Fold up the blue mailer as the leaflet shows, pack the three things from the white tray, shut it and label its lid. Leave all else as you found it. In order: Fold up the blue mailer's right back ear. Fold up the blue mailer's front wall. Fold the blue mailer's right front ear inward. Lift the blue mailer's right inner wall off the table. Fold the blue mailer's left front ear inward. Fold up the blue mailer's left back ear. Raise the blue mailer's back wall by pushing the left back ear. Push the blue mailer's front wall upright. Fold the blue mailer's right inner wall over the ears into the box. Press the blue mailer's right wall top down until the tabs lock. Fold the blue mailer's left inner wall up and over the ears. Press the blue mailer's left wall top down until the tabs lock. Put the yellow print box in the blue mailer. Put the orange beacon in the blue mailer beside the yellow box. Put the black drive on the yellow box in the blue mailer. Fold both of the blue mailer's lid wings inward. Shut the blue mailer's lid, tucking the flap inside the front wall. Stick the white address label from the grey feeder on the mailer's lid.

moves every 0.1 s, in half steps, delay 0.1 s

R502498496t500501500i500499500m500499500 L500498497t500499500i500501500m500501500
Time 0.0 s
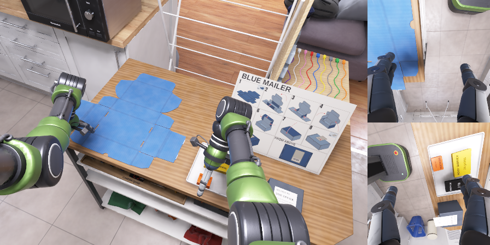C552 R529681339500600500548500588126t500425646i512574647m488574647e535601271 L410697373500600500452500412126t500575645i512426647m488426647e429613307

R519490515514496509500t500509500i500491500m500491500 L518490519510494502500
R548478546533488524500t500512500i500488500m500488500 L544480551525486507500
R579462569552480533500t500511500i500489500m500489500 L573466580538480509500
R597450574561474537500t500510499i500490499m500490499 L588460587542474510500
R605440564564472531500t500511500i500489500m500489500 L597454585544472506500
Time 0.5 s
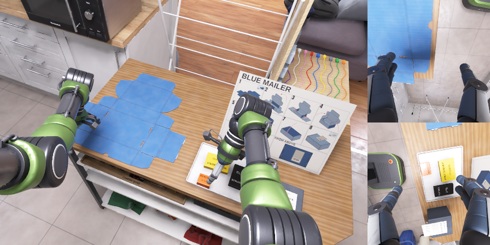C552 R537677348486597519542489590107t500437646i512561647m488561647e540602270 L418694383496599514459511409126t500574645i512427647m488427647e432613307

R607432551563472524500t500511500i500489500m500489500 L599450578542470502500
R606426536563472518500t500512500i500488500m500488500 L600446571541470498500
R605422523562470514500t500511500i500489500m500489500 L603444563538468495500
R607420507561468507500t500511500i500489500m500489500 L608442553536468492500
R609418495559468503500t500503500i500498500m500498500 L614440542534466490500
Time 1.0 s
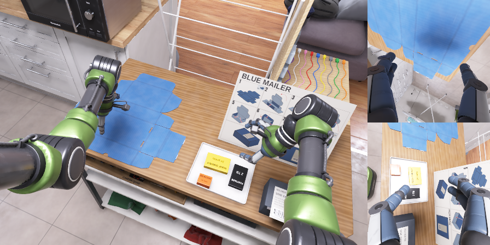C552 R560662359462575554527453584074t500454646i512545647m488545647e553604264 L439683400488590541480538410126t500574645i512427647m488427647e440613308

R610418481558468498500t500513498i500490499m500490499 L617438533533466486500
R607418469557468494500t500502500i500498500m500498500 L621436522530466483500
R602420455556468490500t500513498i500490499m500490499 L620436512526466478500
R597422443553466487500t500498500i500500501m500500501 L622438502522466477500
R592426432549466482500t500498500i500501500m500501500 L621440492518464475500
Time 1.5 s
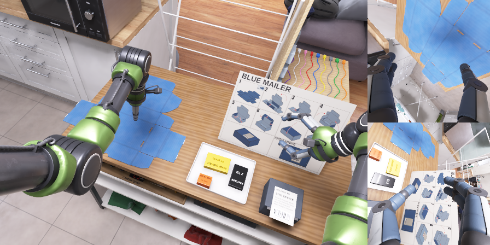C552 R583644354448550570507421561054t500465645i512536646m488536646e564607255 L465669407484581557509559419126t500574645i512427647m488427647e448613306

R588428422548466478500t500495501i500503500m500503500 L621440484515466475500
R583434413545466475500 L620442474513466472500
R578440404544466474500 L619444464508468471500
R572444398539464472500 L618446454503468470500
R567448392537464469500 L615448448500470470500
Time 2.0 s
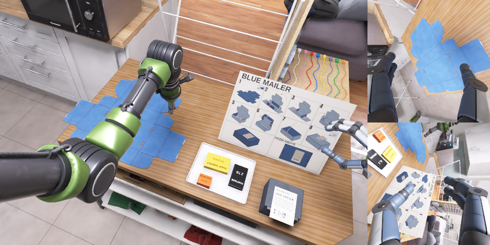C552 R602629337437535569480406529060t500461645i512538646m488538646e571609245 L492657403484578561540561432126t500574645i512427647m488427647e456613304

R549462412528472474500 L612450441497470470500
R526480446518484484500 L608452434494472470500
L604454427491474473500
R497496497 L600456422488476473500
L596458418486478472500
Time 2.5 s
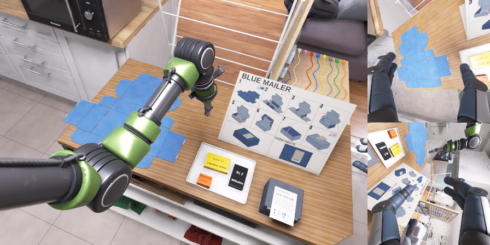C552 R610623323432533565464407509060t500461646i512538646m488538646e575610238 L516646389488583555566548442126t500574645i512427647m488427647e463613300

L592458413483478472500
L589458408480480475500
L585460403478482476500
L579460400477484478500
L574460397475484479500
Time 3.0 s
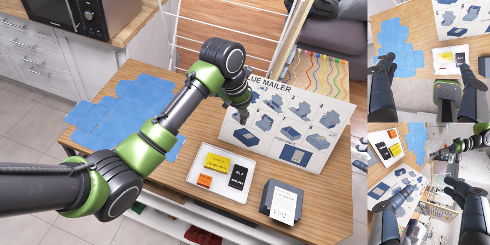C552 R610623323432533565464407509060t500461646i512538646m488538646e575610238 L537638370497591542582526449126t500574645i512427647m488427647e468612296

L568458394474486480500
L566458391472486482500
L549466412479490486500
L526482449488494492500
L507492480
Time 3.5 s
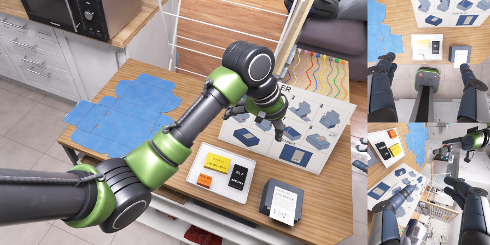C552 R610623323432533565464407509060t500461646i512538646m488538646e575610238 L552630348506597525589507455126t500574645i512427647m488427647e473612292

hold
hold
hold
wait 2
R496496496 L494498497
R494496497
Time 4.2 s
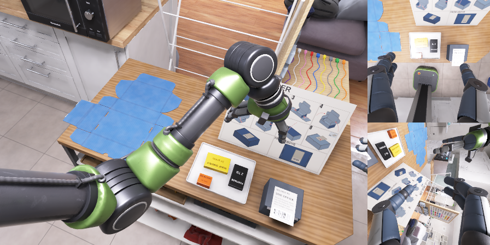C552 R610623323432533565464407509060t500461646i512538646m488538646e575610238 L552629347506597524589506455126t500574645i512427647m488427647e473612291

hold
hold
hold
hold
L497498500
B501505501
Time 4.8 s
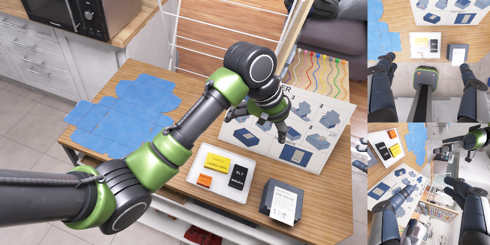C552 R610623323432533565464407509060t500461646i512538646m488538646e574610238 L552629347506597524589506455126t500574645i512427647m488427647e473612291

B502513502
B504523503
L488500505499500499500 B505532505
B506541507
B507549508
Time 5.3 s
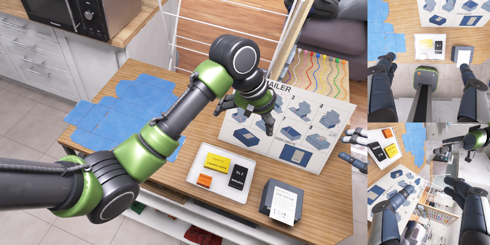C552 R601623331431533564464407509060t500461646i512538646m488538646e567610244 L543629354506597524590506456126t500574645i512427647m488427647e466612297

B509555509
B510560509
B510565510
B510569511
B511571512
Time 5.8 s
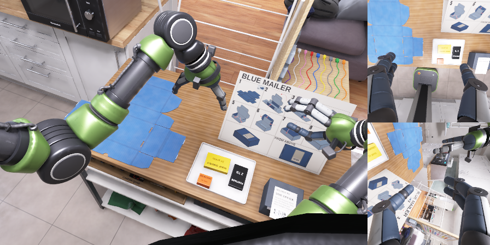C552 R572623354429533562464407508060t500461646i512538646m488538646e543610265 L513630375505597524591506459126t500574645i512427647m488427647e440612314

B511572512
B511573511
B511572511
B511569511
B510565511
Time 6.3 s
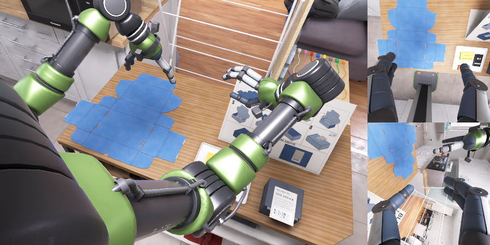C552 R536623380426533559463407506060t500461646i512538646m488538646e511610290 L476630399504597524593505463126t500574645i512427647m488427647e406612335

B509560510
B508554509
B507547507
B506540506
B505531505
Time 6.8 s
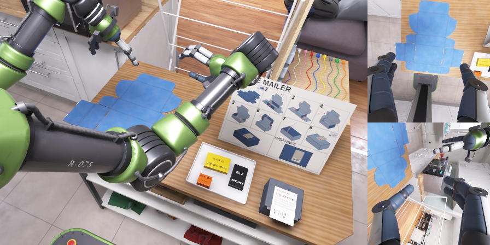C552 R507623399424533556463407505060t500461646i512538646m488538646e484610309 L447630416504597524594505466126t500574645i512427647m488427647e378612350

B504522504
B502513502
L506498495
hold
hold
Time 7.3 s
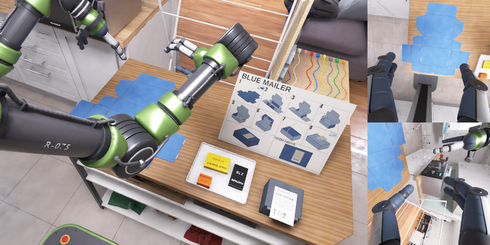C552 R499623405424533556463407505060t500461646i512538646m488538646e475610316 L438630421503597524594505466126t500574645i512427647m488427647e368612356

hold
hold
hold
hold
hold
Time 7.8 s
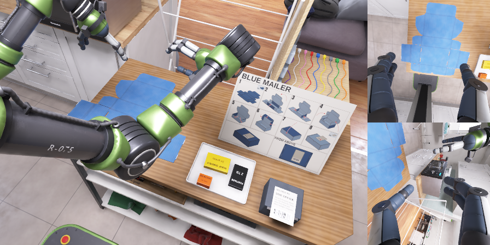C552 R499623405424533556463407505060t500461646i512538646m488538646e475610316 L439629421503597524594505466126t500574645i512427647m488427647e368612356

hold
hold
hold
hold
hold
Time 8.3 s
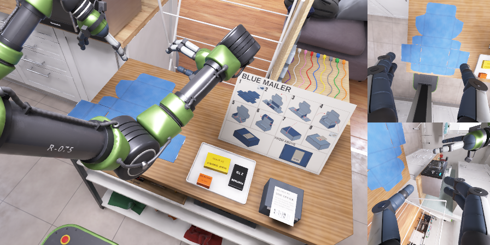C552 R500623404424533556463407505060t500461646i512538646m488538646e475610316 L439629421503597524594505466126t500574645i512427647m488427647e368612356

R496504498e503504503 L496506498e503506503
R496514498e503514503 L496516498e503516503
R497528497e503528503 L497528497e503528503
R499538499e503538503 L499538499e503538503
R497548500e501546501 L499548499e501546501
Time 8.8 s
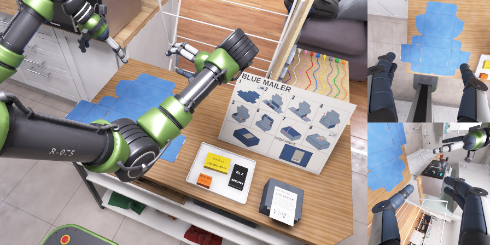C552 R499626404424533556463407505060t500461646i512538646m488538646e475613316 L439633421503597524594505466126t500574645i512427647m488427647e368615356

R497558500e501550501 L497558500e500552500
R496560498e499552501 L496562498e497554500
R496556498e501552501 L496558498e499552501
R496554498e501550501 L496554498e501552501
R496548498e503550503 L496548498e503550503
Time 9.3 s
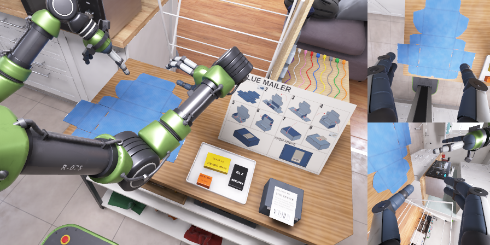C552 R499639404424533556463407505060t500461646i512538646m488538646e475624315 L439645421503597524594505466126t500574645i512427647m488427647e367626355

R497550497e503550503 L497550500e503550503
R499548499e503550503 L497550500e503550503
R499552499e503550503 L499554499e501550501
R497550500e503550503 L497550497e501550501
R496548498e503550503 L497548497e501550501
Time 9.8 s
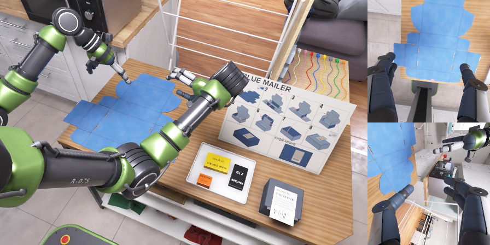C552 R500650404424533556463407505060t500461646i512538646m488538646e475635316 L439657421503597524594505466126t500574645i512427647m488427647e367637355

R496548498e501550501 L496548498e503550503
R496550498e501550501 L497552500e501550501
R496550498e503550503 L497550500e501550501
R499550499e503550503 L497550500e501550501
R499548499e503550503 L497548497e503550503
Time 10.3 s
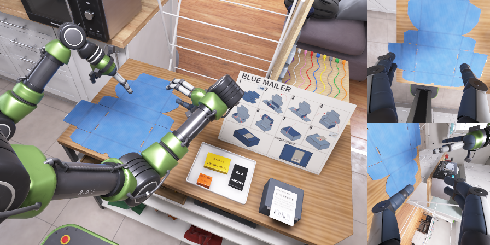C552 R499662404424533556463407505060t500461646i512538646m488538646e475646315 L439668421503597524594505466126t500574645i512427647m488427647e367649355

R499548499e503550503 L497550497e501550501
R496550498e501550501 L497550497e501550501
R496548498e501550501 L497550500e501550501
R496550498e501550501 L497550500e501550501
R497548500e503550503 L497550500e503550503
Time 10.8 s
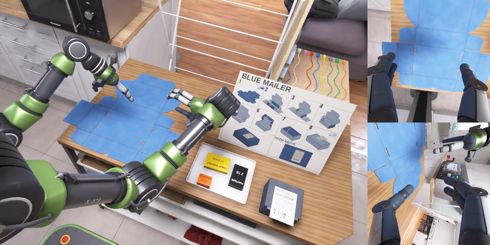C552 R499673404424533556463407505060t500461646i512538646m488538646e475658316 L439679421503597524594505466126t500574645i512427647m488427647e367660355

R499550499e503550503 L499550499e501550501
R499546499e503550503 L499546499e503550503
R497538497e503548503 L497538497e504548504
R496528498e504540504 L496528498e504538504
R497516500e503524503 L496516498e504524504
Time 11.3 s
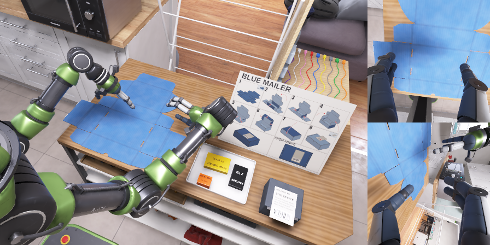C552 R499683404424533556463407505060t500461646i512538646m488538646e475669316 L439690421503597524594505466126t500574645i512427647m488427647e368671355

R497506500
hold
hold
R495532513493502493500 L507544499
R493564528486504485500 L516588499500502500500
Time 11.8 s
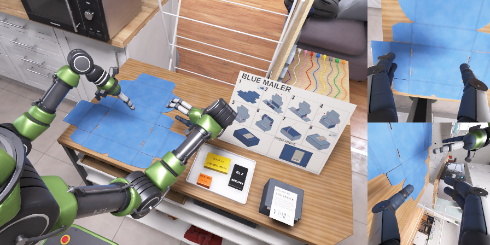C552 R499684404424533556463407505060t500461646i512538646m488538646e475672316 L439691421503597524594505466126t500574645i512427647m488427647e368674356

R490588539481506479500 L521624500
R488592543481506477500 L521624500501504499500
R490592542480508475500 L513600499
R490588539481506477500 L506572497
R492560527487506482500 L500546497
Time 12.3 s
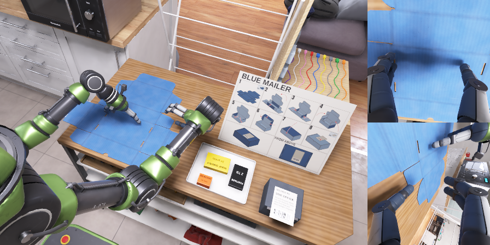C552 R498704413432551553450415518060t500461646i512538646m488538646e472671320 L443715421503597524593506465126t500574645i512427647m488427647e366676352

R494530511 L499534499
L496538498
L497544497
L497544497
hold
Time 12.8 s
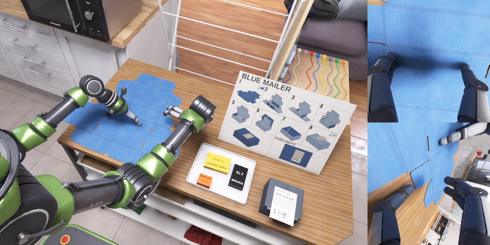C552 R497709415437558552445419523060t500461646i512538646m488538646e471671322 L444717421507597525593502464126t500574645i512427647m488425646e365677352

Lm500503501
Lm500503502
Lm500504502
hold
Lm500505502
R503502506
R504504507 Lt500500501m500506503
R505504509
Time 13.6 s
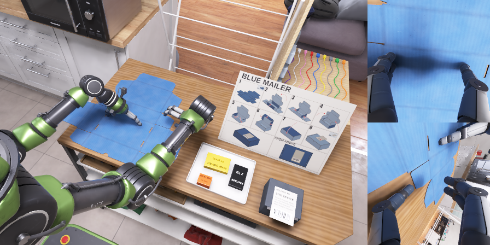C552 R497709415437558552445419523060t500461646i512538646m488538646e471671322 L444717421508597525593502464126t500574645i512427647m488425646e365677352

Lm500507503
hold
Lm500508503
hold
R501504501 Lm500508503
R497508503 Lt500500499m500509503
R493516504
R487516507
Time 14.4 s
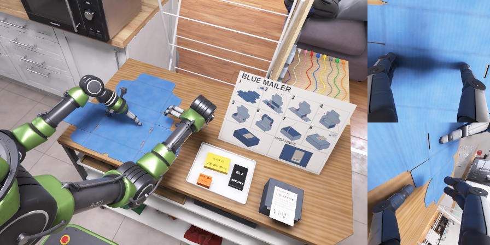C552 R497710416437558552445419523060t500461646i512538646m488538646e471670323 L444717421507597525593502464126t500574646i512427647m488425646e365677352

R486512508 Lm500510503
R481506509 Lm500510504
R480504510t500497500 Lt500499501
R484504509 Lm500511504
Rt500496500
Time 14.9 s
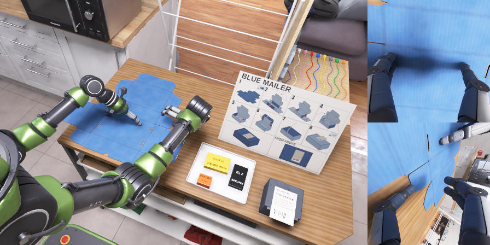C552 R494711417437558552445420523058t500463645i512538646m488538646e469671323 L444718421507597525593502464126t500575645i512427647m488425646e365677352

R494500505500498503500 Lt500499501m500512504
R496490504501498504500t500498501
R494478505503498506500 Lt500499501
R491466505504498507500 Lm500513504
R484456509505498509500t500503500
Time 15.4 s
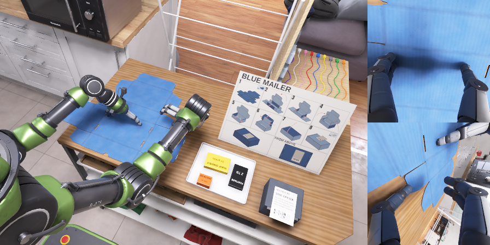C552 R493709417436557552445419522064t500457646i512538646m488538646e469671323 L444717421507597525593502464126t500575645i512427647m488425646e365677352

R474446513505498512500t500505500 Lm500513505
R458446519507498513500t500507500 Lm500514505
R442452526508498514500t500510500
R428470531511496517500t500510500 Lt500499501m500515505
R425486531511496517500
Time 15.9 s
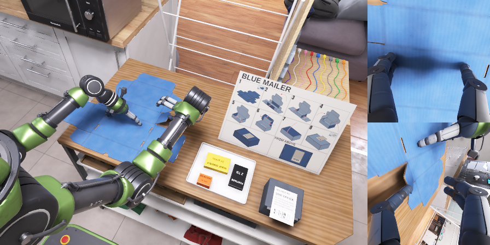C552 R488698419433552553450416519061t500460645i512538646m488538646e468671324 L444717421507597525593502464126t500574646i512427647m488425646e365677352

R428504531510496520500 Lm500515505
R434516528510498520500t500499501 Lt500498501m500515505
R441532524512498519500t500498500
R451544521511498517500t500498500 Lt500497501m500515505
R461556517511498515500t500497500
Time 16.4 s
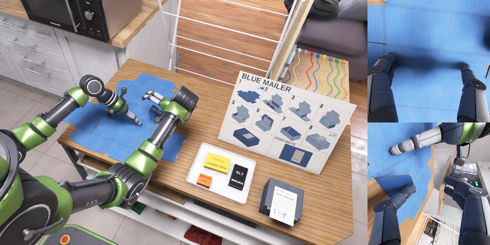C552 R472697425426538555461409511057t500464646i512538646m488538646e464673323 L444717421507597525593502465126t500575646i512427647m488426646e365677352

R471562513509498516500 Lt500497501m500516505
R483552508t500497500
Lt500496501
R500512503501500501500
Rt500498500 Lm500517505
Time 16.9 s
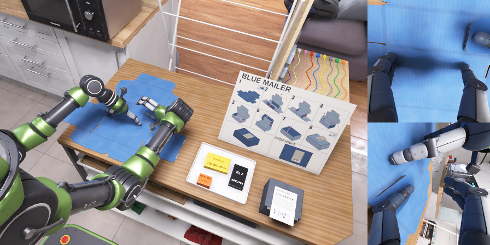C552 R466707427422528556470405505060t500461645i512538646m488538646e462674322 L444717421507597525593502465126t500575645i512427647m488426646e365677352

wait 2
Lt500495502m500518505
hold
Rt500497500
Rt500497501 Lt500495503m500519505
Rt500496501
R504504502
R516482499496500496500 Lt500494503m500519505
R534452493491502487500t500496500
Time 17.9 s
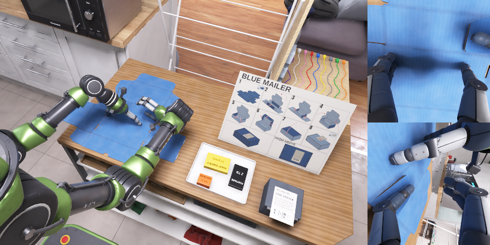C552 R466707427422528556469405504059t500462646i512538646m488538646e462674322 L444717421507597525593502465126t500575645i512427647m488426646e365677352

R557438485487504480500
R573450476485504478500t500500499 Lt500493502m500520505
R570474476488502484500t500502499
R557490480 Lm500520506
R554484467493508498500t500502500 Lm500521506
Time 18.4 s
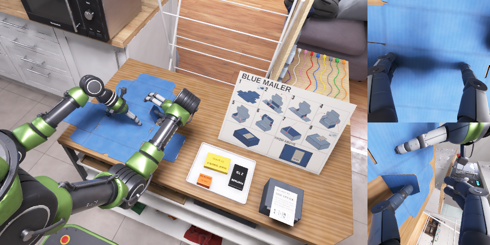C552 R477698423428541555458410513062t500459645i512538646m488538646e465673323 L444717421507597525593502464126t500575645i512427647m488426646e365677352

R562470443487520501500 Lt500493503
R558462412483532502500 Lt500493503
R536466391483538502500 Lm500522507
R495482382489542500500 Lt500492503
R458496384496542496500 Lm500523507
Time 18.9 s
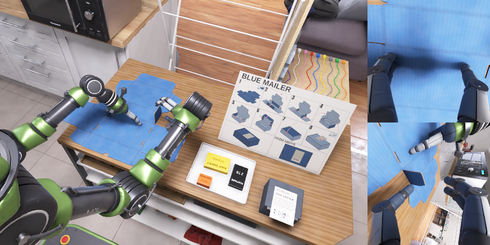C552 R489692409437547562461412527060t500461645i512538646m488538646e466676315 L444717421507597525593502464126t500575645i512427647m488425646e365677352

R427508388499542496500
R414514392500542497500 Lm500524506
R407518395497540500500
R407522398494540503500 Lm500524506
R402526411488538505500 Lt500492504m500524506
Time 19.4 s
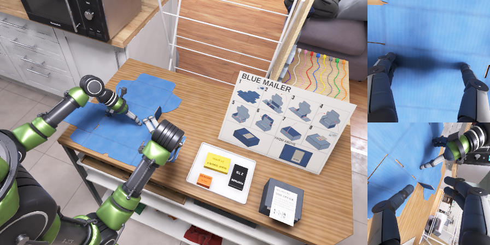C552 R476693384462550578469414541060t500461645i512538646m488538646e444687288 L444717421507597525593502464126t500575645i512427647m488426646e365677352

R396534425481538509500 Lt500491504m500525506
R387544454481538509500
R383556482484538506500
R381562509490538504500
R383566523496540501500 Lt500490504m500525506
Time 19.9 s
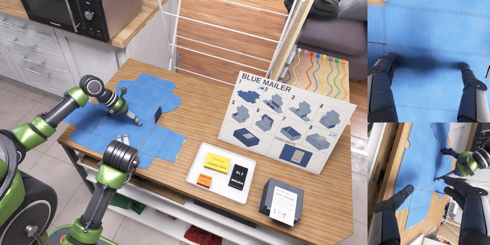C552 R453700370483558580487418556060t500461645i512538646m488538646e430686262 L444717421507597525593503465126t500575645i512427647m488426646e365677352

R415558526500532500500
R459548524
R495530524 Lt500489504
R508516523 Lm500526506
R508508523
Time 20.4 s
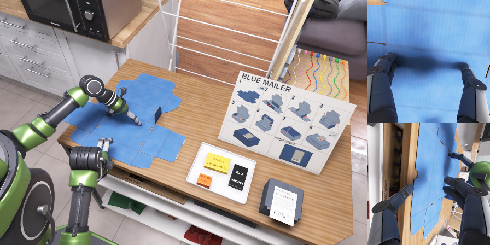C552 R437711374500559581499419559060t500461645i512538646m488538646e437685256 L444717421507597525593502465126t500575645i512427647m488426646e365677352

R508506523
R506504521t500497500
Lt500488503
R506500519t500499501 Lm500527506
R506494516504500502500
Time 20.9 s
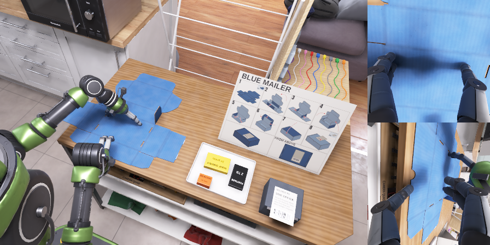C552 R438711376500560580499420560061t500460645i512538646m488538646e437686259 L444717421507596525593502465126t500575645i512427647m488426646e365677352

R506492516 Lt500488504
R507494513
R505498512504498499500t500505500 Lm500528507
Rt500507500 Lt500487505
Rt500508500 Lm500529507
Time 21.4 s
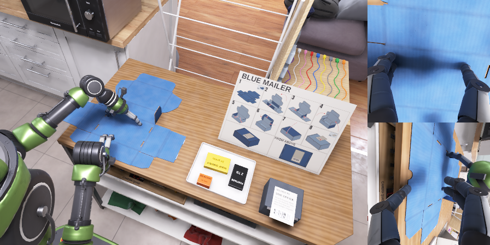C552 R438709376499559580500420559066t500455646i512538646m488538646e437686260 L444717421507597525593503465126t500575644i512427647m488426646e365677352

R505500512t500509500
R507492513504500499500t500510500 Lt500487505
R508480514507500499500t500512500
R509468519
R510460526510500499500t500514499 Lt500486505m500530506
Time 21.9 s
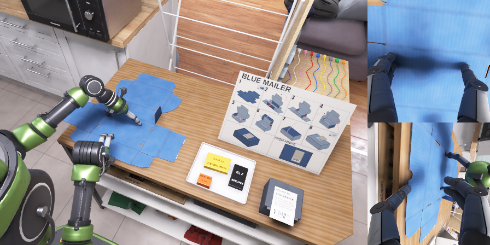C552 R438708376499559581500419559066t500455646i512538646m488538646e437686260 L444717421507596525593502465126t500575645i512427647m488426646e365677352

R514456536511498498500
R518452546514498498500t500516499
R523456558514498498500t500517499
R528464569516500499500t500516499 Lm500530506
R534480575516500499500t500509500
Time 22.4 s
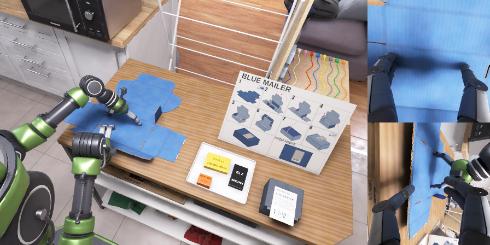C552 R440697382499554584500416554054t500467645i512538646m488538646e437687266 L444717421507596526594503465126t500575645i512427647m488426646e365677352

R537488564513500499500t500495500 Lt500485505
R547502554513500499500t500490501 L494544497
R559516549511500500500
R561530539510500499500 Lm500530507
R552536533508500500500
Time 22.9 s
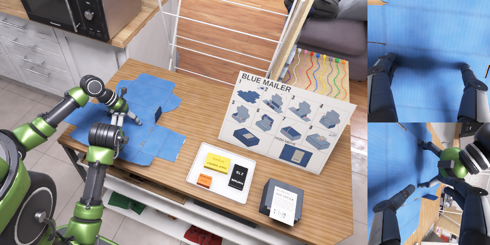C552 R450697395499546589500411546058t500463645i512538646m488538646e437688275 L444717421507597525594503465126t500575645i512427647m488427646e365677352

R534530523t500499500 Lm500531507
Lt500485506
hold
R503504503
R503504503500500500500 Lt500484505
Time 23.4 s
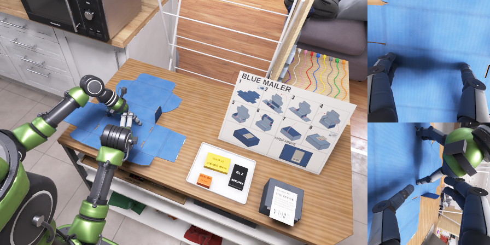C552 R455701398499543590499410543060t500461646i512538646m488538646e437688277 L444717421507597525594502465126t500575646i512427647m488427647e365677352

Lm500531506
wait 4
Lt500484504
hold
Lt500483504
Lt500483505
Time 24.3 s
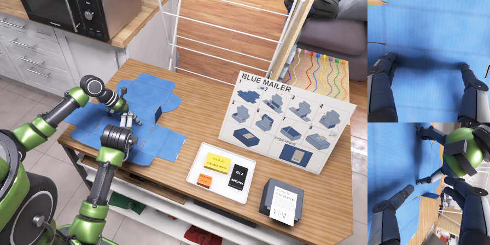C552 R455701398499543590499410543060t500461646i512538646m488538646e437688277 L444717421507597525594503465126t500575645i512427647m488426646e365677352

Lm500532506
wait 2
R477492478494500500500 Lt500483506
R452482454490500501500 Lm500533506
R432478435486500499500
R431486430484500501500
R439512428484500501500 Lt500482506
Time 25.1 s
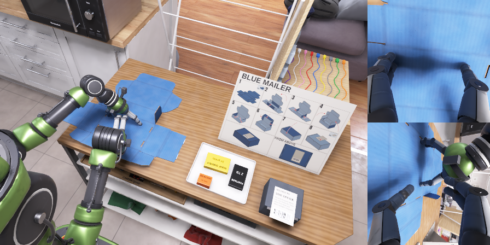C552 R449698392499547588499412547060t500461646i512538646m488538646e436688272 L444717421507597525594503465126t500575645i512427647m488427646e365677352

R451538429484500501500
R462560429484498501500
R472568436486498499500
R487562463490498501500
R502548493
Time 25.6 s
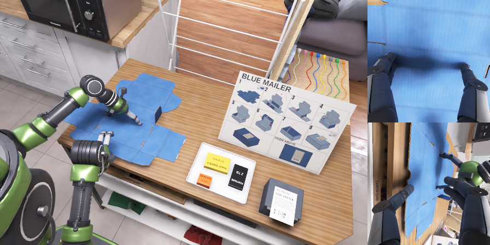C552 R438706375499557582499418557060t500461646i512538646m488538646e437686258 L444717421507597525594503465126t500575645i512427647m488427646e365677352

R509528516 Lt500481506m500533506
R510512523
R508506523t500498500
R506504524
R505504520t500496500
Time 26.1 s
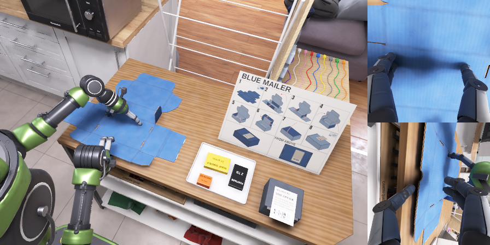C552 R438711376498558581499419558058t500463645i512538646m488538646e437686258 L444717421507597525594503465126t500575645i512427647m488427646e365677352

R504502513
R503494506 Lm500534506
R504486504501500499500t500496501
R504476507503500500500t500496501
R505470509506500500500t500500501
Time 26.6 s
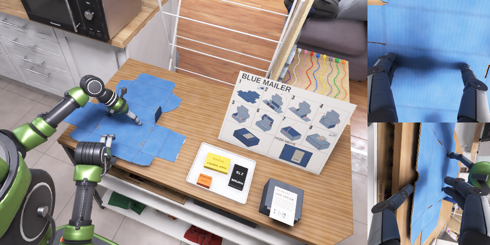C552 R438710378498558581499419558061t500460645i512538646m488538646e437686260 L444717421507597525594503465126t500575645i512427647m488427646e365677352

R507464513t500501500
R508460517506500500500t500503499 Lt500480506m500534507
R512456527506500500500t500504499
R515454535508500500500
R519458545508500500500t500506499
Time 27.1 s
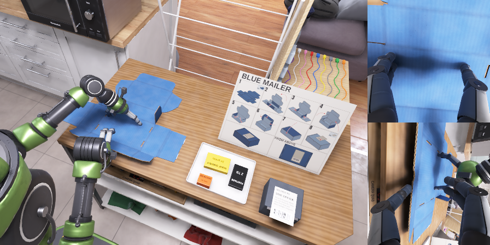C552 R439702380498555583499417555064t500457646i512538646m488538646e437687263 L444717421507597525594502465126t500574645i512427647m488426646e365677352

R523466552510500499500t500507499
R530478557510500499500t500508499 Lm500535506
R539490557510500499500t500509500
R553504555510502502500t500509500
R563520551508502500500t500508500
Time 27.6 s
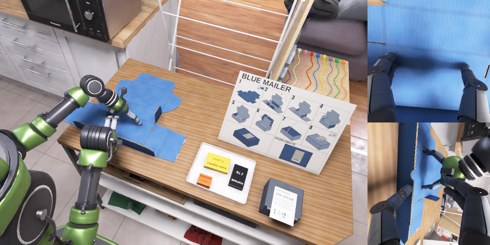C552 R444695390498549587499413549062t500459645i512538646m488538646e437688273 L444717421507597525594502465126t500574645i512427647m488427646e365677352

R560534542508500500500
R550540533509500498500t500503500
R530530521507500499500t500501500
R515518511t500499500 Lt500480506
R508508506t500497500 Lm500535506
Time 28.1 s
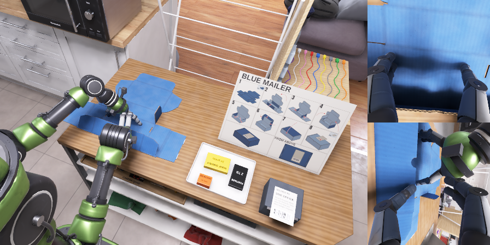C552 R454700398498544590499410544054t500467645i512538646m488538646e437688277 L444717421507597525594503465126t500574645i512427647m488427647e365677352

Rt500496501
Rt500495501
Rt500494501
Rt500493501 Lt500479506
Rt500492501
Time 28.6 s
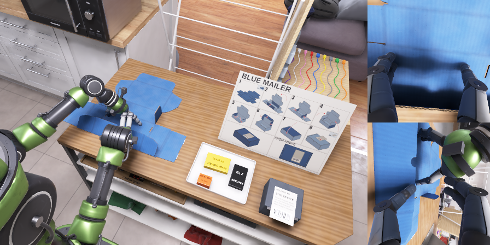C552 R455700398498543590500410543055t500466645i512538646m488538646e437688277 L444717421507596525594503465126t500575645i512427647m488427647e366677352

Rt500492501
Rt500491501 Lm500536506
Rt500490501
Rt500490501
Rt500489501
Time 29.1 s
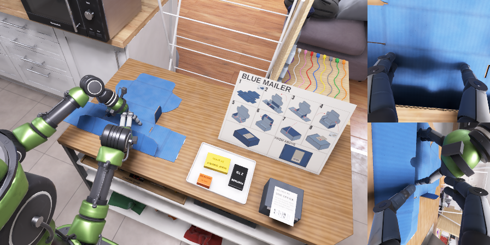C552 R455700398498542591500409542057t500464645i512538646m488538646e437688277 L444717421507596525594503465126t500574645i512427647m488427647e366677352

Rt500489501
Rt500488501
Rt500488501
Rt500487501
hold
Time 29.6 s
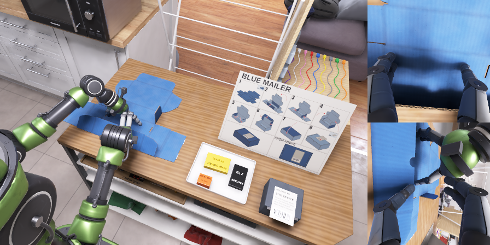C552 R455700398498542591500409542058t500463646i512538646m488538646e437688277 L444717421507596525594503465126t500574645i512427647m488427647e366677352

Rt500487500
Rt500487500
Lt500478506
R504512499t500486500
R501502477
R495496450t500486500
R483496429
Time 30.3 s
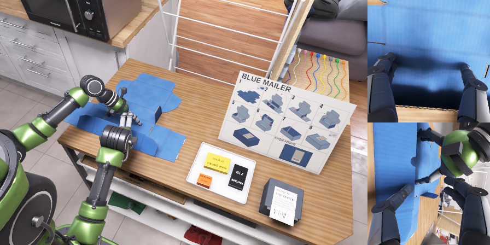C552 R455699396498543590499410543065t500456646i512538646m488538646e437688276 L444717421507597525594502465126t500574646i512427647m488427647e366677352

R477502421499496499500t500496499
R492508429496478496500t500501500
R514510444495456491500t500508500
R533512453498442489500t500510500
R539512456499436487500t500509500 Lt500480506
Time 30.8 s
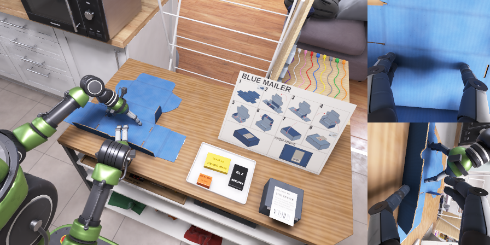C552 R453699381486545588489411543068t500453646i512538646m488538646e432687263 L444717421507597525594502465126t500574646i512427647m488427647e366677352

R542514456503434489500
R543516458506434489500
R544522465509434489500
R545528472513436488500t500501500
R548534481518436487500 Lm500535506
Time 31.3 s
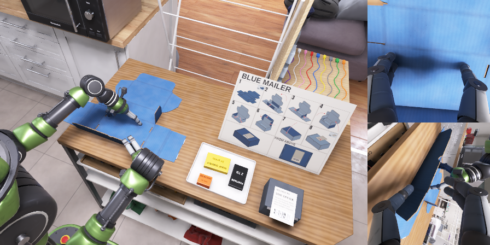C552 R461703371449544574464411528061t500460646i512538646m488538646e431688271 L444717421507597525594503465126t500574646i512427647m488427647e366677352

R551536491520442487500
R557520521515458489500
R560500554
R544484584
R518482597500498500500
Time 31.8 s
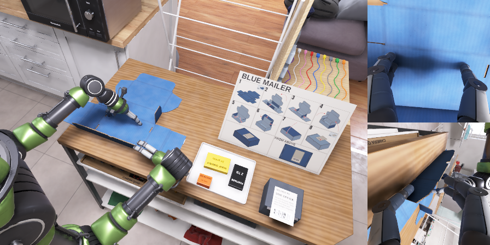C552 R473706374430540559452412504060t500461646i512538646m488538646e441688283 L444717421507597525594503465126t500574646i512427647m488427647e365677352

R485484596500492500500 Lt500480506
R459488586501484501500
R439492567501478501500
R427498545503476503500
R421504518503478503500
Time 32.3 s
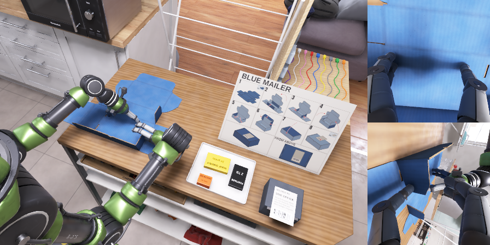C552 R467703391424540552453412498060t500461646i512538646m488538646e450686295 L444717421507597525594502465126t500574646i512427647m488427647e365677352

R422510495503478503500
R430514474500480503500 Lt500481506
R442516464500480503500 Lm500534507
R463514472
hold
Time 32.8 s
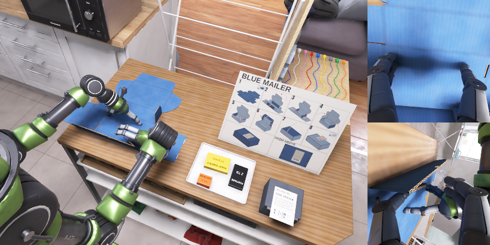C552 R451705388416538540455411490060t500461646i512538646m488538646e446687293 L444717421507597525594502465126t500574646i512427647m488427647e365677352

hold
R501502501 Lt500481505m500534506
hold
hold
hold
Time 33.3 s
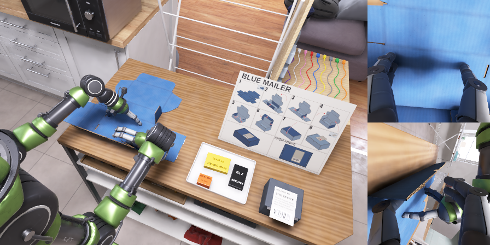C552 R450705386416538538456411489060t500461646i512538646m488538646e445687292 L444717421507597525594503465126t500574646i512427647m488427647e366677352

R536494527499510499500
R572488546499522499500 Lm500533506
R600486538497530497500
R601492513497530497500
R579498495 Lt500482505
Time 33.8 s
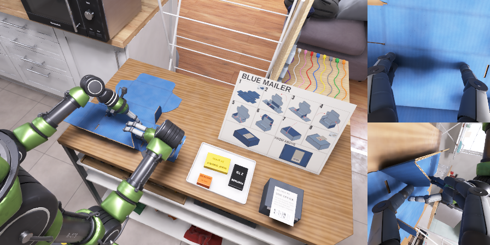C552 R462703392421539548454411496060t500461646i512538646m488538646e449686296 L444717421507597525594503465126t500574646i512427647m488427647e366677352

R559500487499510499500
R566500475492506497500 Lm500533505
R591496460486506494500 Lt500482506
R614496453480506493500
R625498456479506492500
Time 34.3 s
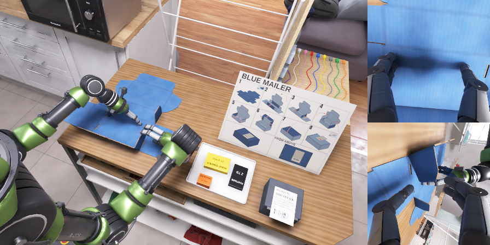C552 R479702386427543552451413504060t500461646i512538646m488538646e453685297 L444717421507597525594503465126t500574645i512427647m488428647e366677352

R630506476478506493500
R629514498478506491500 Lm500532506
R605530526479506492500
R575546543479506492500
R532550541485504495500 Lm500532506
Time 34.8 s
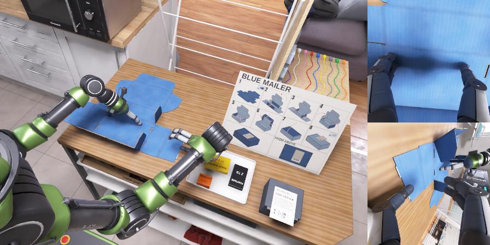C552 R505705384432555548447417519060t500461646i512538646m488538646e468679305 L444717421507597525594503465126t500574646i512427647m488428647e365677352

R504540529 Lt500482505
R488524514
R484512509
R481508509
R481506509 Lm500531506
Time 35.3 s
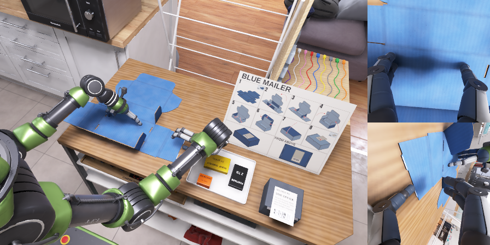C552 R506711388433559546446419524058t500463645i512538646m488538646e471676310 L444717421507597525594503465126t500574646i512427647m488427647e365677352

R486504508t500497500
R491502505t500496500
R491494505 Lm500531507
R493484504t500496500 Lt500483505
R491472505t500497501
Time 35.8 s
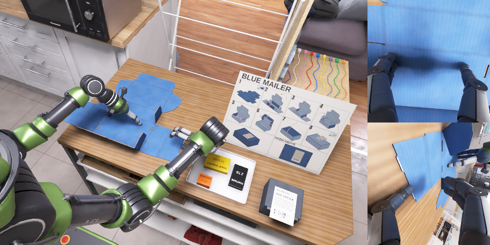C552 R504711389434559546446420525061t500460645i512538646m488538646e470677310 L444717421507597525594502465126t500573646i512427647m488427647e365677352

R488462508t500500501
R480454510t500502501
R468448516t500505500 Lt500484505
R451446523t500507500
R438452527t500510500
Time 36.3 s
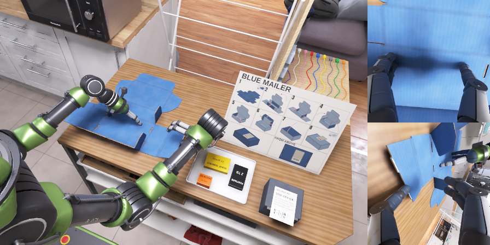C552 R501701390434560546445420525068t500453646i512538646m488538646e469677310 L444717421507597525594502465126t500573646i512427647m488427647e365677352

R445470526t500511500 Lt500485505
R468494516t500510500 Lm500532506
R520514495t500504500
R565528479 Lt500485505
R579552474t500498500
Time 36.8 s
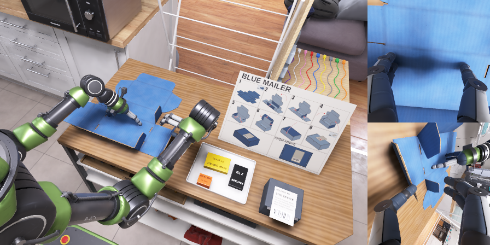C552 R497696392434559546445420525055t500466645i512538646m488538646e467677312 L444717421506597525594503465126t500574646i512427647m488428647e366677352

R566570477t500496500
R532576490t500495500
R500564503 Lm500530506
R464540517
R439514526 Lm500529506
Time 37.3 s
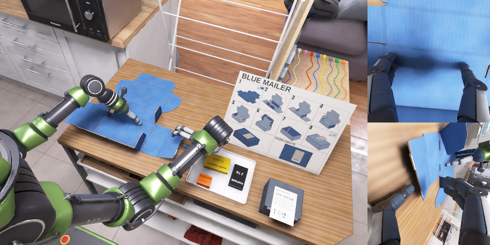C552 R505709388433558546446419524060t500462645i512538646m488538646e471676310 L444717421506597525594503465126t500574646i512427647m488428647e365677352

R445474523503502506500
R464438517507504513500
R470412514513506523500
R460404518518508532500
R438412524520508539500 Lm500528505
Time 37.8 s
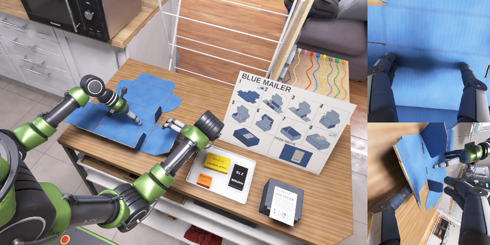C552 R495699392430550551454414522061t500460645i512538646m488538646e468678309 L444717421507597525594503465126t500574646i512427647m488428647e366677352

R424428529521508541500
R414454533521508541500
R416478533520508539500t500502501
R441494524514506530500 Lm500528506
hold
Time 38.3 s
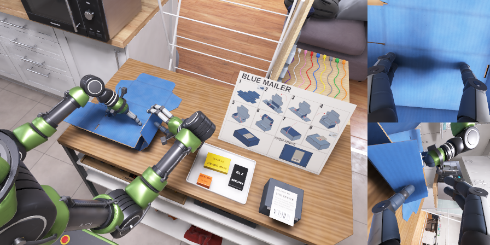C552 R479686398423521561481402510058t500463645i512538646m488538646e463681306 L444717421507597525594503465126t500574646i512427647m488428647e365677352

R493504507
Rt500498500
Rt500497500
Rt500496500 Lm500527506
hold
Rt500495500
hold
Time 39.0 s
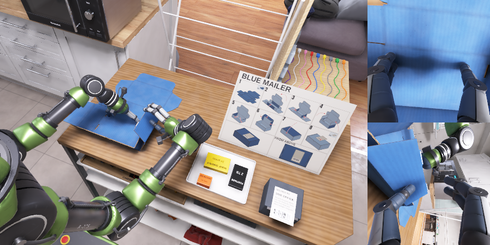C552 R477686399423516562486401508058t500463646i512538646m488538646e461681305 L444717421507597525594503465126t500574646i512427647m488428647e365677352

R507506502t500495500
R542510486 Lt500485504
R582518468t500496500
R611528458
R615526457501502499500 L492542497
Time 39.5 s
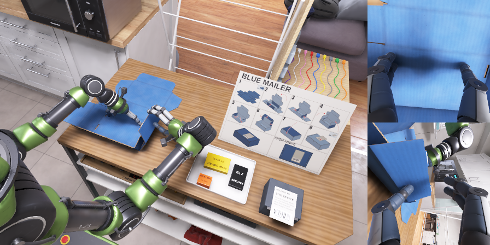C552 R482687396423516562486401508062t500459645i512538646m488538646e464681305 L444717421507597525594503465126t500574645i512427647m488428647e366677352

R586484467507508493500 L492530497t500485505m500527507
R548436478512514486500t500496500i500506500m500506500 L489510500t500487502i500504500m500518503
R493416495507518475500t500489500i500514500m500514500 L480472502t500485501i500512500m500516501
R449428512499516466500t500484500i500519500m500519500 L469436507503504506500t500487501i500512500m500512500
R418456526489512458500 L457422512522522504500t500489499i500511499m500507498
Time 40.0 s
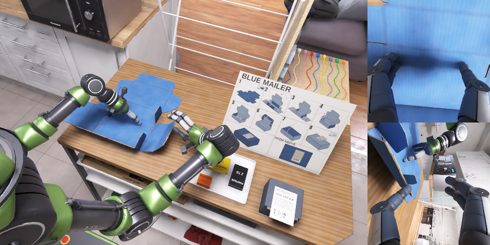C552 R499682390428518567480402504071t500454646i512543647m488543647e469679303 L444717421505597524593504465116t500568646i512432647m488437648e365677352

R409476534486508456500t500492500 L451428515542542502500t500491499i500511499m500507498
R408494538485504454500 L448448515557558502500t500490499i500512500m500509499
R410504541486502453500 L450454516561564504500t500488500i500513500m500511500
R410512544485498451500 L451456518561566507500t500488500i500513500m500512500
R413516544485496451500 L453456516559566508500t500488500i500512500m500512500
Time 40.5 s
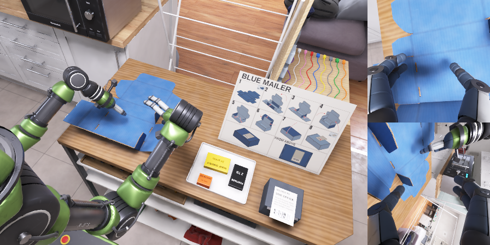C552 R481677397443546568449415515099t500441646i512558647m488558647e458682305 L434702425514586548579519442083t500551645i512450646m488450647e359681347

R416524542482494451500 L453456514559566508500t500489499
R423534541479492451500 L453456511558566510500t500498500i500503500m500502500
R433548537472492452500 L450458505558568510500t500494500i500505500m500505500
R446562533468494453500 L450462499556568511500t500501500i500501500m500501500
R461574528464496457500 L449468492556570511500
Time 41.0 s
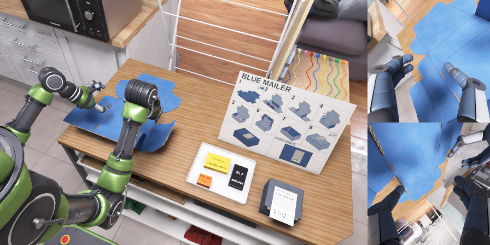C552 R464684407463573558422442522099t500441646i512558646m488558646e448682311 L424692428540562568542553427060t500539645i512461646m488461647e349685340

R471580521462498459500 L448474485555570512500t500502500
R478584517462502462500 L446482476553570514500
R479586516463504460500 L448488469553570514500
R479588516471504456500 L448494464552570515500
R479586516479502457500 L448500458553572516500
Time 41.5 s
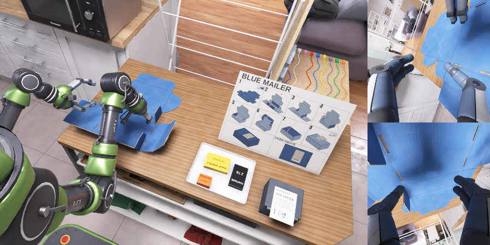C552 R458702411488593533409476533099t500441646i512558646m488558646e441679319 L414686425570540559500583444060t500539645i512462646m488462647e341687332

R487576509490500468500 L448504455552572518500
R493560504496500484500 L448506452550572519500
R499544499 L448508452547574519500
R500534497 L445510452547574519500
R502538496 L444512454546574520500
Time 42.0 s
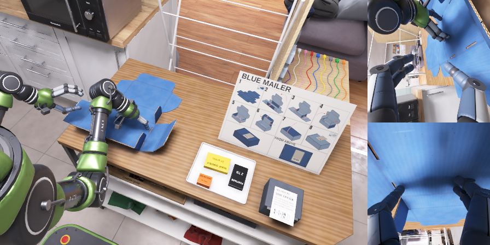C552 R456717414508597525406499535100t500441646i512558646m488558646e437678321 L403687415590533528469594488060t500539645i512462646m488462647e336688326

R500544497 L444514457543570520500
R500546497i500500502 L462510470529550514500
L482506486515526508500
hold
Ri500501503 L504502504
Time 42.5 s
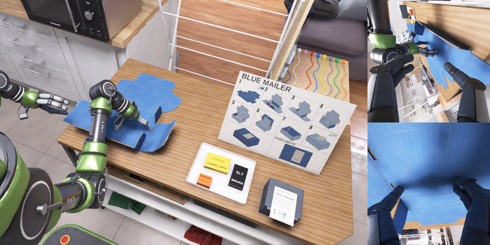C552 R456717414507596526406498535101t500440645i512557645m488558646e437678321 L392689406592540498462588528060t500539645i512462646m488462647e336688326

Rt500502501
hold
Ri500501503
Ri500501503 L505502506
L508504509
Rt500503501i500502503 L509504510
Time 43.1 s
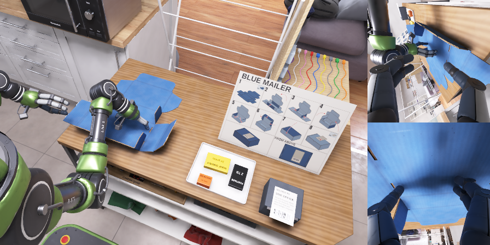C552 R456717414507596526406497535100t500440645i512557646m488558646e437678321 L392689406591541497462588529060t500539645i512462646m488462647e336688326

hold
Ri500502503
hold
hold
L502524476
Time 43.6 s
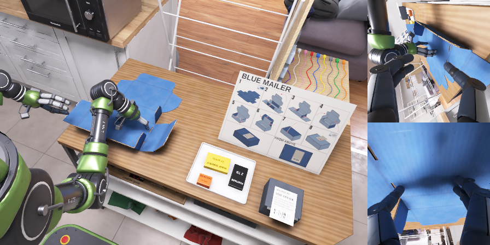C552 R456717414506596526406496535100t500441645i512558647m488558646e437678321 L393689407591541497462588529060t500539645i512462646m488462647e336688327

Rt500502502 L505548449
L511572433
L520580439500502500500
Ri500502501 L536586462
Rt500501500i500503500m500499500 L547582486
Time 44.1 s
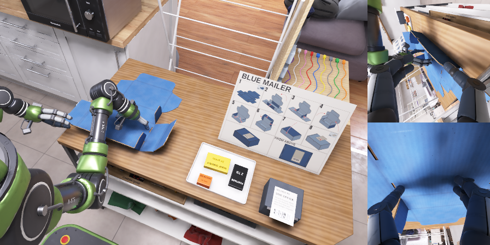C552 R456717414506596526406497535100t500441646i512558647m488558646e437678321 L395700395591540497462588529060t500539645i512462646m488462647e333688314

Rt500504500i500499500m500497500 L541546530
Rt500507501i500496501m500494501 L528504566
Rt500509501i500495501 L532472588
Rt500506501m500498501 L550464581499502501500
Rt500505501i500496501m500501500 L574468560500510500500
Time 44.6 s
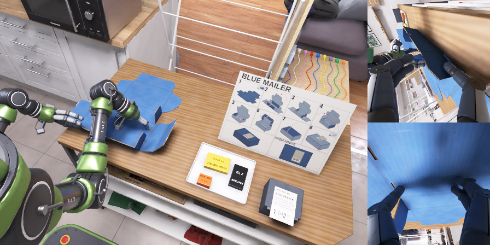C552 R456717414507596526406497535097t500441645i512558645m488553647e437678321 L403705404591540496462588529060t500539645i512462646m488462647e334688319

Rt500504501i500497502m500503500 L589474535499518499500
Rt500503501i500498502 L589486505500522497500
L584496482500522497500
Rt500503501i500499502m500502499 L570508461500522497500
Rt500502501 L557516447500522497500
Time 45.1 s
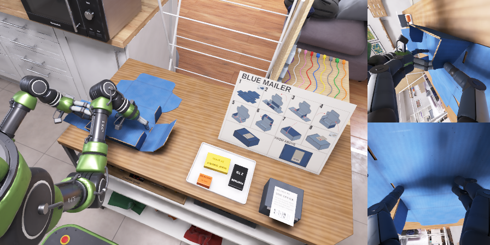C552 R456717414507596526406498535099t500440645i512558644m488555647e437678321 L420701407591539484468588534060t500540645i512462646m488462647e341687334

L538524438499522499500
Rm500501500 L521526437499520499500t500499501
L509520457499514499500
L504512478
Lt500499500
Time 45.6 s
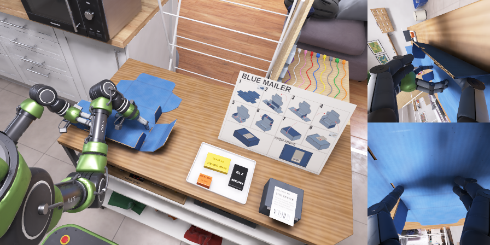C552 R456717414507596526406498535100t500440645i512558644m488557647e437678321 L426705395588538472474589538059t500539646i512462646m488462647e341687331

hold
Rt500502501
Ri500500502
Lt500501500
hold
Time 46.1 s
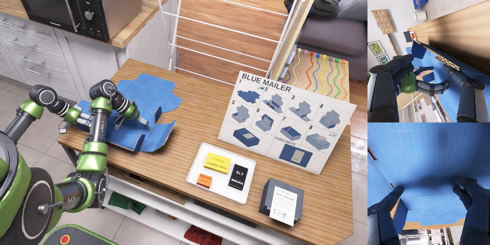C552 R456717414507596526406498535100t500440645i512558644m488557647e437678321 L426705394588538471474589538058t500538646i512462646m488462647e341687331

hold
L493488542499488501500
L480476578500476503500
L453474594500470503500t500501499
L436484578500472503500
L437496550500480503500
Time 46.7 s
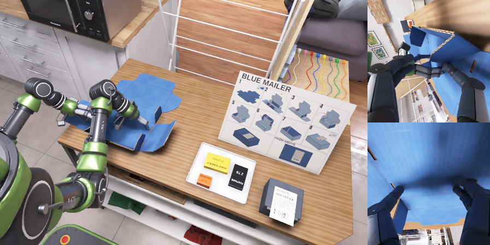C552 R456717414508596526406498535100t500440645i512558644m488557647e437678321 L421701406591539482469588535059t500539645i512462646m488462647e342687334

L453500535
L464504549498494507500
L465506578495494510500
L464504603494492514500t500500501
L468502613494492514500
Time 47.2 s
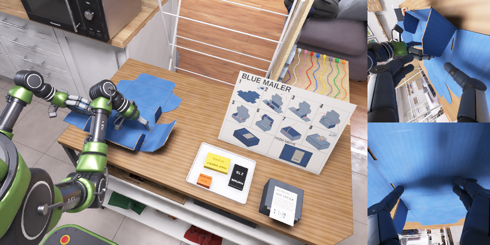C552 R456717414508596526406498535100t500440645i512558644m488557647e437678321 L410701418590542490463588531060t500539645i512462646m488462647e341686338

L474500616495492515500
L479500617495492515500
L485508617495492515500
L495518610495492515500
L523538579495492515500
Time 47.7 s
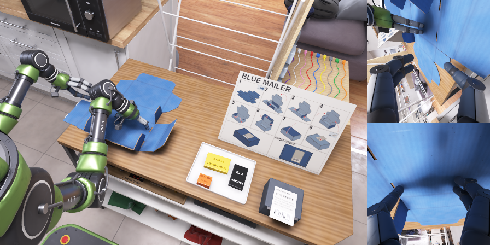C552 R456717414508596526406498535100t500440645i512558644m488557647e437678321 L404702443586551492452584525060t500539646i512462646m488462647e345679359

L552552542495492515500
L556554511497494511500
L543542499
L527526494
L521514494
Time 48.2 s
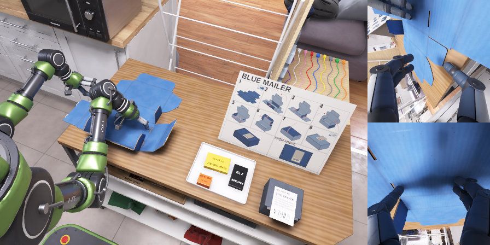C552 R456717414508596526406498535100t500440645i512558644m488557647e437678321 L412711450582557494445581520059t500539646i512462646m488462647e350673368

L521508494
L523506492
Lt500503500
L514504495t500503500
L513498496t500502500
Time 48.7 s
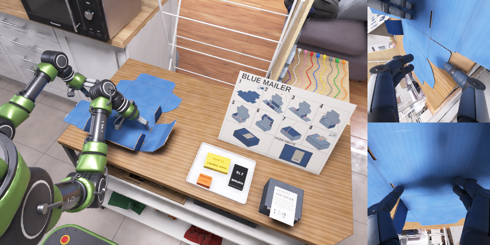C552 R456717414508596526406498535101t500439645i512557644m488557647e437678321 L415711449581558495444580521059t500539645i512462646m488462647e351673367

L510488496497500497500
L513476496497500494500
L514464495498502491500
L524452491498502489500t500495500
L536446486496502487500t500493500
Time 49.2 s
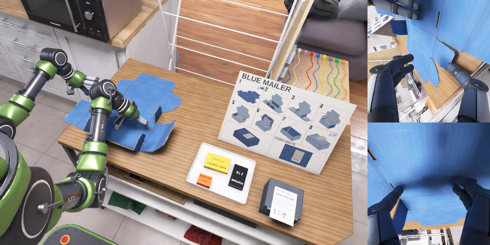C552 R456717414507596526406498535101t500439645i512557644m488557647e437678321 L416706448583556495446581520066t500546645i512462646m488462647e352673367

L552446480496502484500t500491500
L566456475495504483500t500489500
L575474472495504480500t500490501
L578490469494504479500
L572508472494504479500t500500501
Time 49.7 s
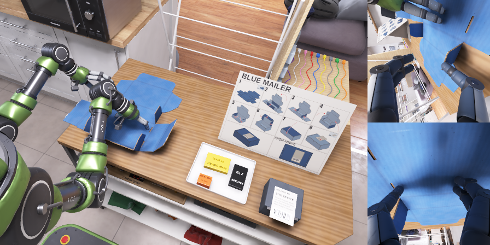C552 R456717414508596526406498535100t500440645i512558644m488557647e437678321 L427695444588548493455587520054t500534645i512462646m488462647e354673367

L568520473495502480500t500502501
L559536478495502480500t500503500
L550548481497502481500t500503500
L539558486497502481500t500503500
L527562491498502483500t500503500
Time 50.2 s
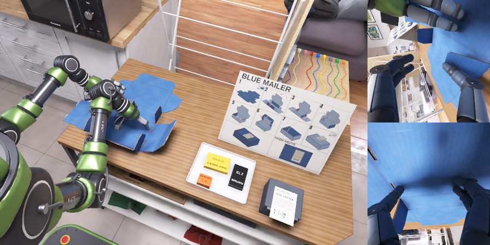C552 R456717414508596526406498535100t500440645i512558644m488557647e437678321 L440701438594534489468593518057t500537646i512462646m488462647e356674364

L516548496t500503500
hold
Lt500502500
Lt500503500
hold
Lt500504500
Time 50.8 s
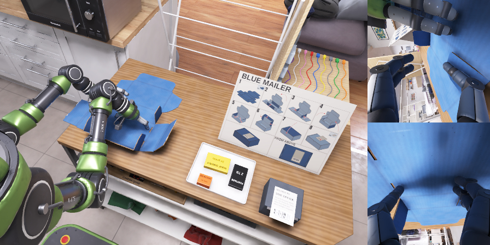C552 R456717414508596526406498535100t500440645i512558644m488557647e437678321 L442707437595528489474595518058t500538646i512462646m488462647e356674363

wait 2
L484472509500500508500t500505500
L464444517502498517500
L439436529505496526500
L429456532505496526500t500499500
L438478530502498520500t500498500
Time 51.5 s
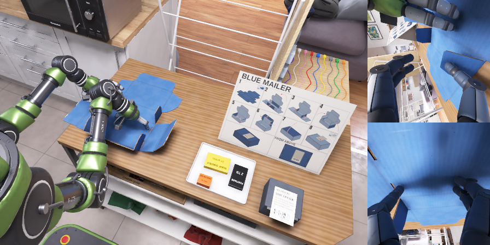C552 R456717414508596526406498535100t500440645i512558644m488557647e437678321 L435699440592537491465592519062t500542646i512462646m488462647e355674364

L456494529501502507500t500501500i500497500m500497500
L484512553507514490500t500501500
L506528581514528474500m500497500
L539536572520536463500
L568538535523538460500
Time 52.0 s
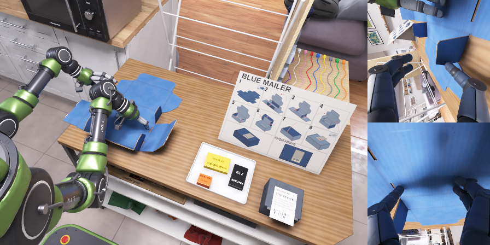C552 R456717414508596526406498535100t500440645i512558644m488557647e437678321 L429700450592535484470592527065t500542646i512460646m488460647e354670372

L562532497518528470500
L538522479
L508506476510504493500
L497492476513502496500
L493478474519502494500
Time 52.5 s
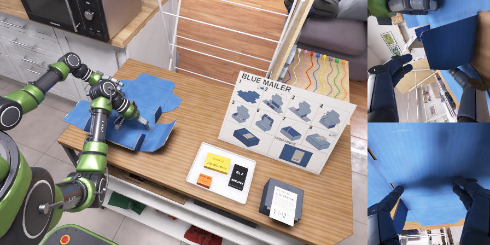C552 R456717414508596526406498535100t500440645i512558644m488557647e437678321 L437704449594521472491591541065t500542646i512460646m488459647e357663379

L491472470524502491500
L487472463529504490500
L485472454532504490500
L481476447533504489500
L479482438535502487500t500497500
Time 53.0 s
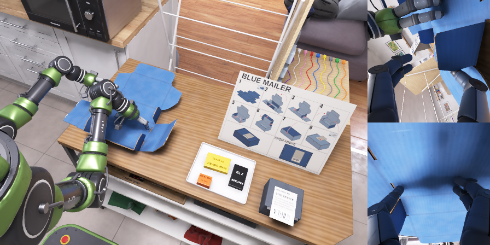C552 R456717414508596525406498535100t500440645i512558644m488557647e437678321 L434697442594521474498581559068t500545646i512460646m488459647e352673367

L476492435535504487500t500496500
L476500432533504489500
L475510434533504489500t500496500
L475518434533502489500
L476528438533502489500
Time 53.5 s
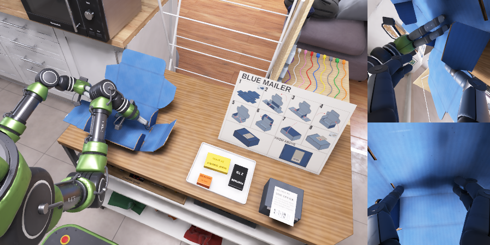C552 R456717414508596526406498535100t500440645i512558644m488557647e437678321 L429695428595519477506561579064t500541646i512460646m488459647e346683349

L480534445529502490500
L487530463520502492500
L494524481t500502500
Lt500503500
Lt500504500
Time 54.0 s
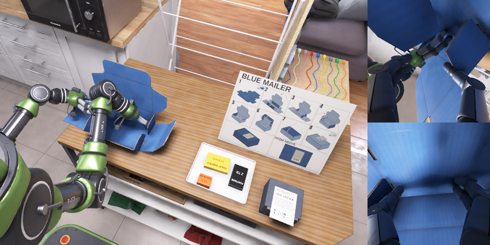C552 R456717414508596526406498535100t500440645i512558644m488557647e437678321 L425698419596518480510544589062t500538645i512460646m488459647e340687335

Lt500505500
R502542496 Lt500506500
R502508496
R503466494t500505501i500498503m500495500 Lt500506500
R499422484514506506500t500514501i500491503m500488500 L503512503t500507500
R496380471536512516500t500524500i500483502m500481500 L501512499t500509500
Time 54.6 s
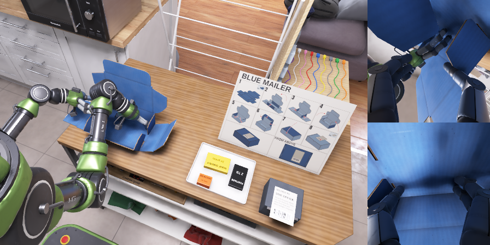C552 R456717413507597524406498535099t500441645i512558646m488557647e437678321 L425698419596518480510544589061t500538645i512460646m488459647e340687334

R485372451554516526500t500532497i500475500m500475499 Lt500510500
R477380437564516531500t500500499i500498500m500498500 Lt500511500
R461404422565520538500t500498500i500497499m500498500 Lt500510500
R443428408563526545500t500495501i500498499m500501500 Lt500510500
R428452398554534556500t500501500i500495499m500499500
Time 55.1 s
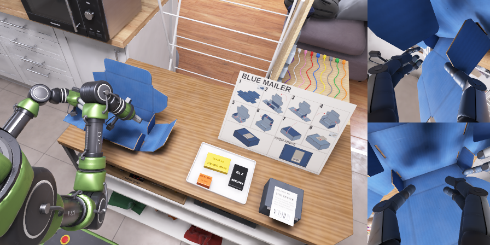C552 R452691405496582558414468539063t500460645i512543647m488539647e438684306 L425698419596518480510544589064t500541645i512460646m488459647e340687334

R418472393544540566500t500501500i500497500
R416504406535544574500
R417538427528546578500 Lt500510499
R428576460526548579500
R442602493523546579500
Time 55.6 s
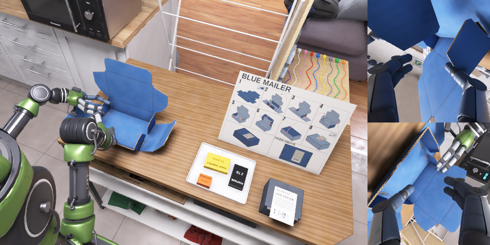C552 R435686385486553584453422541060t500461645i512538647m488538647e438688272 L425698419596518480510543589065t500542645i512460646m488459647e340687334

R470590533519534562500
R496554564 Lt500508500
R510520570504506513500 L499526499517504495500
R513504556 L499536496544508489500
R509502530 L497540494551508488500t500507500
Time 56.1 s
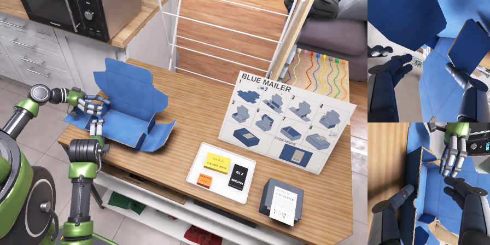C552 R429700391489537592495407537060t500461645i512538647m488538647e438687264 L425698419596518480511541591067t500544645i512460646m488459647e340687334

L497536497540506490500
L497528500523504495500t500506500
L497526500511502498500t500504500
L499524501504502499500t500503501
R501502501t500503500i500497500m500497500 L500524500t500502501
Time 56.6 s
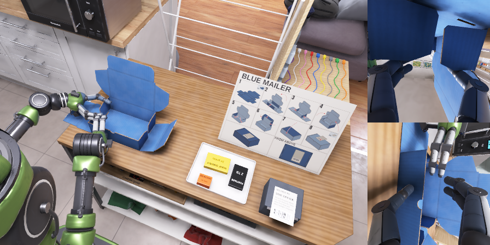C552 R430701395489538592496407537060t500460645i512538647m488538647e438687268 L425701418597518481517510598069t500546645i512460646m488459647e339687331

R508506468503492500500t500505500i500495500m500495500 Lt500501501
R521510429503482500500i500495500m500495500 L500522500t500501500
R551512405503476500500t500505500i500495500m500495500 Lt500504500
R580508410503472500500t500502500i500498500m500498500 Lt500498499i500503500m500503500
R605504425504472502500t500509499i500493499m500493499 Lt500494499i500505500m500505500
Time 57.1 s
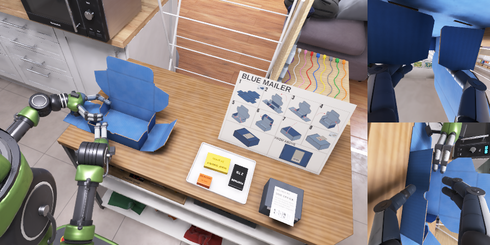C552 R433702385481537591492407536051t500465645i512534647m488534647e436686258 L425702418597518482517507598066t500543646i512459646m488459647e339687331

R616502440506470500500t500502500i500498500m500498500
R621502446504470499500t500507499i500494499m500494499 Li500502500m500502500
R622500450504470499500t500498500i500501500m500501500 Lt500502500m500499500
R628500459503470500500 Li500498500m500498500
R632502469503470500500 Lt500505501
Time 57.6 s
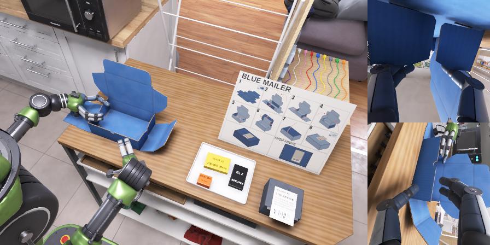C552 R457702371461533586485406530040t500471645i512528646m488528646e424686262 L425702418597518482517508598054t500535645i512463646m488463647e339687331

R635506487503470500500 Lt500506501m500498500
R636508503503470500500 Li500498500m500498500
R634508521501470499500
R633508533501472499500
R627510547501472499500 Lt500505500
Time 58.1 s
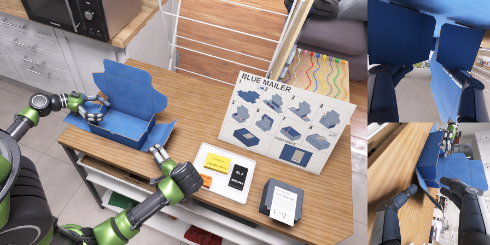C552 R485703368443531576480405523044t500469645i512530646m488530646e444688283 L425702418597518482517508598058t500536645i512461646m488461647e339687331

R618514560503472500500 Lm500499500
R583518584504470499500
R539522605503472497500
R497526595500480497500
R472530567499490499500
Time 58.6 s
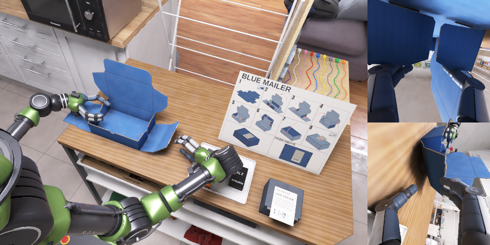C552 R507706382427528562475404514045t500468645i512530646m488530646e472679302 L425702418597518482517508598059t500536645i512460646m488460647e339687331

R447524540
R426514532
R408510533
R405508536t500498500
R427508527
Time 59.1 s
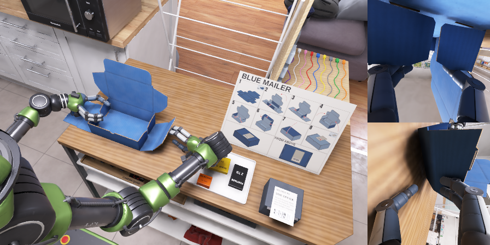C552 R497710393424530558473405514044t500470645i512530646m488530646e469678307 L425702418597518482517508598060t500537645i512460646m488460647e339687331

R457508515t500497501
R480508505i500501501
Rt500497501
hold
R491506502503500506500
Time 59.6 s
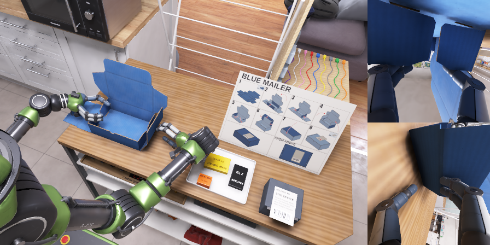C552 R488710396425531558472405514045t500468646i512530647m488530646e464680306 L425702418597518482517508598060t500537645i512460646m488460647e339687331

R484490506509504516500
R477470510516506529500t500497499i500504500m500503500
R468454516520510539500i500505500
R464448520521508538500i500506500
R458458522516508529500t500498500i500508500m500504500
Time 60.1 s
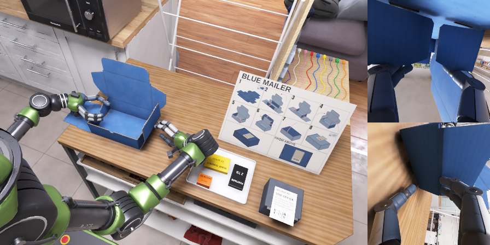C552 R485705398423517562485402508049t500465646i512531647m488532646e463681305 L425702419597518482517508598060t500537645i512460646m488460647e339687331

R454468523512506519500
R458480519499504493500i500505500
R465490515489502467500i500501500
R474494513480500445500i500498500
R474498510476500435500t500502500m500498500
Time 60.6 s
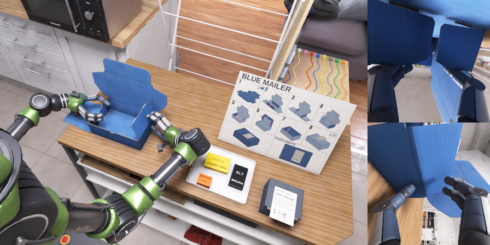C552 R477699402425510566490401504057t500463645i512539647m488535646e459683303 L425702418597518482517508598060t500537645i512460646m488460647e339687331

R471504513469500422500i500499500m500499500
R468516513463500406500t500508499i500494500m500494500
R469524504466496401500t500518496i500486498m500486498
R469532493474488407500t500520494i500483497m500484497
R472540482479484421500t500512497i500488498m500491498
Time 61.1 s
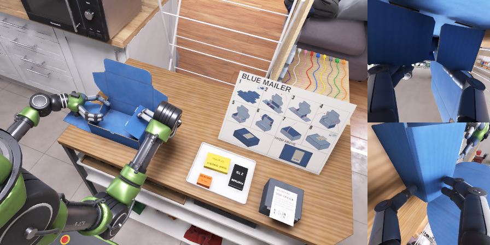C552 R472702404448564557437426524046t500469645i512536647m488530646e451683305 L425702418597518482517508598060t500537645i512460646m488460647e339687331

R474544478482486436500t500507499i500491499m500495500
R481544479481490452500t500498502i500497500m500502501
R486540485480496469500t500496503i500500501m500503502
R493534490480500481500t500498502i500502501m500503501
R499528490479502484500t500503500i500498500m500499500
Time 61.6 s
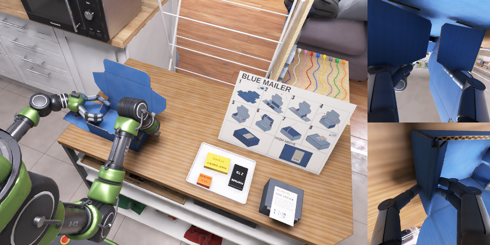C552 R468710400479588543409466525031t500476644i512527645m488522645e444685302 L425702418597518481517508598060t500537645i512460646m488460647e339687331

R502526490484502485500t500506499i500496500m500497500
R503522492489504488500i500494499m500496499
R505520493493504490500t500506499i500493499m500495499
R506518492495504488500t500505499i500493499m500493499
R507516493t500506499i500492499m500493499
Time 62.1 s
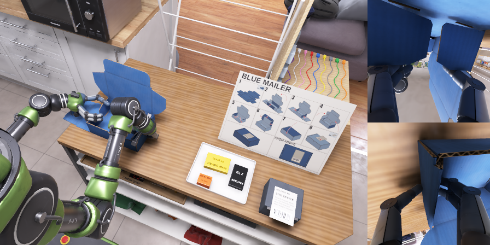C552 R468715398489594534407478530027t500480644i512526646m488522645e442685304 L425702419597518482517508598060t500537645i512460646m488460647e339687331

R507514493t500505499i500491499m500491499
R509510495499500501500t500505499i500491498m500490498
R510508493500500503500t500506498i500490498m500490497
Rt500506498i500490498m500489497
R507506496t500506498i500490498m500488497
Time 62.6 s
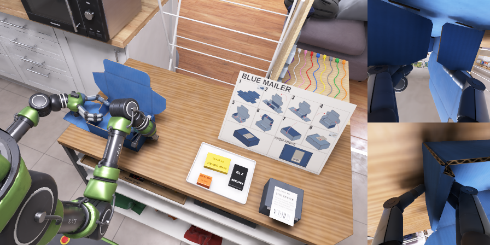C552 R469716397491594533407481531016t500486642i512521645m488518645e442685303 L425702419597518482517508598060t500537645i512460646m488460647e339687331

Rt500506498i500490497m500488496
Rt500507498i500489497m500487496
Rt500508498i500489497m500487496
Rm500486496
Rt500509497i500488496m500486495 L506516497
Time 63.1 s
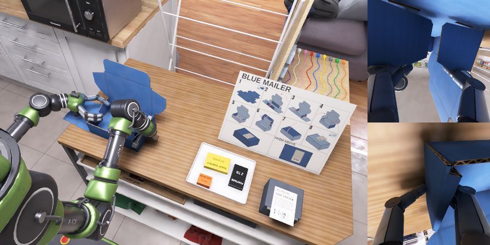C552 R470717397491594533407481531009t500489642i512517645m488515645e442685303 L425702419597518482517508598060t500537645i512460646m488460647e339687331

Rt500510496i500487496m500485495 L510514496
Rt500511495i500487495m500484494 L509492492
Rt500512495i500487495m500484494 L506462489t500499500i500508500m500508500
Rt500513494i500487495m500484493 L518432481470506497500t500491499i500514499m500514499
Ri500487495m500484493 L537412472443514498500t500479496i500521497m500521497
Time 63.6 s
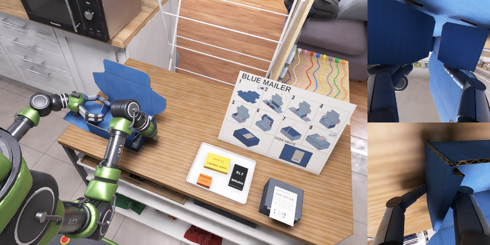C552 R470717397491594532407481531005t500491642i512514645m488513645e442685303 L426701417596519481517509598061t500539645i512461646m488461647e338688330

Rt500513494i500487495m500483493 L568426468421516502500t500472491i500524494m500524494
L595450473412512508500t500499501i500501501m500500501
Rt500515493i500486494m500482492 L615474481410502515500
L625486486411494522500
Rt500516492i500485493m500481491 L627496487414486527500m500495501
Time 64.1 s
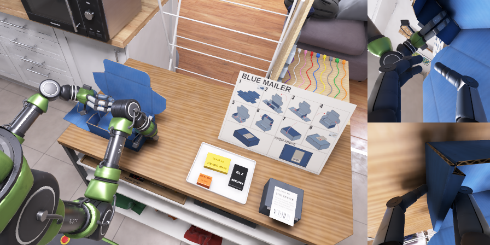C552 R470717397491594532407481531003t500492642i512513645m488512645e442685303 L441687412594506467524557578029t500523643i512477645m488477645e345685340

L628504489418478532500
L627516487423468538500
L624526487429462541500
L591522490450468532500
L550514495474480519500
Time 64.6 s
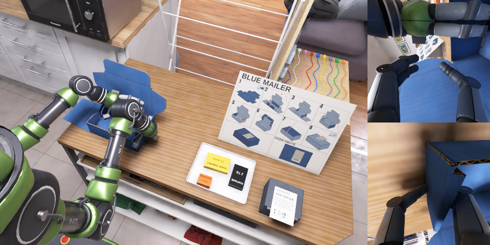C552 R470717397491594532407481531003t500492642i512513645m488512645e442685303 L469689410597512479495595531040t500529645i512473646m488472647e360679350

L513504499
hold
hold
hold
hold
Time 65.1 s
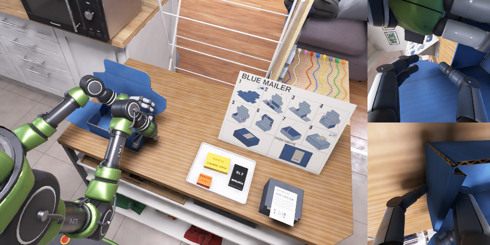C552 R470717397491594533407481531003t500492642i512513645m488512645e442685303 L475691410597518486485597519040t500529645i512473646m488472647e365677351

L499498499
L496496496
L495496494
Rt500515493i500484493m500480490
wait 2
L496512493
L493524490
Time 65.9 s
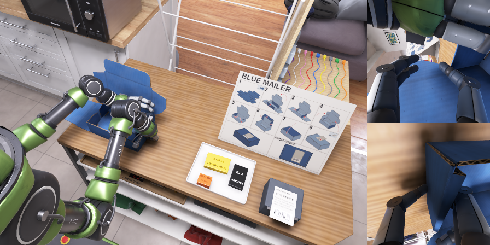C552 R470717397491594533407481531003t500492642i512513645m488511645e442685303 L474691409597517486485597520040t500529645i512473646m488472647e364678351

L492528488
L495524494
L497522497
L497522497t500504501
L499518496t500508502
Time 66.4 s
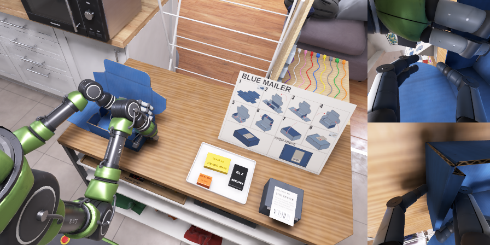C552 R470717397491594533407481531003t500492642i512512645m488511645e442685303 L474695408598517486486597520033t500523644i512473646m488472647e363679350

Lt500511503
Lt500514503
Lt500517503
Lt500519504
Rt500513495i500486495m500482492 Lt500521504
Rt500508497i500490496m500486493 Lt500522504
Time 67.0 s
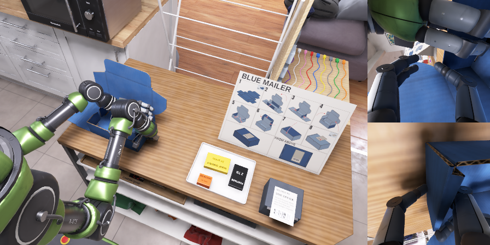C552 R470717397491594533407481531003t500492642i512512645m488511645e442685303 L474696408598517486486597520030t500520643i512473646m488472647e363679350

Rt500505499i500493497m500488495 Lt500523503
Rt500504500i500495498m500490496 Lt500524503
Rt500502500i500496498m500492496 Lt500526502
Rt500501500i500497499 Lt500527502
Rt500501500i500498499m500492497 Lt500528502
Rm500493497 Lt500529502
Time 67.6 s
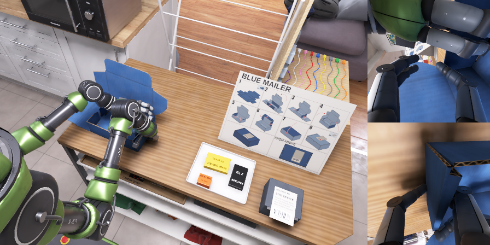C552 R470717397491594533407481531005t500490643i512513645m488511645e442685303 L474695408598516486487597520033t500523644i512473646m488472647e363679350

Rt500501500i500499500m500494498 Lt500529502
Rt500502500i500498500m500493498 Lt500530501
L499522496t500531501
Lt500532501
Rm500494497 Lt500532501
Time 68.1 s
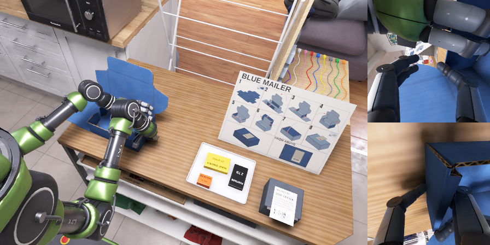C552 R470717396491594533407481531006t500489644i512513645m488511645e442685303 L473694408598516486487597520035t500525645i512473646m488472647e363679350

Rt500501500i500499500m500498499 Lt500533501
Rt500499500i500501500m500501500 Lt500534501
Rt500498500i500502500m500502500
Rt500497500i500504500m500503500 Lt500535500
Rt500496500i500505500m500504500 Lt500536500
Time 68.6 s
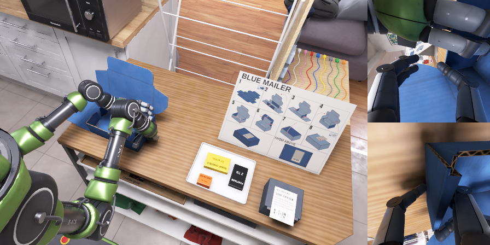C552 R470717396491594532407481531008t500488644i512513645m488513646e442685303 L473694408598516486487597520036t500525645i512473646m488472647e363679350

Rt500491501i500510501m500508501
Rt500491501i500511501m500508501
Rt500490501i500506501
Rt500490501i500502500
Rt500491501i500499500m500502500
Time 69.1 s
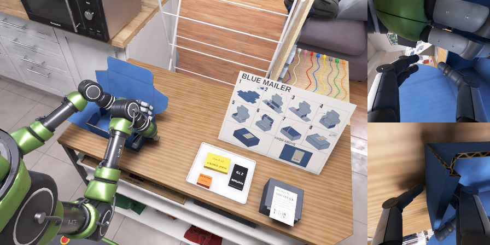C552 R470717396491594533407481531025t500481644i512524646m488521647e442685303 L473694408598516486487597520037t500526645i512473646m488472647e363679350

Rt500492501
Rt500493502
hold
Rt500494502
L499526499t500535500
L496528498
hold
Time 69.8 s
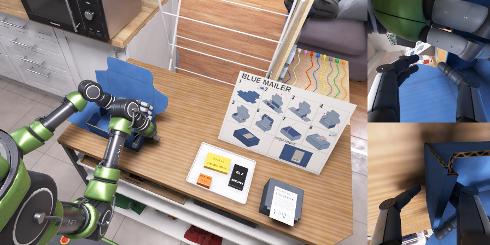C552 R470716396491594533407481531030t500476645i512523646m488523647e442685303 L473694408598516486487597520037t500527645i512473646m488472647e363679350

hold
Rt500495502
hold
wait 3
L500514497
L502504496
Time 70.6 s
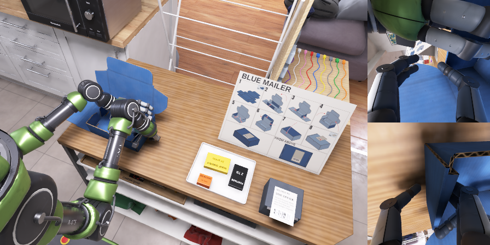C552 R470716396492594533407481531030t500476646i512523646m488523647e442685303 L473694408598516486487597520037t500527645i512473646m488472647e363679350

L502502496
L500508497
hold
Lt500526499
Lt500524499
Rt500502501i500497500m500496500 Lt500523499
Rt500505500i500496500m500495500 Lt500522500
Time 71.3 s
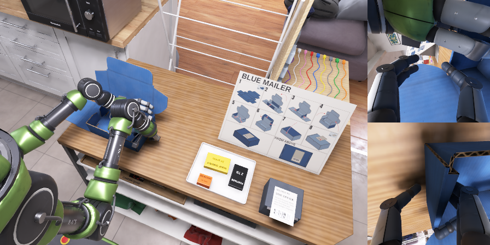C552 R470716396492594532407481531030t500476646i512523646m488523647e442685303 L473692408598516486487597520045t500535646i512473646m488472647e363678350

Rt500505500m500495500 Lt500521500
Rt500506499i500496500m500495500 Lt500520500
Rt500506500i500496500m500495500 Lt500519500
Rt500505500i500496500m500495500 Lt500518500
Rt500504500i500496500m500495500 Lt500517500
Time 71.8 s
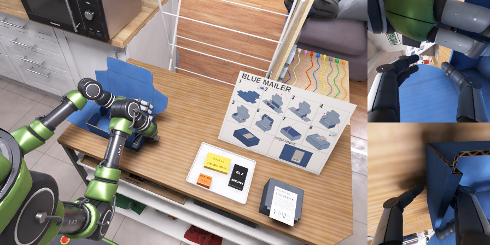C552 R470717396492594532407481531017t500483645i512518646m488516647e442685303 L473692408598517486486597520044t500534646i512473646m488472647e363678350

Rt500505500i500496500m500495500 Lt500516500
Ri500496500m500499500 Lt500516501
Rt500504500i500496500 Lt500515501
Rt500499500i500496500 Lt500515501
Rt500499500i500495500 Lt500514501
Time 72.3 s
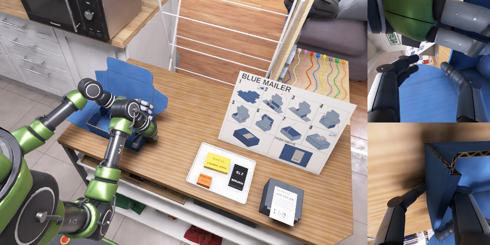C552 R470717396491594532407481531009t500488646i512515647m488513647e442685303 L473693408598517486486597520043t500532646i512473646m488472647e363678350

hold
Ri500494500 Lt500514501
Ri500493500 Lt500513501
Rt500502499i500497499m500498499
Rt500507497i500494497m500494498 Lt500512501
Rt500513494i500490495m500490496
Rt500515493i500486494m500489495 Lt500512501
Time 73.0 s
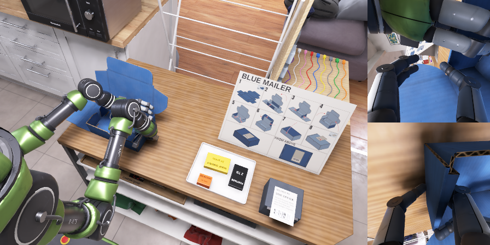C552 R470717397491594532407480531007t500488645i512513647m488512646e442685303 L473693408598517486486597520041t500531646i512473646m488472647e363679350

Rt500513494 Lt500512501
Rm500490496 Lt500511501
hold
hold
Lt500511500
Lt500510500
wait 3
Lt500510501
hold
hold
L497514497
L497522497t500510502
R501506499 L497528497
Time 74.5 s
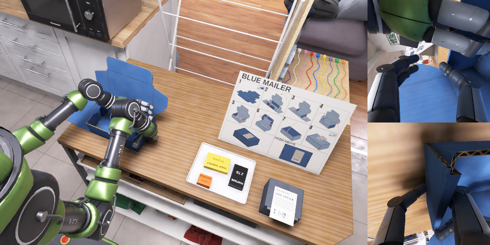C552 R470717397491594532407480531004t500490644i512512646m488511646e442685303 L474694408598517486486597520039t500529645i512473646m488472647e363679350

L499528496
R501508499 L499524496
Lt500518502
Lt500520502
Ri500489496m500490496 L500518494t500522502
Lt500523502
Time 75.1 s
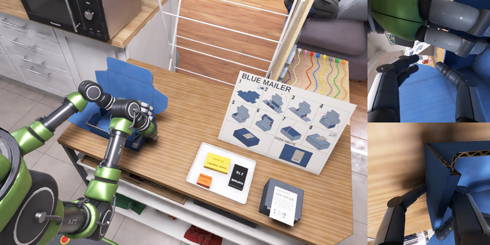C552 R470717397491594533407480531004t500490644i512512646m488511646e442685303 L473695408598516487487597520032t500522644i512473646m488472647e363679350

Lt500525502
Lt500526502
Lt500527502
Lt500528502
Lt500529502
Lt500530502
Lt500531502
Lt500532501
Lt500533501
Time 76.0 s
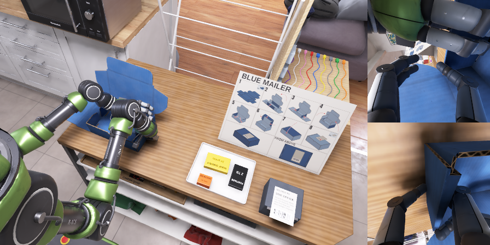C552 R470717397491594533407480531004t500490644i512512646m488511646e442685303 L473695408598516487487597520035t500524644i512473646m488472647e363679350

Lt500534501
Lt500534501
Lt500535501
hold
Rt500512495m500489495 Lt500536500
hold
R501508499500498500500
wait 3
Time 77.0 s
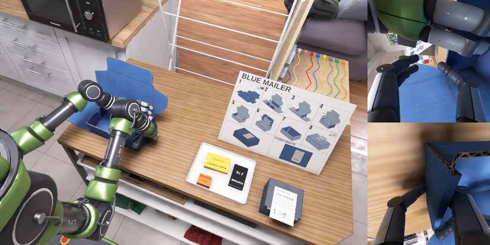C552 R470717397491594533407480530004t500490644i512512646m488511646e442685303 L473694408598516487487597520037t500526645i512473646m488472647e363679350

Rt500506498i500495499m500494498
Rt500499500i500499500m500499500
Rt500498500i500502500m500502500
Rt500497500i500503500m500503500
Rt500496500i500505500m500504500
Rt500491500i500509501m500508500
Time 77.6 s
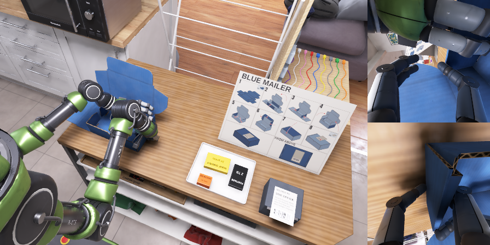C552 R470717397491594533407480530009t500487645i512513645m488513646e442685303 L473694408598516486487597520037t500526645i512473646m488472647e363679350

Rt500490500i500513501m500509500
Rt500488501i500514501
Rt500488502i500511501
Rt500488503i500502501
Rt500489503i500497501
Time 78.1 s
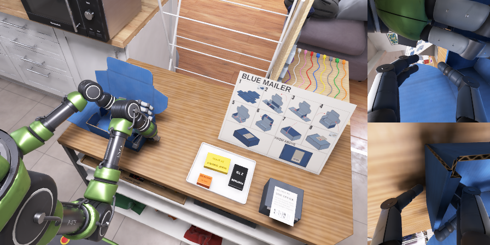C552 R470717396491594533407480530028t500480643i512527646m488522646e442685303 L473694408598516487487597520037t500527645i512473646m488472647e363679350

R503506500t500489503
Rt500489503i500497500 L499528496
Rt500489503 L497530497
Rt500489503
Rt500489503
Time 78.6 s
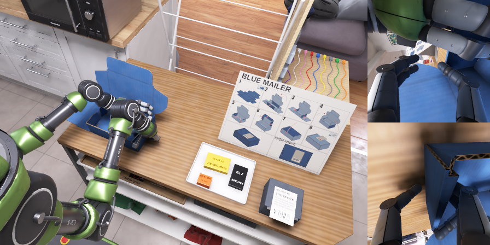C552 R470717396491594533407481530029t500477645i512524647m488523646e442685303 L473694408598516486487597521037t500527645i512473646m488472647e363679350

Rt500489503
Rt500489503
hold
hold
Rt500489502
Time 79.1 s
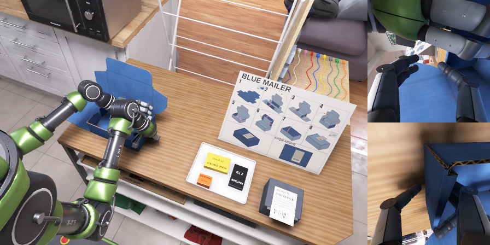C552 R470716396491594533407481530030t500476646i512524647m488523646e442685303 L473694408598515486487597521037t500527645i512473646m488472647e363679350

hold
hold
hold
hold
hold
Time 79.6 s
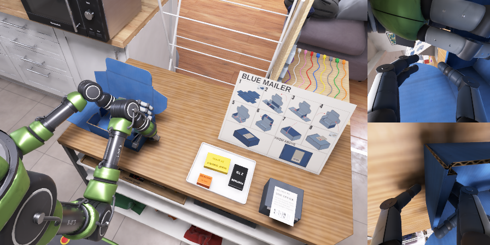C552 R470716396491594533407481530030t500476646i512524647m488523646e442685303 L473694408598516486487597520037t500527645i512473646m488472647e363679350

hold
L499532496
hold
hold
hold
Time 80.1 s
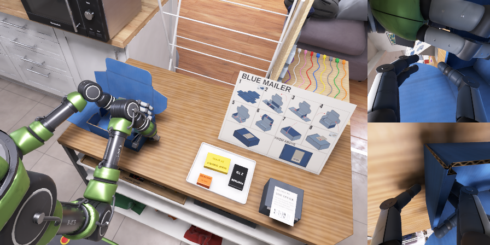C552 R470716396491594533407481530030t500476646i512524647m488523646e442685303 L473695408598515487488597521037t500527645i512473646m488472647e363679350

L500532497
hold
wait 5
Rt500484502i500504500m500505501 L499488496t500543497i500492500m500492500
Rt500483501 L493450498t500545496i500489500m500490500
Rt500482501m500505500 L459436508498502510500
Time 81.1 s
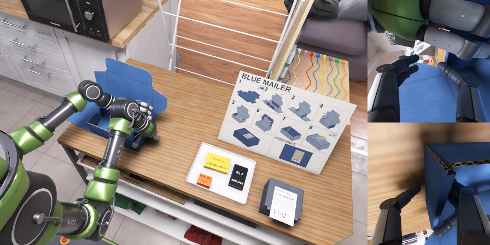C552 R470716396491594533407481530031t500475646i512524647m488523646e442685303 L473694408598516486487597520040t500529645i512472646m488471647e363679350

R503504497t500483501 L420444522498502513500
R501468499 L393450528499502514500t500496500i500498500
R500426497t500496502i500495500m500495500 L381456530501500516500t500476503
R493392501505498506500t500503500i500494500m500495501 L377466531501500516500t500472503
R480384502509496510500t500504499m500496500 L375476536502500514500t500480502
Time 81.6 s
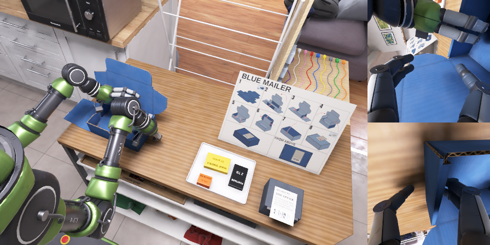C552 R470712397491594532407481530049t500460647i512527647m488527646e442685304 L458683412596524486479596519079t500559644i512462646m488462646e358680351

R457408518515492513500t500507499i500494500m500495500 L374488537501502516500
R435436535518490514500t500506500i500494500m500494500 L375496538501502516500
R420470552515492516500t500506500i500494500 L377502540501502516500
R414494560509494522500t500506500i500494500m500495500 L376506543501502516500
R421524562499498525500t500506500i500494500m500494500 L375508541502500514500
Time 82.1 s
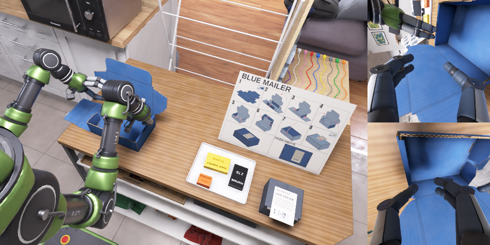C552 R461694402481589541407470523031t500471646i512518647m488519647e443683310 L431680421593535486468593520060t500539646i512462646m488462646e351680354

R433552554489502529500t500506500i500494500m500494500 L377510540504498513500
R457580539486504529500t500506500i500494500m500494500 L379516537508498512500
R481594523486504526500t500506500i500494500m500494500 L382522537509496513500
R497572508492502518500t500506500i500494500m500494500 L386536539508498514500
R501538501495500510500t500506500i500494500m500494500 L394550538502500517500
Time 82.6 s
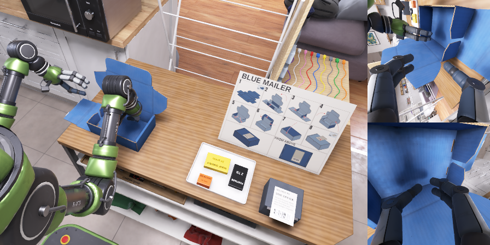C552 R447705413464586536415454526014t500479646i512510647m488512647e442680317 L404683430589544488459588523060t500539646i512462646m488462646e343680356

Rt500506499i500496499m500494499 L408570538495502518500
Rt500506499 L422586536491504519500
Rt500506500m500497500 L452602525492502518500
L478606512496502517500
Rt500504500 L497578500
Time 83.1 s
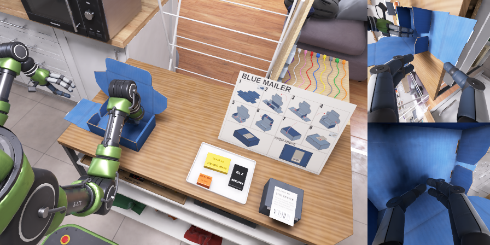C552 R447710413460585534417451528000t500488645i512504646m488505646e443680318 L384699438583554485449583521060t500539646i512462646m488462646e339679360

Rt500505500 L502540496501500507500
Rt500504498i500498499m500497498
Rt500511495i500491497m500491496
Rt500519489i500484492m500485492
Rt500520488i500483491m500484491
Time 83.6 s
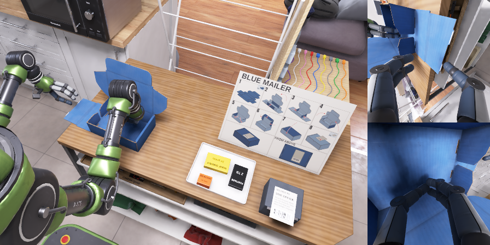C552 R447710413460585534417451527000t500494645i512503646m488503646e443680318 L384709438580559485445581521060t500539646i512462646m488462646e339680359

Rt500513493i500490495m500490495
R499498496t500506498i500495498m500495498 L501498499
R499496493t500498501i500501500m500501500 L501496499
Rt500497501i500502501m500502501
Ri500501500m500501500
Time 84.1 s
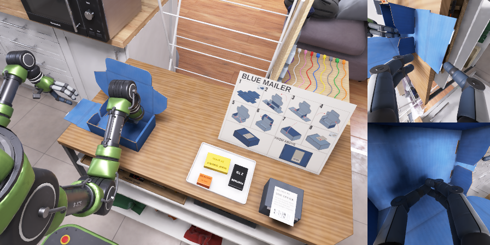C552 R447710413460585534417451527000t500495644i512502646m488502646e443680317 L384709438580559485444580521060t500539646i512462646m488462646e339680359

hold
hold
R501522499 L503500497
R503544500 L503500497500498500500
R503554500
R500546500 L502500496
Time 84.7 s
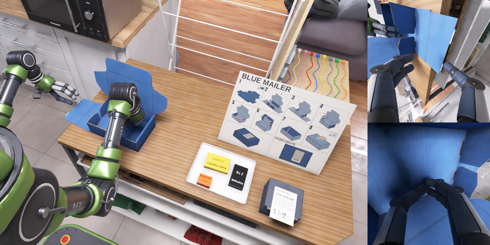C552 R447714413460585534417451528000t500494644i512502646m488502646e443680317 L384709438580559486444580521060t500539646i512462646m488462646e339680359

R496536501 L506510495
R494534500t500503499i500496498m500496498 L510522493
R493536498500498500500t500512494i500488495m500488494 L514522492
Rt500520488i500480490m500481489 L519514494
L521506494
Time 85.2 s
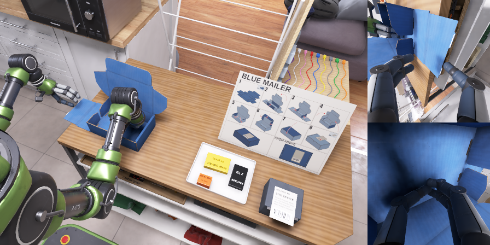C552 R447718414460585535418450526000t500498642i512504644m488502645e443680316 L386712437580559486444581521060t500539646i512462646m488462646e340680358

Rt500515491i500482494m500483491 L521502494
Rt500510495i500486497m500487494
Rt500506497i500489499m500490496 L510496496
Rt500503499i500492500m500493497 L507486496
Rt500499501i500495502m500496499 L509474498t500496499
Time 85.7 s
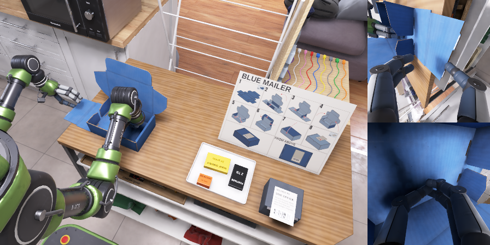C552 R447718414459585534418450526000t500499642i512503643m488501645e443680316 L388712436579559486444580521063t500542646i512462646m488462646e341680357

Rt500498501i500496502m500497499 L510462496
L516458494t500494499
L525450488t500494500
Rt500499501 L535446485t500494500
L552444480
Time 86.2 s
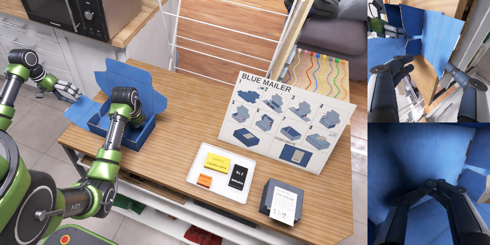C552 R447718414459585534418450526000t500498642i512503643m488502646e443680316 L390703435579560487443580521062t500541645i512462646m488462646e341680358

L561450474t500494500
L550466478t500495501
L524486491t500498501
L477504513
L436522531t500501501
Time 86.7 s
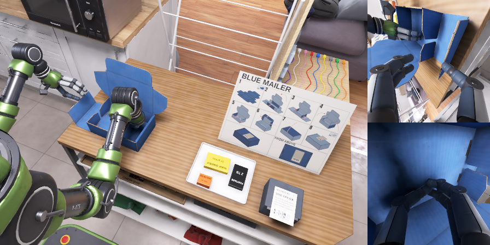C552 R447718414459585534418450526000t500498642i512504643m488502646e443680316 L398695432579559486444580521055t500535645i512462646m488462646e344679358

L423546535t500502501
L436568528t500502500
L471574513t500503500
L503564500
L539540483
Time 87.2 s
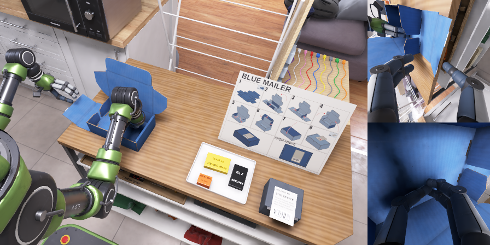C552 R447718414459585534418450526000t500498642i512504643m488502646e443680316 L386707437580558485445581520058t500538646i512462646m488462646e340679359

L559512476
L553472475499498493500
L537436485495496486500
L532410487491494473500
L542402483489492464500t500500499
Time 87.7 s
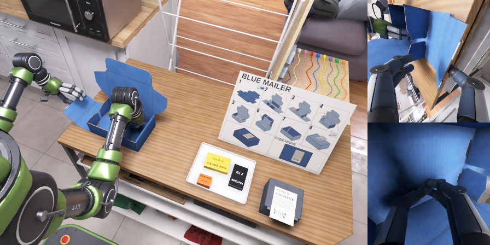C552 R447718414459585534418450526000t500498642i512504643m488502646e443680316 L396703433583554486448584518060t500540646i512462646m488462646e342681356

L559410473488492460500
L574428465488492457500
L584454461486492456500t500498500
L582476463486492458500t500498500
L558492474490494471500
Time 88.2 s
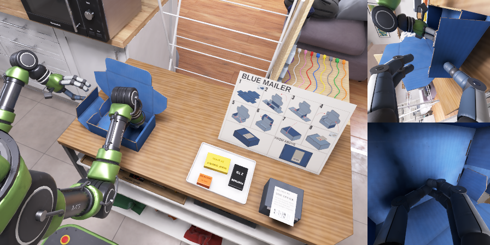C552 R447718414459585534418450526000t500498642i512504643m488502646e443680316 L410687426596526488475596508059t500539645i512462646m488462646e342682353

L530500486494496484500
L509502498
hold
hold
Lt500502501
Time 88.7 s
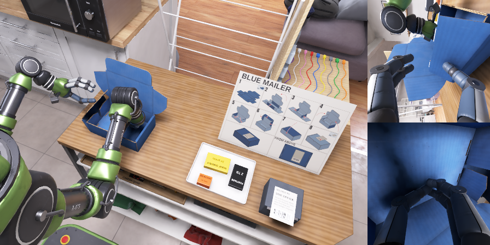C552 R447718414459585534418450526000t500498642i512504643m488502646e443680316 L415685424598516490484599504058t500537645i512462646m488462646e342683349

hold
L472508514t500503501
L432514532
L397524548t500503500
L386532553t500499500i500502500m500502500
L400536548501502501500t500495500i500505500m500505500
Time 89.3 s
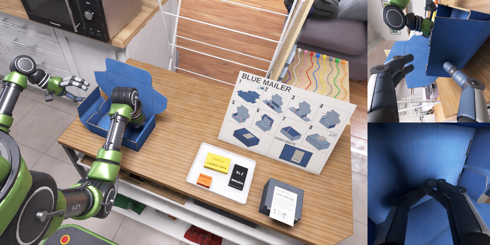C552 R447718414459585534418450526000t500498642i512504643m488502646e443680316 L406687428598516490484599504060t500540646i512462646m488462646e340683351

L419538539503502506500
L436536534504502510500t500495500i500505500m500505500
L443536530504502513500t500498499i500501500m500501500
L454554526504502516500t500492498i500506499m500506499
L468580518505504517500t500498500i500501500m500501500
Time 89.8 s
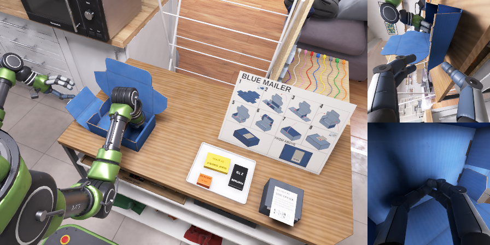C552 R447718414459585534418450526000t500498642i512504643m488502646e443680316 L388695437597520489480598506050t500534646i512467647m488467647e335680357

L500586503504502516500t500494499i500505499m500505499
L537566487t500502501i500499501m500499501
L571536473501500504500
L586514464
L591504463
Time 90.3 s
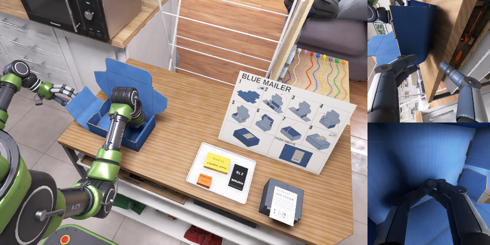C552 R447718414459585534418450526000t500498642i512504643m488502646e443680316 L389709437595529488472596509044t500531645i512469647m488470647e336681356

L589502461
L575486469496498490500
L556464478493494474500t500501500i500499500m500499500
L542452486489492464500t500502500i500498500m500498500
L540450490489492461500t500501500m500499500
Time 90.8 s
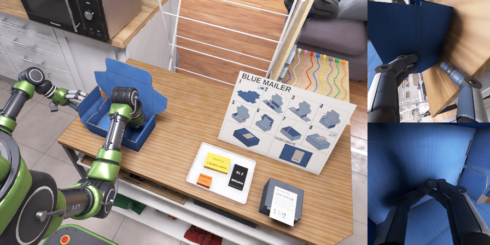C552 R447718414459585534418450526000t500498642i512504643m488502646e443680316 L406707429596524488477597507046t500532646i512470647m488469647e340683350

L544458489490492468500t500504500i500493500m500496500
L547468486494494479500
L544480486504496502500i500493500
L536490489516498529500i500498500
L529494490525498551500i500501500
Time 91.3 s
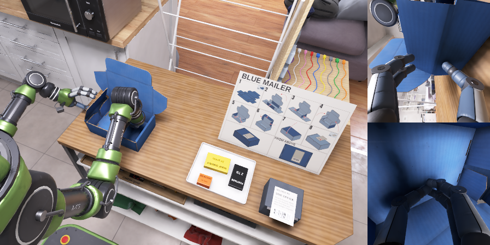C552 R447718414459585534418450526000t500498642i512504643m488502646e443680316 L415698427600504493496600501056t500537646i512463647m488465647e341684347

L527498491527500562500t500498500m500501500
L530506489534500575500t500498500m500502500
L533516489540500591500t500493499i500505499m500506499
L528524483547504593500t500485497i500511498m500512498
L518532475547512584500t500482496i500515498m500515497
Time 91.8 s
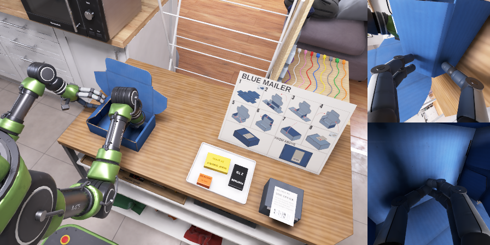C552 R447718414459585534418450526000t500498642i512504643m488502646e443680316 L421700424586551499451584522052t500534645i512463647m488466647e347683347

L507540469541516571500t500490498i500510499m500508499
L503548465531514561500t500495500
L500548467519508550500t500501501i500501500m500496501
L500542479508504539500
L499534487500500530500t500499500i500499500
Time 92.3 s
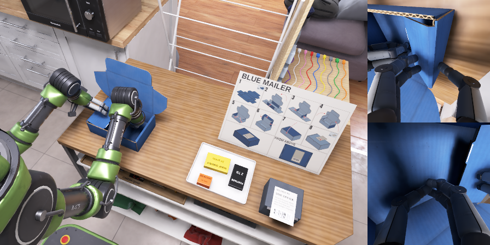C552 R447718414459585534418450526000t500498642i512504643m488502646e443680316 L421707419550586514420539546035t500527644i512471646m488477645e355683343

L496530493498498524500t500495499i500502500m500501500
L493528495498498521500i500503500m500503500
L492526497499498517500t500494499i500504500
L492524497502498514500i500505500m500504500
L490522498504496513500t500495499i500505499m500505499
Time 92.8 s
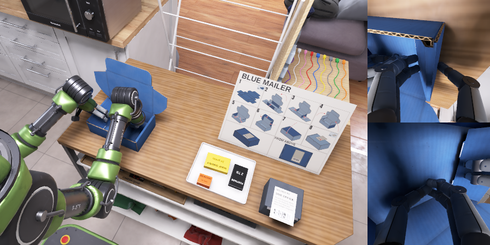C552 R447718414459585534418450526000t500498642i512504643m488502646e443680316 L420713417534593515414524545033t500525644i512472646m488476646e358682343

L492518500t500494499i500506499m500506499
L491514502t500493499m500507499
L493510504500500500500t500494499i500506500m500507499
R494530497 L493508504499500499500t500494499i500506500m500508499
R494504497t500495502i500500502m500501499 L493506504t500494499i500508499m500510498
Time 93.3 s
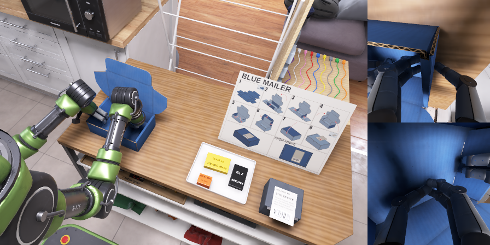C552 R447718414459584534418449526000t500498642i512504643m488502646e443680316 L419716417529594518412518544023t500518643i512477645m488480645e358682342

R494466497t500485503i500511503m500513501 Lt500493498i500509498m500512497
R487424501507502510500t500479503i500522503m500522501 Lt500492498i500510497m500513496
R480386508519502529500t500479502i500519501m500519500 Li500510497m500513496
R471374510528502548500t500484501i500517500m500518500 Lt500491497i500511497m500514496
R465376515533502557500i500509500m500510500 Lt500490496
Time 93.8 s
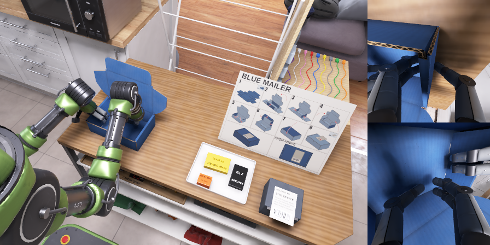C552 R446708414455581537421444526021t500480645i512519647m488518647e444680317 L418716418529594517412519544021t500517643i512478646m488480646e358683342

R452396533534502561500 Lt500489496i500512497m500515495
R435424554536502562500
R415470567535502565500 Lt500487495i500513496m500516494
R406514570537502567500
R424532551529502552500
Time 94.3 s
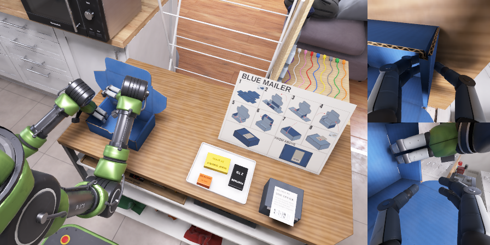C552 R433687423427543554454412508039t500471646i512528647m488527647e447680317 L418716418529594517412519544020t500517643i512478646m488480646e358682342

R456526526518504532500 Lt500485494i500514496m500517494
hold
Lt500484493i500516495m500519493
R499502499
Lt500482492i500516494m500520492
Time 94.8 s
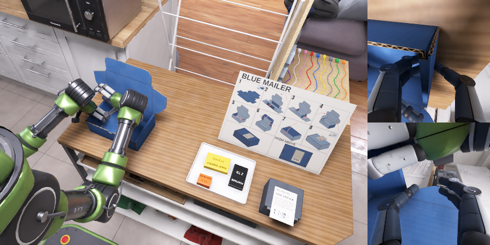C552 R424690430421517559477403496040t500471646i512528647m488528647e445681314 L418716418529594517412519544020t500517643i512479646m488481645e358682342

hold
Lt500481492i500518494m500521492
hold
hold
hold
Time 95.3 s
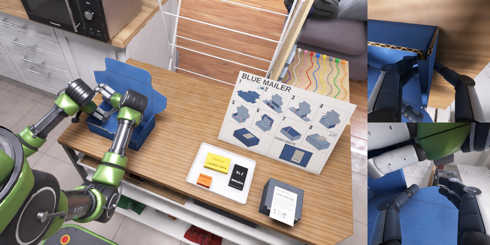C552 R424690430421517559476403496040t500471646i512528647m488528647e445681313 L418716418529594517412519544016t500516643i512482645m488484645e358682342

Lt500480491m500519493
R499500499
hold
hold
hold
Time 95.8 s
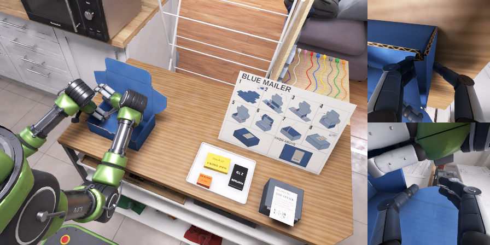C552 R424691430421517559476403496040t500471646i512528647m488528647e445681313 L418716418529594517412519544010t500514643i512486644m488487644e358682342

Lt500480491i500512496
hold
hold
Lm500517493
hold
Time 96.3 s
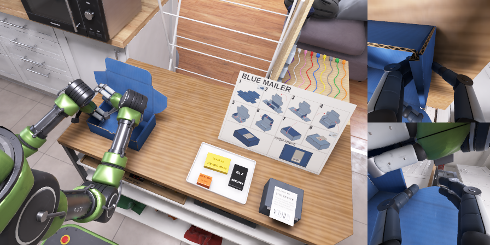C552 R423691430421517559476403496040t500471646i512528647m488528647e445681313 L418716418529594517412519544005t500511642i512488643m488489643e358682342

hold
hold
hold
R500512497 Lt500483492i500510497m500516493
R501524499
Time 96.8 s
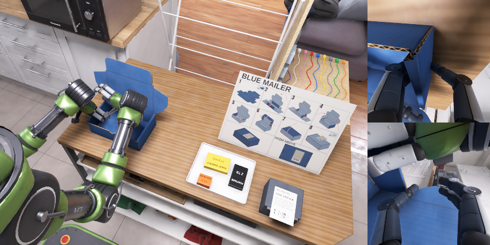C552 R424691430421517559476403496040t500471646i512528647m488528647e445681313 L418716418529594517412519544003t500510642i512489643m488490644e358682342

R501530499
R500524500 Li500512495m500518492
R499520499
R497520497
R497516497t500493501
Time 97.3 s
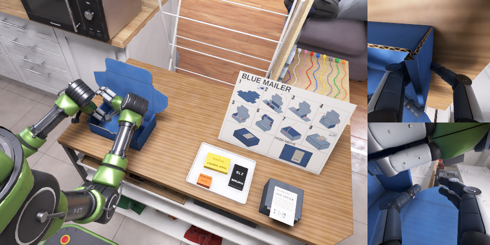C552 R424695430421517559476403496034t500477644i512528647m488528647e445682313 L418716418529594517412519544003t500510642i512489644m488490644e358682342

Rt500490502
R497510497t500486503
Rt500484503
Rt500482503
Rt500481503 Lt500485493i500511495m500517492
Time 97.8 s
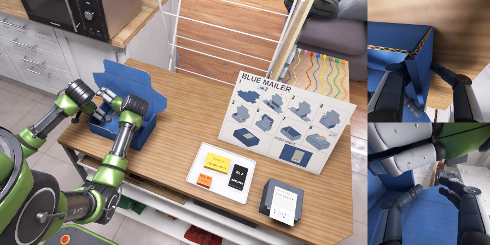C552 R424696430421516559476403495031t500480643i512528647m488528647e445682313 L418716418529594517412519544003t500510642i512489644m488490644e358682342

Rt500479503 Lt500487495i500509496m500515493
Rt500478503 Lt500489496i500507497m500514494
Rt500476503 L499502499t500491497i500506498m500513495
Rt500475503 Li500505498m500512495
Rt500474503 Lt500492497m500511495
Rt500473503 Li500505498
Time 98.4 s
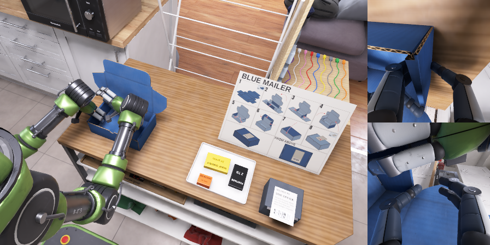C552 R424695430421516559476403495033t500477644i512528647m488528647e445682313 L418716418529594517412519544004t500510643i512488645m488489645e358682342

Rt500472502 Lt500493498
Rt500471502 Li500504499m500511496
R497518497t500471501
R499522499t500470501
Rt500470501 Lt500492498i500506498m500512495
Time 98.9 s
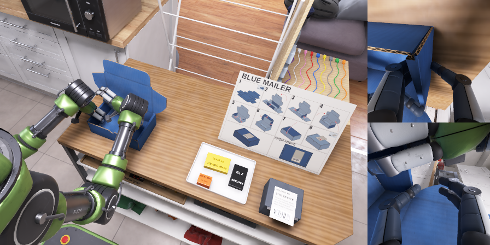C552 R424695430421516559477403495035t500475645i512528647m488528647e445682313 L418716418529594517412519544005t500510643i512488645m488489645e358682342

Rt500469501
R499522499t500468501
Rt500467501
Rt500466501
Rt500465501
Rt500464500
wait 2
Rt500464500 Lt500496499i500503499m500507497
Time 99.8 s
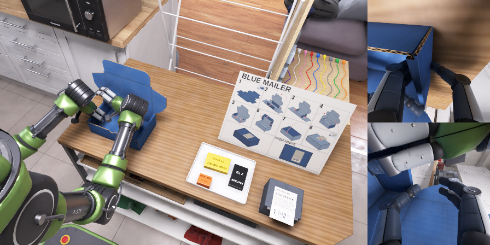C552 R424695430421516559477403495036t500475645i512528647m488528647e445682313 L418716418529594517412519544004t500510643i512488645m488489645e358682342

Lt500499500i500501500m500501500
Rt500464500 Lt500501500i500499500m500499500
Lt500503500i500497500m500497500
Lt500504500i500496500m500496500
Lt500508500i500492500m500492500
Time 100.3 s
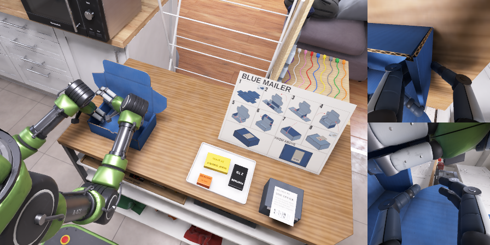C552 R424695430421516559477403495036t500474645i512528647m488528647e445682313 L418716418529594517412519544009t500512644i512486646m488487646e358682342

Lt500510501m500492500
Lm500493500
Rt500464500 Li500497501m500496501
Lt500503501i500498501
hold
hold
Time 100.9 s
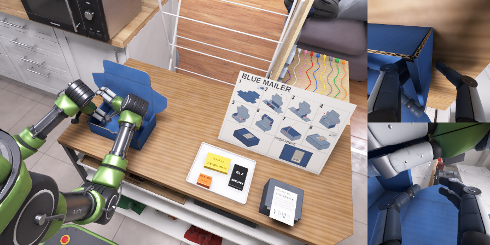C552 R424695430421516559477403495036t500474645i512528647m488528647e445682313 L418716418529594517412519544028t500523645i512478647m488477647e358682342

hold
R500526497
Lt500501501
R500528497
Lt500502501
hold
R500530497
Lt500502500
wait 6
R499526499 L500500503
R500518497e499488499 L500490503e500488500
R500502497e499474499 L500476503e500472500
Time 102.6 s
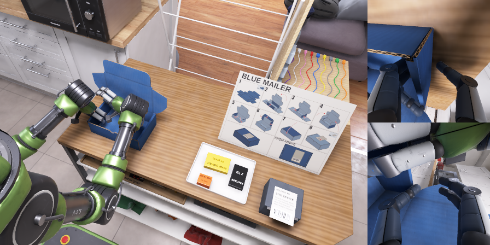C552 R424695430421515559477403494036t500475645i512528647m488528647e445682313 L418716418529594517412519544030t500524646i512477647m488477647e358682342

R500482497e500458497 L501456501e500456500
R500464497e499450499 L500444500t500499500e500450500
R500452497e500448500 L499436499e501446501
R500450497t500481499e500446500 L499440499e500446500
R500446497t500493500e501446501 L500442497e501446501
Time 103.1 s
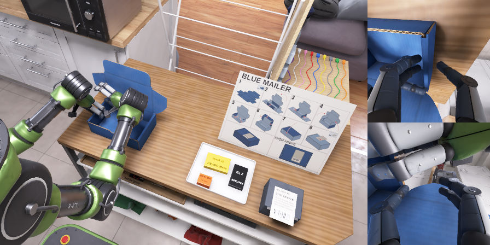C552 R424688430421517559477403496065t500446646i512528647m488528647e445674313 L418706418529594517412519544030t500524646i512477647m488477647e358674342

R497444497t500515501e500446503 L500446497e501446501
R497444497t500526500e501446504 L499446496e501448501
R497448497t500526499e501446504 L499450499e501448501
R499450499e501446504 L499450499e501448501
R499448499t500508499e501446504 L499448499e501448501
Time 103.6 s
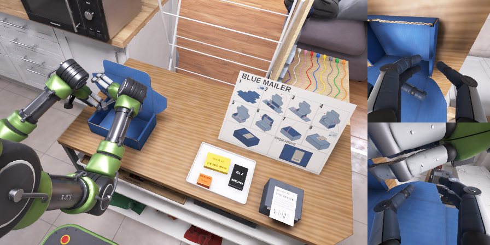C552 R424676430421517559476403496045t500466646i512528647m488528647e445662312 L418694418529594517412519544029t500524646i512477647m488477647e358663342

R499448499e501446504 L499448499e501448501
R500450497e501446504 L499452499e500448500
R500460497e501446501 L499460499e499448499
R500474497e501460501 L499474499e500462500
hold
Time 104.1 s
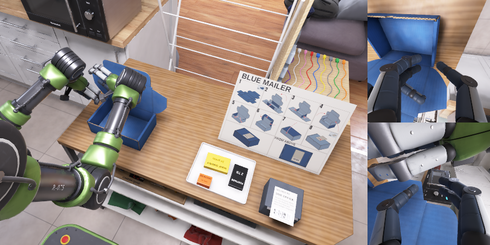C552 R424666430421517559476403496040t500470645i512528647m488528647e445651312 L418684418529594517412519544029t500524646i512477647m488477647e358652342

hold
hold
hold
hold
hold
R517488468488526511500t500492500i500509500m500509500 L492494483498480477500t500508500i500492500m500492500
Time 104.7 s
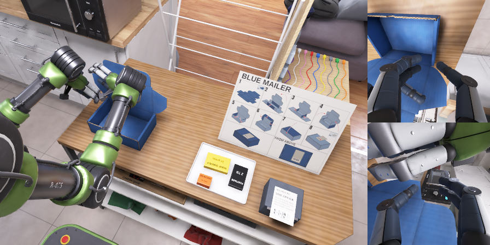C552 R424665430421517559476403496040t500470645i512528647m488528647e445648312 L418683418529594517412519544029t500524646i512477647m488477647e357649342

R539482439478552523500t500483500i500517500m500517500 L484490471496458457500t500515500i500485500m500485500
R560486420470574536500t500482500i500518500m500518500 L473488471493440442500
R571494424470580538500 L467486479491434440500i500490500
R578506434471580540500 L465488500487432441500
R585516444471580540500 L467492517484432444500
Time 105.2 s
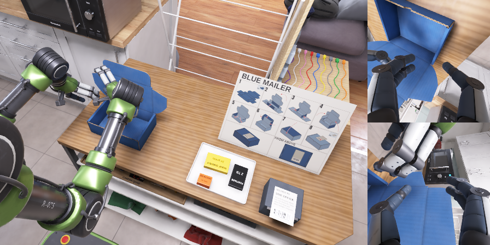C552 R433663419444516581495402517073t500454645i512545647m488544647e442653295 L415681414548584526413546517057t500538646i512464647m488464647e348652335

R587522450474580543500 L470494530481432447500
R586522451474580543500m500501500 L472496531480430448500m500499500
R586520451477580543500 L473494530475430449500
R586518451480582543500 L473494527474430451500
R587520453481582544500 L475494529471430453500
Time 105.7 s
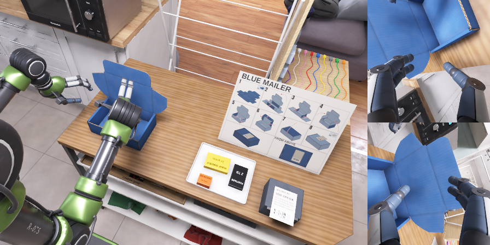C552 R453668409493526596539412526077t500452645i512547647m488547647e437655279 L409680420560566545442575468059t500539646i512462647m488462647e341654330

R588522454481582544500 L476496530467430455500
R588522457482580546500 L477496532465430456500
R588522460484580545500 L477496532461432457500
R590522459485582546500 L477494532458434457500
R591520460488582546500 L476492533455434457500
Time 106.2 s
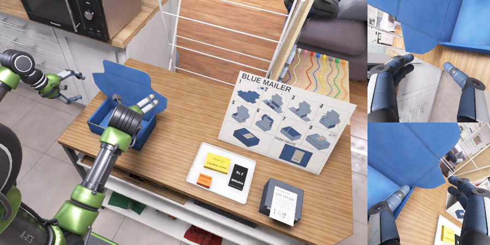C552 R474673399537544582575434501077t500452645i512547647m488547647e436655275 L404679427553559560496573432059t500539646i512462647m488462647e339654329

R591520460489582548500 L477492532454436458500
R592520462492582548500 L477492532449438460500
R594522460492582548500 L477492532447442459500
R595522459494582546500 L477492534444444459500
R597522460497580547500 L476492536444446459500
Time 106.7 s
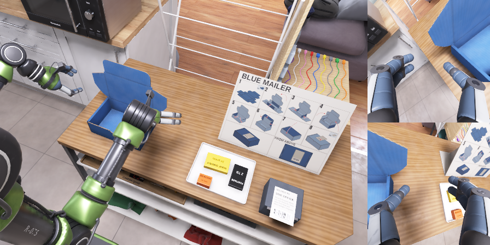C552 R495678390557568547581462456078t500452645i512547647m488547647e439655282 L398678435543567561550538422059t500539646i512462647m488462647e339653334

R597522460498580548500 L476492533444450462500
R598522459501580548500 L482494522459466473500
R597522457501582548500
R598524456502582547500
R598526456505582547500
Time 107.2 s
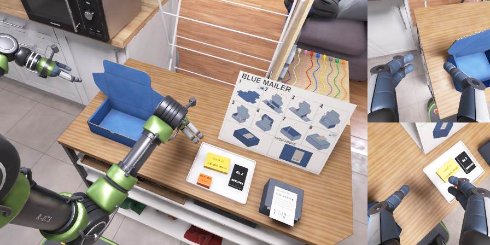C552 R516684381546588512550486415078t500452645i512547647m488547647e448653292 L394677441543576549577497437059t500539646i512462647m488462647e339652342

R600530455507580546500
R597534455509580546500
R594542455509580546500
R585544457512576543500
R559532467509554530500
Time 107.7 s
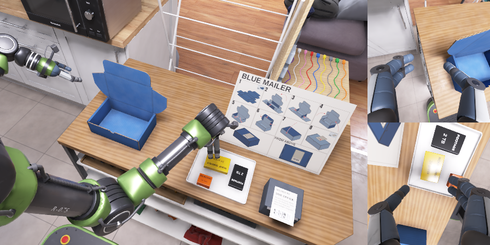C552 R537692371514599498494499400078t500452645i512547647m488547647e462649300 L394677441543576549577497437059t500539646i512462647m488462647e339652341

hold
hold
hold
hold
hold
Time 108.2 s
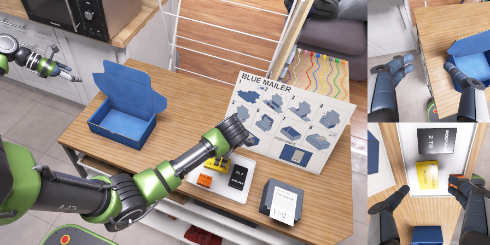C552 R544696367500600500470500404078t500452645i512547647m488547647e468647301 L395677440543576549577497437059t500539646i512462647m488462647e339652341

hold
L499500499
hold
R499498499 L496500498
hold
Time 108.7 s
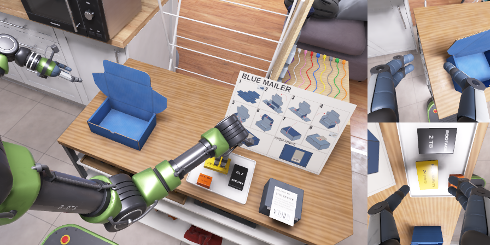C552 R544696367500600500471500404078t500452645i512547647m488547647e468647301 L394677441543576549577497437059t500539646i512462647m488462647e339652341

hold
hold
R490520501500502500500t500501500
R481542506i500499500m500499500
R476562506500502500500
R479564506
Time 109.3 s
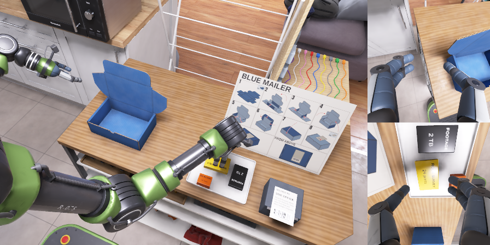C552 R543699368500600500470500405077t500452645i512547647m488547647e467647301 L394677440543576549577497437059t500539646i512462647m488462647e339652341

R486566502501502499500
R493566501
R496556498
R499540499
R499522499
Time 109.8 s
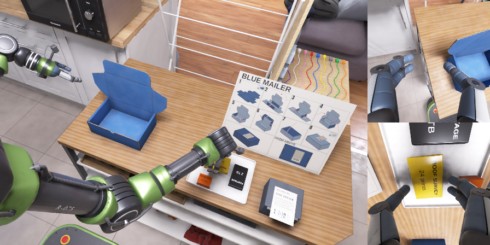C552 R540714369500600500469500405076t500453645i512546647m488546647e466648300 L394677441543576549577497437059t500539646i512462647m488462647e339652341

hold
hold
Rt500505500i500496500m500496500
Rt500507500i500494500m500494500
Rt500508500
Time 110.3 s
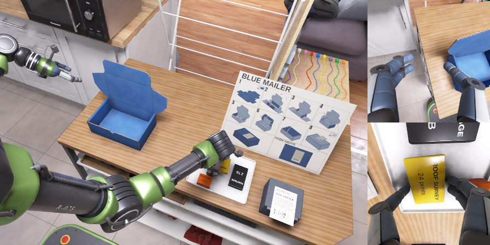C552 R540717369501600500469500405075t500453645i512546647m488546647e466648301 L394677441543576549577497437059t500539646i512462647m488462647e339652341

Rt500503500i500497500m500498500
Rt500505500i500495500m500495500
Ri500495500m500495500
Rt500501500
Rt500508499i500495499m500495499
Rt500519496i500487498m500487498
Rt500529492i500480496m500480496
Rt500525494i500481497m500481497
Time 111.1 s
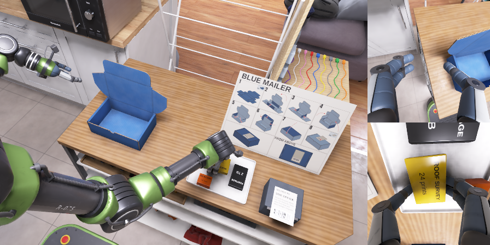C552 R540717369501600500469500405060t500462645i512539647m488539647e466648301 L394677441543576549577497437059t500539646i512462647m488462647e339652341

Rt500523495
Rt500521496i500482497m500482497
Rt500519496i500483497m500484497
Rt500518497i500484498m500484498
Rt500517497i500485498m500485498
hold
Rm500486498
hold
R499496499
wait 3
R499484499
R499466499500498500500
R499428499499486501500
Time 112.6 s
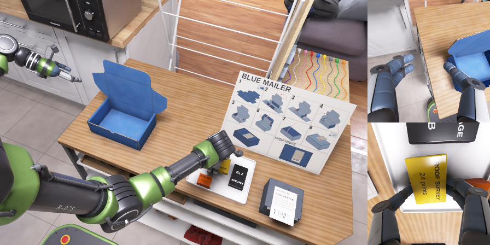C552 R540716369500600500469500405059t500462645i512539647m488539647e466648301 L394677441543576549577497437059t500539646i512462647m488462647e339652341

R494396500497472500500
R471384507497462500500
R443396515497456503500
R410426523497454503500
R388454529497454503500
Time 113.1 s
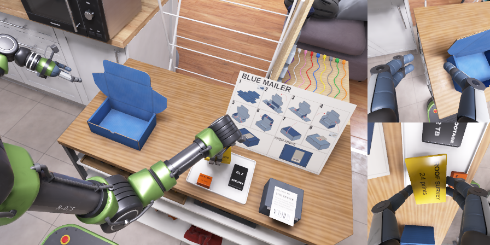C552 R536697370501600499488499401059t500462645i512539647m488539647e465648301 L394677440543576549577497437059t500539646i512462647m488462647e339652341

R371476534499454501500
R367488535499456501500
R367494535499456501500
R368498534499456501500
R370498535500454503500
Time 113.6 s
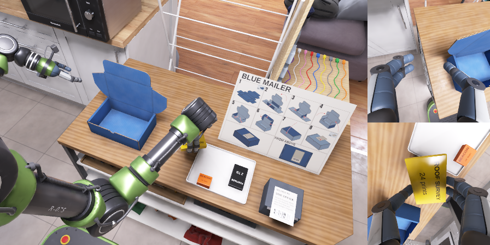C552 R511691377501600498521497402059t500462645i512539647m488539647e456651299 L394677441543576549577497437059t500539646i512462647m488462647e339652341

R370500538500454503500
R371500543500454503500
R373502545501454501500
R376502548501454501500
R377504553501454501500
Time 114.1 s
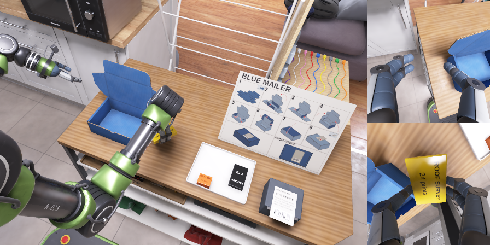C552 R483691386501600497553497415059t500462645i512539647m488539647e449652299 L394677441543576549577497437059t500539646i512462647m488462647e339652341

R379504557501454501500
R379506560503454503500
R381506560503454503500
R383506561503454503500
R383508561503454503500
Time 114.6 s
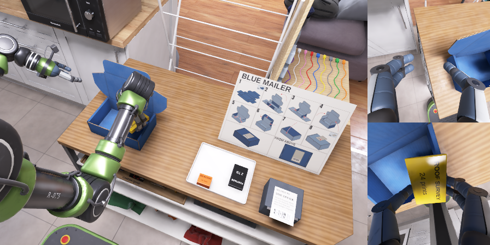C552 R456693398501600499579498439059t500462645i512539647m488539647e445650306 L394677441543576549577497437059t500539646i512462647m488462647e339652341

R388508559503456503500
R422504539503468503500
R461500520
hold
R500498497
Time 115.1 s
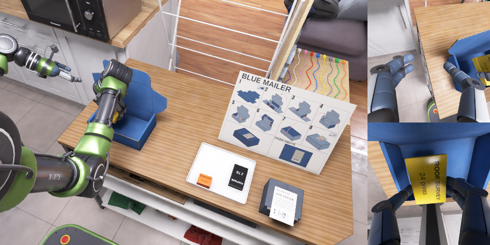C552 R436694409500600500593499463059t500462645i512539647m488539647e442647317 L394677441543576549577497437059t500539646i512462647m488462647e339652341

hold
hold
hold
hold
R503500497
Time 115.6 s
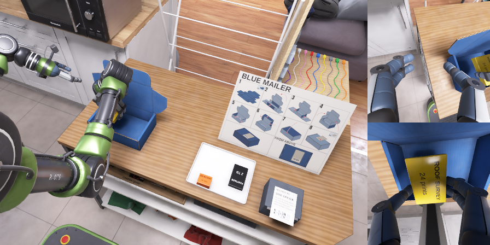C552 R436694409500600500593500463059t500462645i512539647m488539647e442647317 L394677441543576549577497437059t500539646i512462647m488462647e339652341

hold
hold
hold
hold
R500524497
R500550497
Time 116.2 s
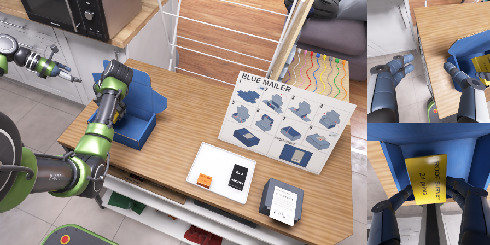C552 R436695409500600500593500463059t500462645i512539647m488539647e442647317 L394677441543576549577497437059t500539646i512462647m488462647e339652341

R502570496
R503574497
R501574499
R500570497
R500556497
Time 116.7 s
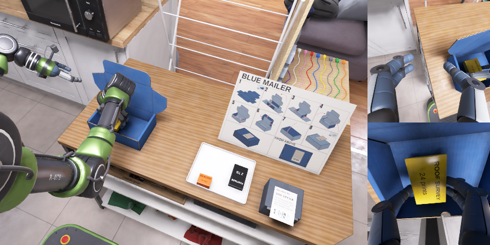C552 R437710409500600500593500463059t500462645i512539647m488539647e442647317 L394677441543576549577497437059t500539646i512462647m488462647e339652341

R500538497t500512499i500489499m500489499
R500520497t500504500i500496500m500496500
Rt500499500i500501500m500501500
Rt500498500i500502500m500502500
Rt500497500i500504500m500504500
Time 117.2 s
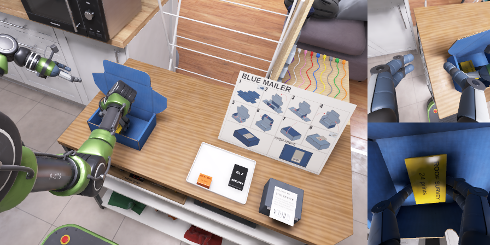C552 R437717409500600500593500463062t500460645i512540647m488540647e442646318 L394677441543576549577497437059t500539646i512462647m488462647e339652341

Rt500497500i500504500m500504500
hold
Rt500497500i500501500m500501500
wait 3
R499452496499514499500t500505501i500495500m500495500
R498408491500528497500
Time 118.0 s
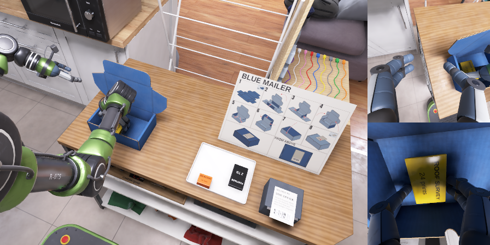C552 R437717409500600500593500463070t500456645i512543647m488544647e442646318 L394677441543576549577497437059t500539646i512462647m488462647e339652341

R495372486500538497500t500505500i500495500m500495500
R501370477499542499500t500505500i500495500m500495500
R530390464497542497500i500495500m500495500
R567418452497544497500t500507499i500495499m500495499
R599454442497542497500t500502500i500498500m500498500
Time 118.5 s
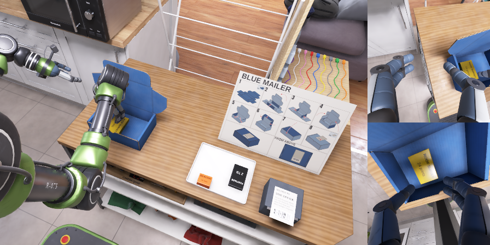C552 R438692405502600499579498439056t500463646i512536647m488536647e441649310 L394677440543576549577497437059t500539646i512462647m488462647e339652341

R614478438497542500500m500499500
R622492437497542500500
R622498437499542499500t500499500
R620498436499542499500
R617498436499542499500
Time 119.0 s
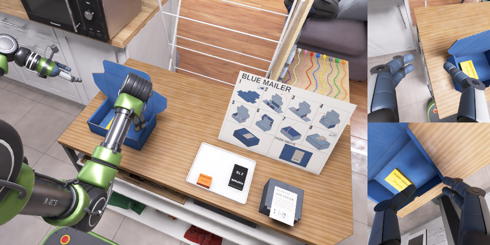C552 R464688392501600498556497417053t500465646i512535647m488535647e444652300 L394677441543576549577497437059t500539646i512462647m488462647e339652341

R616498431499542499500
R615498430500542497500
R614496426500542497500
R611496423500542497500
R610494421500544497500
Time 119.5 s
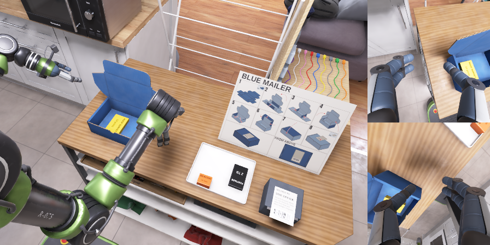C552 R489688377501600497527497404053t500465645i512535647m488535647e446653293 L394677441543576549577497437059t500539646i512462647m488462647e339652341

R608496420500544497500
R608498420501542499500
R607502418501542499500
R608510420501542499500
R607518421501542499500
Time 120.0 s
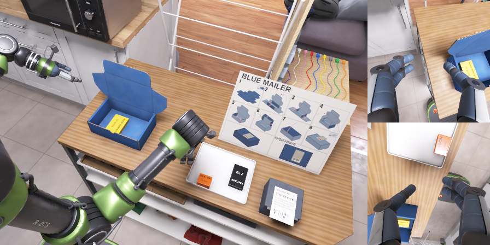C552 R513687360500600498494498400053t500465645i512535647m488535647e448654289 L394677441543576549577497437059t500539646i512462647m488462647e339652341

R602536425501542499500
R593548433501540499500
R564540455501528499500
hold
R507504493500504497500
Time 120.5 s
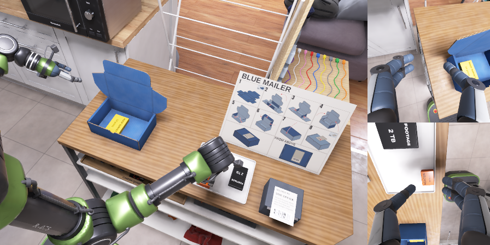C552 R533695347499600500467500406053t500465645i512535647m488535647e453653288 L394677440543576549577497437059t500539646i512462647m488462647e339652341

hold
hold
R497498500
hold
R497498500
R497498500
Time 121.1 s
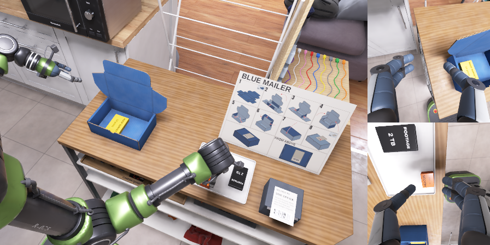C552 R533695347501600500466500406053t500465645i512535647m488535647e452653288 L394677441543576549577497437059t500539646i512462647m488462647e339652341

hold
R497498500
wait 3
R490522504t500502500i500498500m500498500
R481544509500502500500t500506499i500495499m500495499
R477566513t500502500i500498500m500498500
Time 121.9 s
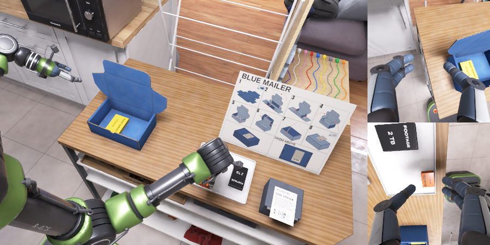C552 R532697347501600500466500406052t500465645i512534647m488534647e452653288 L394677441543576549577497437059t500539646i512462647m488462647e339652341

R480570510t500507499i500495499m500495499
R487574507500502500500t500498500i500501500m500501500
R493570504
R501548510m500502501
R506524519
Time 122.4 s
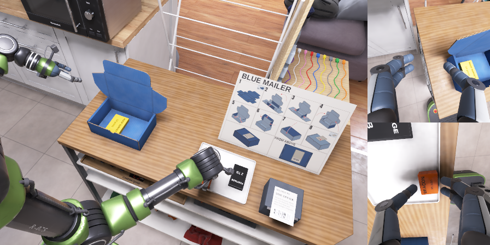C552 R529713349500600499465499406047t500467645i512532646m488532646e450654287 L394677441543576549577497437059t500539646i512462647m488462647e339652341

R510504526501500499500
R509500527
R506498519
hold
R497500497i500498501
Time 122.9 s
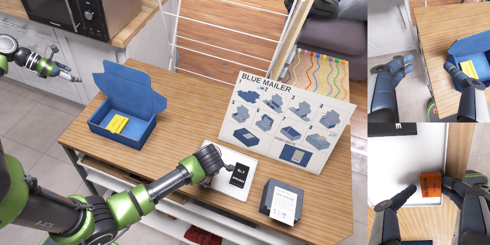C552 R531715354500600500465500406049t500466645i512534646m488533647e453653290 L394677441543576549577497437059t500539646i512462647m488462647e339652341

R496504493
R496506493i500498500
R497508494
hold
hold
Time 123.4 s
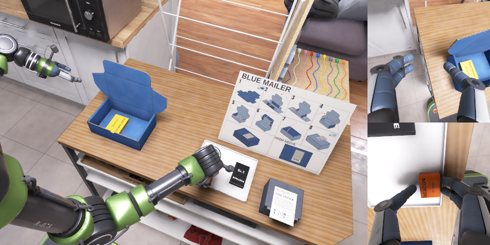C552 R531715354501600500465500406048t500466645i512531646m488532647e452653289 L394677440543576549577497437059t500539646i512462647m488462647e339652341

hold
Rt500504501m500495500
hold
Rt500504501m500495500
Rt500505500m500495500
R499506499t500505500m500495500
Rm500495500
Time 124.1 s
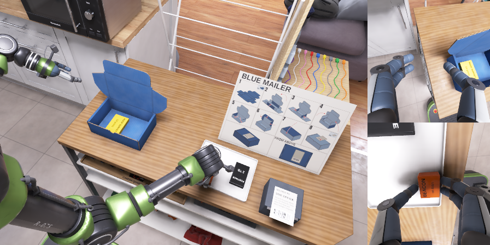C552 R530715354501600499465499406043t500471646i512531646m488531647e453653289 L394677440543576549577497437059t500539646i512462647m488462647e339652341

Rm500494500
hold
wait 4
Rt500505498i500498500m500496499
Rt500514495i500491498m500489497
Rt500522491i500484496m500482495
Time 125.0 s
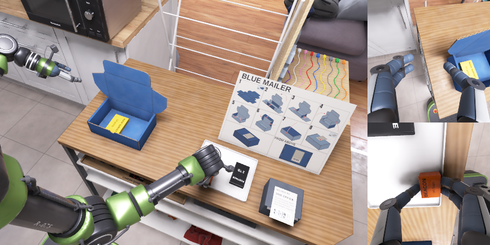C552 R530715354500600499465499406037t500476645i512531646m488530647e453653289 L394677440543576549577497437059t500539646i512462647m488462647e339652342

Rt500521492i500482496m500480495
hold
Ri500482496m500480495
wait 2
R499492499
R499474499503498500500
R500432500500482500500
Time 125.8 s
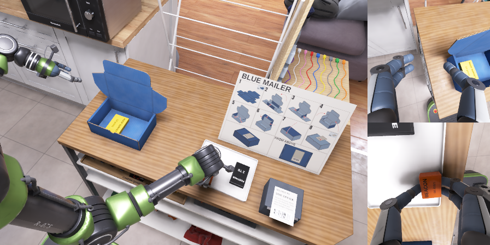C552 R530715354500600499465499406034t500478644i512530646m488529646e453653289 L394677441543576549577497437059t500539646i512462647m488462647e339652342

R496394501499464501500
R478378512496452501500t500518493i500483496m500481495
R454388526496446501500
R424420548496444501500
R402450562497442503500
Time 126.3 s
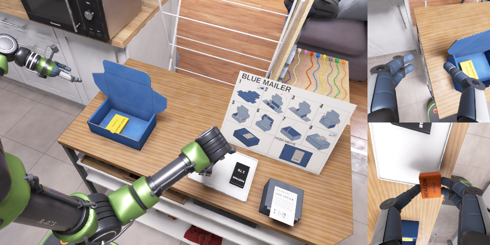C552 R526694356501600498493498400034t500478644i512529646m488529646e454652291 L394677440543576549577497437059t500539646i512462647m488462647e339652341

R386476572497444503500
R381488574497444503500t500518494i500484496m500482495
R379494573497442503500
R379496573500442503500
R379498573501442501500
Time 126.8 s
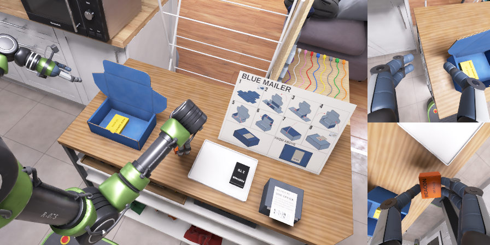C552 R502689372501600495535495406034t500478644i512529646m488529646e452652294 L394677441543576549577497437059t500539646i512462647m488462647e339652341

R381500574503442503500t500517494i500485496m500483495
R382502573503442503500
R382504573503442503500
R382508573503442503500m500484496
R382510573504442504500
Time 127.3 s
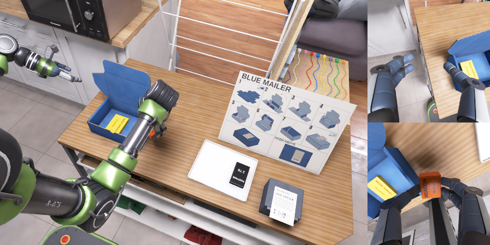C552 R476690388502600497571496430034t500478644i512529646m488529646e449651301 L394677441543576549578497437059t500539646i512462647m488462647e339652341

R382512573504440504500
R389512569506444503500
R422508548506460503500
R461502522503480503500
hold
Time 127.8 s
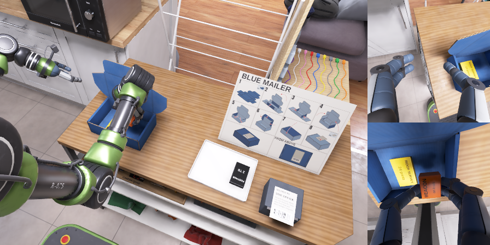C552 R454693402501600500593499462034t500478644i512529646m488529646e447648312 L394677441543576549577497437059t500539646i512462647m488462647e339652341

hold
hold
hold
hold
R500500497
R502500496
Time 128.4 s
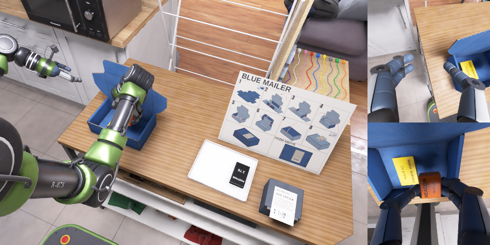C552 R454693402500600500593500463034t500478644i512529646m488529646e447648313 L394677441543576549577497437059t500539646i512462647m488462647e339652341

hold
hold
hold
hold
R499524499
R499550499
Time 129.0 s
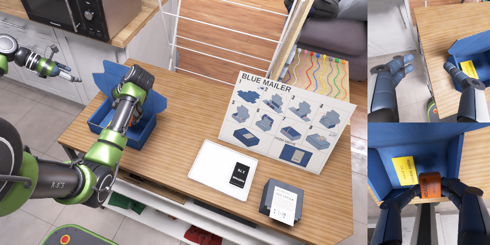C552 R454693402500600500593500463034t500478644i512529646m488529646e447648313 L394677441543576549577497437059t500539646i512462647m488462647e339652341

R500570497
R501574499
R501574499
R500572497
R500556497
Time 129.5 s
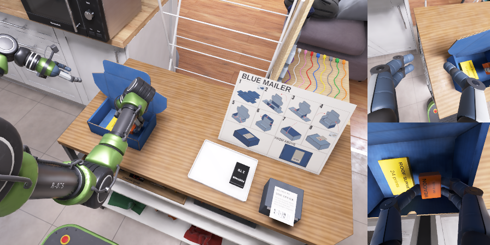C552 R454708402500600500593500463034t500478644i512529646m488529646e447648312 L394677441543576549577497437059t500539646i512462647m488462647e339652341

R499538499t500512496i500488497m500487497
R499518499t500504499i500496499m500496499
R499508499t500499500i500501500m500501500
Rt500498500i500502500m500502500
Rt500497500i500503500m500503500
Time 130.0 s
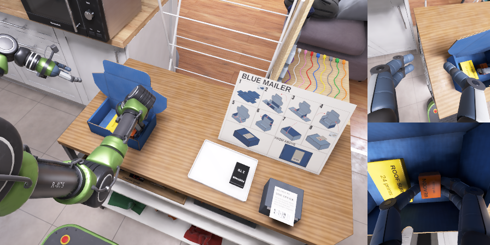C552 R454715402500600500593500463037t500476645i512530646m488530646e447648313 L394677441543576549577497437059t500539646i512462647m488462647e339652341

R500498497t500496500i500504500m500504500
hold
Rt500494500i500501500m500501500
Ri500499500m500499500
Rt500496500
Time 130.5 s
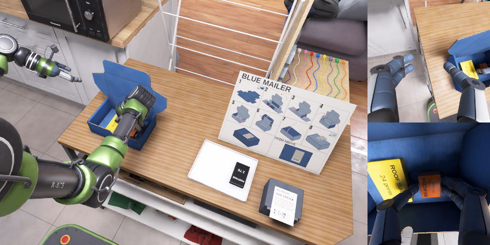C552 R454715402500600500593500463046t500470645i512534646m488534646e447648313 L394677441543576549577497437059t500539646i512462647m488462647e339652341

Rt500497501i500499501
hold
hold
R496458493515482481500t500490500i500508500m500509500
R492416486530462462500t500487500i500509500
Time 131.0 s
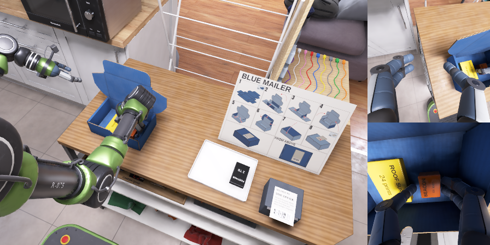C552 R454715402500600500593500463049t500467646i512533647m488533646e447648313 L394677441543576549577497437059t500539646i512462647m488462647e339652341

R487382477541446447500t500490500
R491378470541442444500t500496500m500504500
R519398458535438443500
R553424449528436442500t500501500
R588458439522434442500
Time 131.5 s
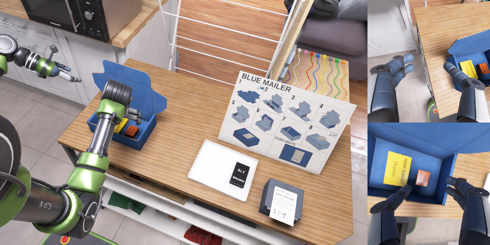C552 R455692397530589534595469498068t500456646i512541647m488541646e440653296 L394677440543576549577497437059t500539646i512462647m488462647e339652341

R605482434517432441500
R612496433511430441500
R613500434505428441500
R616500440500428443500
R619502443494428446500
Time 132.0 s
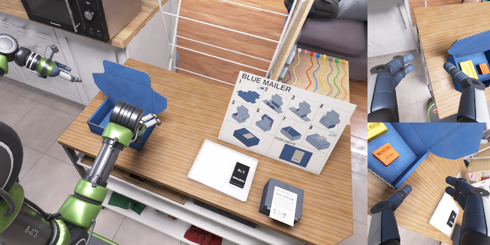C552 R478688385538568562563432536068t500456646i512541647m488541646e437655278 L394677441543576549577497437059t500539646i512462647m488462647e339652341

R621502446487428447500
R624500449482426448500
R625498450477426451500
R627496452471428453500
R627496452465428456500
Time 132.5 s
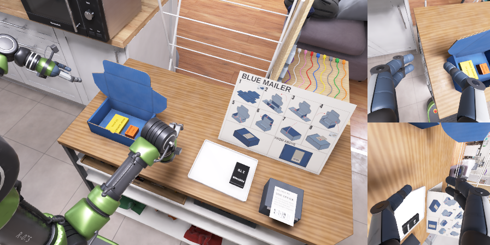C552 R504688374523563574505423564068t500456646i512541647m488541646e436655278 L394677441543576549577497437059t500539646i512462647m488462647e339652342

R627494455459430459500
R625494456453430464500
R626494457449432468500
R625498459445432472500
R623500460442434475500
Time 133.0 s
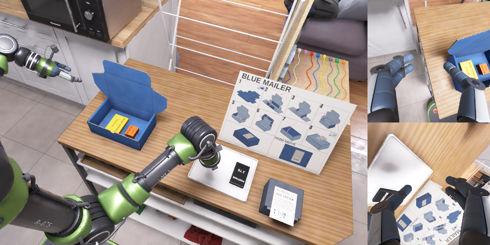C552 R530688364506581559449452572068t500456646i512541647m488541646e450653290 L394677441543576549577497437059t500539646i512462647m488462647e339652341

R621506460437436479500
R618514463434440482500
R612530462431442487500
R599542466432446491500
R568534476452462495500
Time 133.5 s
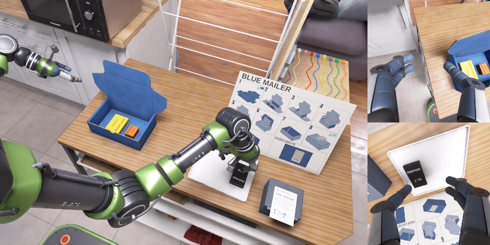C552 R556692355499599516415491552068t500456646i512542647m488541646e470646303 L394677440543576549577497437059t500539646i512462647m488462647e339652341

hold
R509502498492494497500
hold
R497496500
R499502501t500503500i500498500m500498500
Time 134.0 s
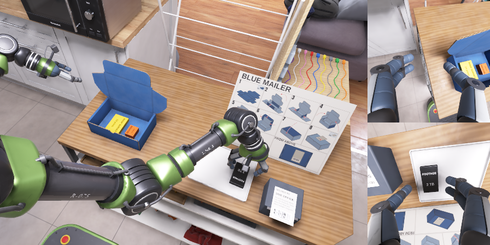C552 R562696352499600499409500541068t500456646i512542647m488541646e477641308 L394677440543576549577497437059t500539646i512462647m488462647e339652341

R502520509t500504500i500496500m500496500
R506542516t500503500i500498500m500498500
R508558520501498499500t500505499i500495500m500495500
R508564517t500500499i500501500m500501500
R504568510501496499500t500499500i500501500m500501500
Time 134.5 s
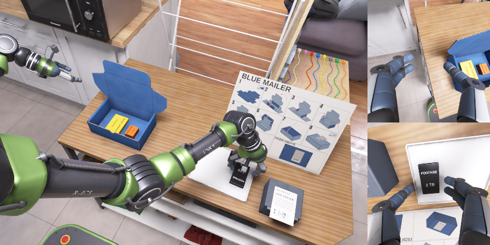C552 R563703355500600499409500541060t500461645i512538647m488538647e478639310 L394677441543576549577497437059t500539646i512462647m488462647e339652341

R501564504
R497554500i500501500m500501500
R496540498
R499522499
hold
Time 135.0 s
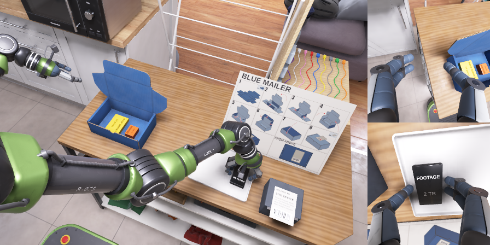C552 R564716356500600499408500540062t500460645i512539647m488539646e481637312 L394677440543576549577497437059t500539646i512462647m488462647e339652341

hold
R499498499t500504500i500496500m500496500
Rt500505500i500495500m500495500
Rt500505500i500495500
Rt500505500i500495500m500495500
Rt500505500i500495500m500495500
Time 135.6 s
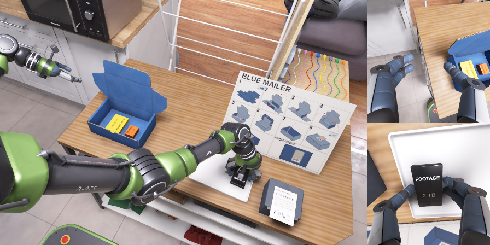C552 R564717356500600500408500540055t500464646i512536647m488536647e481637313 L394677440543576549577497437059t500539646i512462647m488462647e339652341

Rt500501500i500499500m500499500
Rt500511498i500492499m500493499
Rt500521494i500485497m500485497
Rt500526491i500480495m500480495
Rt500523493m500481496
Rt500521494m500480495
Rt500520495i500481496m500481496
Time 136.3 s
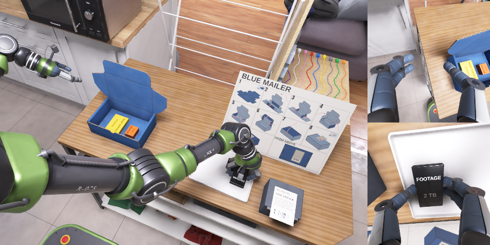C552 R564717356500600500408500540049t500468645i512534647m488534647e481637313 L394677441543576549577497437059t500539646i512462647m488462647e339652341

Rt500519495m500482496
Rt500518495i500482496
Rm500483496
Rt500518496
hold
R496496498
hold
Ri500484497m500484497
R499496499
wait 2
R499482499
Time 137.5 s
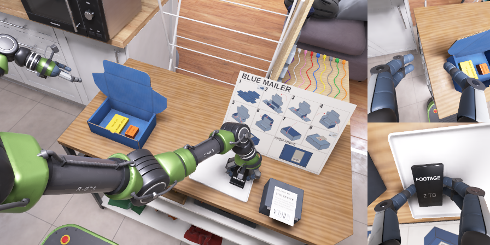C552 R564717356500600500408500540049t500467645i512534647m488534646e481637312 L394677441543576549577497437059t500539646i512462647m488462647e339652341

R499464499
R499426499
R493396501501498501500
R467386508
R437400520
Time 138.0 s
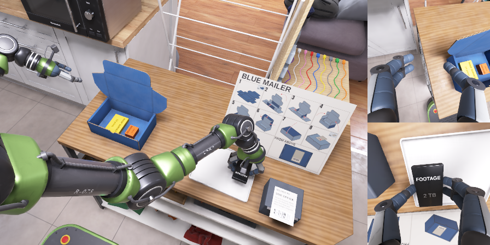C552 R563704356500600500408500539049t500467645i512534647m488534646e479639311 L394677441543576549577497437059t500539646i512462647m488462647e339652341

R404430531500498500500
R384456539500498500500
R371478543501498501500
R368488545501498501500
R368494545501498501500
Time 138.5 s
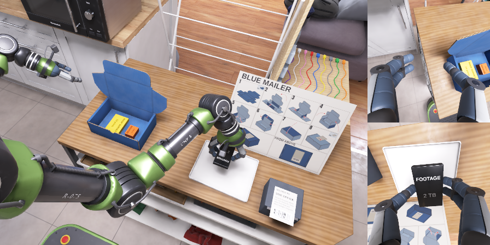C552 R542691364500600501408500538049t500467645i512534647m488534646e467645308 L394677441543576549577497437059t500539646i512462647m488462647e339652341

R368496545
R366498544501498501500
R368500545
R369500544501498501500
R371500545501498501500
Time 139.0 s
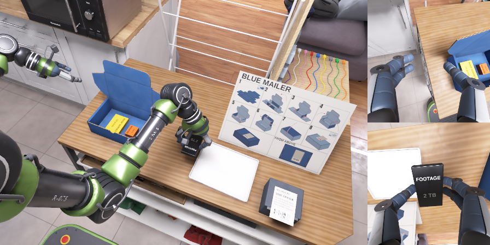C552 R514691373501600502407500537049t500467645i512534647m488534646e454649306 L394677441543576549577497437059t500539646i512462647m488462647e339652341

R371500548
R372500550501498501500
R373500551
R373502554501498501500
R377502558
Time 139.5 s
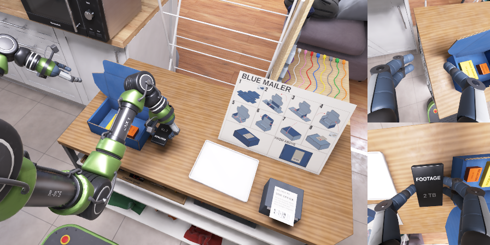C552 R486691384501600503407500536049t500467645i512534647m488534646e446650307 L394677441543576549577497437059t500539646i512462647m488462647e339652341

R378504563503498503500
R381506566
R382506570
R385506570501498501500
R386506572
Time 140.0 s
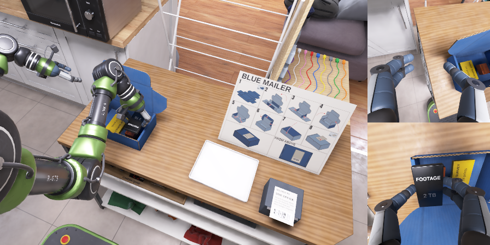C552 R460693399500600503406499535049t500467645i512534647m488534646e440647315 L394677441543576549578497437059t500539646i512462647m488462647e339652341

R386506572503498500500
R392506569
R423504546501498501500
hold
R491498502
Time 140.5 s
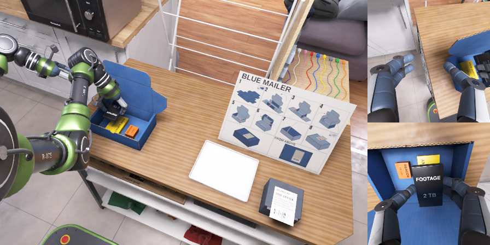C552 R438694413500600504406499534049t500467645i512534647m488534646e432640330 L394677441543576549578497437059t500539646i512462647m488462647e339652341

hold
hold
hold
hold
R501498499
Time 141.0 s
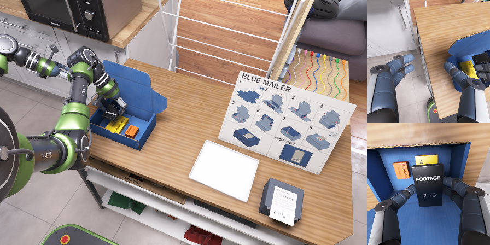C552 R437694413500600504406498533049t500467645i512534647m488534646e431639330 L394677441543576549577497437059t500539646i512462647m488462647e339652341

R503500497
hold
hold
hold
hold
R500528497497502500500
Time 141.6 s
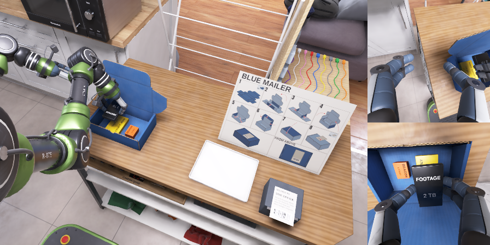C552 R438695413500600504406498533049t500467645i512534647m488534646e431639330 L394677441543576549577497437059t500539646i512462647m488462647e339652341

R500556497494504500500
R501580499492506500500
R501580499494506500500
R501564499
R500544497t500513498i500488498m500488498
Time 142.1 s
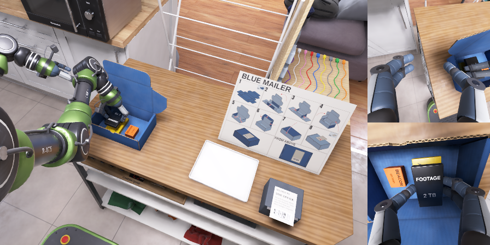C552 R438708413500600500407500536049t500467645i512534647m488534646e431637334 L394677441543576549577497437059t500539646i512462647m488462647e339652341

R500520497500502500500t500504499i500496499m500496499
Rt500499500i500501500m500501500
Rt500498500i500502500m500502500
Rt500497500i500503500m500503500
Rt500497500i500504500m500504500
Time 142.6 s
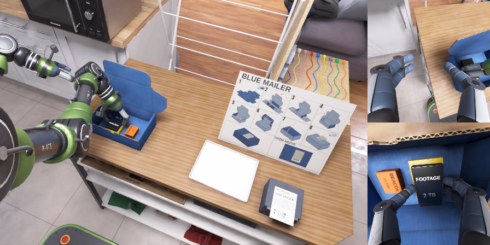C552 R438712413500600499407500537053t500465645i512536647m488535646e431635336 L394677441543576549577497437059t500539646i512462647m488462647e339652341

hold
Rt500497500i500502500m500502500
hold
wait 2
R502472493509524513500t500504500i500496500m500496500
R502444487520550525500t500505500i500490500m500495500
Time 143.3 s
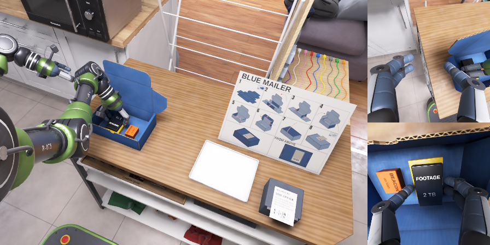C552 R438712413500600499407500537060t500461645i512539647m488538646e431635336 L394677441543576549577497437059t500539646i512462647m488462647e339652341

R504428480537564537500i500495500
R504428469548562540500t500505500i500495500m500495500
R503432459553560541500t500505500i500496500m500495500
R505434455551562540500m500495500
R513440455544566542500m500498500
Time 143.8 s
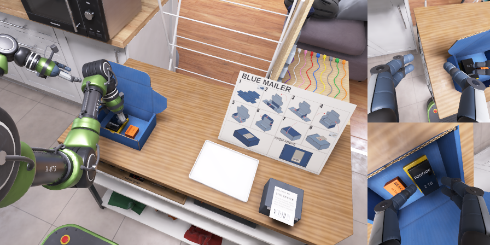C552 R438699410482594529432466566047t500467645i512531647m488532647e437646318 L394677441543576549577497437059t500539646i512462647m488462647e339652341

R523446460533570545500t500509498i500493498m500493498
R541456468522572548500t500502500i500498500m500498500
R558466477513572550500t500507499i500495499m500494499
R571476483506572551500t500497501i500503501m500502501
R578482488501572554500t500497501 L504500496501502499500t500496500i500504500m500504500
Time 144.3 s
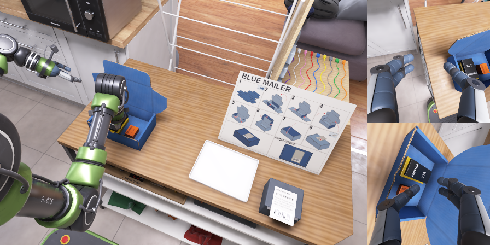C552 R444687403479576561488436576036t500474645i512526646m488527646e440653299 L394677441543576549577497437059t500539646i512462647m488462647e339652341

R581486491496572555500 L525510485506520495500t500495500i500505500m500505500
R585490492495570556500 L549520474510542491500t500495500i500505500m500505500
R591490495490566558500 L568528465515558486500t500495500i500505500m500505500
R595492497490564560500 L570528463515560486500t500495500i500505500m500505500
R599490499489562565500 L551520472510544491500t500496499i500503499m500503499
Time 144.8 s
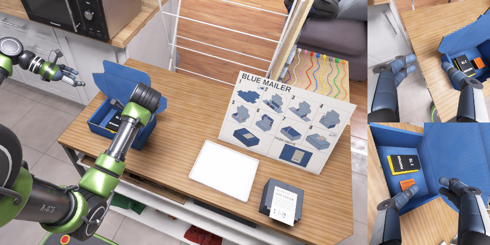C552 R462684401484570570553446566040t500471646i512528647m488528647e445653297 L401680437555571543564497423050t500534646i512467647m488467647e340651343

R602490496489558567500 Lt500488497i500509498m500509498
R608488496488554570500 Lt500497499i500503499m500503499
R606490495490548569500 Lt500492498i500506499m500506499
R575492496494532549500 Lt500505502i500498501m500498501
R538494497
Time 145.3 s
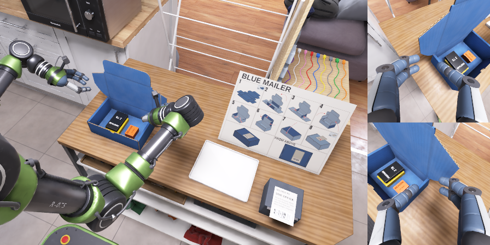C552 R484683401479568571593490537040t500471646i512528647m488529647e457650302 L408682434566567534547499412034t500525644i512474646m488474646e341651346

hold
R499498499500502500500
hold
Lm500499500
R500498503 L500500503
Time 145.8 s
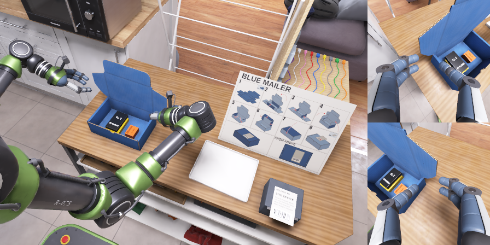C552 R489682401477566571595501530040t500471646i512528647m488529647e460649303 L408682434566567534548499412040t500530646i512472646m488472646e341651346

R509500530500498500500 L510500529
R517500557499496501500 L517500555
R517500563 L523500558
R506500548t500504500i500496500m500496500 L524502541t500495500i500504500m500504500
R487498528499498499500t500505500i500495500m500495500 L526500514t500494500i500505500m500505500
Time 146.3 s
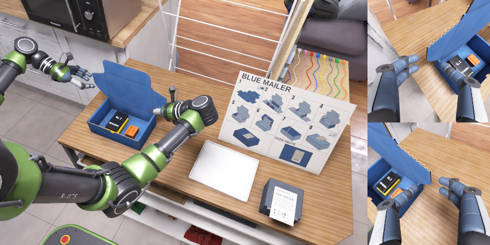C552 R492682409475566571595502531040t500471646i512528647m488529647e465645310 L410682441566567534547498412041t500530646i512472646m488471646e343648354

R471496516t500505500i500495500 L529496493
R467496508501500499500t500505500i500495500m500495500 L528494483t500494500i500505500m500505500
R473498506t500505500i500495500m500495500 L522496485t500494500i500505500m500505500
Rt500505500i500495500m500495500 L513498493t500494500i500505500m500505500
R494498503t500505500i500495500m500495500 Lt500494500i500505500m500505500
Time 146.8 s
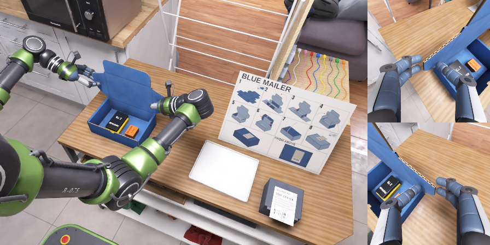C552 R487682413475567570595502532027t500478646i512522647m488522647e464645312 L416682441566567534548499412026t500522646i512478646m488478646e346647355

Rt500505500i500495500m500495500 L501500499t500494500i500505500m500505500
Rt500501500i500495500m500495500 Lt500494500i500505500m500505500
Rt500499500i500495500m500495500 Lt500500499i500505500m500499500
R499498496i500495500m500501500 Lt500501499i500505500
R497498494i500495500m500501500 L497498494i500505500m500499499
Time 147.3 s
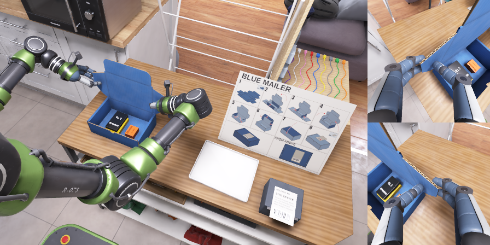C552 R487682414475567570595502532017t500481646i512515647m488516647e463645312 L417683441566567534548499412015t500516646i512485647m488481647e346647355

R495498491i500495500 L495498491i500505500
R492498486500504500500i500495500 L494498484500496500500i500505500
R487498480500510500500i500495500 L492498477501490499500i500505500
R481500474504516499500i500495500 L494500467506484497500i500505500
R474500469510520496500t500509496i500494497m500492497 L496500460510478496500t500491497i500506497m500507498
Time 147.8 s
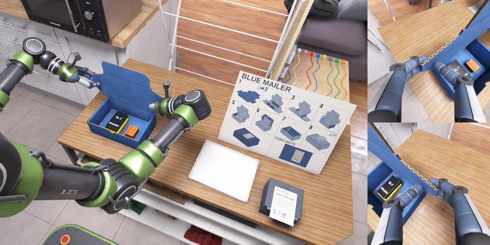C552 R486682412477567571596502530015t500481646i512508647m488518647e462646309 L417683439565567536549499413014t500517645i512492647m488480646e345648352

R469504466514526495500t500516493i500490494m500486495 L498502453514474495500t500483493i500511494m500514496
R463504466516532494500t500514495i500493496m500487496 L504504451514468492500
R459506470517538495500t500511496i500493496m500487495 L508508449516464491500t500486494i500510495m500514495
R454508474519542497500t500510496i500491495m500486494 L512510451516458488500t500487494i500513493m500514495
R451510479521544500500t500510495i500487493m500485493 L518510451518456487500t500487494i500516491m500514494
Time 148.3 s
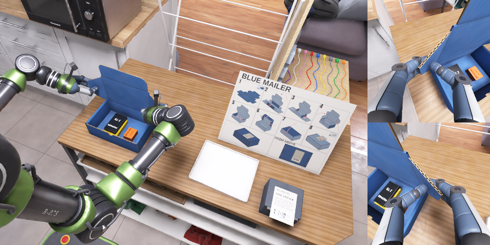C552 R480683406495560580599496509001t500490642i512503644m488514646e449653294 L417683431558561554566504425001t500508642i512496645m488485645e340653334

R450512484521546500500t500511495i500483491m500485494 L523512454516454485500t500487493i500520489m500514494
R451514491523544501500t500513494i500480489 L527514462516454485500i500521488m500512495
R456514497520542501500i500479488m500490496 L528514469513458485500t500485492i500524487m500511496
R462514500518536502500t500514493i500478487m500493497 L527512476512462486500i500525486
R467512503515530502500i500477487 L525512483510470488500m500508497
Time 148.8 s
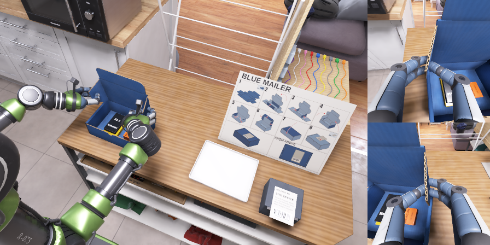C552 R472685402523547585597497475000t500491642i512506645m488506643e435655275 L420685423541548578588503452000t500507642i512494645m488491643e333655317

R476510503510518502500i500476486 L520508490506480492500i500526485m500507498
Ri500475486m500495498
hold
Rt500513493i500474485 L504504499t500484491i500528484m500505498
hold
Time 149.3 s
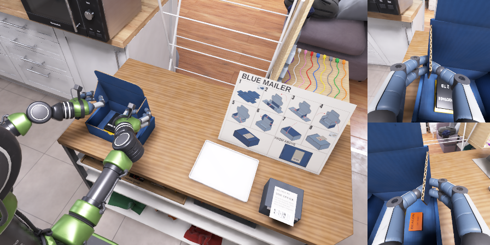C552 R469685402535541584592501461000t500491642i512507645m488506643e433654269 L423686420531542585594499466000t500507642i512493646m488493643e331655316

hold
R477506508 L491504505
R465506513 L478504509
R454506518i500473484m500496499 L467504514t500484492i500529483m500504499
R450506516501496499500 L464504511503504500500
R444512510513496493500 L462510505514504495500
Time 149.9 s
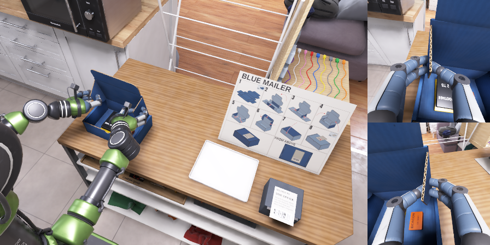C552 R465686404535541584592501461000t500491642i512507645m488506643e434654269 L419686422531542585594499466000t500508642i512493646m488493643e330654315

R442520502525496488500 L459520497526504490500
R442528496533496483500 L457528491535502487500
R445530493536496483500 L458530490536502486500t500483491i500528484m500503499
R458534493538496482500 L469532487539502486500
R471536489538498482500 L482534486540502485500
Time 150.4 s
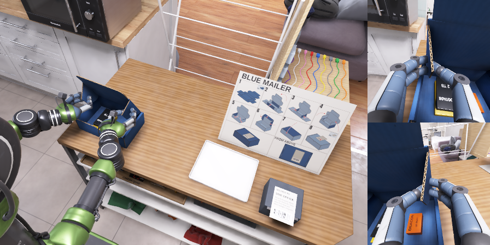C552 R455689404538520590592501461000t500491642i512507645m488506643e435654266 L409690422534522591594498465000t500508643i512492646m488493644e327654309

R484536488538498482500 L492534486540502485500
R489534488536498480500 L496532487540500485500i500529483m500502499
R498524491528498486500 L493522495530500489500
R505516493t500512494i500472482m500497499 L490512501i500530482
R506506497 L490502504i500531480
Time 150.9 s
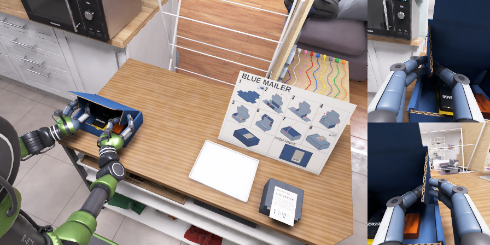C552 R453694401538492592592501462000t500491642i512507644m488506643e436654270 L406696420535493593594497465000t500508643i512493646m488493644e330654312

L496498501
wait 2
Lt500487493i500524486
Lt500495498i500510496m500501500
Lt500501500i500499500m500499500
Ri500473482 Lt500502500i500498500m500498500
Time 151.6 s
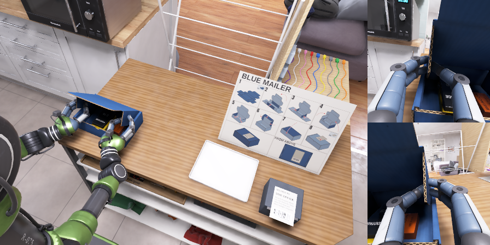C552 R453695401538491592593500462000t500491642i512505644m488506644e436654271 L405696420535492593593497465000t500508643i512493646m488492644e330654313

Lt500503500i500498500m500497500
Lt500504500i500498499m500496500
Lt500506501i500493499m500493501
Lt500507502i500492500m500491502
Lt500506502i500492500m500491502
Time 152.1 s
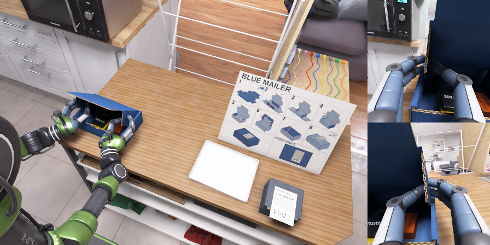C552 R453695401538492592593500462000t500491642i512505644m488507644e436654271 L406696420535492593593497464011t500513643i512486646m488485645e330654313

Rt500514494i500471481m500495499 Lm500493502
Li500499501m500500501
Lt500501500i500501500m500503500
L497500497500502500500t500501500
L487500474500514500500i500502500
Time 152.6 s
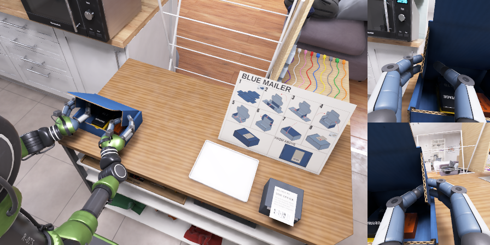C552 R453695401538492592593500462000t500490643i512504644m488506644e436654271 L406696420535492593593498464020t500518645i512481647m488480647e330654313

L475500449503528500500t500505500i500497500m500497500
L455492439512546510500t500513500i500488500m500488500
L437484446522558524500t500513500m500488500
L427472456528564534500
L442444458535566544500
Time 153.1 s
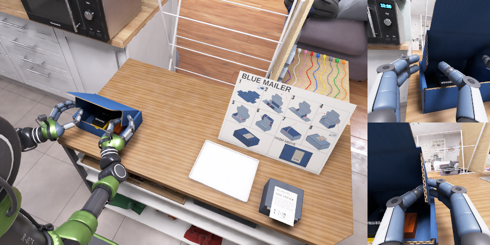C552 R453695401538492592593500462000t500490643i512504644m488506644e436654271 L398693410560489579580508440041t500530645i512472646m488472647e330654306

L466410458539564551500
Ri500471480m500497499 L496382460543556558500
L516370461543546561500
L530366462545534561500
L541368462550524560500
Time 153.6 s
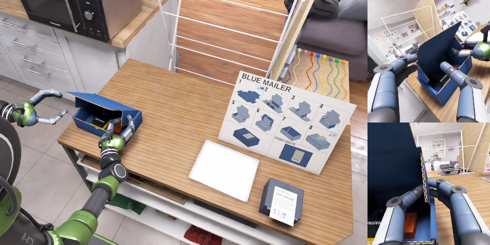C552 R453695401538491592593500462000t500490643i512504644m488506644e436654271 L395673401589503545537553423046t500532645i512469646m488469647e334653304

L560378464553514557500
L578394469554504556500
L601426483557490551500
L616458497560478545500
L624484505564468537500
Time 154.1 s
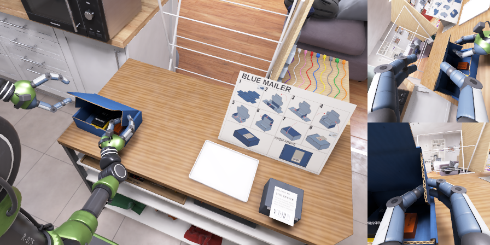C552 R453695401538491592593500462000t500490643i512504644m488506644e436654271 L411652395585525547502587450046t500532645i512469646m488469647e329653305

L624496508564460528500
L599508504552466518500
L561520501531480507500
L520536495508492503500
L496546484496498504500
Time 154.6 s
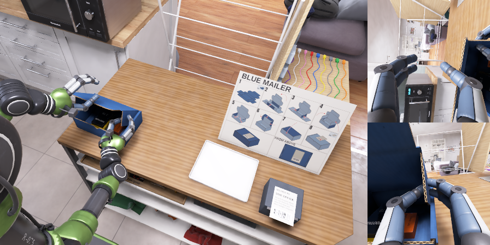C552 R453695401538492592593501462000t500490643i512503644m488506644e436654271 L432652397568516572493598484046t500532645i512469646m488469647e328654315

L490554480484500506500
L491562481475500512500
L492568491467500514500t500502501
L491568502460500518500t500505501
Rt500516493i500471479 L497566514455502519500t500506502
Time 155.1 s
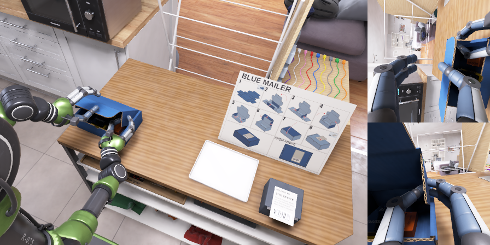C552 R453695401538492592593500462000t500490643i512503644m488506644e436654271 L430664394566531569487594469041t500528644i512469646m488469647e327654314

L500562521455502519500t500507501
L507556526457500518500
L510552529460500518500t500505501m500501500
L513542532465500515500t500504501i500502500m500502500
L511532530474500513500
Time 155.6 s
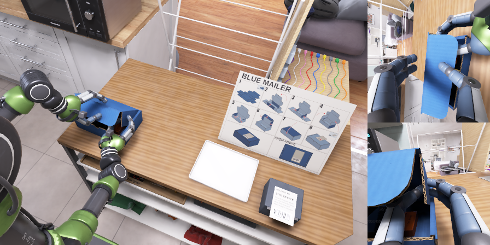C552 R453695401538492592593500462000t500490643i512503644m488506644e436654271 L431677398560559554476577441042t500529645i512469646m488469647e339655323

L509518524483500508500
Lt500504501
L500504506
Lt500502501
hold
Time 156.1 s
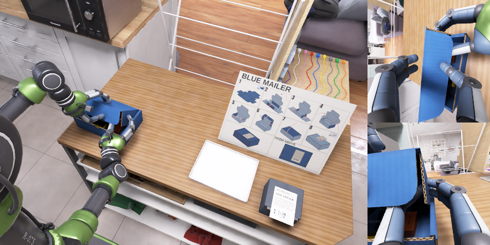C552 R453695401538492592593500462000t500490643i512503644m488506644e436654271 L433680402557567547472570434043t500532646i512471646m488471647e346653330

Ri500475483m500498500
Rt500508497i500486492m500499500 L497510500507502496500t500500501
Rt500499500i500499500m500500499 L493520498517502492500
Rt500498500i500501500m500502500 L489522497519502491500t500499500
Rt500497500i500502500m500503500 L492514497
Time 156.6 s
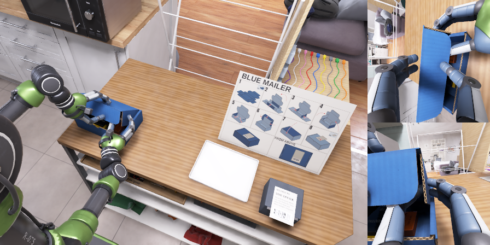C552 R453695402538491592593500462000t500488644i512505645m488506645e436654271 L432682402559563550474574438043t500532646i512471646m488471647e344654328

R491498478501492499500t500497500i500503499m500504500 L494508500506500497500
R481502452500476500500t500495501i500510501m500507501 L497506500
R479502438496466501500t500493501i500510501m500508501
R488502443488464505500t500492502i500509502m500507502 Lt500499500i500501500
R498500453481468506500t500492501i500506501m500505501 L497508497506500497500t500496499i500503499m500504499
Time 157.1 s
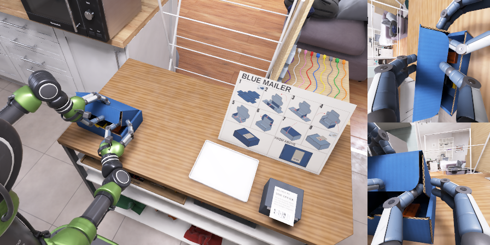C552 R451695394525492596597500475014t500482645i512513645m488514645e434654267 L432683401560561552475576441044t500531646i512469647m488469647e341654325

R505502461477470508500t500495501i500503501m500502501 L495516494512500495500t500493498i500505499m500506499
R527502456483480496500t500501500i500500501m500499500 L491528487522500491500t500490497i500508498m500508498
R562502446495494480500t500509498i500496499m500495499 L489540483529500487500m500508498
R594490446504508463500t500505500i500500501m500501500 L490544480533500486500
R612470457509514457500t500503499i500498499m500499499 L491542481532500487500t500497500i500504500m500505499
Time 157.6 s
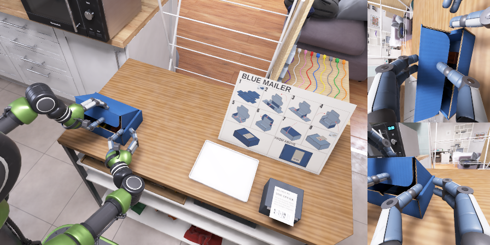C552 R457696384510502599599494490017t500481645i512515646m488514646e428653263 L431687400563550560479585451034t500524643i512473646m488473646e336655320

R615464460508514455500t500500501i500502501m500503501 L491536484527500488500t500500501i500502500m500503500
R615470451505514455500 L493532487523500490500t500501501i500501500m500502500
R613482437503514453500 L493524490507500496500t500502501m500501500
R611488428502514455500 L495512491488500505500i500500501
R608494423499514455500 L496500493471500513500t500502501i500499500m500501500
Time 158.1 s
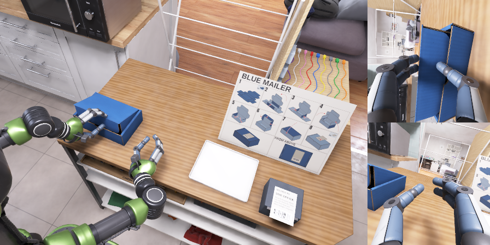C552 R481691373518493598591463480017t500482645i512516647m488517647e423653268 L429694397565537566485592464034t500524644i512473646m488473646e327654314

R607496421498512456500 L496498493463500515500t500502501m500501500
R607498421495512456500 L496504490460500518500m500501500
R605498420493512457500 L494514484458500517500t500503500m500500499
R604500418491510457500 L492528483468500513500t500503500m500501499
R606498417489510458500 L492542483484502506500
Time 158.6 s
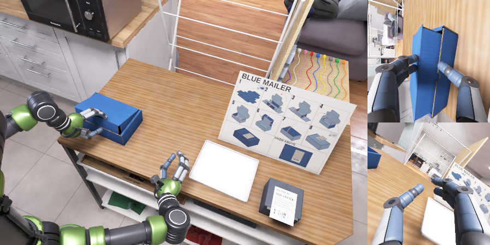C552 R505690356524490597572435476017t500482646i512516647m488517647e426654276 L428696394560560553475577441039t500527645i512472646m488470647e333655318

R606498417488510460500 L493548487503502500500m500504500
R606498417486510461500 L495548491514500495500
R606498417483508461500 L497536494516500494500m500505500
R604498418482508462500 L497522497m500506500
R604498418479506465500 L499510499
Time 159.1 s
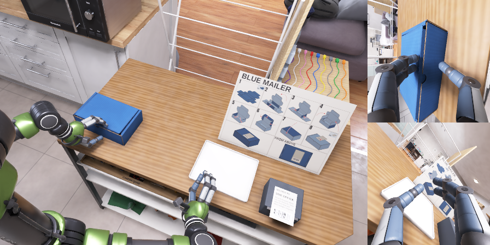C552 R527691338527493596549415480017t500482646i512516647m488517647e437655279 L427705392560558554475579443041t500529645i512472646m488469647e332655317

R604498418479506468500 Lm500507499
R604498415476506471500
R603498417474506472500 Lm500507499
R600498417474506475500
R601498418473506476500
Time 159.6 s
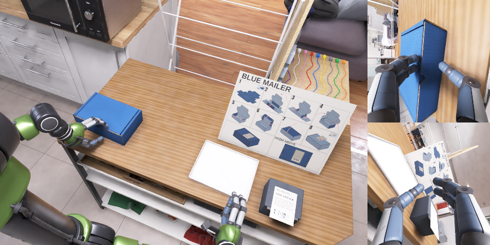C552 R550691320530502595527404494017t500482646i512516647m488517647e454653277 L428706393561558555476579444040t500529645i512472646m488471647e331655317

R601498418471506478500
R601496418471504480500 Lm500507498
R600496417468504483500
R600496417468504486500
R578496434474504489500
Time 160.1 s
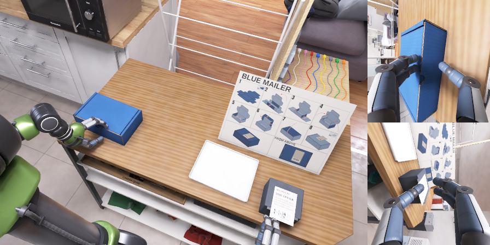C552 R573692302534517592512402514017t500482646i512516647m488517647e472648272 L428706392561558555475579444040t500529645i512472646m488472647e331655317

R546496461
Lm500505499
hold
hold
Lm500504499
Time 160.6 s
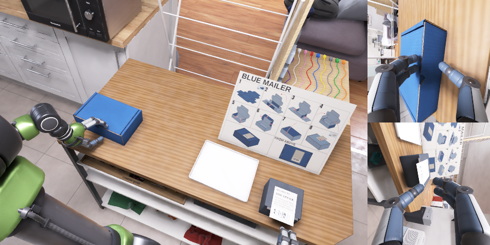C552 R582692295536524590509403523017t500482646i512516647m488517647e481643269 L428706392561558555475579444039t500529645i512472646m488473646e331655317

hold
hold
R496498501
Lm500503500
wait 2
R499500501 L497496497496496498500
R501516510501500499500 L497474494485474495500t500496500i500504500m500501500
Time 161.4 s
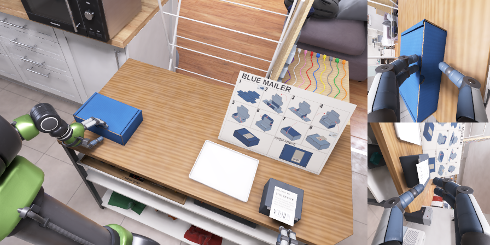C552 R581692296536524590509403523017t500482646i512516647m488517647e480644269 L427706392561558555475579444039t500529645i512472646m488473647e331655317

R506532521506500497500 L496450493471448492500m500500499
R509546530 L496434504459430488500t500496500m500499500
R513548535507500496500 L495434521455424490500i500501500m500503500
R517538542506500497500 L494446544452424489500t500492498i500505499m500509499
R518526546506500497500 L492460562451424491500t500499500i500500501m500501500
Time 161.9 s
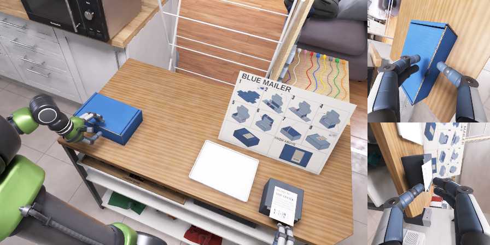C552 R583699300536521591508402519017t500482646i512516647m488517647e484642269 L427697393543567560504566425033t500525645i512475646m488473646e334655319

R516512547504500499500 L490472575448424494500t500493498i500506499m500504499
R512504540t500504500i500495500m500496500 L491478579448424496500t500503501i500499501m500499501
R509498524t500505500m500495500 L491480582448426496500
Rt500505500i500494500m500495500 L489482583446428498500i500498501
R499498501t500505500i500494500m500494500 L489480586445430496500
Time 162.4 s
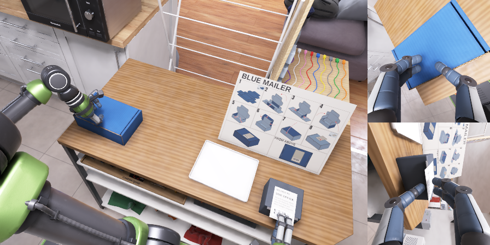C552 R587702309536518592507402516012t500485646i512514647m488515647e490638272 L425691408515587547552534422027t500522645i512478646m488477646e348653334

Rt500505500i500494500m500495500 L489480586442430499500
Rt500505500i500494500m500494500 L489482589441430500500
Rt500505500i500495500m500494500 L488484584443436500500
Rt500505498i500495498m500496498 L489488559459456500500
Rt500514493i500488494m500490495 L493492528
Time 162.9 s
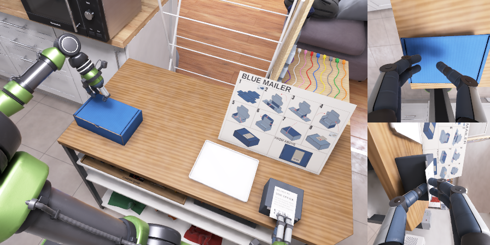C552 R587702310536518592507402516000t500491646i512507647m488507647e490638272 L422688426500600509587505451029t500524645i512477647m488477647e360643358

Rt500523486i500481489m500483490
Rt500524484i500479488m500481489
Rt500524485m500481490 L497498497
R496496496
R496488496t500523486
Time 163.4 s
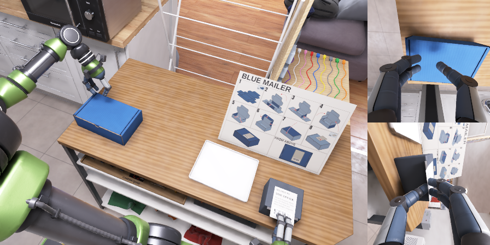C552 R587702310536517592507402516000t500494644i512505646m488506646e491638272 L422687430500600500591500459029t500524645i512477647m488477647e361639363

R494478497
R496458498
R497440500
R499420499
R493414504
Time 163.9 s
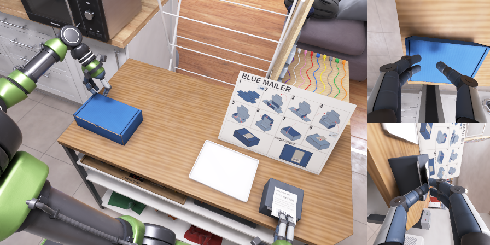C552 R587697310536518591507402517000t500494644i512505646m488506646e487640272 L422687430500600500591500459029t500524645i512477647m488477647e361640363

R467434533
R439462567
R417484593501500499500
R411488601
R409490602
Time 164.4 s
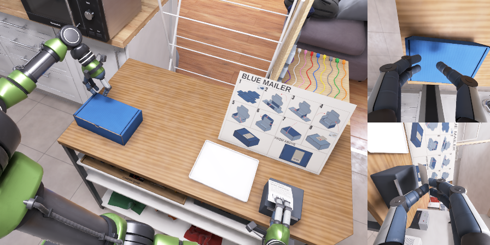C552 R579685319537518591507402517000t500494644i512505646m488506646e474647277 L422687430500600500591500459029t500524645i512477647m488477647e361639363

R409490602
R409492599
R408492598
R404494594
R398494590
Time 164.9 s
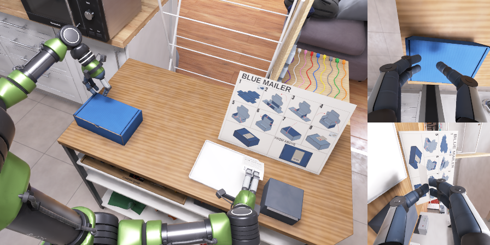C552 R560683341537518591507402517000t500494644i512505646m488506646e455653282 L422687430500600500591500459029t500524645i512477647m488477647e361640363

R393494585
R390496579500500500500
R388496573
R384498569
R381498566503500500500
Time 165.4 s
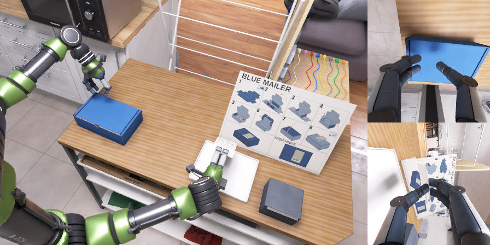C552 R538683360537518591507402517000t500494644i512505646m488506646e438655279 L422687430500600500591500459029t500524645i512477647m488477647e361640363

R380500561
R379500560
R379500557t500522487i500478488
R379500557500500500500
R379502557
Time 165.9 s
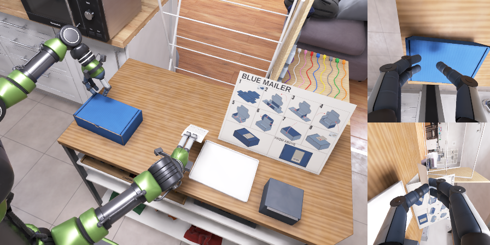C552 R512683374538518591507402516000t500494644i512505646m488506646e426654270 L422687430500600500591500459029t500524645i512477647m488477647e361639363

R377502556
R377502556
R376502554
R375502553
R375502550
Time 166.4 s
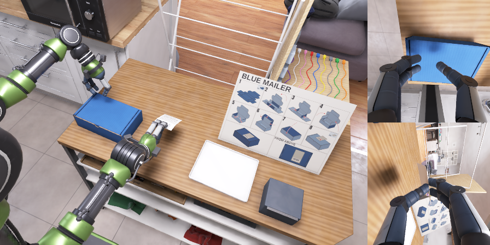C552 R485683386539518591507402517000t500494644i512505646m488506646e429652260 L422687430500600500591500459029t500524645i512477647m488477647e361639363

R373502548
R373504545500500500500
R372504541
R371504540
R371504537
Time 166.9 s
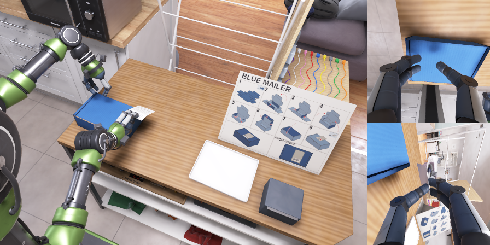C552 R458684397539518590507402516000t500494644i512505646m488506646e437653263 L422687430500600500591500459029t500524645i512477647m488477647e361639363

R371506537
R378504536
R414502525500500500500
R456500511
R487500501
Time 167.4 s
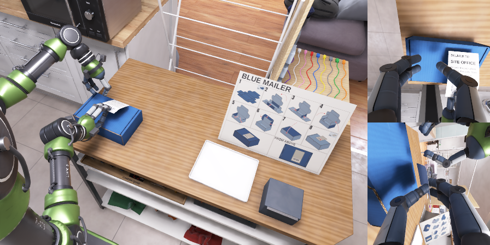C552 R432685405539518590507402516000t500494644i512505646m488506646e439655275 L422687430500600500591500459029t500524645i512477647m488477647e361639363

hold
hold
hold
hold
R501500499
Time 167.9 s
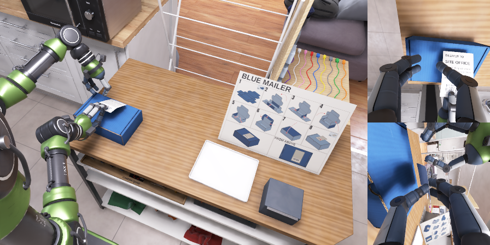C552 R430686405539518590507402516000t500494644i512505646m488506646e438655276 L422687430500600500591500459029t500524645i512477647m488477647e361640363

hold
hold
hold
R497520497497498503500 L526506487
R494538497491498505500 L553512475500498500500
R494546497478498509500 L575520466
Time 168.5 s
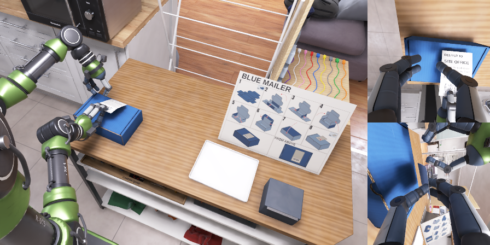C552 R430688405539519590507402517000t500494644i512505646m488506646e438655276 L424687429500600500591500459029t500524645i512477647m488477647e361639363

R496538496467498514500 L577524465
R496528493457500518500 L559542473
R496520493458500519500t500521488i500478487 L538558482501498499500
R496512496471500513500 L516556491
R497506497 L504540496
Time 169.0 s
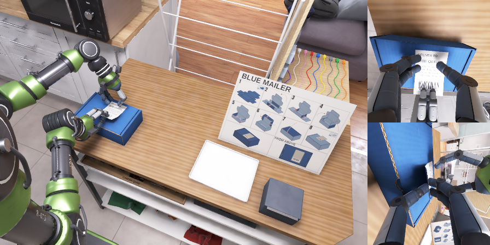C552 R429696404535545582518411541000t500494644i512505646m488506646e437655281 L437696424499600500592501460030t500524645i512477647m488477647e368638362

L500520497
R500500497496500501500 L497506497
R500500500484500506500 L496496493
R501502501474500510500 L493488487
R500500503477500510500 L488486473
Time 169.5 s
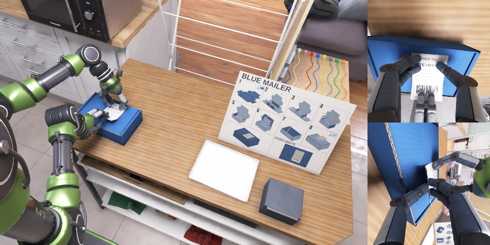C552 R429697404533553578520415549000t500494644i512505646m488506646e436655284 L437699423500600500592500461029t500524645i512477647m488477647e368638362

L482492460
L482506462
L488516475
L496524490
L499526496
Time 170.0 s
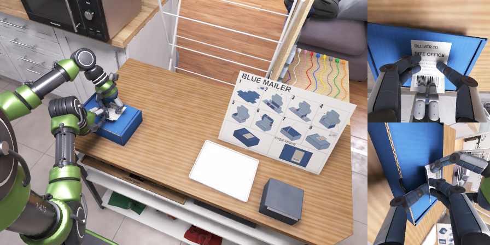C552 R429697404531560574523420555000t500494644i512505646m488506646e435654288 L434699417500600501592500461029t500524645i512477647m488477646e364642356

L500526497
hold
L499524496499500501500t500501501m500500501
L497524497t500499500i500502500m500501500
Lt500496499i500504499m500504499
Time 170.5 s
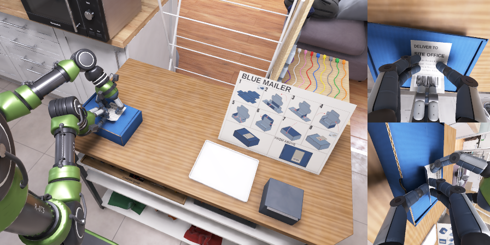C552 R429697404531560574523420555000t500494644i512505646m488506646e435654289 L435700417500600501592500461029t500523645i512476646m488477646e364642357

Rt500516492i500483491m500485493 L497524497t500494499i500506499m500505499
Rt500506498i500494498m500495498 Lt500493499i500507499m500506499
Rt500499500i500501500m500501500 Lt500492498i500508499m500507499
Rt500498500i500502500m500502500 Lm500505499
Rt500497499i500503499m500503499 Lt500496499i500504500m500503500
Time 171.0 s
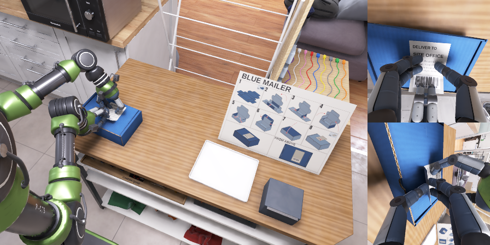C552 R429697404531560574523420555000t500493645i512506647m488507646e435654289 L435700417500600500592500461020t500518643i512481645m488481644e365642357

Rt500496500i500504500m500504500 Lt500500501i500500501m500500501
Rt500490500i500510500m500509500 Lt500503502i500498502m500498502
Rt500489501m500508501 Lt500504502m500497502
Rt500489501 Lt500505503i500497502
Rt500492501 Lt500506503m500496502
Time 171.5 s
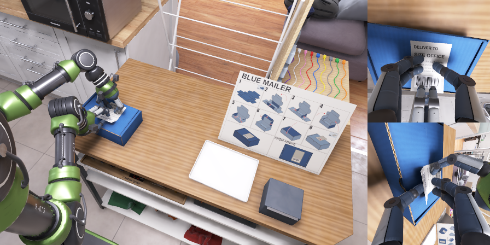C552 R429697404531560574523420555015t500482645i512515646m488515646e435654289 L435700417500600501592500461016t500516642i512482644m488483644e365642357

Rt500494501 Li500496502
Rt500496501m500501500 Lt500507503
Rt500497501 Lm500496502
R497500494t500498501
R495500488t500499501 Li500496502m500495502
R494500484 Lt500508503
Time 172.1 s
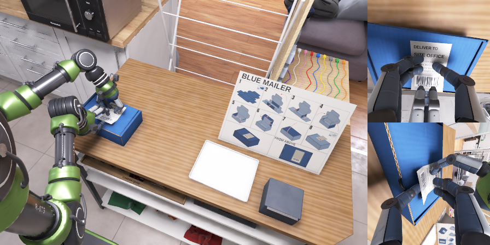C552 R429697404531560574523420555022t500478646i512517646m488517647e435654289 L435700417500600500592500461016t500516643i512482645m488482644e365642357

R492500480t500501500
R491498476
R488498473t500501499
R485496463
R481494455
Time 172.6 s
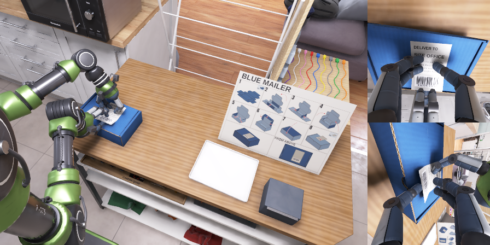C552 R428697402531559574523420555020t500479647i512517646m488517647e436654286 L435700417500600500592500461017t500516643i512482644m488482644e364642356

R485494460t500501498
R491496476t500502498
Rt500503498
Li500496502
Rt500501500
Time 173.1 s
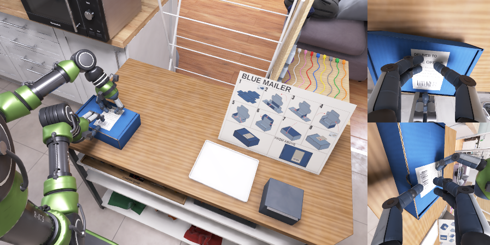C552 R426696396531560574523420555019t500481645i512517646m488517647e437655282 L435700417501600501592500461020t500518643i512482645m488480645e364642356

hold
hold
R501502504
hold
R501502504
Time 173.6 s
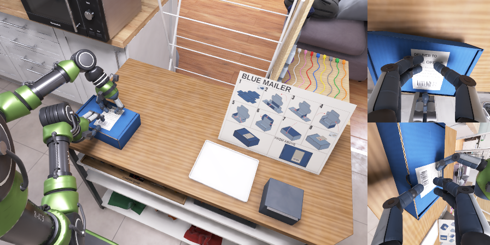C552 R426696396531560574523420555018t500482645i512517646m488517647e437655282 L435700417501600501592500461020t500518643i512482645m488480645e364642357

hold
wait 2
R498488459504500499500t500494500i500506500m500506500 L488500478500502503500
R501474418507500496500 L481480455500506503500
R527462396512502495500 L469472425
R561456401516502494500 L464470414
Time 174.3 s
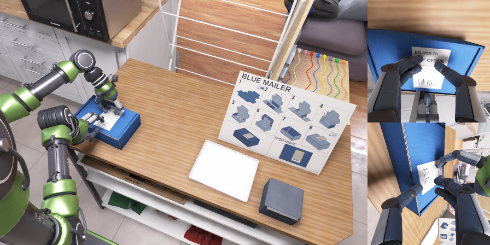C552 R426695391531559575523419554025t500478645i512520646m488520647e438655277 L433699415500600500592500460025t500521645i512479646m488478646e363644354

R591456419516502494500 L466490425t500501500i500499500
R605460431514502492500 L477514451i500499500
R611462444513502493500 L488528475
R614464447513502493500 L495532491
R614462447514502492500 L497520497
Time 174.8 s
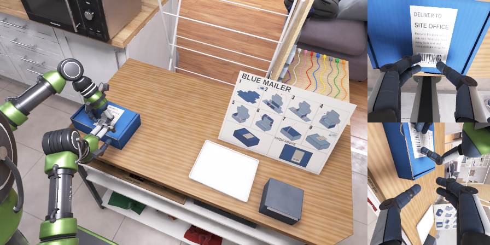C552 R444685374534549580520413545030t500476645i512523646m488523647e441651252 L428698401499600501591501458029t500524646i512478647m488478646e355649343

R607464448514504492500
R572474461
R536486480
Lt500501500
R500500500501500499500
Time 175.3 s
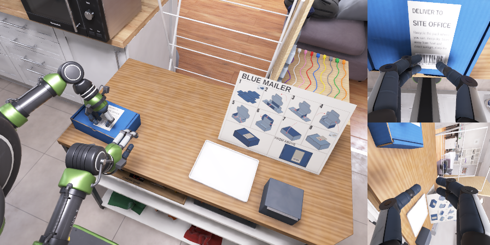C552 R464679365537541583517409538030t500476645i512523646m488523647e430646241 L428700401500600501591501458028t500523645i512477646m488478646e355649343

Lt500501501
R499500499 Lt500501501i500499501
L496498498503502500500t500506501i500494501m500495501
L489464500518510502500t500508501i500492501
L474426502538522506500t500509500i500492500m500495500
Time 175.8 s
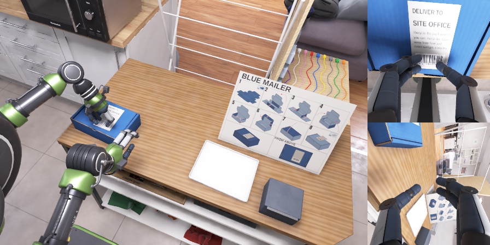C552 R464679365537541584517409537030t500476645i512523646m488523647e430646240 L428700401500600501591501458029t500524645i512477647m488477646e355649343

L441412513550530511500t500504500i500497500
L406428521555532515500t500499500
L380454532553532516500t500498500i500502500
L370468535550532519500
L367474541549532523500
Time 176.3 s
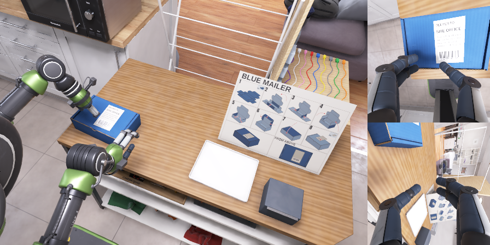C552 R464679365537541584517409537030t500476645i512523646m488523647e430646240 L414686405496594534580523445041t500530646i512471647m488472646e347653333

L368476540546532526500
L368478540544532527500
L375478536540528529500
L411484524529520522500
L453492511
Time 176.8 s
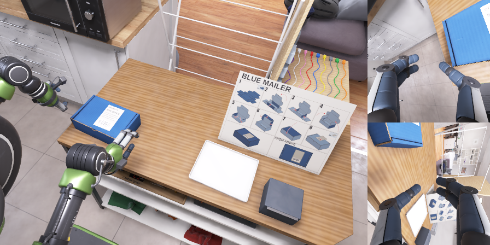C552 R464679365537541584517409537030t500476645i512523646m488523647e430646241 L386680414494576565559555441040t500530646i512472647m488472646e335655320

hold
hold
hold
L500500500
hold
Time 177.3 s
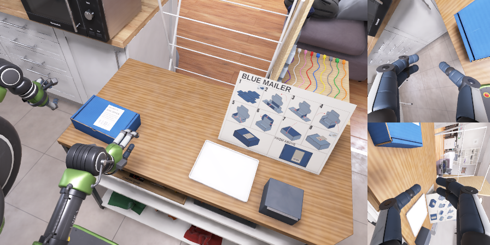C552 R464679365537541584517409537030t500476645i512523646m488523647e430646240 L380679416492571570553562442040t500530646i512472647m488472646e333655317

R499498496
R497498494
hold
hold
hold
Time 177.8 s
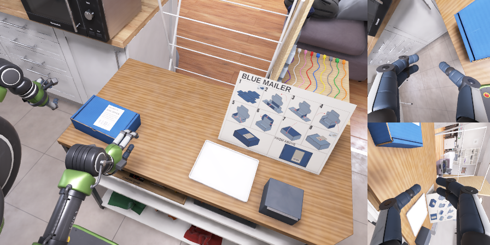C552 R464679364537541584517409537030t500476645i512523646m488523647e430646240 L380679416492571570553562442040t500530646i512472647m488472646e333655317

hold
hold
hold
hold
hold
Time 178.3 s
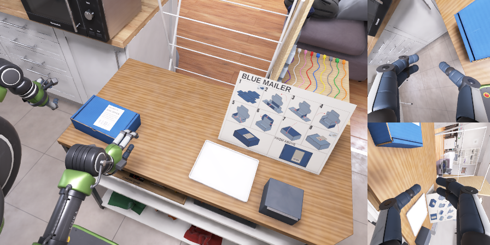C552 R464679364537541584517409537030t500476645i512523646m488523647e430646240 L380679416492571570553562442040t500530646i512472647m488472646e333655317

hold
hold
hold
hold
hold
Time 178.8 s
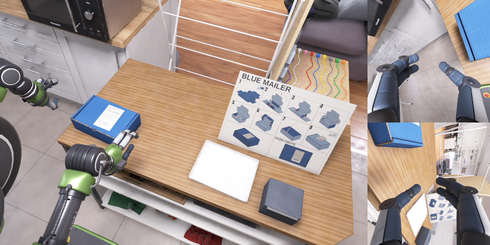C552 R464679364537541584517409537030t500476645i512523646m488523647e430646240 L380679416492571570553562442040t500530646i512472647m488472646e333655317

done
